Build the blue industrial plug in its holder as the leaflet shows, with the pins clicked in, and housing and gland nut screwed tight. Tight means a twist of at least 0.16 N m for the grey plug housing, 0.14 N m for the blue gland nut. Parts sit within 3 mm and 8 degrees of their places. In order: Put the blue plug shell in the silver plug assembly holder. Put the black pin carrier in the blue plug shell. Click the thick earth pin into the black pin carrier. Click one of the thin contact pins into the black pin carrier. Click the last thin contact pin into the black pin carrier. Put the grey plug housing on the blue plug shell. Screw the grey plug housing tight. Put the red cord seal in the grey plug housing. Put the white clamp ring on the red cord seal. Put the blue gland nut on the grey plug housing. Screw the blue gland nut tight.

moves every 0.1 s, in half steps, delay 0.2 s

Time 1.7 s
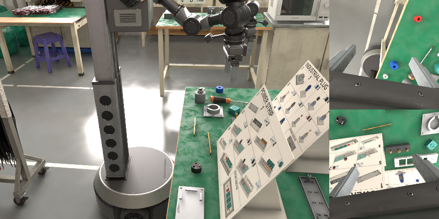C529 R557612501500600500502500600110e509510481 L607633638500600500498500400110e537603663

hold
L502498501501500498500
L513494506504502493500
L533484514506504483500
L558472522510508471500
L578456528516514459500
L594440531522518448500
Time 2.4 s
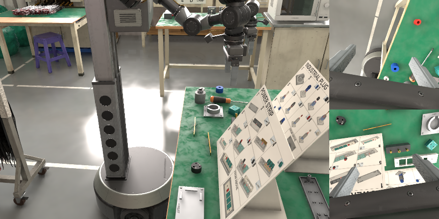C529 R557612501500600500502500600110e509510481 L609632639505600502497502400110e538603664

L605424528523524440500
L609410523526532435500
L606402513529542434500
L595402503530550435500e534458589
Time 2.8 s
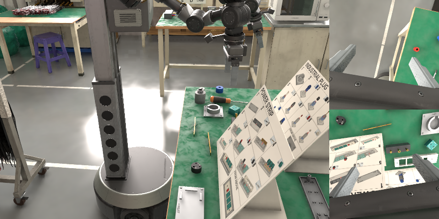C529 R557612501500600500502500600110e509510481 L627621645538592513489518402110e543599673

L581412496531556442500e533448599
L560436496531560451500e530438609
L538470508532562467500e523432615
L519508534530558484500e514426619
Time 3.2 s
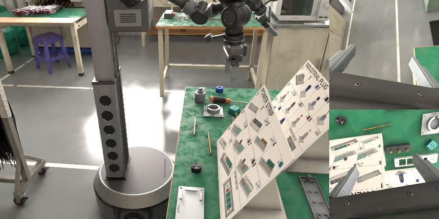C529 R557612501500600500502500600110e509510481 L646603646576564511473546415110e550591690

L501544574530550504500e504420621
L482574621528540521500e494412624
L461592666524528537500e483408623
R499498502 L437598701518512549500e469414619
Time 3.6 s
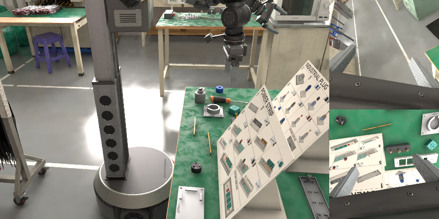C529 R557612501500600500502500600110e509510481 L652602651585552491453567442110e554576712

L411596731513498558500e459418614
L385584738509484563500e454420600
L365568739504474564500e447430592
L350552720498466562500e443442583
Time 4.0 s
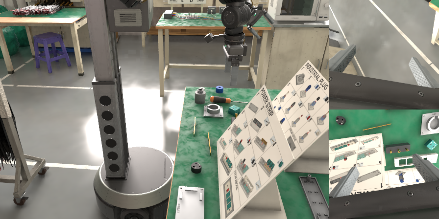C529 R557612502500600500502500600110e509510481 L641620688566575491430557457110e549560735

L341538698495460558500e444448572
L344526664495460551500e449458562
L359512630495462545500e454466546
Re501498503 L376508601494464539500e460478536
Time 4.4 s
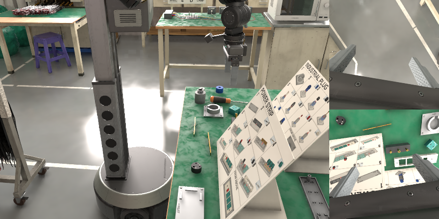C529 R557612502500600500502500600110e509510481 L613632732531595501423526441110e537548753

L402502571494470530500e470484525
L429502547496478521500e478488518
L458500526498488513500e488490510
L482500509e496496503
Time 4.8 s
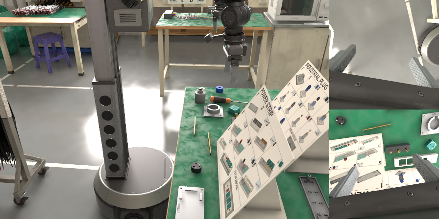C529 R557612502500600500502500600110e509509481 L588634754506600501436504424110e528543761

Le501500498
hold
hold
hold
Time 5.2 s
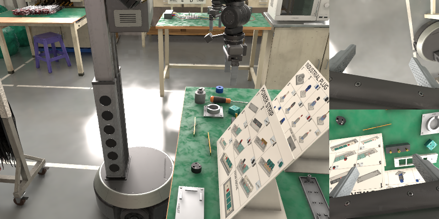C529 R557612502500600500502500600110e509509481 L583634757500600500440500420110e526542763

B500500497
B500500490
B500500479
B500500468
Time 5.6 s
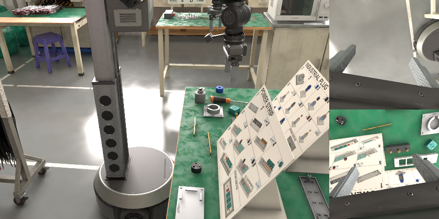C529 R557612501500600500502500600110e509509481 L583634757500600500439500420110e527542763

R497502496 L502498496 B500500458
B500500449
R497500496 L502498496 B500500441
B500500433
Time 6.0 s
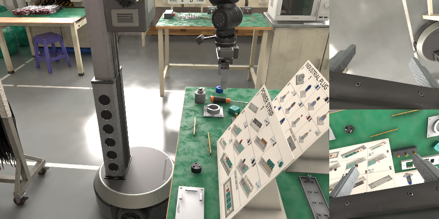C529 R549612495500600500509500600110e497509477 L591634748500600500434500425110e538542756

R496500498 L499500497 B500500428
B500500422
B500500419
L499498497 B500500417
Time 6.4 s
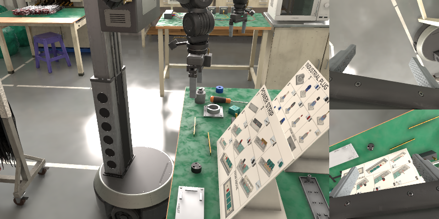C529 R520612477500600500528500596110e468509471 L614634716500600500421500439110e561542737

B500500415
B500500415
B500500417
B500500420
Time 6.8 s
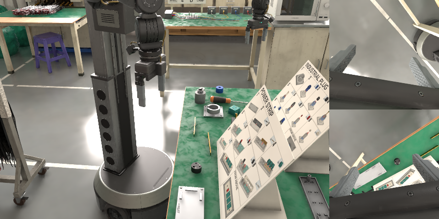C529 R484612464500600500550500587110e432509470 L631634675500600500408500460110e585542707

B500500426
L501500503 B500500432
B500500438
R502498501 B500500447
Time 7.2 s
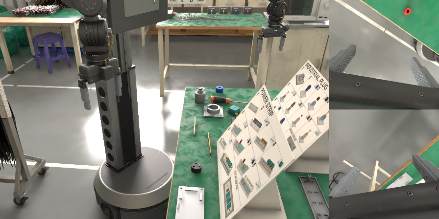C529 R446612461500600500569500573110e397509478 L637634632500600500402500482110e600542674

L501500503 B500500456
B500500465
R502500501 L500500504 B500500475
B500500486
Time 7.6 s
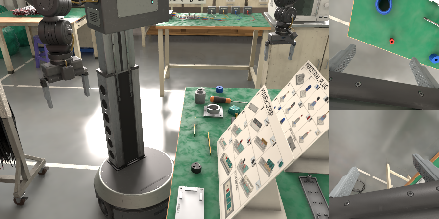C529 R423612463500600500578500562110e375509488 L637634605500600500400500496110e606542649

R504500500 L502500505
hold
hold
hold
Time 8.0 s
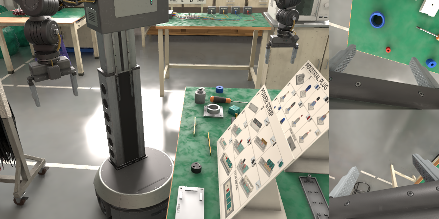C529 R413612465500600500582500557110e368509492 L635634593500600500400500502110e607542642

hold
hold
R500504500 L500502500
R500514500e500514500 L500514500e500514500
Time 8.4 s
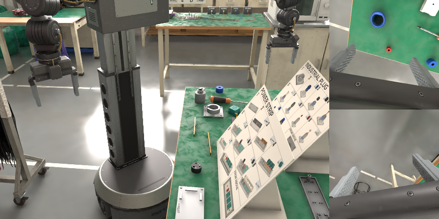C529 R413612465500600500582500557110e369509492 L636634594500600500400500502110e607542643

R500528500e500530500 L500530500e500530500
R500544500e500544500 L500546500e500544500
R500556500e502552496 L500556500e501552498
R500554500e501548498 L500552500e501548498
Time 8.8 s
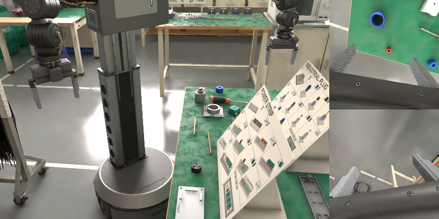C529 R413615465500600500582500557110e369512492 L635637594500600500400500502110e607544642

R500548500e500546500 L500548500e500546500
R500546500e500546500 L500546500e500548500
R499542502e500546500 L499544502e500546500
R500542500e500544500 L500542500e500544500
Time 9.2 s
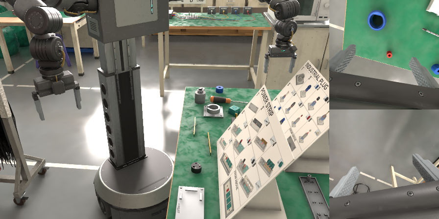C529 R414626464500600500582500557110e369522491 L636647594500600500400500502110e607554642

R500538500e499542502 L500538500e499540502
R500530500e498536504 L500530500e501536503
R500514500
hold
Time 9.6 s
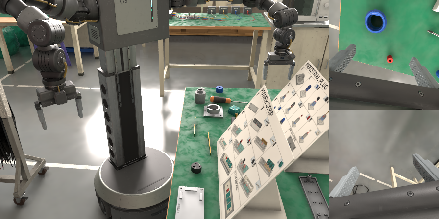C529 R414633464500600500582500557110e369530491 L635655594500600500400500502110e607563642

hold
hold
hold
R500500500 L501502498500500500463
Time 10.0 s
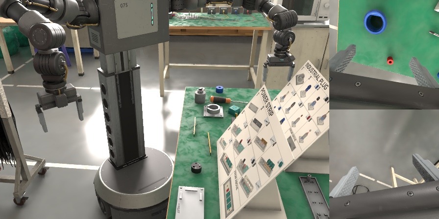C529 R413636464500600500582500557110e369533492 L635657594500600500400500502110e607565643

L505502489500498500500
L513506478
L527514455500494500500
L536524442500492500500
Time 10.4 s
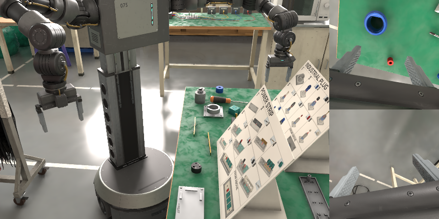C529 R413636465500600500582500557110e369533492 L636658593500600500400500502084e607565642

L532524445
L524518461500496500500
L513510482
hold
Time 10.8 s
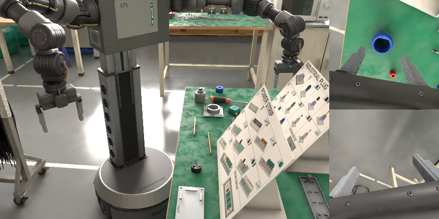C529 R414636464500600500582500557110e369533492 L642662582500600500400500498073e605569627

L499500502
hold
hold
L501510498501500498500
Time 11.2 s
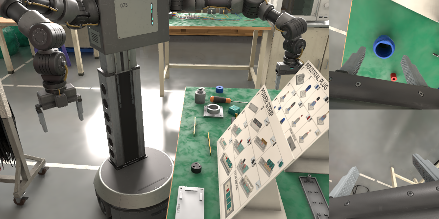C529 R413636465500600500582500557110e369533492 L643663581500600500400500497073e604571623

L500524500
L499546502
L501558503498502499500
L499556502
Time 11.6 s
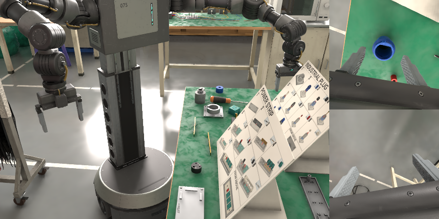C529 R413636464500600500582500557110e369533492 L643665581500600500400500497073e604572622

L500538500500502500500
L498522499
L500510500
hold
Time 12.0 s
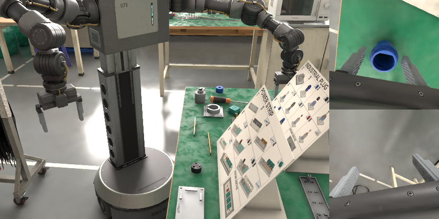C529 R414636464500600500582500557110e369533492 L643675581500600500400500498073e603579620

L500502500
hold
L500500500500500500460
L500500500500500500460
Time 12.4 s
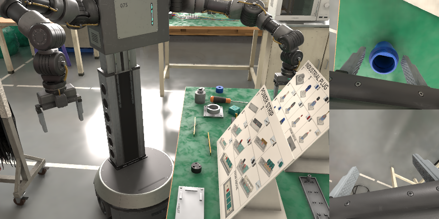C529 R413636464500600500582500557110e369533492 L643676581500600500400500498073e602580619

L500500500500500500460
L500500500500500500460
L500498500500500500460
L500498500500500500490
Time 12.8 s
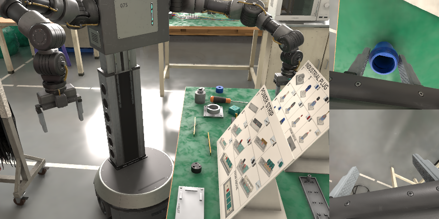C529 R413636464500600500582500557110e369533492 L643676581500600500400500498052e602580619

L500500500500500500490
L500500500500500500490
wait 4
R486502511500486500500 L499486502
R465508525500468500500 L499470502500502500500
R433524545500440500500 L492444503500512500500
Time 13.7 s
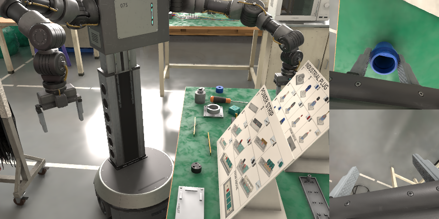C529 R413636464500600500582500557110e369533492 L643676581500600500400500498052e602580619

R406542563500416500500 L481426502500526500500
R389558574500400500500 L463428502500550500500e512436542
R387566573500400500500 L449446504500568500500
R405562564500412500500e399584563 L448470505500572500500
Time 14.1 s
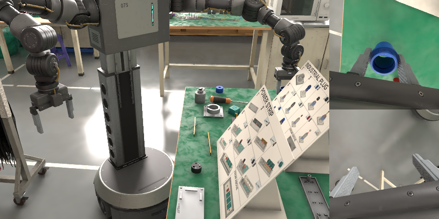C529 R402640472500600500556500583110e357537497 L642667581500600500400500507052e604573624

R427550553500426500500e441532546 L454486502499566502500
R439542546501436503500e480474526 L462500501501560503500
R445536539501446503500e496458518 L457506501502570501500
R453526532499456502500 L447502498500584500500
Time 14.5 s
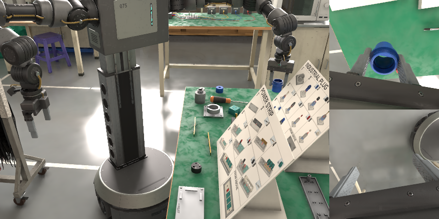C529 R383652485501600500498500600110e337551509 L632659582501600499414501550052e606564631

R475516523500464500500 L435498496500594500500
R504508515500470500500 L433496495500596500500
R531502509500470500500 L443498494499584502500
R549502509500466500500 L456502494499568502500e501502507
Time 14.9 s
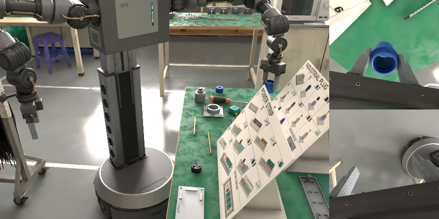C529 R375658491500600500468500595110e336545512 L624660582500600500446500584052e606561633

R555500512500462500500 L466502496499554502500e502506505
R555500512500462500500 L469502500500550500500e501506503
R551498510500462500500 L468498497500548500500
R553502511500460500500e559476449 L468500497500548500500
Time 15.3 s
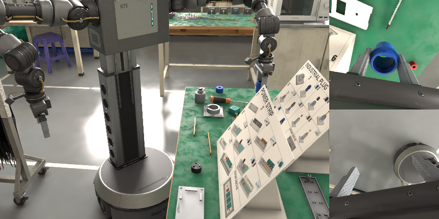C529 R383659494500600500445500583110e336552509 L612660581500600499501501600052e606561634

R558498509500458500500e586434436 L470496492500546500500
R561498513500456500500e596442438 L473502496502546501500
R577498516500446500500 L463502493501558503500
R596498519501430498500 L449500490499578502500
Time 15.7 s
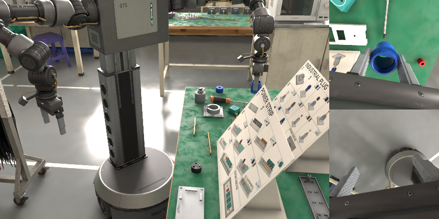C529 R391659496500600500426500568110e346550500 L607659580500600499530501595052e606560633

R607500522501420498500 L440498486498592499500
R607500522501420498500 L436500486500598500500e496504476
R586500521501438498500 L439500483500596500500
R560498514501458498500 L439500483499596502500
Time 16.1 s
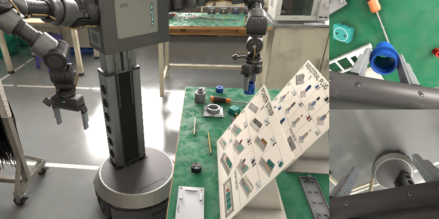C529 R410659499499600500403499525110e371543487 L597660578500600500575500566052e605559630

R530498508501478498500 L437498482500598500500
L438498480500596500500
R498500499498498499500 L437500478500596500500e485488450
L438502476499596502500
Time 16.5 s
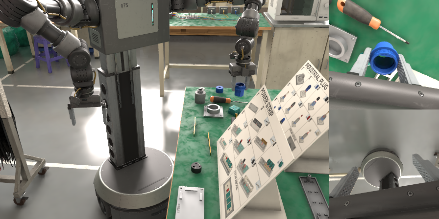C529 R424658503500600500400500492110e388542482 L585660575500600500600500505052e604559623

R500500500500500500500 L441504475500598500500
R502500501 L443506476500598500500
L442508473500598500500
L441508470499596502500e471496441
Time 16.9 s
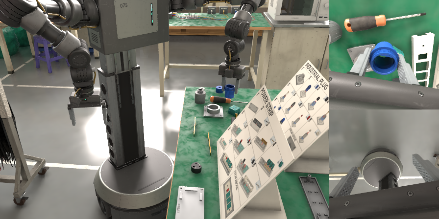C529 R424659503500600500400500491110e389542482 L573660570500600500581500441052e600557613

L444508470500594500500
L447506471500590500500
L458504477500572500500
L470502483500550500500
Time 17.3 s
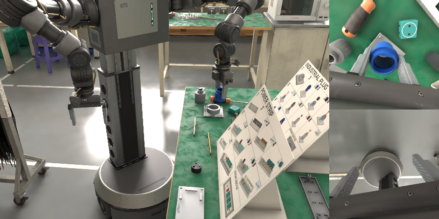C529 R424659503500600500400500491110e389542482 L561662564500600500527500404052e595557601

L484502492500528500500
hold
hold
hold
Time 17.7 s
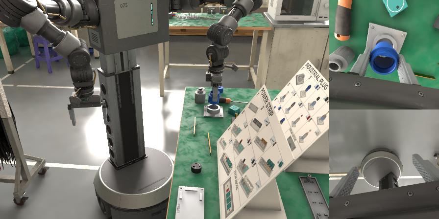C529 R424659503500600500400500491110e389542482 L554663561500600500489500401052e591557594

L501504498
L501512498
L501520498
L501524498
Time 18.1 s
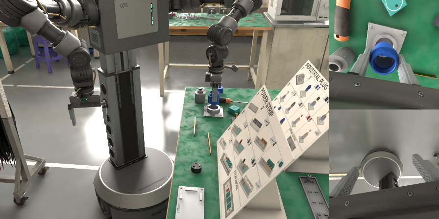C529 R424659503500600500400500491110e389542482 L554663561500600500488500401052e590557594

L500522500
L500520500
L500520500
L500524500
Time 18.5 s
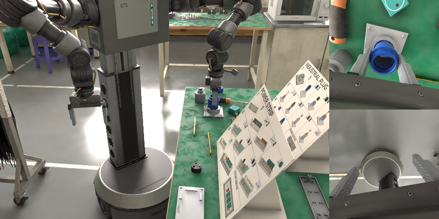C529 R424659503500600500400500491110e389542482 L554668560500600500488501401052e590561593

L499526502e502532501
L499524502e506534505
R500500500 L502514501e504524506
hold
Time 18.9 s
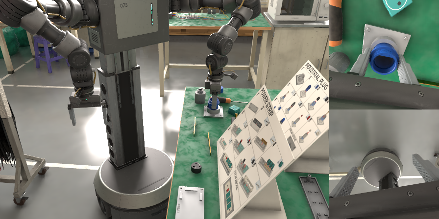C529 R424659503500600500400500491110e389542482 L554673560500600501488501401052e590565592

L500502500
hold
hold
L500502500500500500514
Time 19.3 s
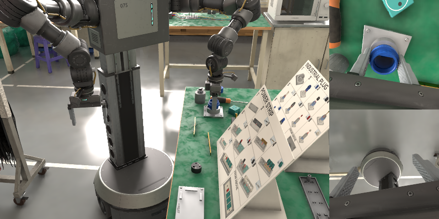C529 R424659503500600500400500491110e388542482 L555674560500600500488500401052e591568593

hold
hold
hold
L500492500
L499478502
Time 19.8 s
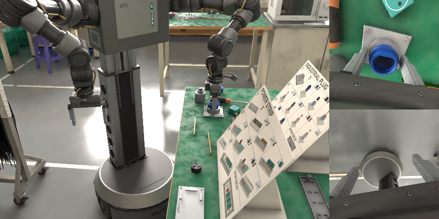C529 R424659503500600500400500491110e388542482 L555674560500600500488500401066e591568593

L502456501500498500500
L504436502500494500500
L514436507500478500500
L532452516500454500500
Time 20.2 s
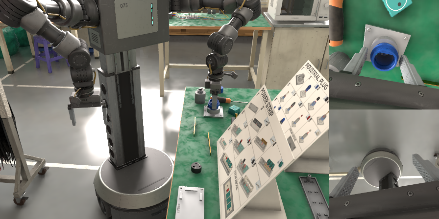C529 R424659503500600500400500491110e388542482 L555670561500600500488500401066e591565594

L550474525502432501500
L563490530502416501500
L560498528500420500500e528502556
L545502522500440500500e518502540
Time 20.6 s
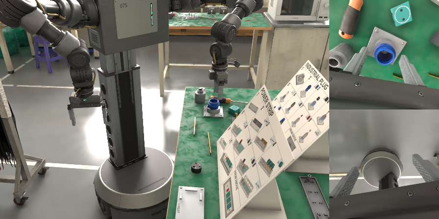C529 R424659503500600500400500491110e388542482 L560660563500600500516500401066e595559601

L525500513500464500500e509500522
hold
hold
hold
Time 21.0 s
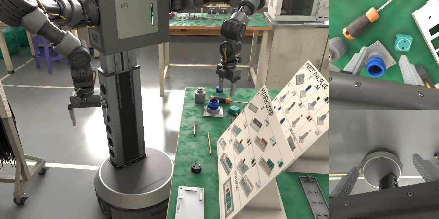C529 R424659503500600500400500491110e388542482 L569660567499600501554501416066e599559610

hold
hold
R498498499
R496498494
R491496487497502501500
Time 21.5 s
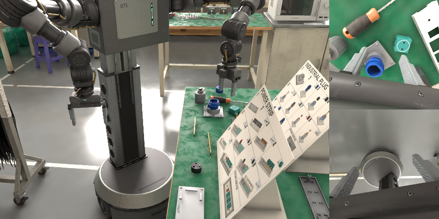C529 R424659503500600500400500491110e388542482 L570660568500600501557501418066e600559610

R485492481495504502500
R479488476495506502500e482484509
R473486469495508502500e474480512
R470484462493508501500e468478515
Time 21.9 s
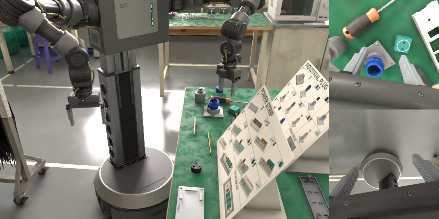C529 R422658500500600498400499493110e386541483 L570660568499600501557501418066e600559610

R464482460492508503500e462480517
R457480456492510503500e461478521
R453478456492512503500e454478524
R448476456492514503500e446478527
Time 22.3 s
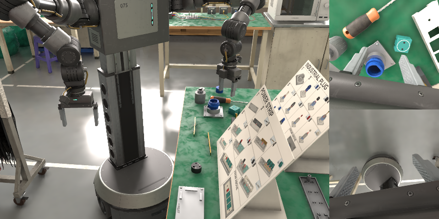C529 R416655493498600494400498498110e380537486 L570660568499600501557501418066e600559610

R443476458492516503500e443482529
R440476459491516500500e438486534
R438478462494518499500e436488538
R438482467495518497500e436494539
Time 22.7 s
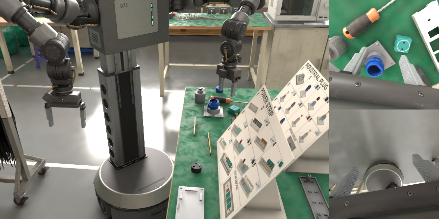C529 R406650485496599489400497507110e370533491 L570660568499600500557501418066e600559610

R436486472495518497500e435500541
R439490478497516496500
R441496484500516496500
R447504489502516492500
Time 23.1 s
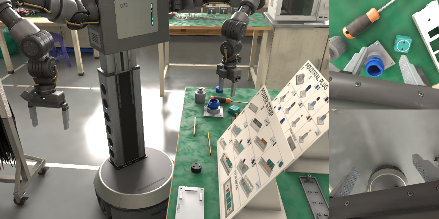C529 R394646478497599486402499520110e356532499 L570660568499600501557501418066e600559610

R454512497503516490500e435536541
R464518500504514488500e438546538
R473526504504512487500e445554535
R485532508507508486500e452558529
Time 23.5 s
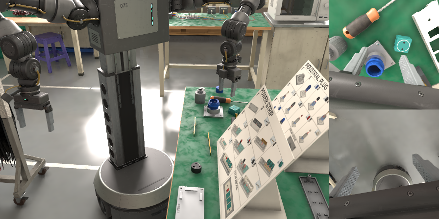C529 R384646476500599487404504529110e343536508 L570660568499600501557501418066e600559610

R499538511508506484500e459564524
R513542511511502483500e468570515
R524544510510498480500e477574511
R538542510510496480500e487572503
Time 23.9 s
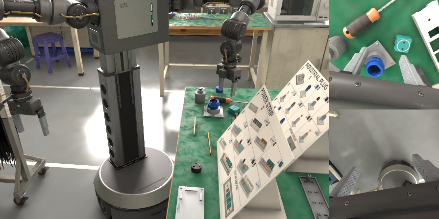C529 R380652477509599490407512536110e333548514 L570660568499600500557501418066e600559610

R549542509510494480500e496576496
R559538507509490482500
R568536503509486482500
R574532504508482484500
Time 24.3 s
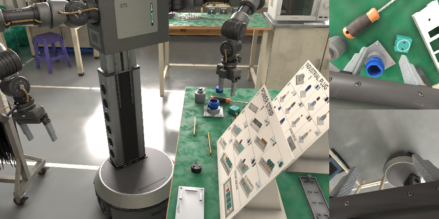C529 R386661479523597498409522536110e330562515 L570660568500600500557501418066e600559610

R579524499508480484500e530554466
R581516496505480485500e539542462
R585510491504476487500e547532456
R588508490503476490500e556532450
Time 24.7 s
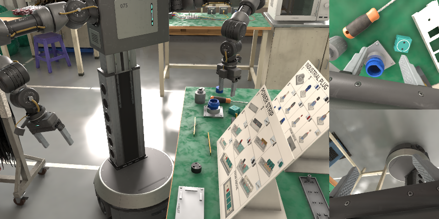C529 R399667479533594506409530529110e334576510 L570660568499600500557501418066e600559610

R573506488501478494500e554522455
R567504482499480497500e560512452
R557504479498482504500e562502453
R549502473498484508500e566496453
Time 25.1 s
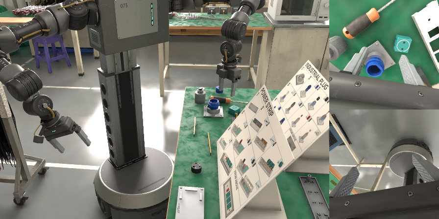C529 R416670477539591515408537514110e344581501 L570660567499600501557501418066e600559610

R540500469496486512500e568490454
R532498462495488515500e568484458
R523494458493490519500e565476463
R516490454491492518500e565470463
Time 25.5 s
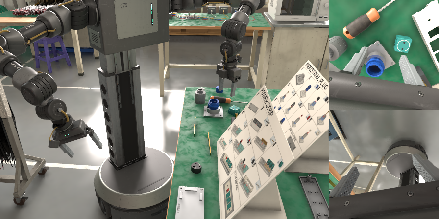C529 R426670472533592518406533503110e357581492 L570660568500600501557501418066e600559610

R511484452490494520500e563466469
R506480452488496519500e555464474
R502476452488496519500e550466480
R499474453487498516500e545462482
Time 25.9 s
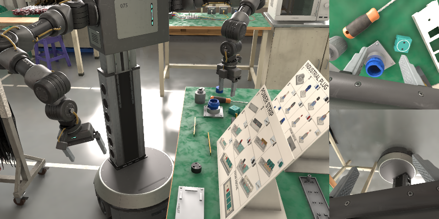C529 R430669465522596516403523496110e370576485 L570660568500600501557501418066e600559610

R497470456487498516500e539464484
R498472459488498514500e536466487
R496476464491498513500e530476490
R496474469493500510500e525476495
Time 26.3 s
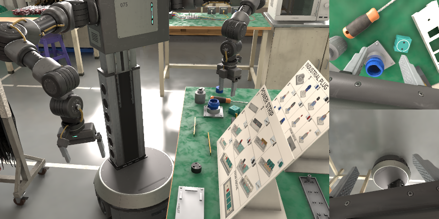C529 R430663454509599507401510493110e379568481 L570660567500600500557501418066e600559610

R496478476494500508500e518476496
R497484483495500506500
R498492490
hold
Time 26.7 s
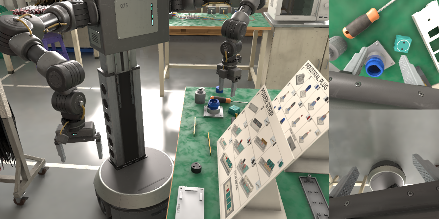C529 R429659447502600502400502492110e384563480 L570660567499600500557501418066e600559610

hold
hold
hold
hold
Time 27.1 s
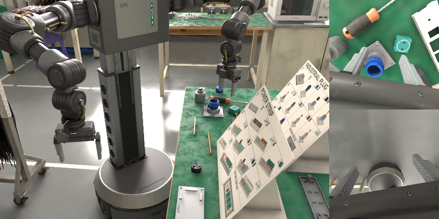C529 R429658446500600501400500491110e385562480 L570660568499600501557501418066e600559610

R499498502
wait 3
B500500502
B500500511
B500500526
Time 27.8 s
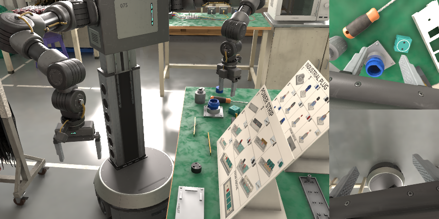C529 R429657446500600501400500491110e385562480 L570660568499600501557501418066e600559610

R504500502 L503500504 B500500543
R507498504 L504500504500498500500 B500500556
B500500567
R504498502 L501500503 B500500572
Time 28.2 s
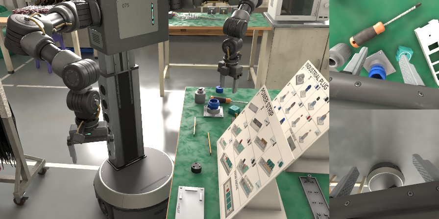C529 R440658445500600501401501485110e394562476 L573660575500600501562501422066e600559620

L499500502 B500500575
R500500500 B500500574
B500500568
R500500500498500499500 B500500560
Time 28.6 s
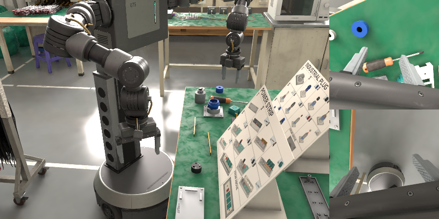C529 R482657448500600501407500463110e426562468 L581660605499600501579501439066e598559650

R498500499 B500500548
R496500498 B500500533
R495500497500500500500 L497498496 B500500517
hold
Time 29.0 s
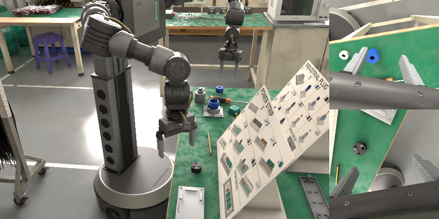C529 R510657456500600500414500449110e453562466 L582660627499600500588501452066e591559676

R495500497
L499500497
hold
hold
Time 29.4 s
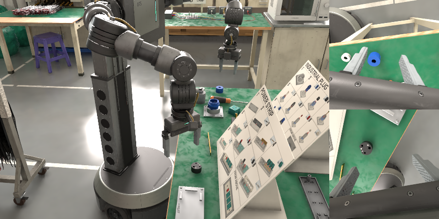C529 R512658457500600500415500447110e458562466 L582660629499600500589501454066e589559680

hold
hold
R514512503500500500460
R530526506500500500460
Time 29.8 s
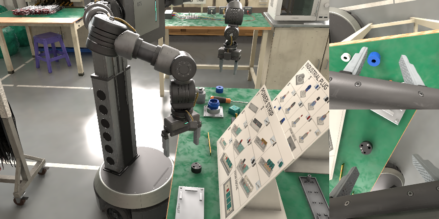C529 R512657457500600500415500447110e457562466 L582660628499600500589501454066e589559680

R553548511500500500460
R565560513
R551556510500500500460
R529538505500500500472
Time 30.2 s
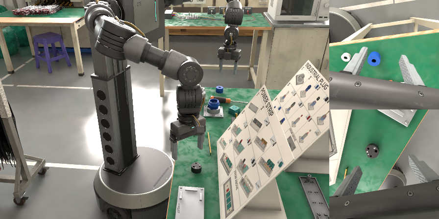C529 R517662458500600500415500447096e463565468 L582660628500600500589501454066e589559680

R508520502
hold
hold
hold
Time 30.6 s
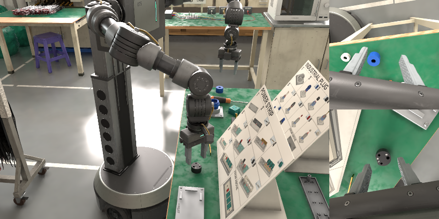C529 R524671459500600500415500447054e473571471 L582660628499600500589501454066e589559680

hold
hold
hold
R501514498498500499500
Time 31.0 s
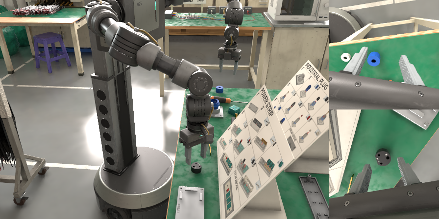C529 R524671459500600500415500447054e472571471 L582660628499600500589501454066e589559680

R501528498
R501538498
R504536497
R503526499
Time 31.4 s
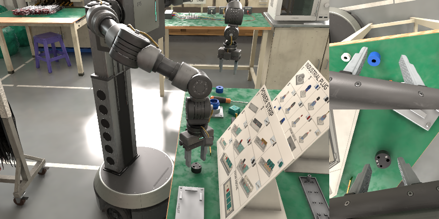C529 R524674459500600499415500447054e473573472 L582660628499600500589501454066e589559680

R500512500
hold
R500500500
R500500500500500500460
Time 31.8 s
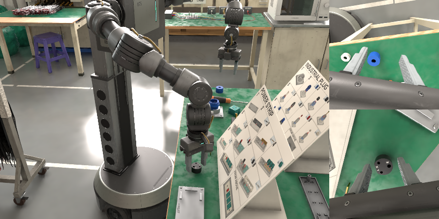C529 R525679458500600500415500447054e474577473 L582660628499600500589501454066e589559680

R500500500500500500460
R500500500500500500460
R500500500500500500460
R500500500500500500464
hold
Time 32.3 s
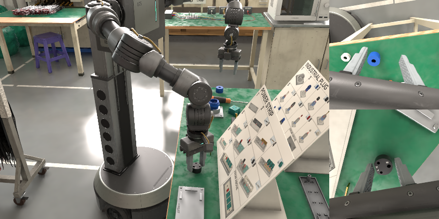C529 R525679458500600499415500447036e474577473 L582660628499600500589501454066e589559680

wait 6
R500488500
R501474503
R505446512500502500500
R507424530500506500500
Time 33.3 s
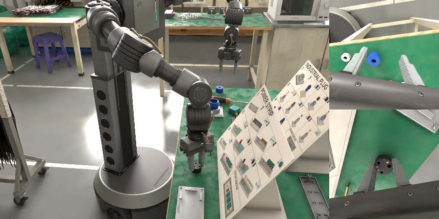C529 R525679458500600500415500447032e474576473 L582660628499600500589501454066e589559680

R519408561500512500500
R526410591500518500500e507444504
R533426613502520501500
R534450620502522501500
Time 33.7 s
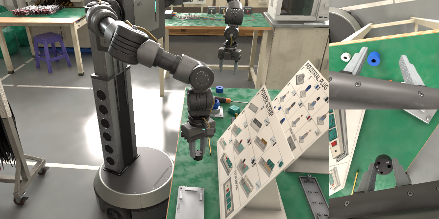C529 R526667462501600499414500449032e472568471 L582660628499600501589501454066e589559680

R537474623502524501500e553476529
R536492625502524501500e563482536
R534498624502522501500e570494544
R535500627500524500500e569500546
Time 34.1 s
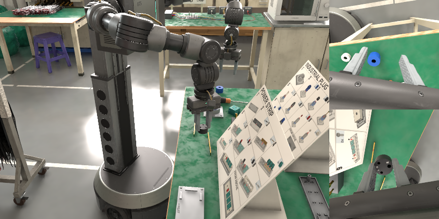C529 R533654487501600499407500464032e478562474 L582660628499600501589501454066e589559680

R536500625500524500500e573490555
R535500623500524500500e576492563
R535498623502522501500e575498569
R533500622502524501500
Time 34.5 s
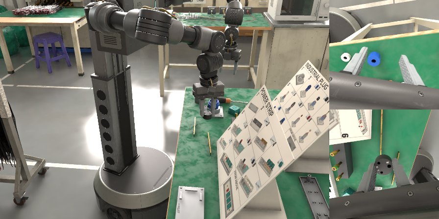C529 R539654508500600499402500478032e492560484 L582660628499600501589501454066e589559680

R534500624500524500500e572496583
R535498623500524500500e571492591
R533498617500522500500e563496589
R529500608501520498500e550508579
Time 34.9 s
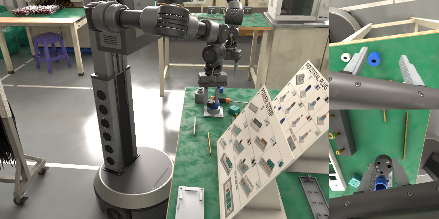C529 R546654533500600500400500494032e507560498 L582660628499600501589501454066e589559680

R522500581501514498500e535508560
R516500553501510498500e521506542
R508500524
hold
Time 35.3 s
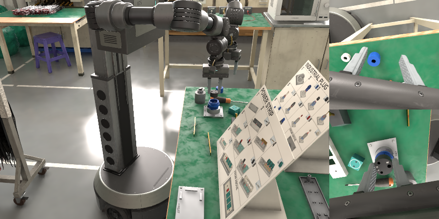C529 R553654557500600499400500510032e518560515 L582660629499600500589501454066e589559679

hold
hold
hold
R497510501
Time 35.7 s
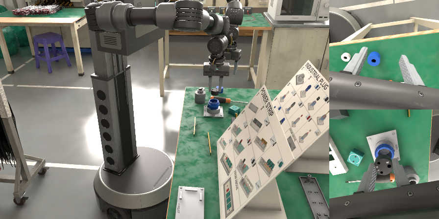C529 R554654560500600500401500512032e519560517 L582660628499600500589501454066e589559680

R495522502
R496538500
R498544499
R498536499
R500526500
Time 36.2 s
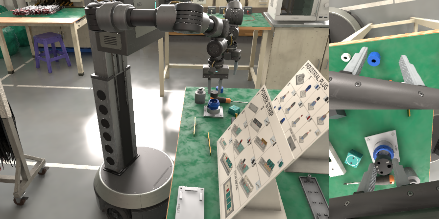C529 R554658560500600500401500512032e519563517 L582660628499600500589501454066e589559680

R500522500
R499522502
R497516501
hold
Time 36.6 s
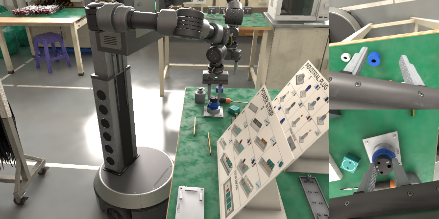C529 R554664560500600500401500512032e520568518 L582660628499600500589501454066e589559680

hold
R501504498499500502514
R501504498499500502513
hold
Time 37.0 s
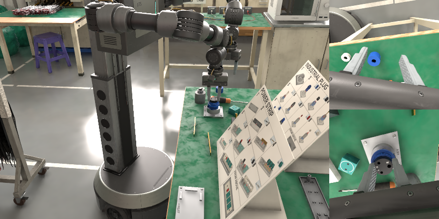C529 R554666560501600499401501512032e520569518 L582660628499600500589501454066e589559680

hold
R498494499
R498482499
R502464496500494500500
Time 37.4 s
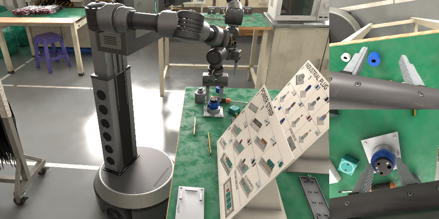C529 R554666560500600499401500512045e520569519 L582660628499600500589501454066e589559680

R504450493500484500500
R506454483500464500500
R513470470500440500500e494460490
R515488461502420501482e492464489
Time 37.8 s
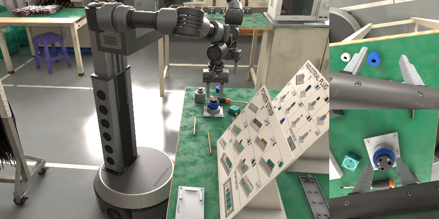C529 R554660560500600499400500507045e520565517 L582660628499600500589501454066e589559680

R519496454502410501500
R518500451500406500500
R520498452500404500500
R519500454500404500500
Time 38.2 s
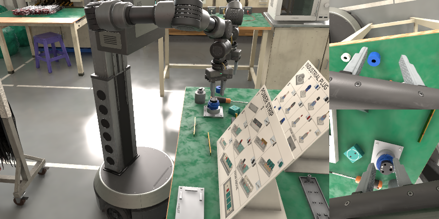C529 R557656553500600500409500459029e518558515 L582660628499600501589501454066e589559680

R519500454500404500500
R520500452501404498500
R520500452501404498500e495490493
R518500451500402500500e495502488
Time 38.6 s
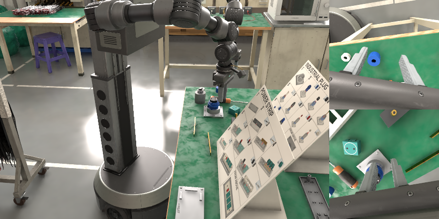C529 R561656543500600500454500411027e517554514 L582660628499600500589501454066e589559680

R520498452500402500500e493512483
R520500452500404500500e496518487
R520502452500404500500e495512488
R519500454500404500500e498510495
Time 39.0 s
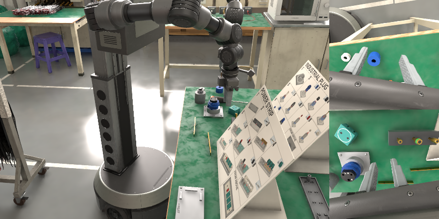C529 R564656534500600500518500402027e516554512 L582660628499600500589501454066e589559680

R519498454500402500500e497512492
R519498454500404500500e497514492
R518500455501408498500e498514495
R515502461500424500500e500516496
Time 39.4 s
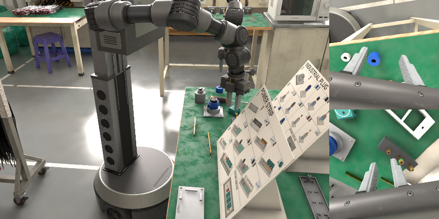C529 R568656524500600500574501433027e515556511 L582660628499600500589501454066e589559680

R512500472500446500500e501512498
R505500485498468499500
hold
R500498500
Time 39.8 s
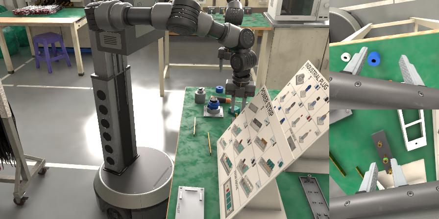C529 R571656516500600501598500480027e515559510 L582660628499600500589501454066e589559680

R500498500500500500500
hold
hold
R500516500
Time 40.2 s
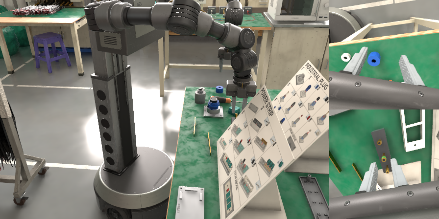C529 R572656516500600500599500486027e515559510 L582660628499600500589501454066e589559680

R500530500
R500542500
R501538498
R499528497
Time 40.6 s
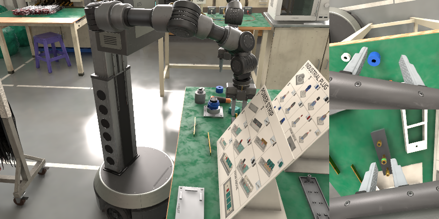C529 R572660516500600500599500486027e516561511 L582660628499600500589501454066e589559680

R500514500
R500504500
hold
hold
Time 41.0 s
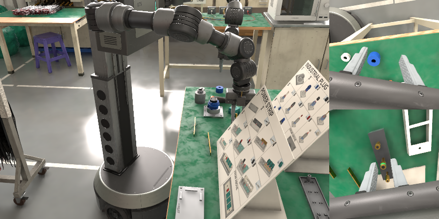C529 R572665515500600500599500486027e516566511 L582660628499600500589501454066e589559680

R500500500500500500472
hold
hold
hold
hold
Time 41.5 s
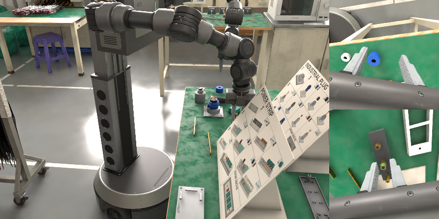C529 R572665515500600500599500486024e516566511 L582660628499600500589501454066e589559680

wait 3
R500484500
R500466500
R500436500
R498414504
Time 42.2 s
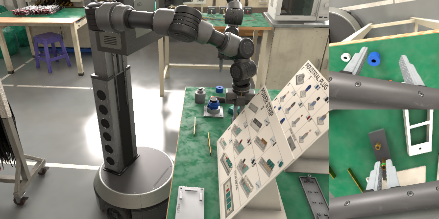C529 R572665515500600500599500486010e516565511 L582660628499600500589501454066e589559680

R491400518500506500500
R482402540502510501500
R465426574502518501500
R453450602500526500500
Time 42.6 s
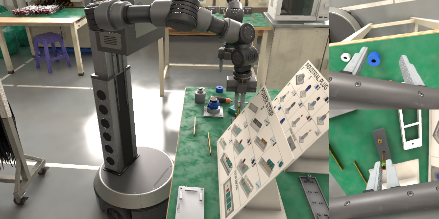C529 R572652516500600500599500486010e514554509 L582660628499600500589501454066e589559680

R444478620499530502500
R444494626501530503500
R444510624501530503500
R449516615502528501500
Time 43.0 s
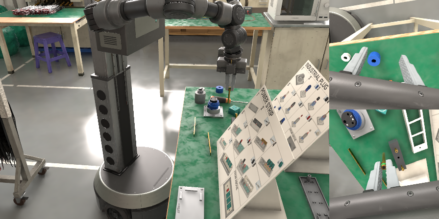C529 R563638535501600500595499469010e512546508 L582660628499600500589501454066e589559680

R459516591500522500500
R472510560500516500500
R487504531
hold
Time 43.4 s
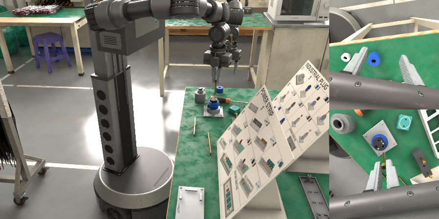C529 R553640557500600500588500452010e516549514 L582660628499600500589501454066e589559680

hold
hold
R496508498
R495516497
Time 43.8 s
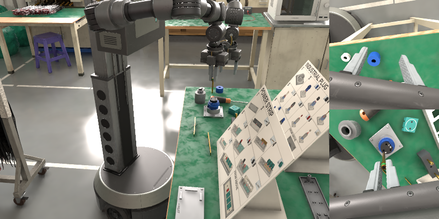C529 R552641561500600500586500449010e517549516 L582660628499600500589501454066e589559680

R496528498
R498532499
R500530500
R500522500
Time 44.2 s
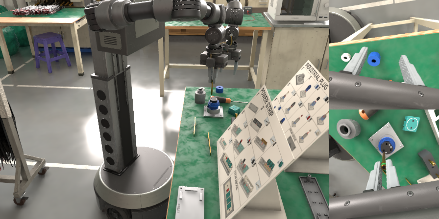C529 R551643561500600500586500449010e517551515 L582660628499600500589501454066e589559680

R500514500
hold
R500504500
hold
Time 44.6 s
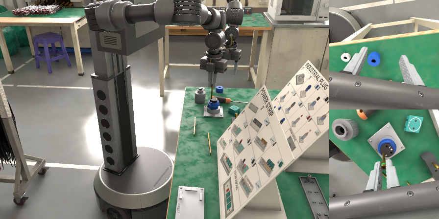C529 R551649560500600500586500449010e518555516 L582660628499600500589501454066e589559680

hold
hold
R498524499
R498548499
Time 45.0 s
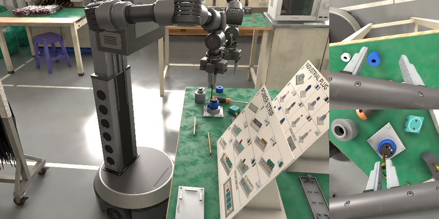C529 R551649561500600500586500449010e518556516 L582660628499600500589501454066e589559680

R500564500
R502558501
R500544500
R500522500
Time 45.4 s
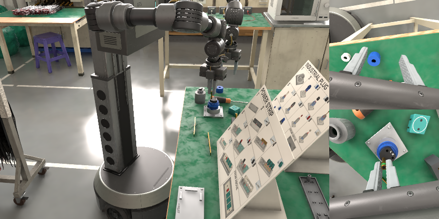C529 R551658560500600500586500449010e519561516 L582660628499600500589501454066e589559680

R499512502
R497510501
hold
R500508500502500501500
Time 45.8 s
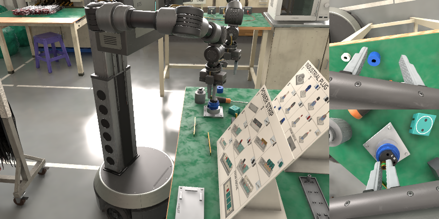C529 R551663560500600500586500449010e519566517 L582660628499600500589501454066e589559680

R500502500
R500494500
hold
R500494500
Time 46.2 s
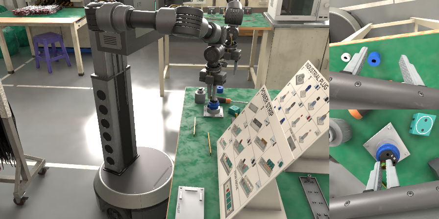C529 R551663560500600501586500449010e519566516 L582660628499600500589501454066e589559680

hold
hold
hold
hold
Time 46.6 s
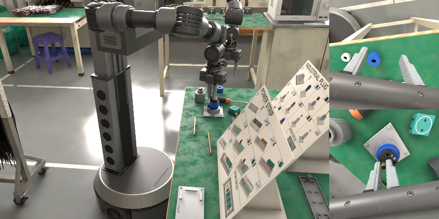C529 R551662561500600501586500449010e519565516 L582660628499600500589501454066e589559680

R500502500
R497506501500500500515
R497506501500500500509
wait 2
R500498500
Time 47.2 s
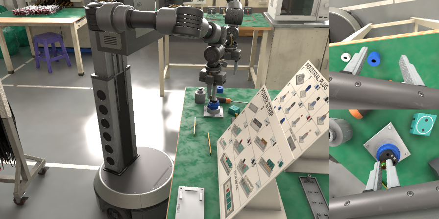C529 R551663561500600501586500449018e519566516 L582660628499600500589501454066e589559680

R500488500
R501474498
R506454487500504500500
R515444474500506500500
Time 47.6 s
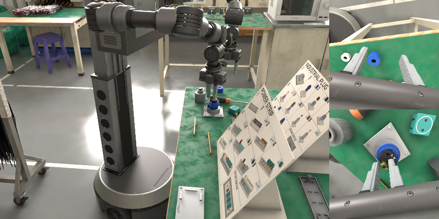C529 R551662561500600501586500449019e519565516 L582660628499600500589501454066e589559680

R533450447500514500500
R547470423500520500507
R560490403500524500500e490488484
R564504395500524500500e493498487
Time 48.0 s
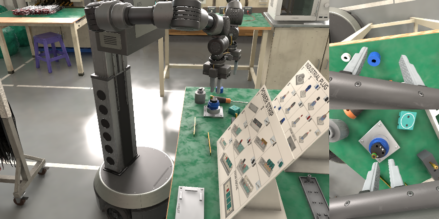C529 R555652554500600501583500444019e517559514 L582660629499600500589501454066e589559680

R563518397500524500500
R556528407500524500500
R543528428498518499500
R528522454498512499500
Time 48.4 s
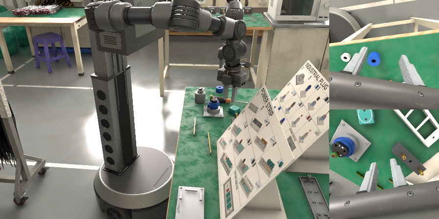C529 R566653536500600501574501432026e516558511 L582660628499600501589501454066e589559680

R515512479
hold
hold
hold
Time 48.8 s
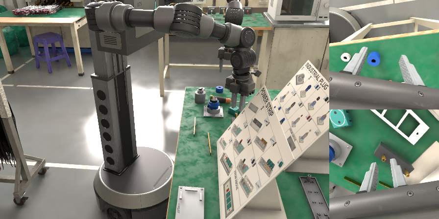C529 R573657525500600501567501426026e517563513 L582660628499600500589501454066e589559680

hold
R498516499
R497530501
R497542501
R499538502498500499500
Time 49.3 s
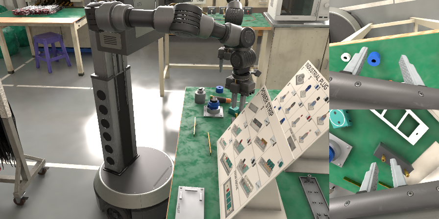C529 R573658525500600500567500426026e517564513 L582660628499600500589501454066e589559680

R498528499
R498514499
hold
hold
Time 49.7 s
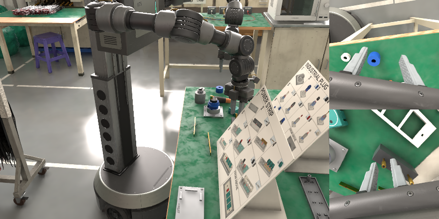C529 R573665525500600500567500426026e518569514 L582660628499600500589501454066e589559680

R500500500500500500474
hold
hold
hold
hold
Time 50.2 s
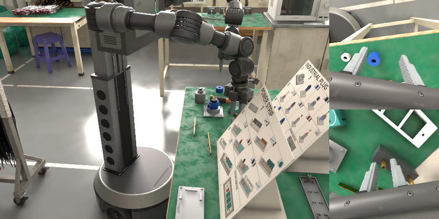C529 R572666525500600500567500426026e518569514 L582660628499600500589501454066e589559680

hold
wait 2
R500488500
R500472500
R500444500
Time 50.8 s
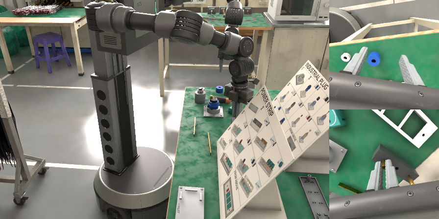C529 R572666525500600500567500426008e518569514 L582660628499600500589501454066e589559680

R498424504
R495410511
R487412525
R476430553500502500500
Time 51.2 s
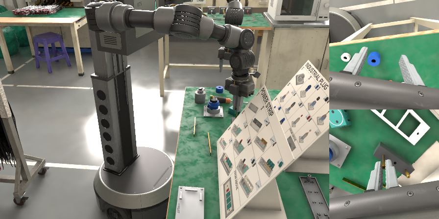C529 R573657525501600500567499426008e517563512 L582660628499600500589501454066e589559680

R464450580
R455474603502504501500e503462517
R450490614502504501500
R450498614501504503500
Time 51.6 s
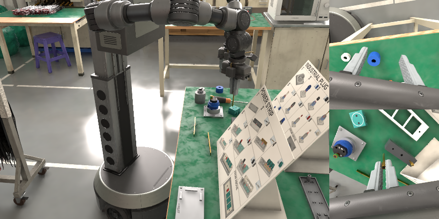C529 R568642534501600499566499425008e515553511 L582660628499600500589501454066e589559680

R453500604
R466500577500502500500
R476502553
R487502525
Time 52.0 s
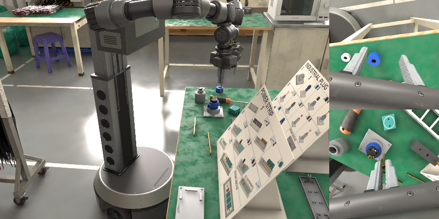C529 R559641556500600499564499423008e518549517 L582660629499600500589501454066e589559680

hold
hold
hold
R500508500
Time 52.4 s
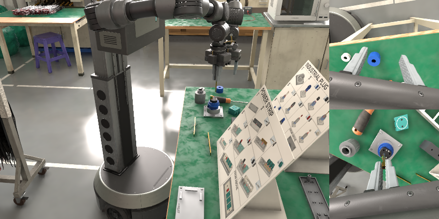C529 R556641563501600499564499423008e519550520 L582660628499600500589501454066e589559680

R500518500
R500530500
R500534500
R500532500
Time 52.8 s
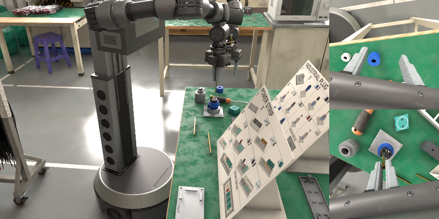C529 R556643563501600500564499423008e519551520 L582660628499600500589501454066e589559680

R500522500
R500514500
R500508500
hold
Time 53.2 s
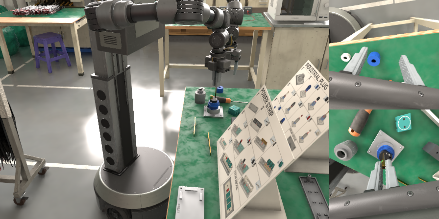C529 R556649563501600500564499423008e520555520 L582660628499600500589501454066e589559680

hold
hold
R497522501
R497544501
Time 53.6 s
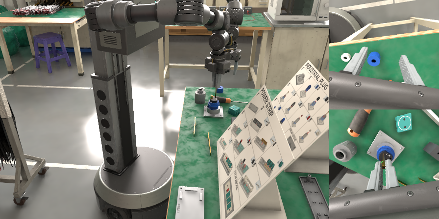C529 R556650563501600500564499423008e520556520 L582660628499600500589501454066e589559680

R498560499
R501556498
R500540500
R500522500
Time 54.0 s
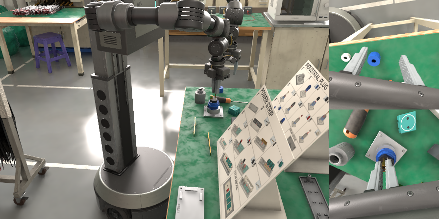C529 R556658563500600500564499423008e521561521 L582660628499600500589501454066e589559680

R500510500
R500508500
R500508500
R500506500
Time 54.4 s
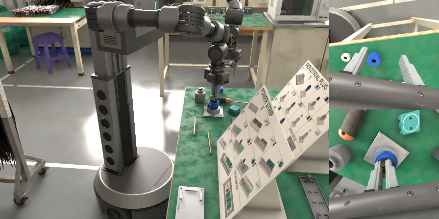C529 R556663563501600500564499423008e521565521 L582660628499600500589501454066e589559680

R500500500
R498494499
R498492499
hold
hold
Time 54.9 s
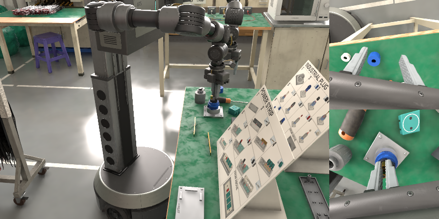C529 R556663563501600500564499423008e521565521 L582660628499600500589501454066e589559680

R500498500
hold
hold
hold
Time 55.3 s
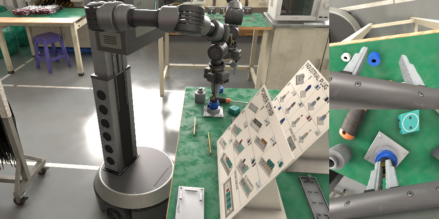C529 R556662563501600500564499423008e521565521 L582660628499600500589501454066e589559680

R500502500
R500506500500502500514
R500506500500502500510
hold
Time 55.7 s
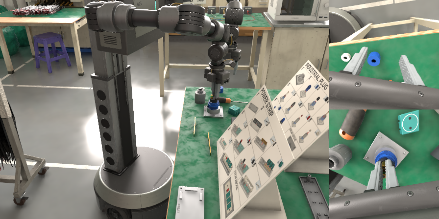C529 R556662563501600500564499423008e521565521 L582660628499600500589501454066e589559680

hold
R497498501
R497486501
R501470498500502500500
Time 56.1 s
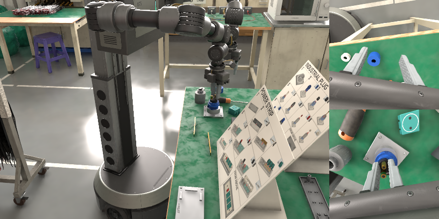C529 R556663563501600500563499422018e521565521 L582660628499600500589501454066e589559680

R504450487500514500500
R506442474502532501500
R513454451501566498500
R517476430502596496508e476488454
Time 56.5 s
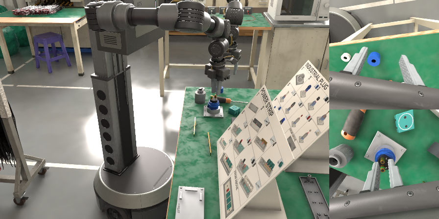C529 R556656561501600500558499419018e521562520 L582660628499600500589501454066e589559680

R522494417500612496500e476498454
R523498413500616496500e479494462
R523500413500618496500e479498465
R523500413498616495500e484500474
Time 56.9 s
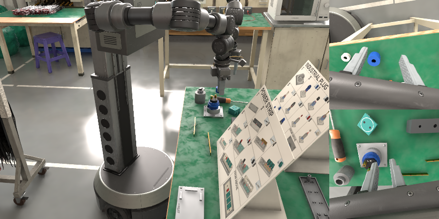C529 R559651550503600500508500400023e516559512 L582660628499600500589501454066e589559680

R522500412497616496500e487500480
R520500411495616497500e493506487
R520500411495614497500e497500496
R521504414495608497500e503506504
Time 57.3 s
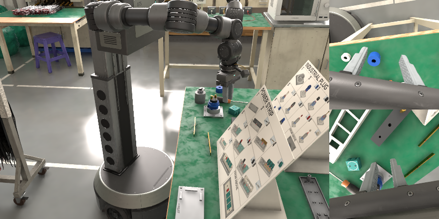C529 R564651532504600496433500425026e513559506 L582660628499600500589501454066e589559680

R521514414495592497500e504518504
R518526420496572500500e511532514
R513530437496544500500e511530510
R512524459496522500500
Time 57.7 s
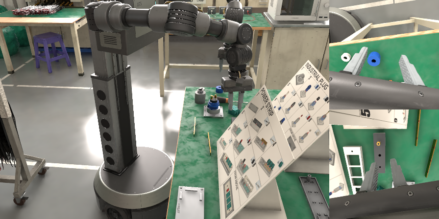C529 R568652515501600491401500489026e513560506 L582660628499600500589501454066e589559680

R504512482498506499500
R500506496
hold
R500500500
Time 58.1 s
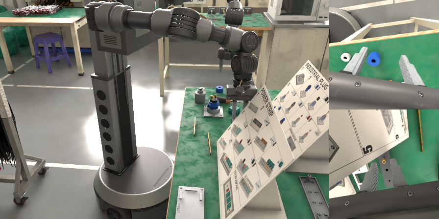C529 R570657506498599490401499511026e515565508 L582660628499600500589501454066e589559680

hold
R500508500
R500522500
R500536500
R502540501
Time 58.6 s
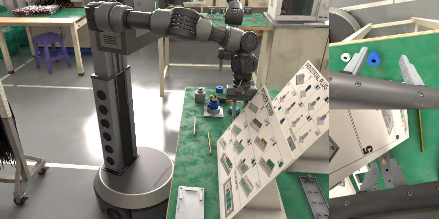C529 R570657506499599490401500511026e515566508 L582660628499600500589501454066e589559680

R502534501
R500520500
R498508499
hold
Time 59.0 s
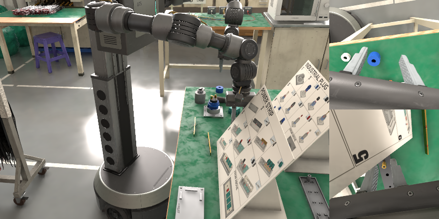C529 R570665506498599490401500510026e515571510 L582660628499600500589501454066e589559680

R500500500
R500500500500500500474
hold
hold
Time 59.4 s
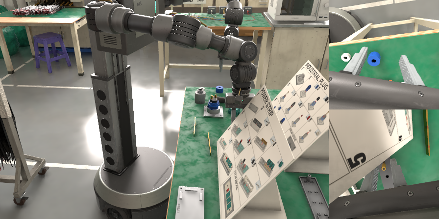C529 R570666506499599490401500510026e515572510 L582660628499600500589501454066e589559680

hold
R500500500
hold
hold
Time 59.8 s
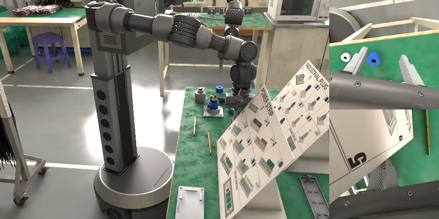C529 R570666506499599490401500510008e515572510 L582660628499600500589501454066e589559680

hold
R500488500
R500472500
R500446500
R499426502
R496410512500498500500
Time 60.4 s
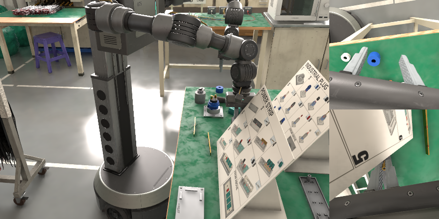C529 R570664505499599490401500510008e515570509 L582660628499600500589501454066e589559680

R491412527500492500500e491422496
R482428554500482500500
R476448584499472502500e494434508
R469474607501466503500e500448518
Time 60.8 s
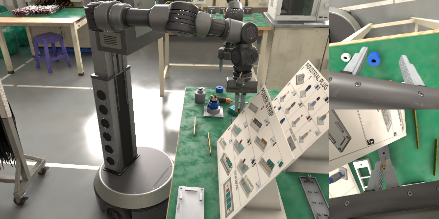C529 R570648508499599489400500508008e513558507 L582660628499600501589501454066e589559680

R465490619501462503500
R463500623502462501500
R466500622500462500500
R466500617502462501500
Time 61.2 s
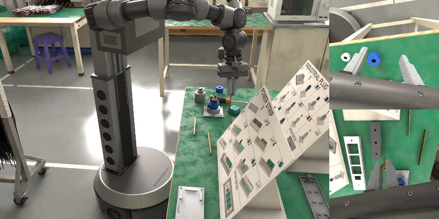C529 R565641524501599489400500490008e513547510 L582660628499600500589501454066e589559680

R469500607502466501500
R475500581502474501500
R483500552500484500500
R492500525500492500500
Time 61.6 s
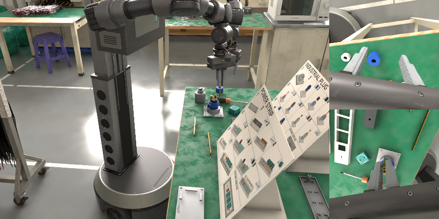C529 R558641547503599490406500465008e517546517 L582660628499600500589501454066e589559680

hold
hold
hold
hold
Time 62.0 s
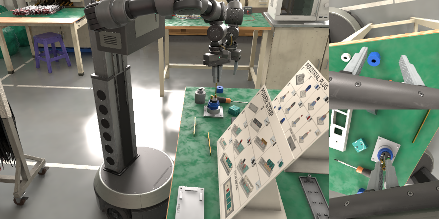C529 R555641557504599490411499455008e518546521 L582660628499600500589501454066e589559680

R502508501
R502518501
R500530500
R500536500
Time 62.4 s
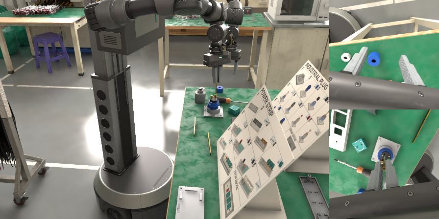C529 R556642557504599490411499455008e519546521 L582660628499600500589501454066e589559680

R500532500
R500524500
R498512499
R498508499
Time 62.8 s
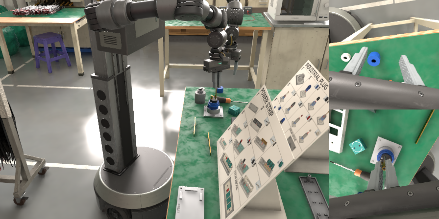C529 R556648557504599490411499455008e520551521 L582660628499600500589501454066e589559680

hold
hold
hold
R500522500e502508501
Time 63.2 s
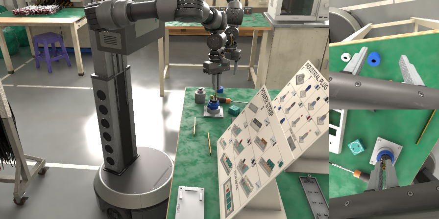C529 R556650557504599490411500455008e520552521 L582660628499600500589501454066e589559680

R500544500
R500560500
R500554500
R498540499
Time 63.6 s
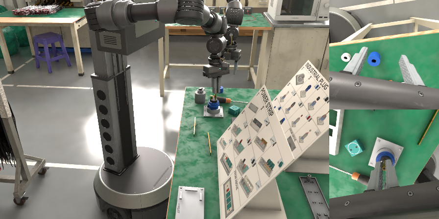C529 R556655557504599490411499455008e521555522 L582660628499600500589501454066e589559680

R500522500
R499512502
R499510502
hold
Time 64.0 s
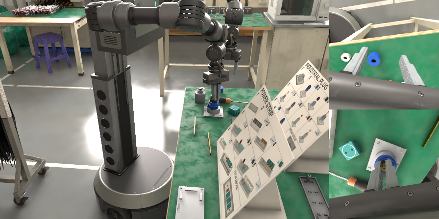C529 R556662557504599490411499455008e522561523 L582660628499600500589501454066e589559680

R500506500502498501500
R500500500
R500494500
R499492502
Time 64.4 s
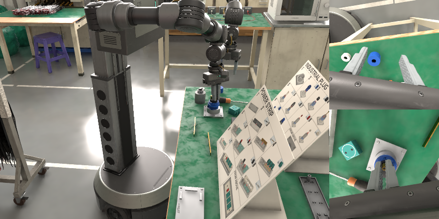C529 R556663557505599490411500455008e522561523 L582660628499600500589501454066e589559680

hold
hold
hold
hold
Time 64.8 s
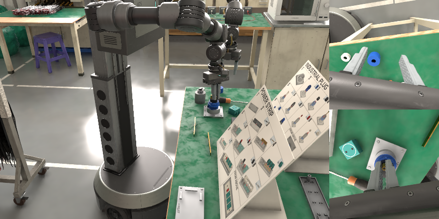C529 R556662557504599491411500454008e521561522 L582660628499600500589501454066e589559680

R501502498
R500506500500500500514
R498504499500502500509
hold
R500500500500500500500
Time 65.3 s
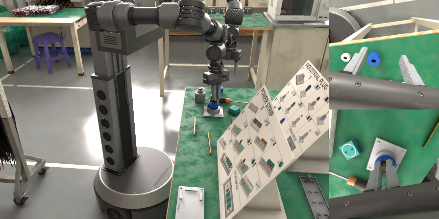C529 R556662557504599491411500454010e522561522 L582660628499600500589501454066e589559680

R500498500
R500488500
R498472499 L498500499500498500507
R487444491 L487498489500488500500
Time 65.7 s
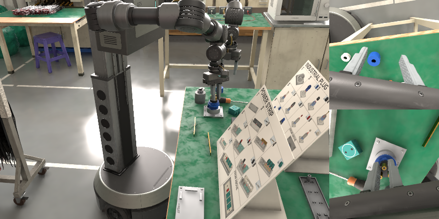C529 R556662557504599491411500455017e522561522 L582660628499600500589501454066e589559680

R471422479502500501500 L474498476500476500500
R444418456e458430436 L451498451500452500500
R420430436504500502500e441436417 L429498431500432500500
R403454422505500503500e429458402 L413498414500416500500
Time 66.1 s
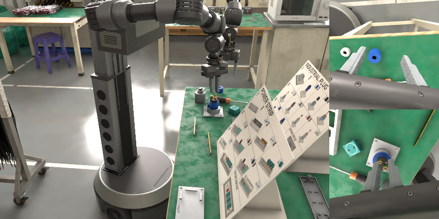C529 R552651555504600491411500455017e519554518 L579660626499600500593501464073e590559677

R398478418506500505500e421478398 L408500411501412498500
R395494419504500504500 L407500409500408500500
R395500419504500504500 L408500411500408500500
R395500420504500504500 L412500416500412500500
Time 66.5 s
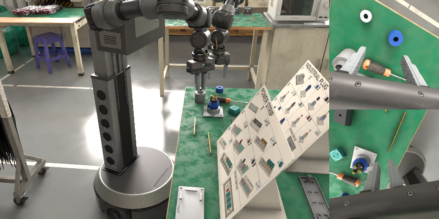C529 R533642540503600494411500455017e506545500 L562660609500600500598500520073e589562659

R395500420504500504500 L416500422500418500500
R396500421505500503500e383504421 L437500439500436500500e467506419
R404500427505500503500e384504433 L458498459500458500500e473490446
R428500446e409504454 L482500482500480500500e487488473
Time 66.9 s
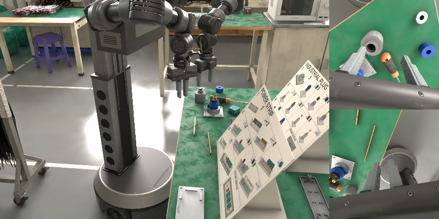C529 R513642524501600497411500454017e486545482 L545660593499600500571501570073e583566636

R454500468501500503500
R480500486 L501500503
hold
hold
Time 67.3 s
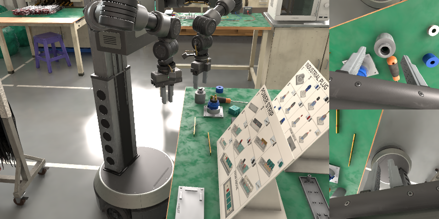C529 R500642514501600500411500454017e467546472 L541660589500600500561500579073e579565629

hold
hold
L500512500
L502526501
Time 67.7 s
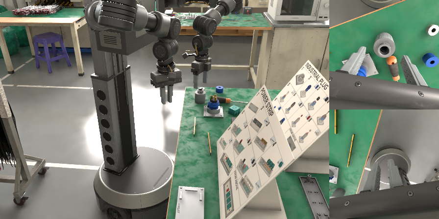C529 R499643514500600500411500454017e466546471 L541660589499600500561500579073e579565629

L502550501
L502562501
L499558502
L500540500499498497500
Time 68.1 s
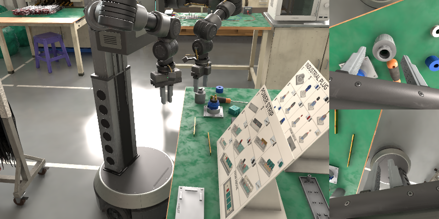C529 R499643514500600500411500455017e466546471 L541666589499600500561500579073e579569629

L500522500
L500512500
hold
hold
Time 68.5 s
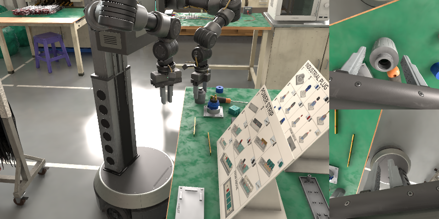C529 R499643514500600500411500455017e466546471 L541674589500600500561500580073e578576628

hold
L500500500500500500460
L500500500500500500460
L499500502500500500460
L499500502500500500460
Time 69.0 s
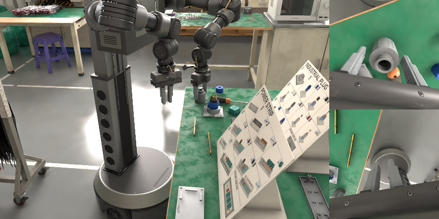C529 R500643514500600500411500455017e466546471 L542674589500600500561500580069e578577628

L500500500500500500490
L500498500500500500490
L500498500500500500490
hold
L500500500
hold
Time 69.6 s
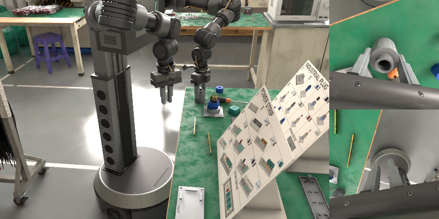C529 R499643514500600500411500455017e466546471 L541674589500600500561500580052e578577628

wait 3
L501486498500498500500
L502468496500490500500
L507440486500470500500
L511418474500446500500e501434494
L517404462500422500500e490406484
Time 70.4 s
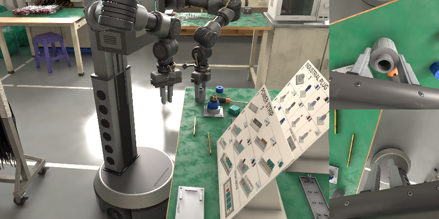C529 R500643514500600500411500455017e466546471 L542672589501600500559500581052e578575628

L518404455500408500500e487410485
L520422452500402500500e482422482
L522446453500398500500e482448482
R500498500 L522472453500398500500e484480479
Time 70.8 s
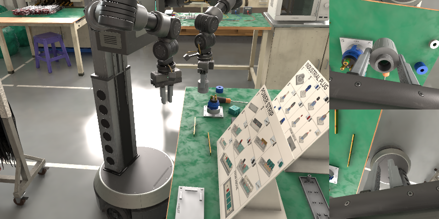C529 R500643514500600500411500455017e466546471 L544656583501600500523500597052e577559626

L522490453499398502500e483494476
L522500453500400500500e482496473
L522500453500402500500e482504473
L521500454500402500500e482506473
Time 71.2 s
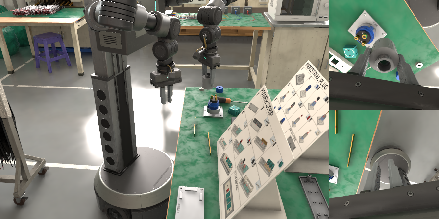C529 R499642514500600500411500455017e466546471 L549647573500600500447500585052e574553622

L520500456498408499500e483502476
L516498468498430499500e484498479
L511498479500452500500
L505500489500476500500
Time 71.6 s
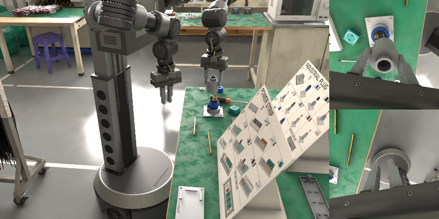C529 R499642514500600500411500455017e466546471 L553647563500600500406500535052e570553616

hold
hold
L499498502
hold
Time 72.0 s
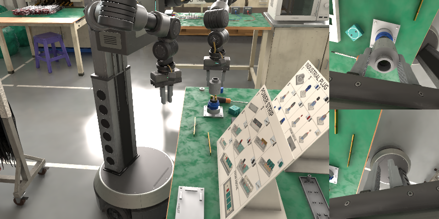C529 R499642514500600500411500455017e466546471 L554647560500600500401500513052e569554614

hold
L500514500
L500526500
L499536502
L500534500
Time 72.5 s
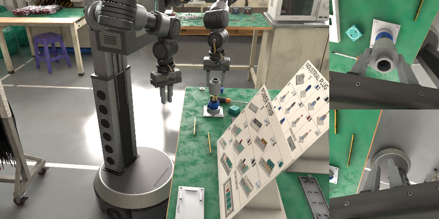C529 R499642514500600500411500455017e466546471 L554647560500600500401500513052e569554615

L500532500
L500530500
L499524502
L499520502
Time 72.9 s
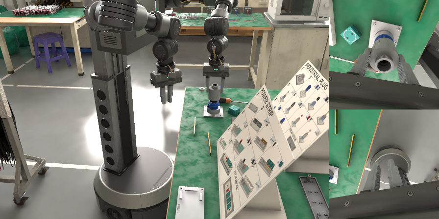C529 R499642514500600500411500455017e466546471 L554655560500600500401500513052e569559614

L500514500
L500508500500506500500
L500504500500544500500
L500504500500586500500e491476491
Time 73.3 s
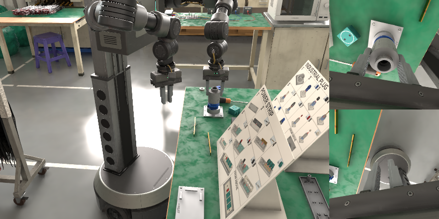C529 R499642514500600500411500455017e466546471 L554659561500600500401500514052e569563613

L500504500500612500500
L500504500500618500500
L500504500500618500500
L500504500500620500500
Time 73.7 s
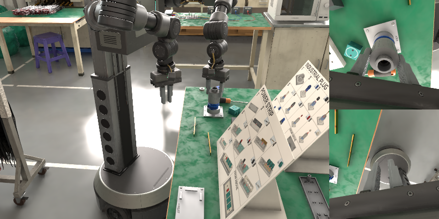C529 R499642514500600500411500455017e466546471 L554659561500600500424500564052e567559612

L500504500500618500500e492486494
L500504500500618500500e500502500
L500504500500618500500
L502504501500618500500e502504501
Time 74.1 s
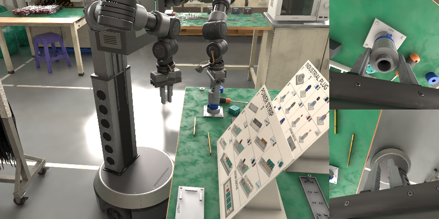C529 R499642514500600500411500455017e466546471 L554659560500600500494500600052e565554610

L502504501500618500500e502504501
L502504501500618500500
L502504501500618500500e500502500
L502504501500618500500
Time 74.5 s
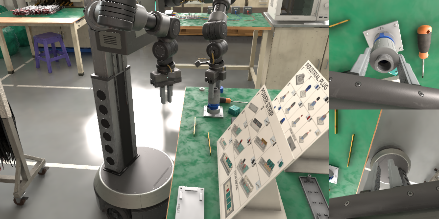C529 R499642514500600500411500455017e466546471 L554659560500600500567500574052e566555611

L502504501500616500500e502506501
L502504501500616500500e502504501
L502504501500616500500e504508502
L502504501500616500500e502506501
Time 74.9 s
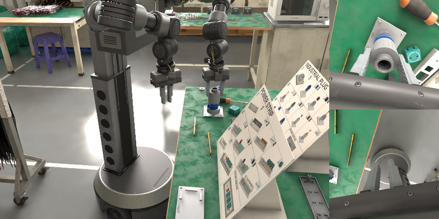C529 R499642514500600500411500455017e466546471 L554659560500600500600500503052e565554610

L502504501500618500500e502506501
L502504501500618500500e497504496
L502504501500618500500e497502496
L502504501500618500500
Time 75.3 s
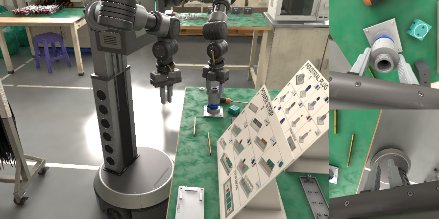C529 R499642514500600500411500455017e466546471 L554659560500600500572500430052e566555611

L502504501500616500500
L502504501500610500500
L502504501501574498500
L502504501501532498500
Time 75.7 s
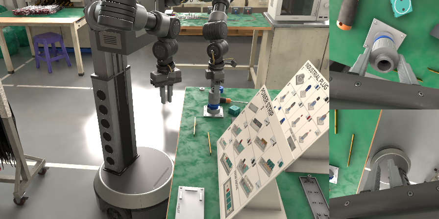C529 R499642514500600500411500455017e466546471 L554659560499600500500500400052e565553610

hold
hold
L502504501500500500514
L502504501500500500512
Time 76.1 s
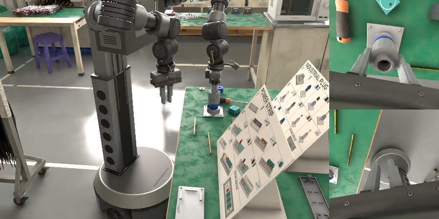C529 R499642514500600500411500455017e466546471 L554659560500600500477500403052e563550608

hold
hold
L499500502501492498500
L499500502501456498500
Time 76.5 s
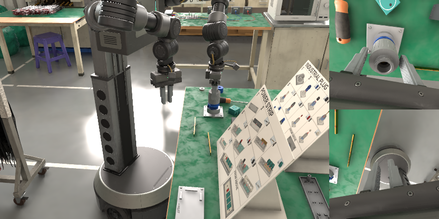C529 R500642514500600500411500455017e466546471 L554660560499600500477500403064e563551609

L500500500500414500500
L500500500500390500500
L500500500500386500500
L500498500500384500500
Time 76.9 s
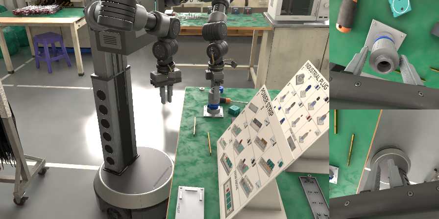C529 R499642514500600500411500455017e466546471 L554660560500600500515500401064e564553609

L500498500500384500500
L497500501500384500500
L499500502500386500500
L500500500500386500500
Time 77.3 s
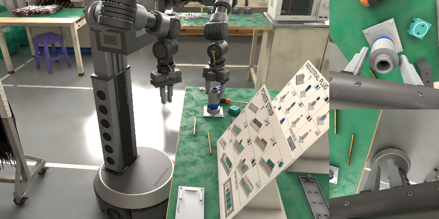C529 R499642514500600500411500455017e466546471 L554660560500600500581500442064e567559612

L500500500500384500500
L500500500500384500500e504514504
L500500500501384498500
L500498500501384498500e499500497
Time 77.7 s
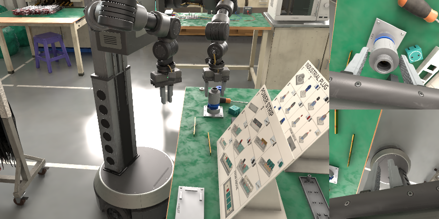C529 R499642514500600500411500455017e466546471 L554660560499600500600501507064e570565614

L500500500500384500500e500498500
L502498501500386500500e500492500
L499500502500386500500e500500500
L500498500500386500500e498496499
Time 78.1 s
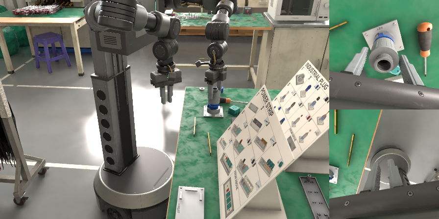C529 R499643514500600500411500455017e466546471 L554660560500600500556500583064e570566614

L500500500500384500500e501500498
Re502500501 L500500500500382500500e499500497
Re498498499 L500498500500384500500e499496497
Re499502502 L499500502500384500500e498500499
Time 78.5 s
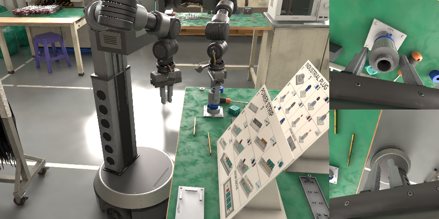C529 R499642514500600500411500455017e466546471 L554660560500600500490500600064e570566614

Re501500503 L499498502500386500500e498498499
L500498500500384500500e500502500
Re500500500 L500500500500392500500e497494496
L500500500500428500500
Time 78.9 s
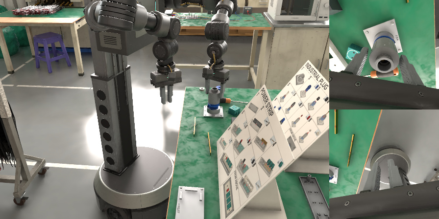C529 R499642514500600500411500455017e466546471 L554659561501600500416500555064e570565614

L500498500500470500500
hold
L499500502500500500460
L500500500500500500460
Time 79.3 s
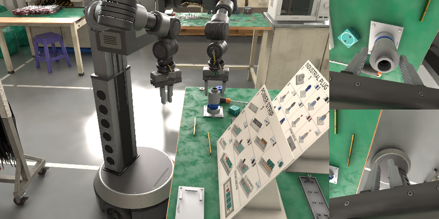C529 R499642514500600500411500455017e466546471 L554659560501600500401501516064e569565614

L500500500500500500460
L500500500500500500490
L500500500500508500490
L500500500500544500490e497480496
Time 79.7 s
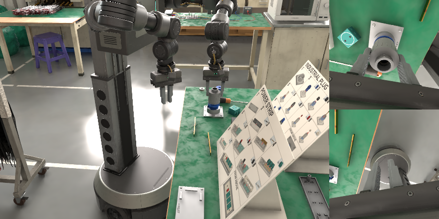C529 R499642514500600500411500455017e466546471 L554659560500600500401500516052e569565614

L500500500500586500500
L499500502500610500500
L499500502500616500500
L499500502502616501500e487468489
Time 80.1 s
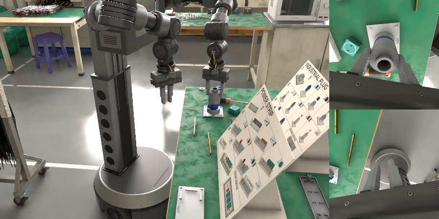C529 R499642514500600500411500455017e466546471 L554659560501600500414501551052e569562613

L499500502502616501500
L499500502500614500500
L499500502500616500500e492486494
L499500502502616501500e496498496
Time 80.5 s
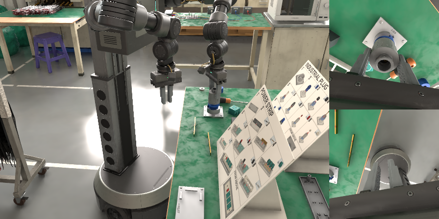C529 R499642514500600500411500455017e466546471 L554659560500600500467500594052e567556611

L499500502502616501500
L499500502500616500500e502504501
L499500502500616500500
L501500503500616500500e502504501
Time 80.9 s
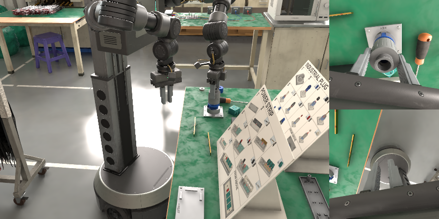C529 R499642514500600500411500455017e466546471 L554659560500600499553501585052e565554610

L501500503500618500500e500502500
L501500503500618500500e502506501
L501500503500616500500e502506501
L502500501500616500500e502504501
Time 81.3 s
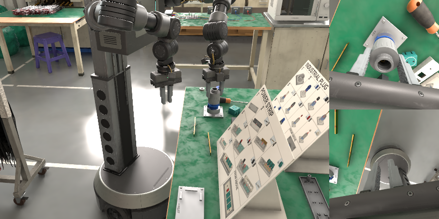C529 R499643514500600500411500455017e466546471 L554660560500600499598501521052e566555611

L502500501501616498500e496498496
L500500500501616498500e496498496
L499500502500616500500e497502496
L499500502500614500500e502504501
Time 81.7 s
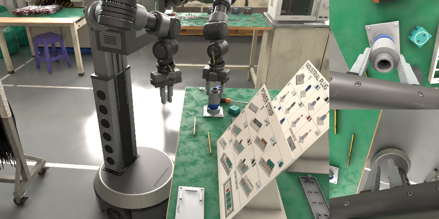C529 R499642514500600500411500455017e466546471 L554660560500600500583500445052e566555611

L501500503500616500500
L501500503500614500500
L500500500502610501500
L500500500503572499500
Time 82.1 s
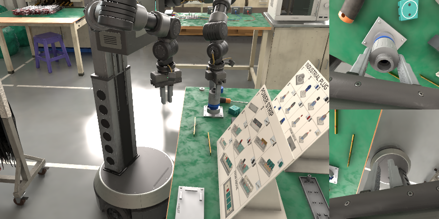C529 R499642514500600500411500455017e466546471 L554660560500600500519500402052e566555611

L499500502501532498500
hold
hold
hold
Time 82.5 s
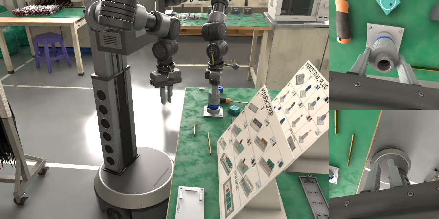C529 R499643514500600500411500455017e466546471 L554660560500600500477500403052e563551608

L500500500502500501514
L500500500502500501512
hold
hold
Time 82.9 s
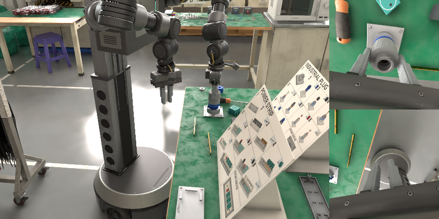C529 R499642514500600500411500455017e466546471 L554660560500600500477500403052e563551609

hold
hold
L500500500500476500500
L500500500500434500500
L500500500500400500500
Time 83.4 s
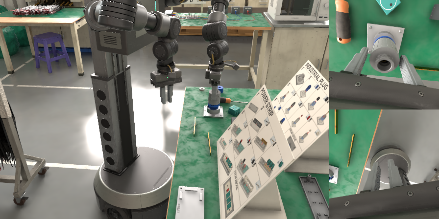C529 R499642514500600500411500455017e466546471 L554660560500600500477500403064e563551608

L500500500500384500500
L501500503500384500500
L502500501501386498500
L500500500501386498500
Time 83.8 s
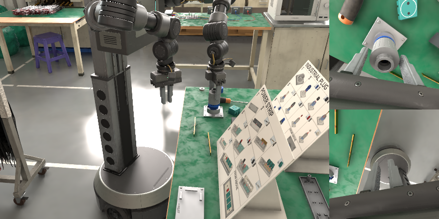C529 R499642514500600500411500455017e466546471 L554660560499600500535500406064e566556611

L498500499500382500500
L500500500500384500500
L500500500500384500500
L500500500500386500500e506520505
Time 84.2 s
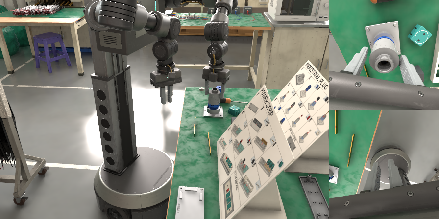C529 R499642514500600500411500455017e466546471 L554660560500600500587500450064e568562613

Re500500500 L500500500501386498500e502504501
L499500502501384498500
Re498500499 L497500501500386500500e498500499
L500500500500384500500
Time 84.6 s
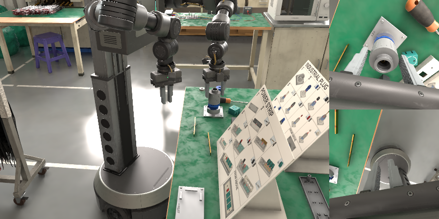C529 R500642514500600500411500455017e466546471 L555660560500600500593500537064e570566614

Re500498500 L500498500500384500500e497494496
Re500500500 L499500502500384500500e499494497
L500498500500384500500e498492499
L500500500500384500500e500502500
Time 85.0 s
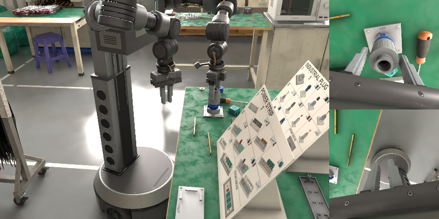C529 R499642514500600500411500455017e466546471 L554660560500600500548500588064e570567614

L500500500500386500500e500502500
L500500500500384500500e499494497
Re500496500 L500500500500384500500e499498497
L500498500500384500500e498496499
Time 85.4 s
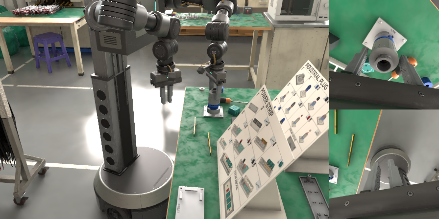C529 R499642514500600500411500455017e466546471 L554660560500600500462500592064e570566614

L499502502500384500500e502508501
L500498500500408500500
L500500500500450500500
hold
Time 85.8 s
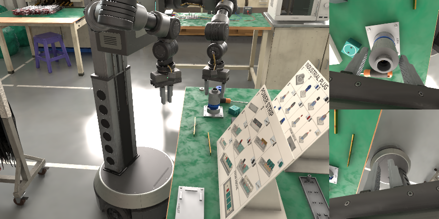C529 R499643514500600500411500455017e466546472 L554660560501600500411501546064e569566614

hold
L500498500500500500460
L500498500500500500460
L499500502500500500460
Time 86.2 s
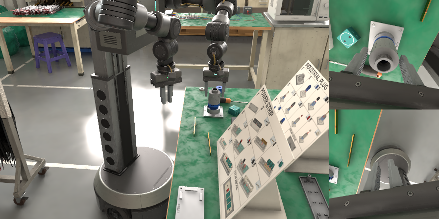C529 R499642514500600500411500455017e466546472 L554660560501600500401501516064e570567614

L499500502500500500460
L499500502500500500490
L500500500502500501490
L500500500502524501490
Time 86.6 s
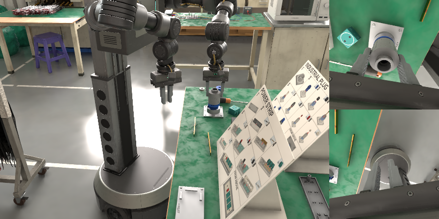C529 R499642514500600500411500455017e466546472 L554660560501600500401501516052e570567614

L499500502500566500500
L499500502500602500500e495468493
Re500506500 L499500502500616500500
L500500500500616500500
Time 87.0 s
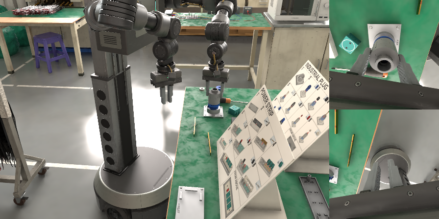C529 R499642514500600500411500455017e466546472 L554660560500600500406500533052e569566614

L500500500500616500500
L500500500500616500500e487466489
L499500502500618500500
L499500502500616500500
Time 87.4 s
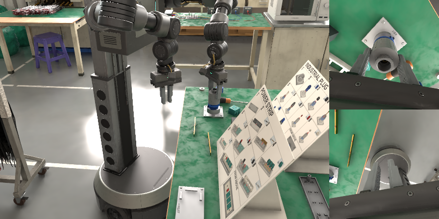C529 R499642514500600500411500455017e466546471 L554660560500600500466500594052e568560612

L499500502500616500500e494490495
L499500502500616500500e500502500
L501500503500616500500
L501500503500616500500e500500500
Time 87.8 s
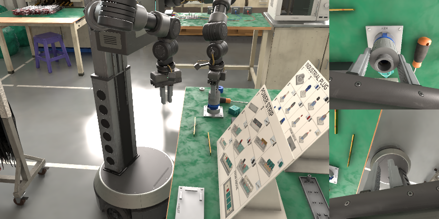C529 R499643514500600500411500455017e466546471 L554660560500600500545500589052e566555610

L499500502500616500500e502504501
L500500500500614500500e502504501
L502500501500616500500e500500500
L502500501500614500500e496498496
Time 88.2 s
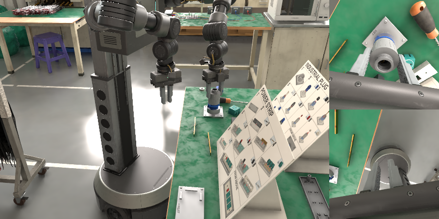C529 R499642514500600500411500455017e466546471 L554660560500600499595500531052e566555611

L502500501500616500500e500502500
L499500502500618500500e497502496
L499500502500616500500e497502496
L499500502500616500500e497502496
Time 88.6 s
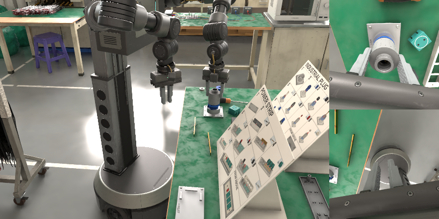C529 R499642514500600500411500455017e466546471 L554660560500600500589500454052e566555610

L501500503500616500500e497502496
L501500503500618500500e497502496
L501500503500618500500
L501500503502592501500
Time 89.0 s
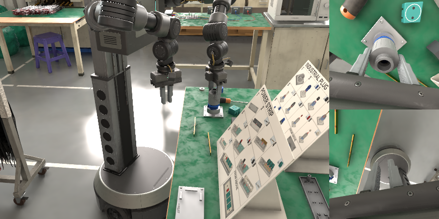C529 R499642514500600500411500455017e466546471 L554660560500600500529500404052e566555610

L500500500502550501500
L500500500
hold
hold
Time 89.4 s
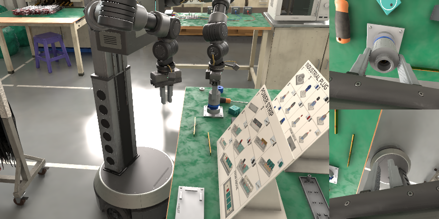C529 R499642514500600500411500455017e466546471 L554660560499600500478500403052e564553609

L499500502500500500515
L499500502501500498511
hold
L500500500500500500500
L500500500500476500500
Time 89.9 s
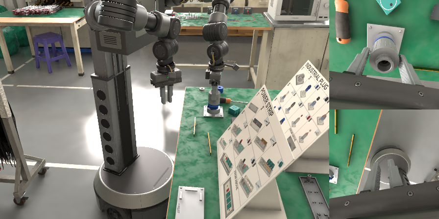C529 R499642514500600500411500455017e466546471 L554660561499600500477500403059e564553609

L500500500500434500500
L500500500500402500500
L500500500500388500500
L500500500500386500500
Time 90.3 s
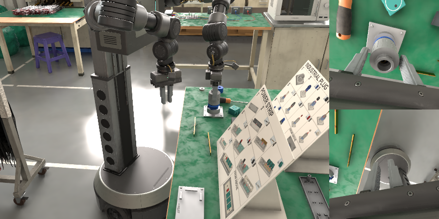C529 R499642514500600500411500455017e466546471 L554660560500600500496500400063e565554610

L500500500500384500500
L500500500500386500500
L500500500500386500500
L499500502500386500500
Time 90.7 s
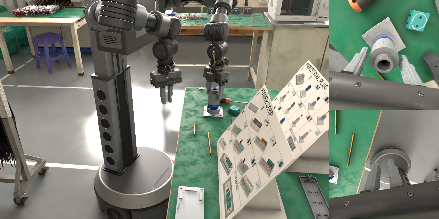C529 R499642514500600500411500455017e466546471 L554660560499600500567501426063e568561612

Re500498500 L500500500501388498500e504520504
L500500500501386498500e500508500
Re500500500 L498500499500386500500e498502499
L500500500500386500500e502502501
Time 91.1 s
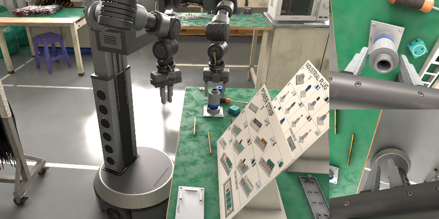C529 R499642514500600500411500455017e466546471 L555660560500600500600500496063e570566614

L500500500500386500500e499502502
Re500500500 L499500502500388500500e500500500
Re500500500 L500500500500386500500e499494497
L500500500500386500500
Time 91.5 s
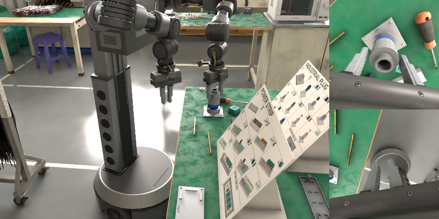C529 R499642514500600500411500455017e466546471 L554660560500600500580500560063e570567614

Re498500499 L500498500500386500500e499498497
L499500502500384500500
Re500500500 L502500501500384500500e497494496
L499500502502384501500e496498498
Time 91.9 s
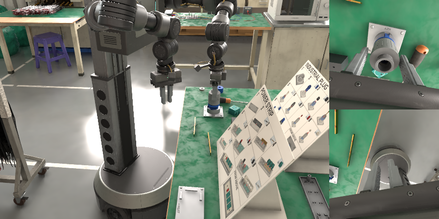C529 R499642514500600500411500455017e466546471 L554660560500600499505501600063e570567614

L500498500502386501500e496488494
L497500501500388500500
L500500500500386500500e500498500
L502502501500386500500
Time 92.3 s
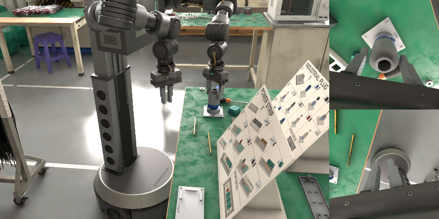C529 R499642514500600500411500455017e466546471 L554660560500600500440500580063e569566614

Re499500502 L502498501500384500500e497494496
L499500502500408500500
L500498500500452500500
hold
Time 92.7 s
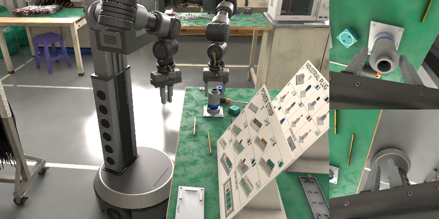C529 R499643514500600500411500455017e466546471 L554661560500600500400500504063e570567614

hold
L500500500500500500492
hold
hold
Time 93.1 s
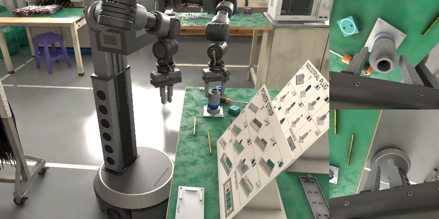C529 R499642514500600500411500455017e466546471 L554660560500600500402500483063e570567614

L499500502500500500492
hold
L500500500500500500492
L500500500500524500500
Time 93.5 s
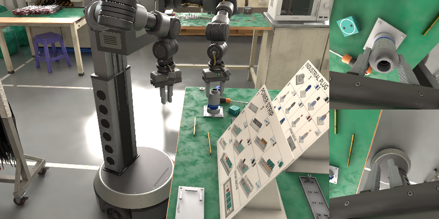C529 R499642514500600500411500455017e466546471 L554660560500600500402500482052e570567614

L500500500500568500500e496476494
L501500503500602500500
L501500503501614498500
L501500503501616498500
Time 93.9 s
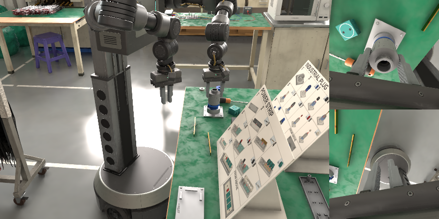C529 R499642514500600500411500455017e466546471 L554660560500600500400500493052e569566614

L502500501501616498500
L502500501500616500500e486464488
L500500500500616500500
L500500500500616500500e492484494
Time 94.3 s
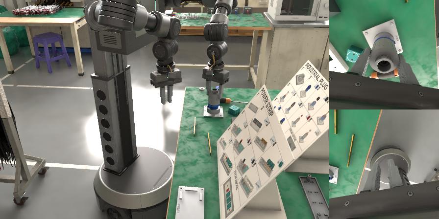C529 R499643514500600500411500455017e466546471 L554660560500600500431500572052e568560612

L499500502500616500500e500498500
L501500503500614500500e500500500
L501500503500616500500e500500500
L499500502500616500500e500500500
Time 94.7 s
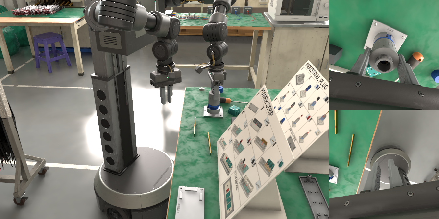C529 R499642514500600500411500455017e466546471 L554661560500600500503500600052e566556611

L500500500500616500500e500500500
L500500500500616500500e500500500
L500500500500616500500e500500500
L499500502500616500500e502504501
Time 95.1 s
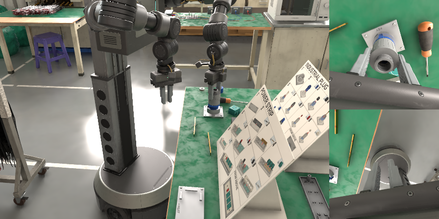C529 R499642514500600500411500455017e466546471 L554661560500600500566500575052e566556611

L499500502500614500500
L499500502500616500500e500500500
L500500500500618500500e500500500
L500500500502616501500e502506501
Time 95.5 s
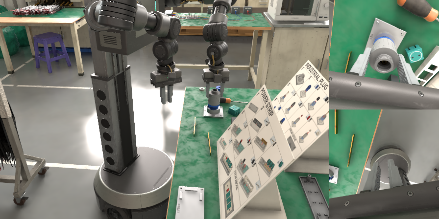C529 R499642514500600500411500455017e466546471 L554661560500600500600500496052e566556610

L500500500502616501500e502504501
L499500502500616500500e500502500
L499500502500614500500e498494499
L499500502500592500500
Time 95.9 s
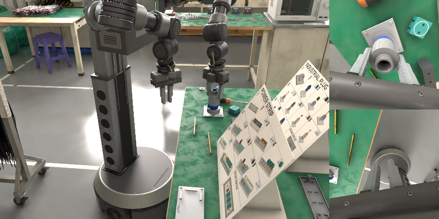C529 R499642514500600500411500455017e466546471 L554661560500600500566500425052e566556610

L499500502502552501500
hold
hold
hold
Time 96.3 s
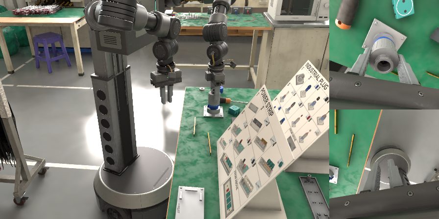C529 R499642514500600500411500455017e466546471 L555661560500600500514500401052e565555610

L499500502500506500514
L499500502500506500513
hold
hold
hold
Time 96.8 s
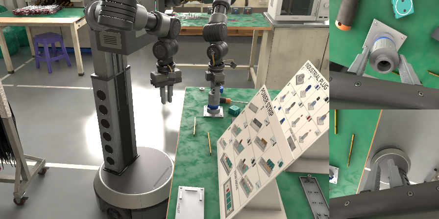C529 R499642514500600500411500455017e466546471 L554661560500600500512500401064e565555610

hold
L500492500
L500480500
L500460500
L499440502
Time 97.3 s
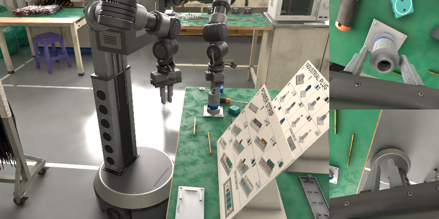C529 R499642514500600500411500455017e466546471 L554661560500600500510500401065e565555610

L506434505500496500500
L514446512500488500500
L536466527502472501500
L563484545502452501500
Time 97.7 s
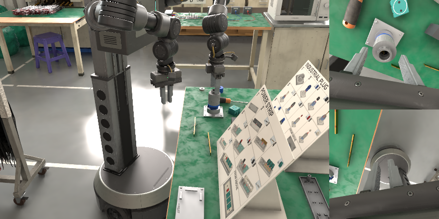C529 R499642514500600500411500455017e466546471 L555650561500600500511500401065e565547612

L588496562500436500476
L601502571500426500500
L604502574500422500500
L604500574500422500500
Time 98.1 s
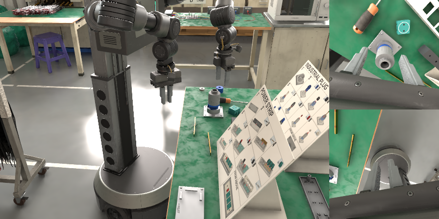C529 R499643514500600500411500455017e466546471 L566646568500600500539500408060e572545622

L605506575500422500500
L604520574500422500500
L604538574500422500500
L604552574501422498500
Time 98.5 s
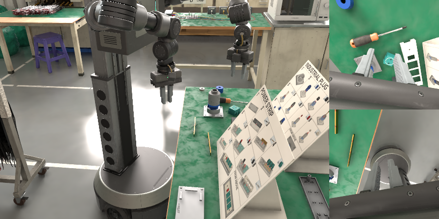C529 R499642514500600500411500455017e466546471 L584646581500600500577500436041e581548638

L605562573501422498500
L606566573501422498500
L596566568500428500500
L582564559501438498500
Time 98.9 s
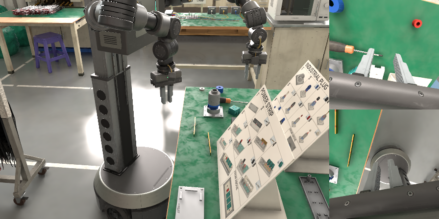C529 R499642514500600500411500455017e466546471 L607656598499600500600501492041e586558648

L558554540499456497500
L532536521499476497500
L513518506
hold
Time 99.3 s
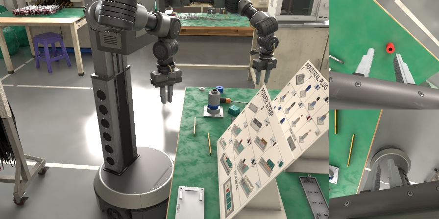C529 R500642514500600500411500455017e466546471 L623667609499600500595501532041e587571651

hold
L498500499
L498500499500500500500
L501502498
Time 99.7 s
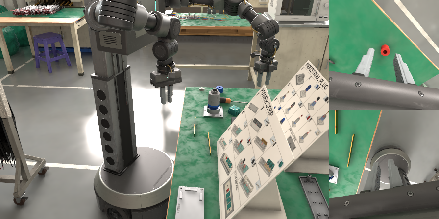C529 R499642514500600500411500455017e466546471 L626671611500600500592500538041e587573651

L504514496
L509526496
L506536496
L504534500
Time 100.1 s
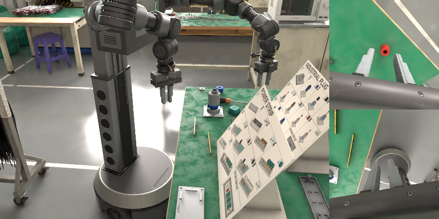C529 R499642514500600500411500455017e466546471 L626671610500600500592500538041e587574650

L500526500
L500514500
hold
hold
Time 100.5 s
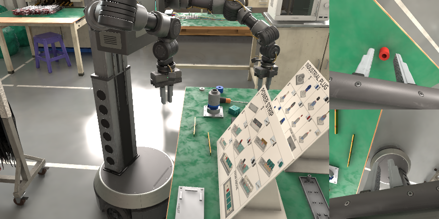C529 R500642514500600500411500455017e466546471 L627678610500600500592500538041e586579646

hold
L500500500500500500460
hold
hold
hold
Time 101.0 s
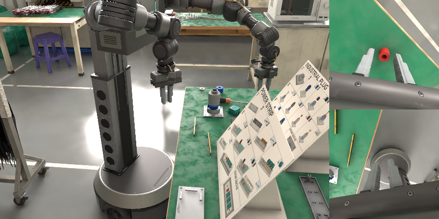C529 R499642514500600500411500455017e466546471 L627679610500600500592500538041e585580646

hold
hold
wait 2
L499486502
L496468498
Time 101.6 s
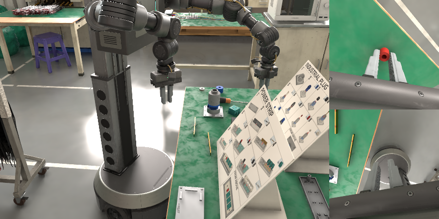C529 R499642514500600500411500455017e466546471 L627679610500600500592500538020e585580646

L487438491500498500500
L467416477500496500500
L438400458500494500500
L411396440502492501500
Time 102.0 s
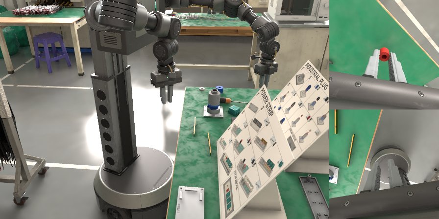C529 R500642514500600500411500455017e466546471 L625671609500600500592500539020e587575648

L395396429502490501500
L390402425501490503500e486426470
L386420423501490503500e479430456
L385444422501490503500e475448443
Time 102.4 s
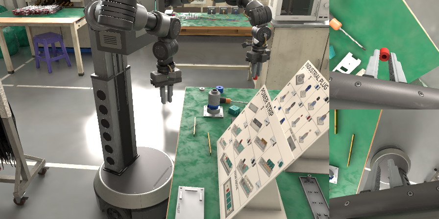C529 R499642514500600500411500455017e466546471 L608650597501600500590499544020e587561651

L386470420500488500500e471466432
L386490423500488500500e468478426
L388498424499490502500
L386502423499490502500
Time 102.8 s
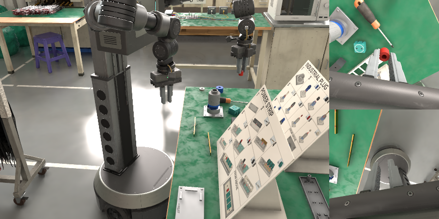C529 R499642514500600500411500455017e466546471 L586640581501600500586499551020e583550640

L390500425500490500500
L398500431500490500500e452498422
L423498448e454482439
L450500466499496502500
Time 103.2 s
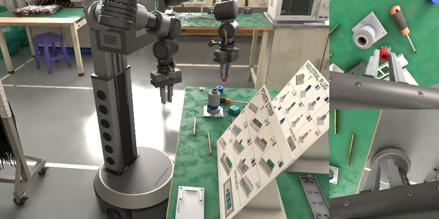C529 R500642514500600500411500455017e466546471 L566641568500600500583500556020e575550625

L475500483
hold
L500500500500500500500
hold
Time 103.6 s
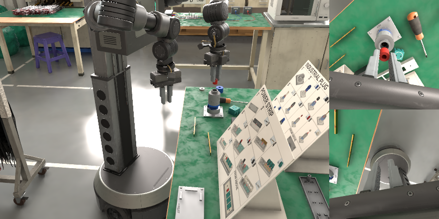C529 R499642514500600500411500455017e466546471 L554640560500600500581500559020e568548616

hold
L500508500
L501518503
L501532503
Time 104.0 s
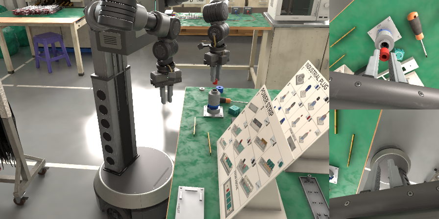C529 R499642514500600500411500455017e466546471 L554641560500600500581500559020e568548615

L502538501
L500534500
L500524500
L500516500
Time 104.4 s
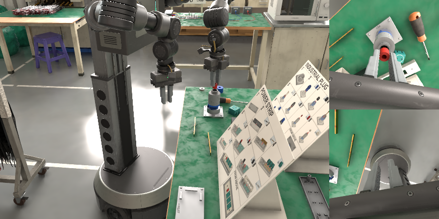C529 R499642514500600500411500455017e466546471 L554647560500600500581500559020e568552615

L500514500
L500516500
L499516502
L499510502
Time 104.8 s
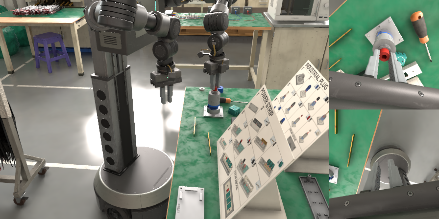C529 R499642514500600500411500455017e466546471 L554650560500600500581500559020e569555614

hold
hold
L502502501500500500514
L502502501500500500513
hold
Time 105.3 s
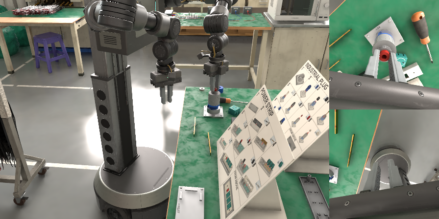C529 R499642514500600500411500455017e466546471 L554652560500600499581500559020e569556614

hold
L500496500
L500490500
L500480500
L499470502
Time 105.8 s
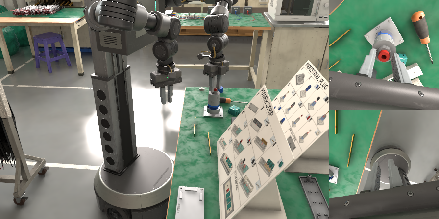C529 R499642514500600500411500455017e466546471 L554652560500600499581500559033e569556614

L499460502
L500456500
L500454500
L498454499
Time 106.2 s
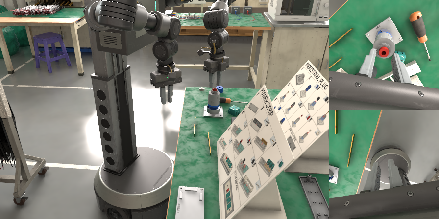C529 R499642514500600500411500455017e466546471 L554647560500600499581500559033e569552615

L498456499
L499464502502498501500
L498474517502486501500
L495486536500468500500e517486529
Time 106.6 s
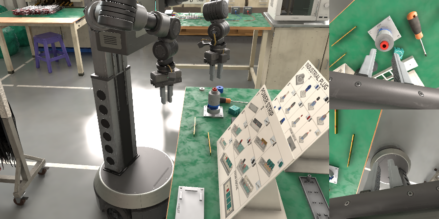C529 R499642514500600500411500455017e466546471 L554638560500600499581500559033e568546616

L495494563500444500500e526478547
L492500588500420500500e536484563
L490506605500406500515e544502573
L488520608500400500500e541504574
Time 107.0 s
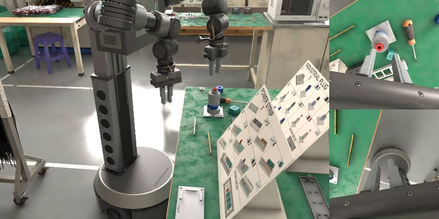C529 R499642514500600500411500455017e466546471 L554634566500600500567500575033e571543621

L489544611500398500500e538516568
L487570610502398501500e538542562
L486590609501398503500e537574556
L488600608502400501500
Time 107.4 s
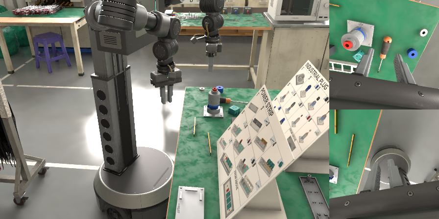C529 R499642514500600500411500455017e466546471 L552638588501600499506501600048e579543636

L488602608500402500500
L487600606500404500500
L488586590500416500500
L493560563502442501500
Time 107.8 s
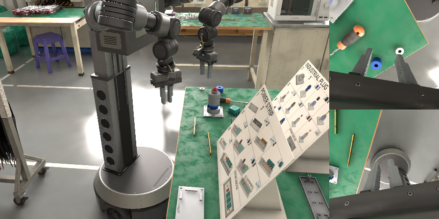C529 R499642514500600500411500455017e466546471 L550655606500600500448500585048e586559647

L495534536502466501500
L498514513500486500500
L499502502
hold
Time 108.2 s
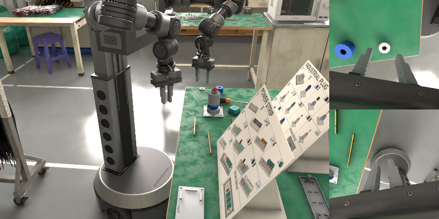C529 R500642514500600500411500455017e466546471 L548670623500600500413500549048e589573657

hold
L500508500
L500520500
L500538500
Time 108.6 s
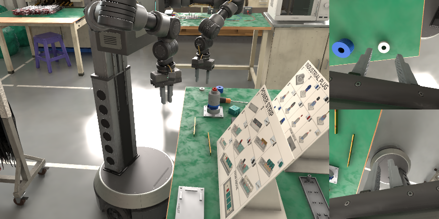C529 R499642514500600500411500455017e466546471 L548671623500600500411500546048e589573658

L500546500
L500542500
L500530500
L500518500
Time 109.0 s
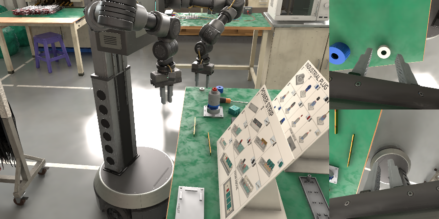C529 R499642514500600500411500455017e466546471 L548678623500600500411500546048e588579658

L500510500
L500504500
hold
hold
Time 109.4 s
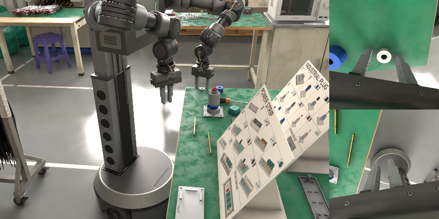C529 R499642514500600500411500455017e466546471 L548682623500600500411500546048e588583659

L500500500500500500460
L500500500500500500460
L500500500500500500460
L498500499500500500466
hold
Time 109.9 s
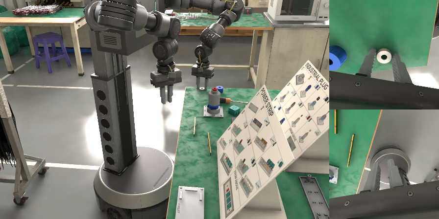C529 R499642514500600500411500455017e466546471 L548682623500600500411500546034e588583659

hold
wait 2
L500494500
L502490501
L502480501
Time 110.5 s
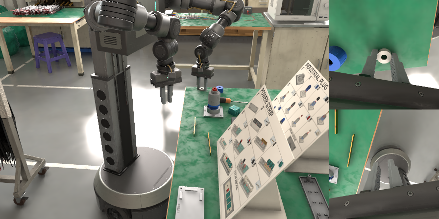C529 R499642514500600500411500455017e466546471 L547682623500600500411500546027e588583658

L500474500
L500468500
L500466500
L499464502
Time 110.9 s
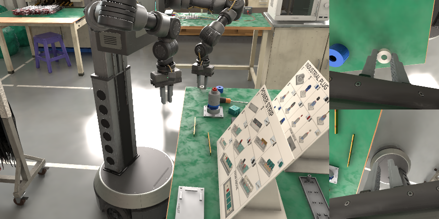C529 R499642514500600500411500455017e466546471 L548679623500600500411500546027e588581658

L500464500
L500464500
L500464500
L500466500
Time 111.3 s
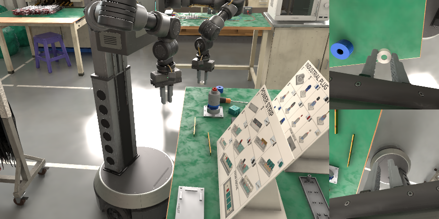C529 R499642514500600500411500455017e466546471 L548672623500600500411500546027e589575658

L501464498
L504464493
L509464482500498500500
L522466455
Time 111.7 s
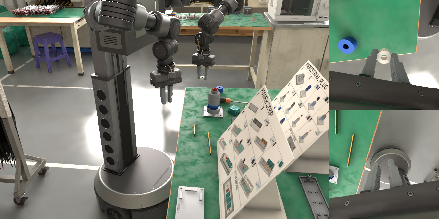C529 R499642514500600500411500455017e466546471 L548665623500600500411500546027e589569658

L538466425500498500500
L543464401500498500500
L540466384500496500500e482466433
L530472378500496500500e474470418
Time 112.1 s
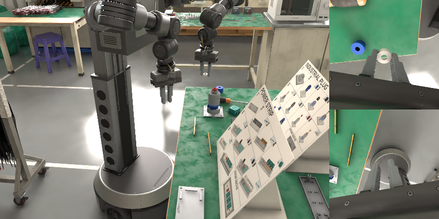C529 R499642514500600500411500455017e466546471 L551658617500600500411500546027e588562655

L520478376498496499500
L508484377498496499500
L499484377499496497500
L487470379499496497500
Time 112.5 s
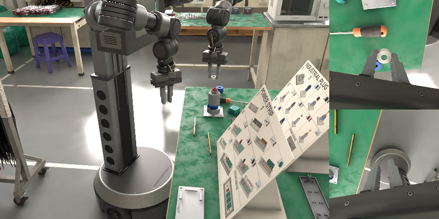C529 R499643514500600500411500455017e466546471 L558652592500600500410499543027e583556640

L480454389498496499500e438456409
L479450413e444446429
L484462443
L491480473
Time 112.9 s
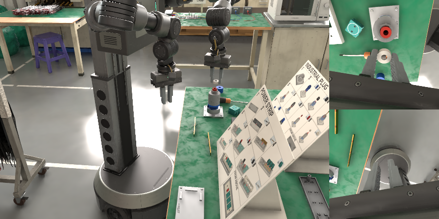C529 R500642514500600500411500455017e466546471 L557647570500600500409500541027e573553621

hold
hold
hold
hold
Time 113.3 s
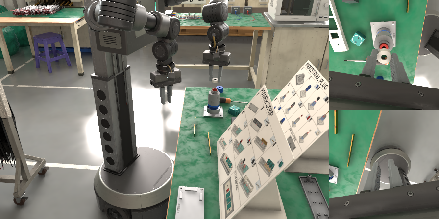C529 R499642514500600500411500455017e466546471 L554641560500600500408500540027e568548615

L500516504486500506500
L503530508474500512500
L505538512471498512500
L505532507477500511500
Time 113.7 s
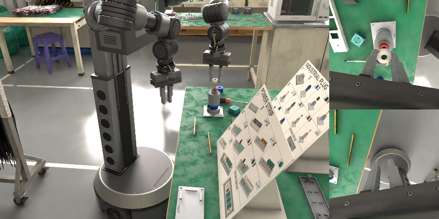C529 R499642514500600500411500455017e466546471 L554642560499600497409500540027e570549617

L499524502486500506500
L496516498
L495508493
L496504494
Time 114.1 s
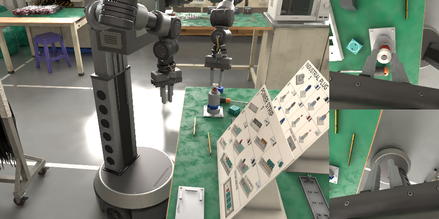C529 R500642514500600500411500454017e466546471 L555648562492598481408500540027e578557628

L498500495
L500502496
L499504497503500499500
L498506499508500497500
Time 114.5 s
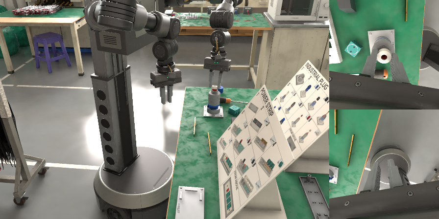C529 R499642514500600500411500455017e466546471 L554650560492598481408500540027e578558628

L498506499514500494500
L500506500521500490500
L501506503523500489500
L501504503523500489500
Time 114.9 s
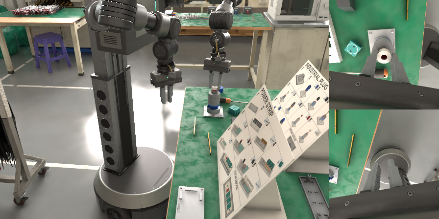C529 R499642514500600500411500455017e466546471 L554651560494599486408500540027e576558624

L501504503
L499502502506500496500
hold
L502502501
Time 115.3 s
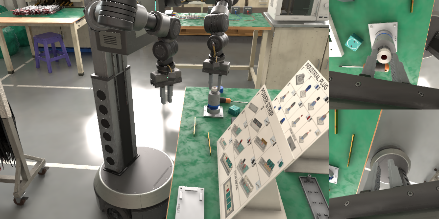C529 R499642514500600500411500455017e466546471 L554652560500600499408500540027e569556614

L502502501
hold
hold
L500502500500500500514
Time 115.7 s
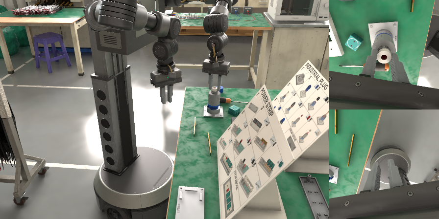C529 R499642514500600500411500455017e466546471 L554652560500600500408500540027e569556614

L500502500500500500513
hold
hold
hold
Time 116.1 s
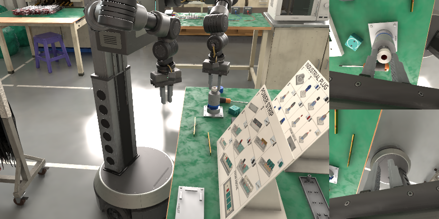C529 R499642514500600500411500455017e466546471 L554652560500600500408500540034e569556614

hold
L500492500
L502480501
L504466509
L505454525500496500500e512460526
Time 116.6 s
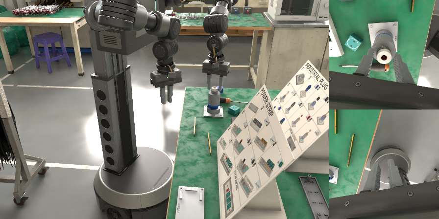C529 R499642514500600500411500455017e466546471 L554652560500600500408500540040e569556614

L512460553500492500500
L522474585500488500500
L532502610500486500519
L538526624501482503500
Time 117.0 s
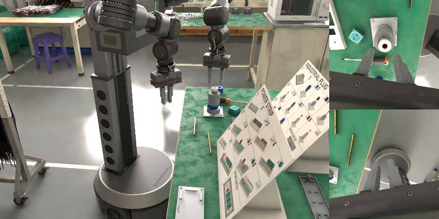C529 R499643514500600500411500455017e466546471 L555645563501600500408501538040e571550619

L538554629501482503500e554530607
L537576628502482501500
L534590624500482500500
L532594619500482500500
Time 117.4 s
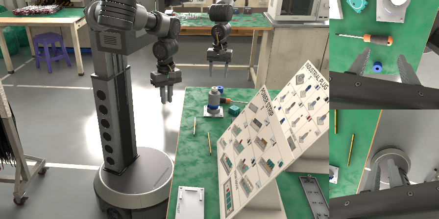C529 R500642514500600500411500455017e466546471 L563648588500600500404500527059e583552639

L529582604500484500500
L521560575500490500500
L512532542
L504514518501498498500
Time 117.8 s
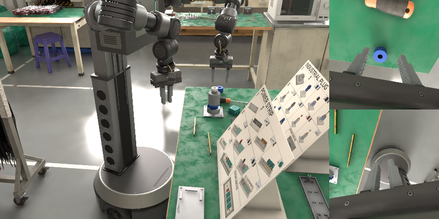C529 R499642514500600500411500455017e466546471 L569666612500600500401500515059e589565660

hold
hold
hold
L500518500e499508493
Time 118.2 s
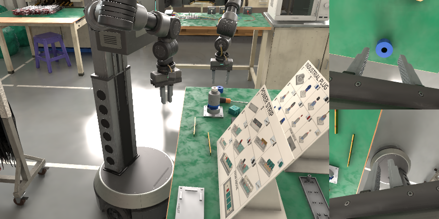C529 R499642514500600500411500455017e466546471 L571670617500600500401500513059e590569665

L500534500e498520490
L498546499
L501542498
L500532500
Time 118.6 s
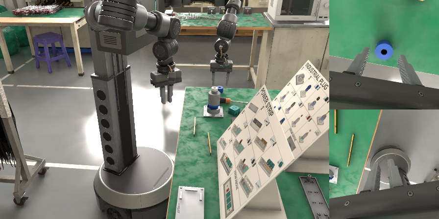C529 R499642514500600500411500455017e466546471 L570673617501600500401501513059e590570664

L500516500
hold
hold
L500500500500500500460
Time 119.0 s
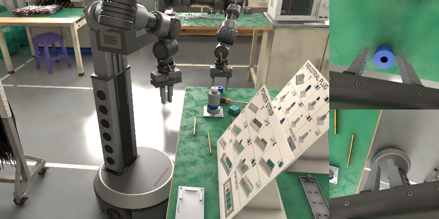C529 R500642514500600500411500455017e466546471 L571680617501600500401501513059e589575663

L502500501500500500460
L501500503500500500460
L499500502500500500461
hold
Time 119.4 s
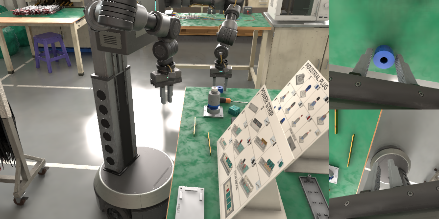C529 R499642514500600500411500455017e466546471 L571680617501600500401501513040e589575663

hold
L500486500
L499470497
L496442485500494500500
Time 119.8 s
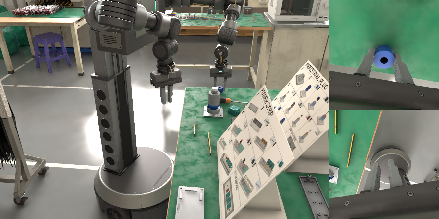C529 R499642514500600500411500455017e466546471 L570680617501600500401501513038e589576663

L490420466500484500500
L481404430500470500500e493428443
L471400401502458501500
L466396380502448501500
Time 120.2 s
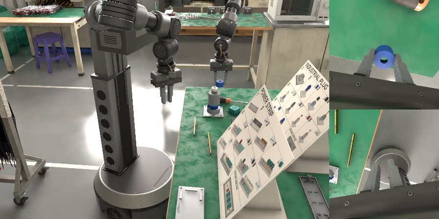C529 R500642514500600500411500455017e466546471 L569667613501600500400501506038e589569662

L463398374502444501500
L463412374500444500500e452432391
L463430374500444500500e443438391
L465456377500446500500e442466397
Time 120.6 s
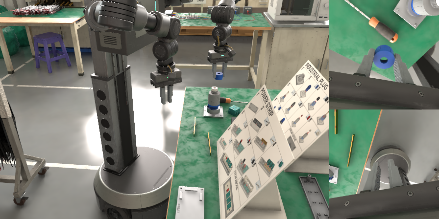C529 R499643514500600500411500455017e466546471 L563647589500600501404500471038e584555643

L466480385500450500500e445500405
L475494411498460499500e457510429
L484498443498474499500e470508453
L493500474498488499500
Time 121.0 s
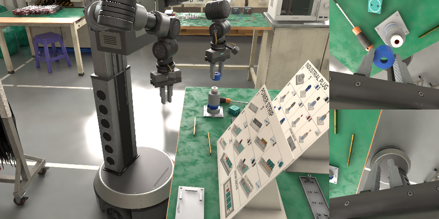C529 R499642514500600500411500455017e466546471 L556639566500600501421501439038e573548622

hold
hold
hold
hold
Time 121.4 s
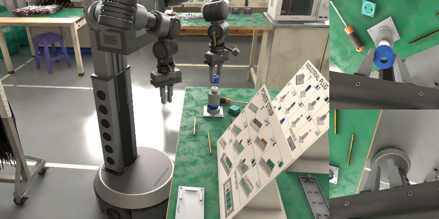C529 R499642514500600500411500455017e466546471 L554639560500600501426500433038e569549615

L501508498
L503518499
L503530499
L501534498
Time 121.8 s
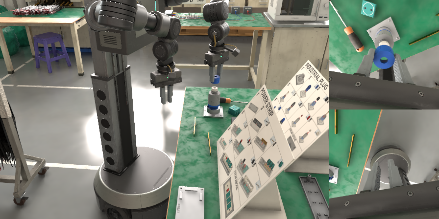C529 R499642514500600500411500455017e466546471 L554640560500600501426500433038e569550615

L500532500
L500522500
L499518502
L499518502
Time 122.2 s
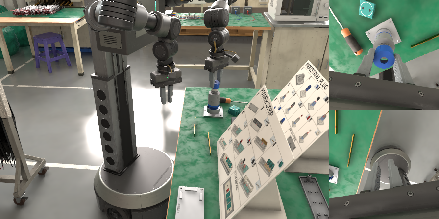C529 R499642514500600500411500455017e466546471 L554646560500600501426500433038e569554614

L500518500
L500516500500506500500
L500512500500546500500
L499506502500588500500e492480494
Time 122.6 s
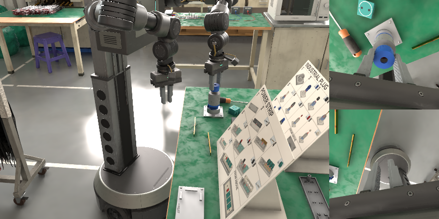C529 R499642514500600500411500455017e466546471 L554650560500600501426500433038e569557614

L499504502500614500500
L500504500500622500500e485464490
L500504500500622500500
L499504502500624500500
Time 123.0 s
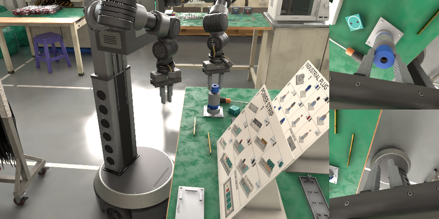C529 R499642514500600500411500455017e466546471 L554651560501600500401501485038e568554613

L501504503500622500500
L501504503500622500500e491482496
L501504503500622500500e494494495
L501504503500624500500e497500496
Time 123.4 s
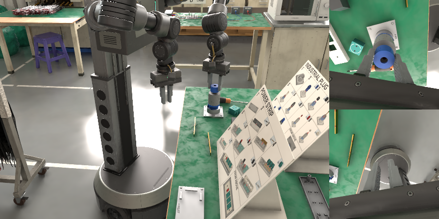C529 R499642514500600500411500455017e466546471 L554651560500600500423501564038e565548612

L501504503500622500500e499504497
L502504501500622500500e500500500
L502504501501622498500e500502500
L502504501501622498500e497502496
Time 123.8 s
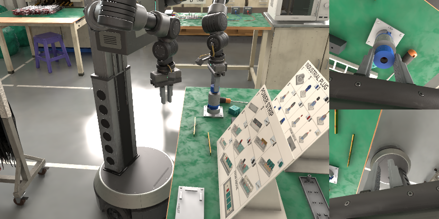C529 R499642514500600500411500455017e466546471 L554651560500600499496501600038e565547611

L502504501500624500500e500502500
L504504502500624500500e502502501
L504504502500624500500e500500500
L502504501500622500500e500500500
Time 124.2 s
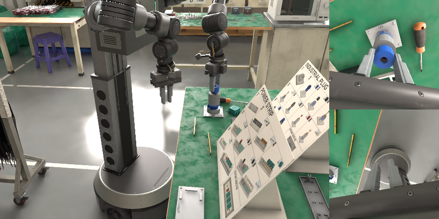C529 R499642514500600500411500455017e466546471 L554651560500600500571501570038e564547611

L502504501500622500500e502504501
L502504501500622500500e499504497
L502504501500622500500e502504501
L502504501498622499500e499504497
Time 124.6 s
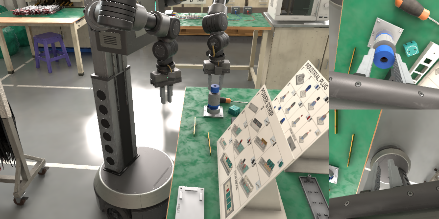C529 R499642514500600500411500455017e466546471 L554651560499600500600501505038e564547611

L502504501500622500500e499504497
L503504499500622500500e499504497
L500504500500622500500e497500496
L500504500500616500500
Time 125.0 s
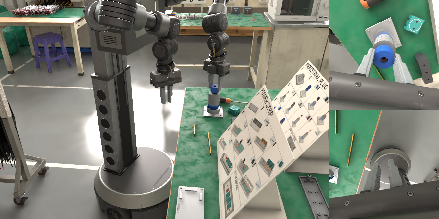C529 R499642514500600500411500455017e466546471 L554651560500600500563500422038e564547611

L500504500500576500500
L500504500500534500500
hold
hold
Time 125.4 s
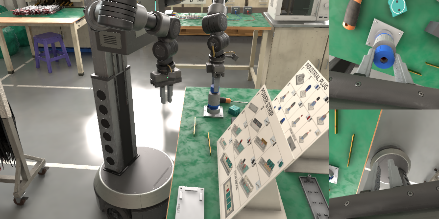C529 R499642514500600500411500455017e466546471 L554651560500600500506500400038e563545610

L500504500500500500514
L500504500500500500512
hold
L500502500
L500498500500492500500
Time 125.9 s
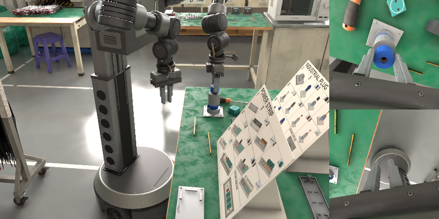C529 R499642514500600500411500455017e466546471 L555652560500600500503500400046e563545610

L499498502500454500500
L499500502500412500500
L502500501500386500500
L502500501500380500500
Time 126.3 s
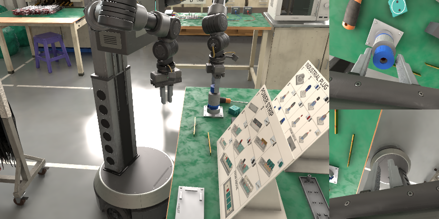C529 R499642514500600500411500455017e466546471 L554652560500600500514500401050e563546610

L500500500500378500500
L499500502500378500500
L500498500501380498500
L498500499501380498500
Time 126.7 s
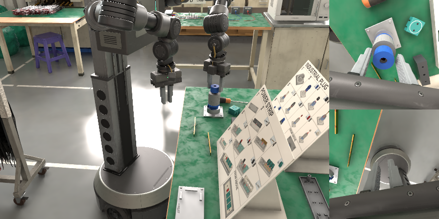C529 R500642514500600500411500455017e466546471 L555652560499600500581501441050e567552613

L498500499500378500500
L500500500500380500500e504508504
L502500501500378500500
L500498500501378498500e496494496
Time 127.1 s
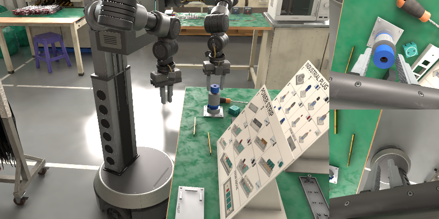C529 R499642514500600500411500455017e466546471 L554652560500600500600500510050e569558614

L499500502500378500500
L500498500500380500500e498492499
L500500500500378500500e500496500
L500498500500380500500e496490496
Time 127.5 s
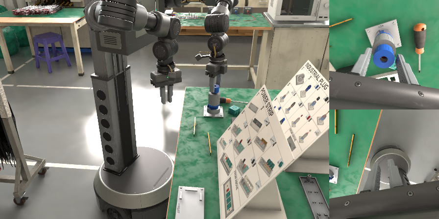C529 R499642514500600500411500455017e466546471 L555651560500600500559500580050e570559615

L497500501500380500500e500500500
L499500502500380500500e500502500
L500500500500378500500e496496496
L502500501500380500500e500498500
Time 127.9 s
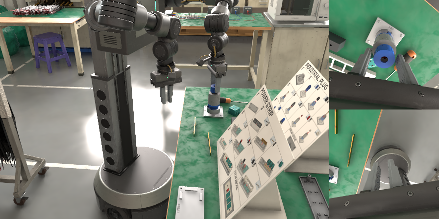C529 R499642514500600500411500455017e466546471 L555651560500600500481500598050e569558614

L500498500500380500500e500498500
L499500502502386501500e502504501
L500500500502424501500
hold
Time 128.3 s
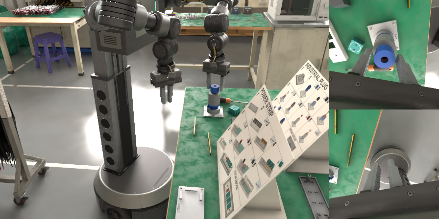C529 R499642514500600500411500455017e466546471 L555651560501600500410501543050e569558614

hold
L499498502498500499460
L499498502498500499460
L500498500500500500460
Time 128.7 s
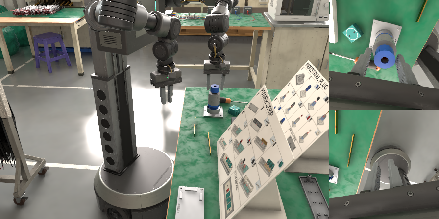C529 R499642514500600500411500455017e466546471 L555651560500600501401500511050e569559614

L500500500500502500460
L500500500500508500500
L500500500500546500500
L500500500500588500500e490472493
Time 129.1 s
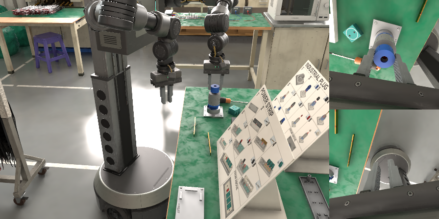C529 R499642514500600500411500455017e466546471 L554651560500600500401500511039e569559614

L500500500500616500500
L500500500500620500500
L500500500500622500500
L500500500500620500500
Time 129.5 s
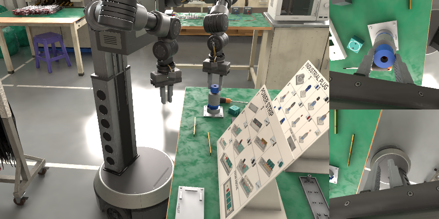C529 R499642514500600500411500455017e466546471 L554651560500600500418500557038e568554613

L500500500500620500500e483468489
L500500500500622500500
L499500502500622500500e491482496
L499500502500622500500e498496499
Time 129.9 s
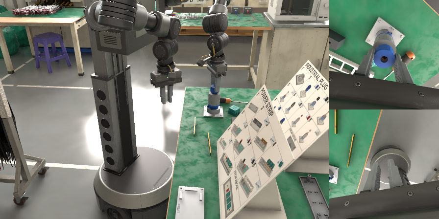C529 R499642514500600500411500455017e466546471 L554651560500600500486500599038e566549612

L501500503500620500500e500500500
L502500501500622500500e502502501
L499500502500620500500e500500500
L499500502500622500500e499502497
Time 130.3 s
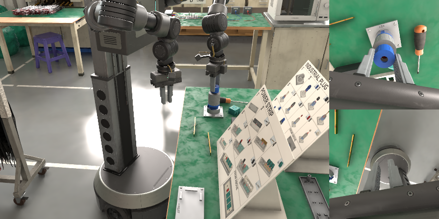C529 R499642514500600500411500455017e466546471 L554651560500600499565501576038e564547611

L499500502501620498500e499504497
L502500501500622500500
L502500501500622500500e498498499
L502500501500620500500e502504501
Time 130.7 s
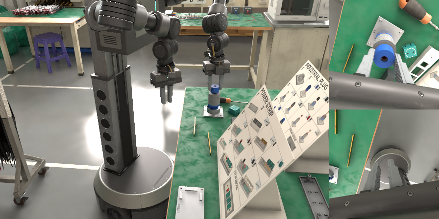C529 R499642514500600500411500455017e466546471 L554652560500600499600500505038e565547611

L499500502501622498500e499504497
L500500500500622500500e499504497
L500502500500622500500e496498496
L502500501500612500500e497502496
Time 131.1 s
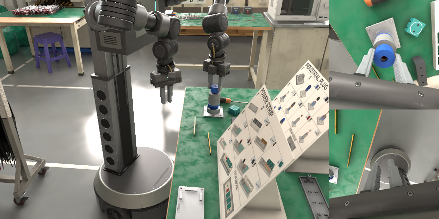C529 R499642514500600500411500455017e466546471 L554652560499600500570500429038e565547611

L499500502500574500500
hold
L500500500500506500500
hold
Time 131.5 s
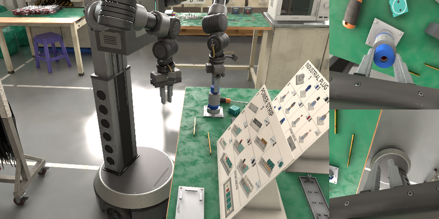C529 R499642514500600500411500455017e466546471 L554652560500600500506500400038e564547611

hold
L502500501500500500515
L502500501500500500512
hold
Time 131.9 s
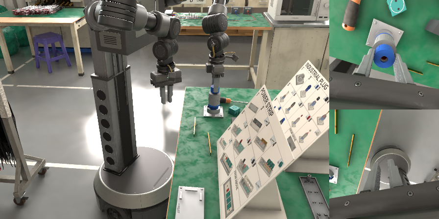C529 R499642514500600500411500455017e466546471 L554652560500600500503500400038e564547611

hold
L497500501500476500500
L497500501500432500500
L500500500500396500500
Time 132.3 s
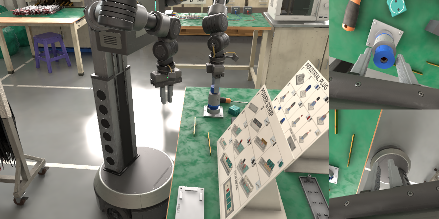C529 R499642514500600500411500455017e466546471 L555652560500600500503500400050e564547611

L500500500500382500500
L500500500500378500500
L500500500500378500500
L500500500500380500500
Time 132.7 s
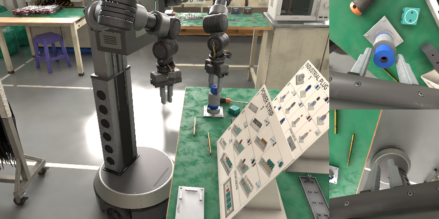C529 R499642514500600500411500455017e466546471 L554652560500600500558500419050e567551613

L500500500501380498500
L499500502500378500500e504518502
L500500500500378500500e502508501
L500500500500378500500e500498500
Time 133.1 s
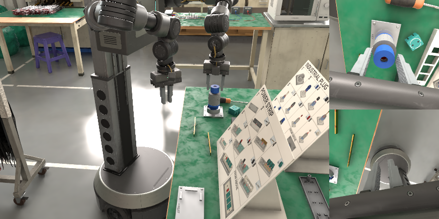C529 R499642514500600500411500455017e466546471 L554652560500600500599500489050e569558614

L500500500500378500500e500502500
L500500500500380500500e498494499
L500500500500380500500
L500500500500380500500e496496496
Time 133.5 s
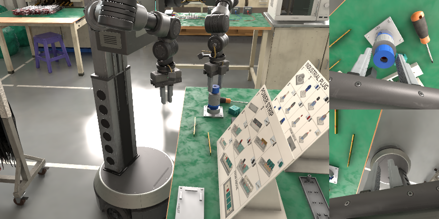C529 R499642514500600500411500455017e466546471 L554652560500600499581501559050e570559615

L499500502500380500500
L499498502500380500500e496496496
L499500502502380501500e497500496
L500498500500380500500e496494496
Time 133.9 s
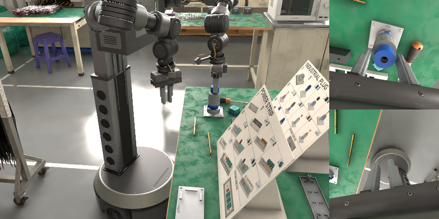C529 R499642514500600500411500455017e466546471 L555652560500600499512501599050e570559615

L500500500500378500500e500498500
L500500500500378500500e500500500
L502500501500380500500e500496500
L499500502500404500500e500498500
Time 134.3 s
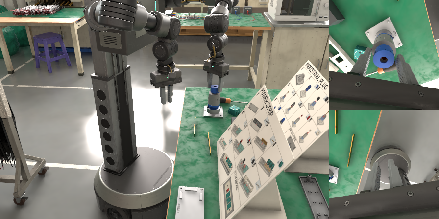C529 R499642514500600500411500455017e466546471 L554652560500600500435501576050e569558614

L500498500500448500500
hold
L500500500
L499500502500500500460
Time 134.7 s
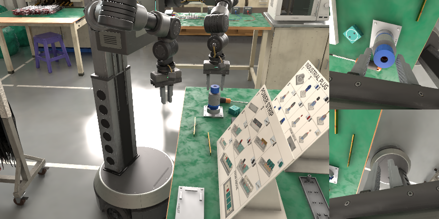C529 R499642514500600500411500455017e466546471 L554652560501600500401501512050e569558614

L499500502500500500460
L500500500500500500460
L500500500500502500460
L500500500500502500490
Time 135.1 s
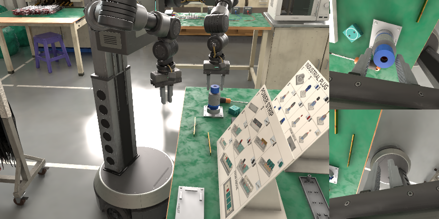C529 R499642514500600500411500455017e466546471 L554652560500600500401500510041e569558614

L500500500500500500490
L500500500500524500490
L500500500500568500500e492480494
L500500500500604500500
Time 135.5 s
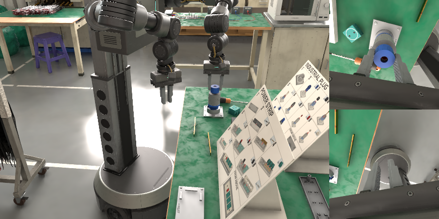C529 R499642514500600500411500455017e466546471 L554652560500600500401500511038e569558614

L500500500500620500500
L500500500500622500500e489468495
L500500500500622500500
L500500500500620500500
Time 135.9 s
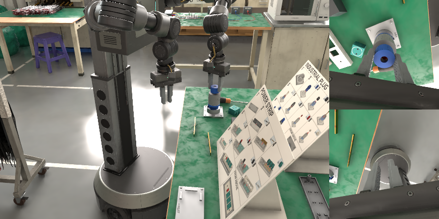C529 R499642514500600500411500455017e466546471 L555652560500600500431500573038e568554613

L500500500500622500500
L499500502500622500500e493484496
L499500502500622500500e498496499
L499500502500622500500
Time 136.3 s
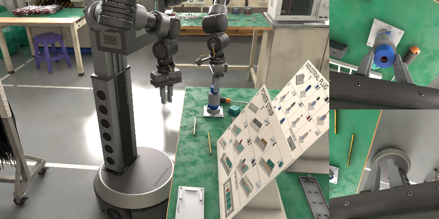C529 R499642514500600500411500455017e466546471 L555652560500600500497500600038e565548611

L499500502500622500500e500502500
L499500502500622500500e499504497
L499500502502622501500e502504501
L500500500502620501500e499502497
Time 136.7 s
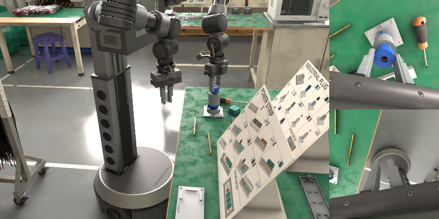C529 R499643514500600500411500455017e466546471 L554652560500600499579500561038e564547611

L499500502500620500500
L501500503500622500500e500500500
L501500503500620500500e500502500
L502500501502622501500e500502500
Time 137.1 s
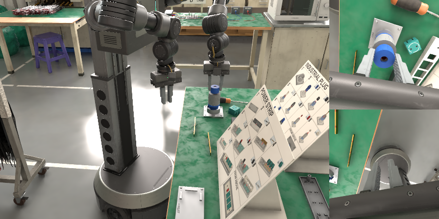C529 R499642514500600500411500455017e466546471 L554652560500600500600500493038e564547611

L502500501502622501500e497500496
L499500502500620500500e499504497
L499500502500622500500e500500500
L499500502500596500500
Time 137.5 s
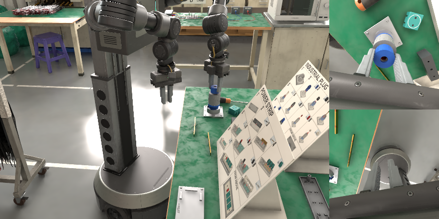C529 R499642514500600500411500455017e466546471 L554652560499600500554500416038e564547611

L500500500500552500500
hold
hold
hold
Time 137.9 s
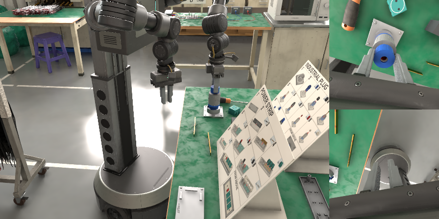C529 R499642514500600500411500455017e466546471 L554652560500600500504500400038e564547611

L502500501500500500514
L502500501500500500512
hold
hold
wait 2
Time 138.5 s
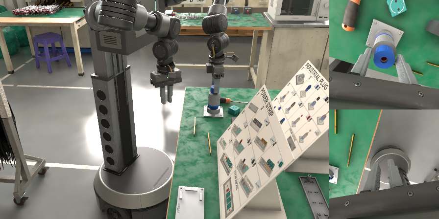C529 R499642514500600500411500455017e466546471 L555652560500600500503500400050e564547611

L497500501500478500500
L497500501500436500500
L500500500500404500500
L502500501500390500500
L502500501500388500500
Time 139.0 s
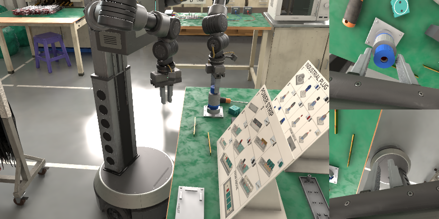C529 R499642514500600500411500455017e466546471 L554652560500600500513500401050e565548611

L499500502500388500500
L500500500500390500500
L498500499500388500500
L500500500500390500500
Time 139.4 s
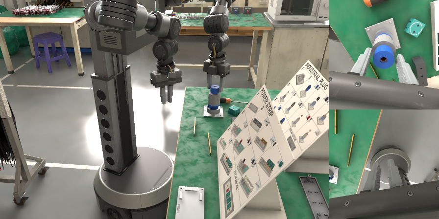C529 R499642514500600500411500455017e466546471 L555652560500600500577500437050e568554613

L500500500500388500500e504520502
L500502500502388501500e502506501
L500500500500388500500e496496496
L500500500501390498500e500498500
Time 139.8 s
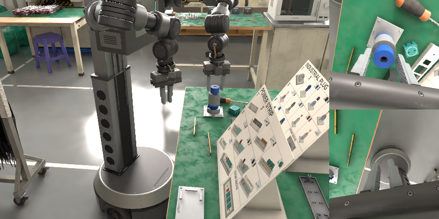C529 R499642514500600500411500455017e466546471 L554652560500600499598501518050e570559615

L499498502501388498500e500498500
L499500502500388500500e500500500
L500500500500390500500e500498500
L500500500500388500500e500498500
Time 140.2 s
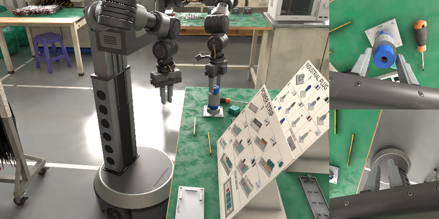C529 R499642514500600500411500455017e466546471 L554652560500600500566500575050e570559614

L500500500500388500500e500498500
L500498500500388500500e500498500
L500500500500388500500e500498500
L500500500500388500500e500498500
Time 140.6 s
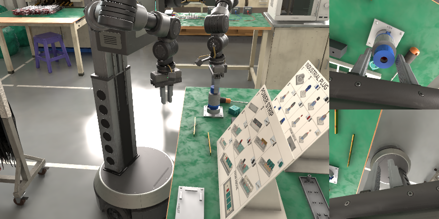C529 R499642514500600500411500455017e466546471 L554652560500600500485501599050e569559614

L500500500500388500500e500498500
L500498500500388500500e500498500
L499500502502388501500e502504501
L499500502502412501500e500496500
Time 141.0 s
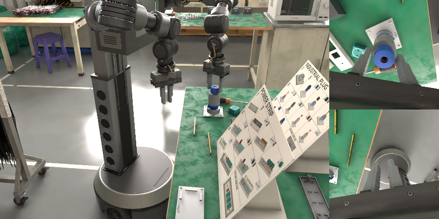C529 R499642514500600500411500455017e466546471 L554652560501600500421501561050e569559614

L500500500500452500500
hold
hold
L499500502500500500460
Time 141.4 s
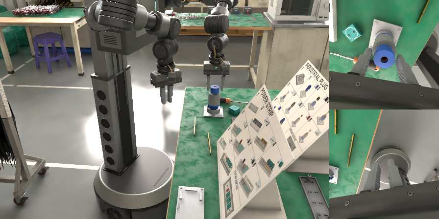C529 R499642514500600500411500455017e466546471 L554652560500600500400500508050e569558614

L499500502500500500460
L499500502500500500460
L500500500500500500460
hold
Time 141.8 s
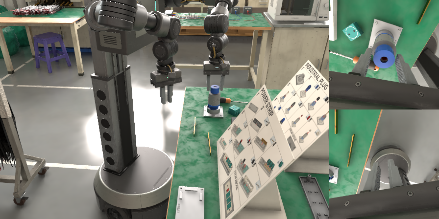C529 R499642514500600500411500455017e466546471 L554652560501600500400501505041e569558614

hold
L500500500500526500500
L500500500500570500500
L500500500500604500500e488468492
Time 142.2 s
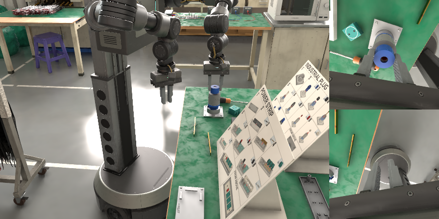C529 R499642514500600500411500455017e466546471 L554652560500600500400500506038e569558614

L500500500500618500500
L500500500500620500500
L500500500500622500500
L500500500500622500500e483468489
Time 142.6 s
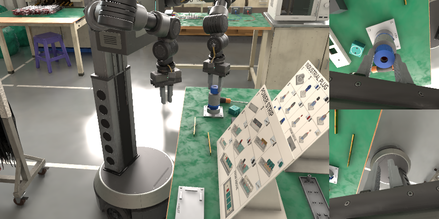C529 R499642514500600500411500455017e466546471 L554652560500600500428500569038e567553613

L500500500500622500500
L499500502500620500500e495488497
L499500502500622500500e504506502
L502500501500620500500e504506502
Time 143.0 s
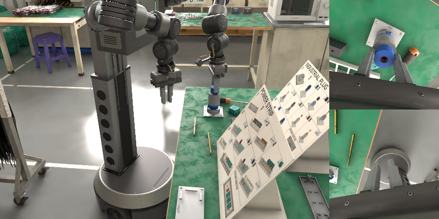C529 R499642514500600500411500455017e466546471 L554652560500600500503500600038e564548611

L502500501500622500500e500500500
L500500500500620500500e500500500
L499500502500620500500e498498499
L500500500500620500500e500500500
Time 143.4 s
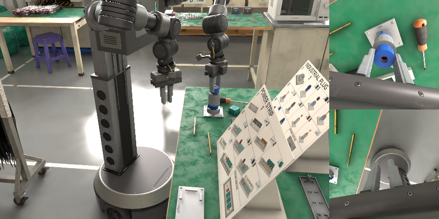C529 R499642514500600500411500455017e466546471 L554652560500600499576501565038e565548611

L499500502500622500500e500500500
L501500503500620500500e497500496
L501500503500622500500e500500500
L502500501500622500500e497500496
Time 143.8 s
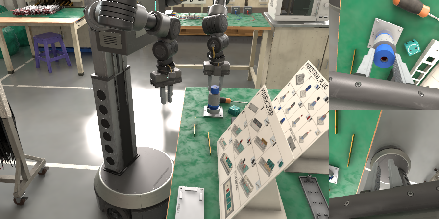C529 R499642514500600500411500455017e466546471 L554652560500600500599500489038e565548611

L500500500500622500500e499504497
L500500500500622500500e502504501
L499500502500622500500
L499500502500596500500
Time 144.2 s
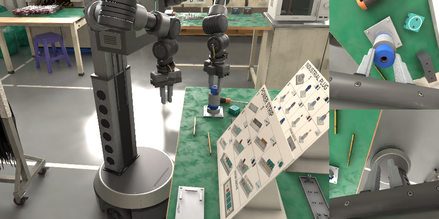C529 R499642514500600500411500455017e466546471 L554653560499600500567500425038e565548611

L499500502500552500500
hold
hold
hold
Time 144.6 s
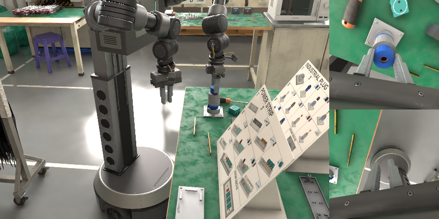C529 R499642514500600500411500455017e466546471 L554653560500600500510500401039e564546611

L499500502500494500500
L499500502501486498514
L500500500501488498513
hold
hold
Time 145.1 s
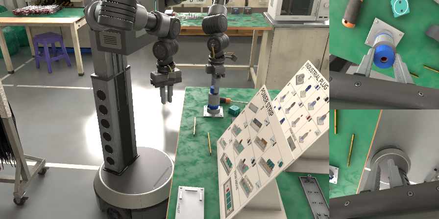C529 R499642514500600500411500455017e466546471 L554653560500600500515500401038e564547611

hold
L500492500
L499480502
L498462504
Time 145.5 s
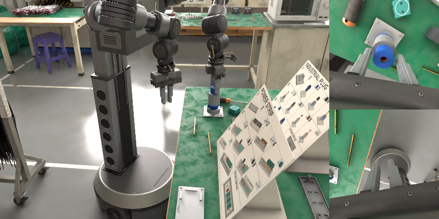C529 R499642514500600500411500455017e466546471 L554653560500600500517500401051e564547610

L493450510
L476442530
L456442556
L436450580
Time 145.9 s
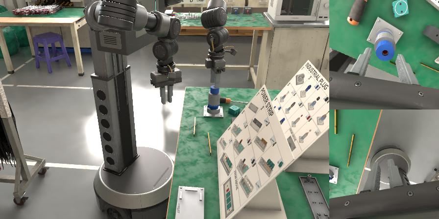C529 R499642514500600500411500455017e466546471 L554645561500600500516500401051e564542612

L426466595
L421482599
L426494595
L442500572
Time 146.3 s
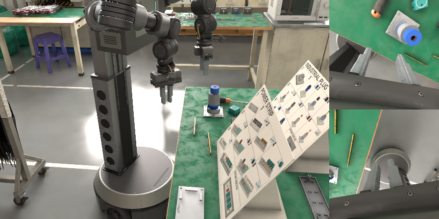C529 R499642514500600500411500455017e466546471 L541636577501600500516499401051e566532621

L461502547
L479500523
hold
hold
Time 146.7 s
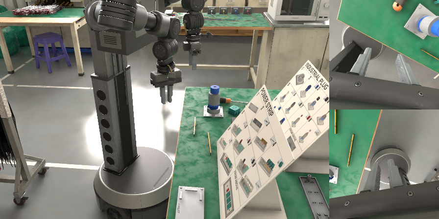C529 R499642514500600500411500455017e466546471 L530636590501600500516500401051e567530624

hold
hold
hold
hold
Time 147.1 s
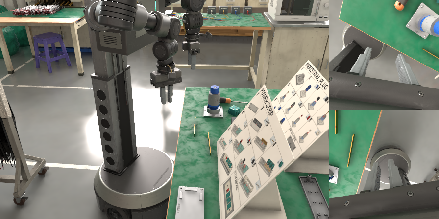C529 R499642514500600500411500455017e466546471 L530636591500600500516500401051e567530624

hold
hold
hold
hold
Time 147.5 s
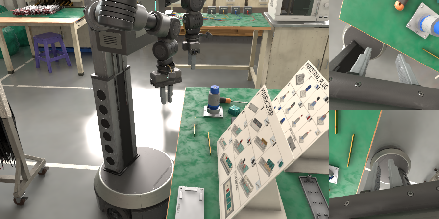C529 R499642514500600500411500455017e466546471 L530636591500600500516500401051e567530624

done
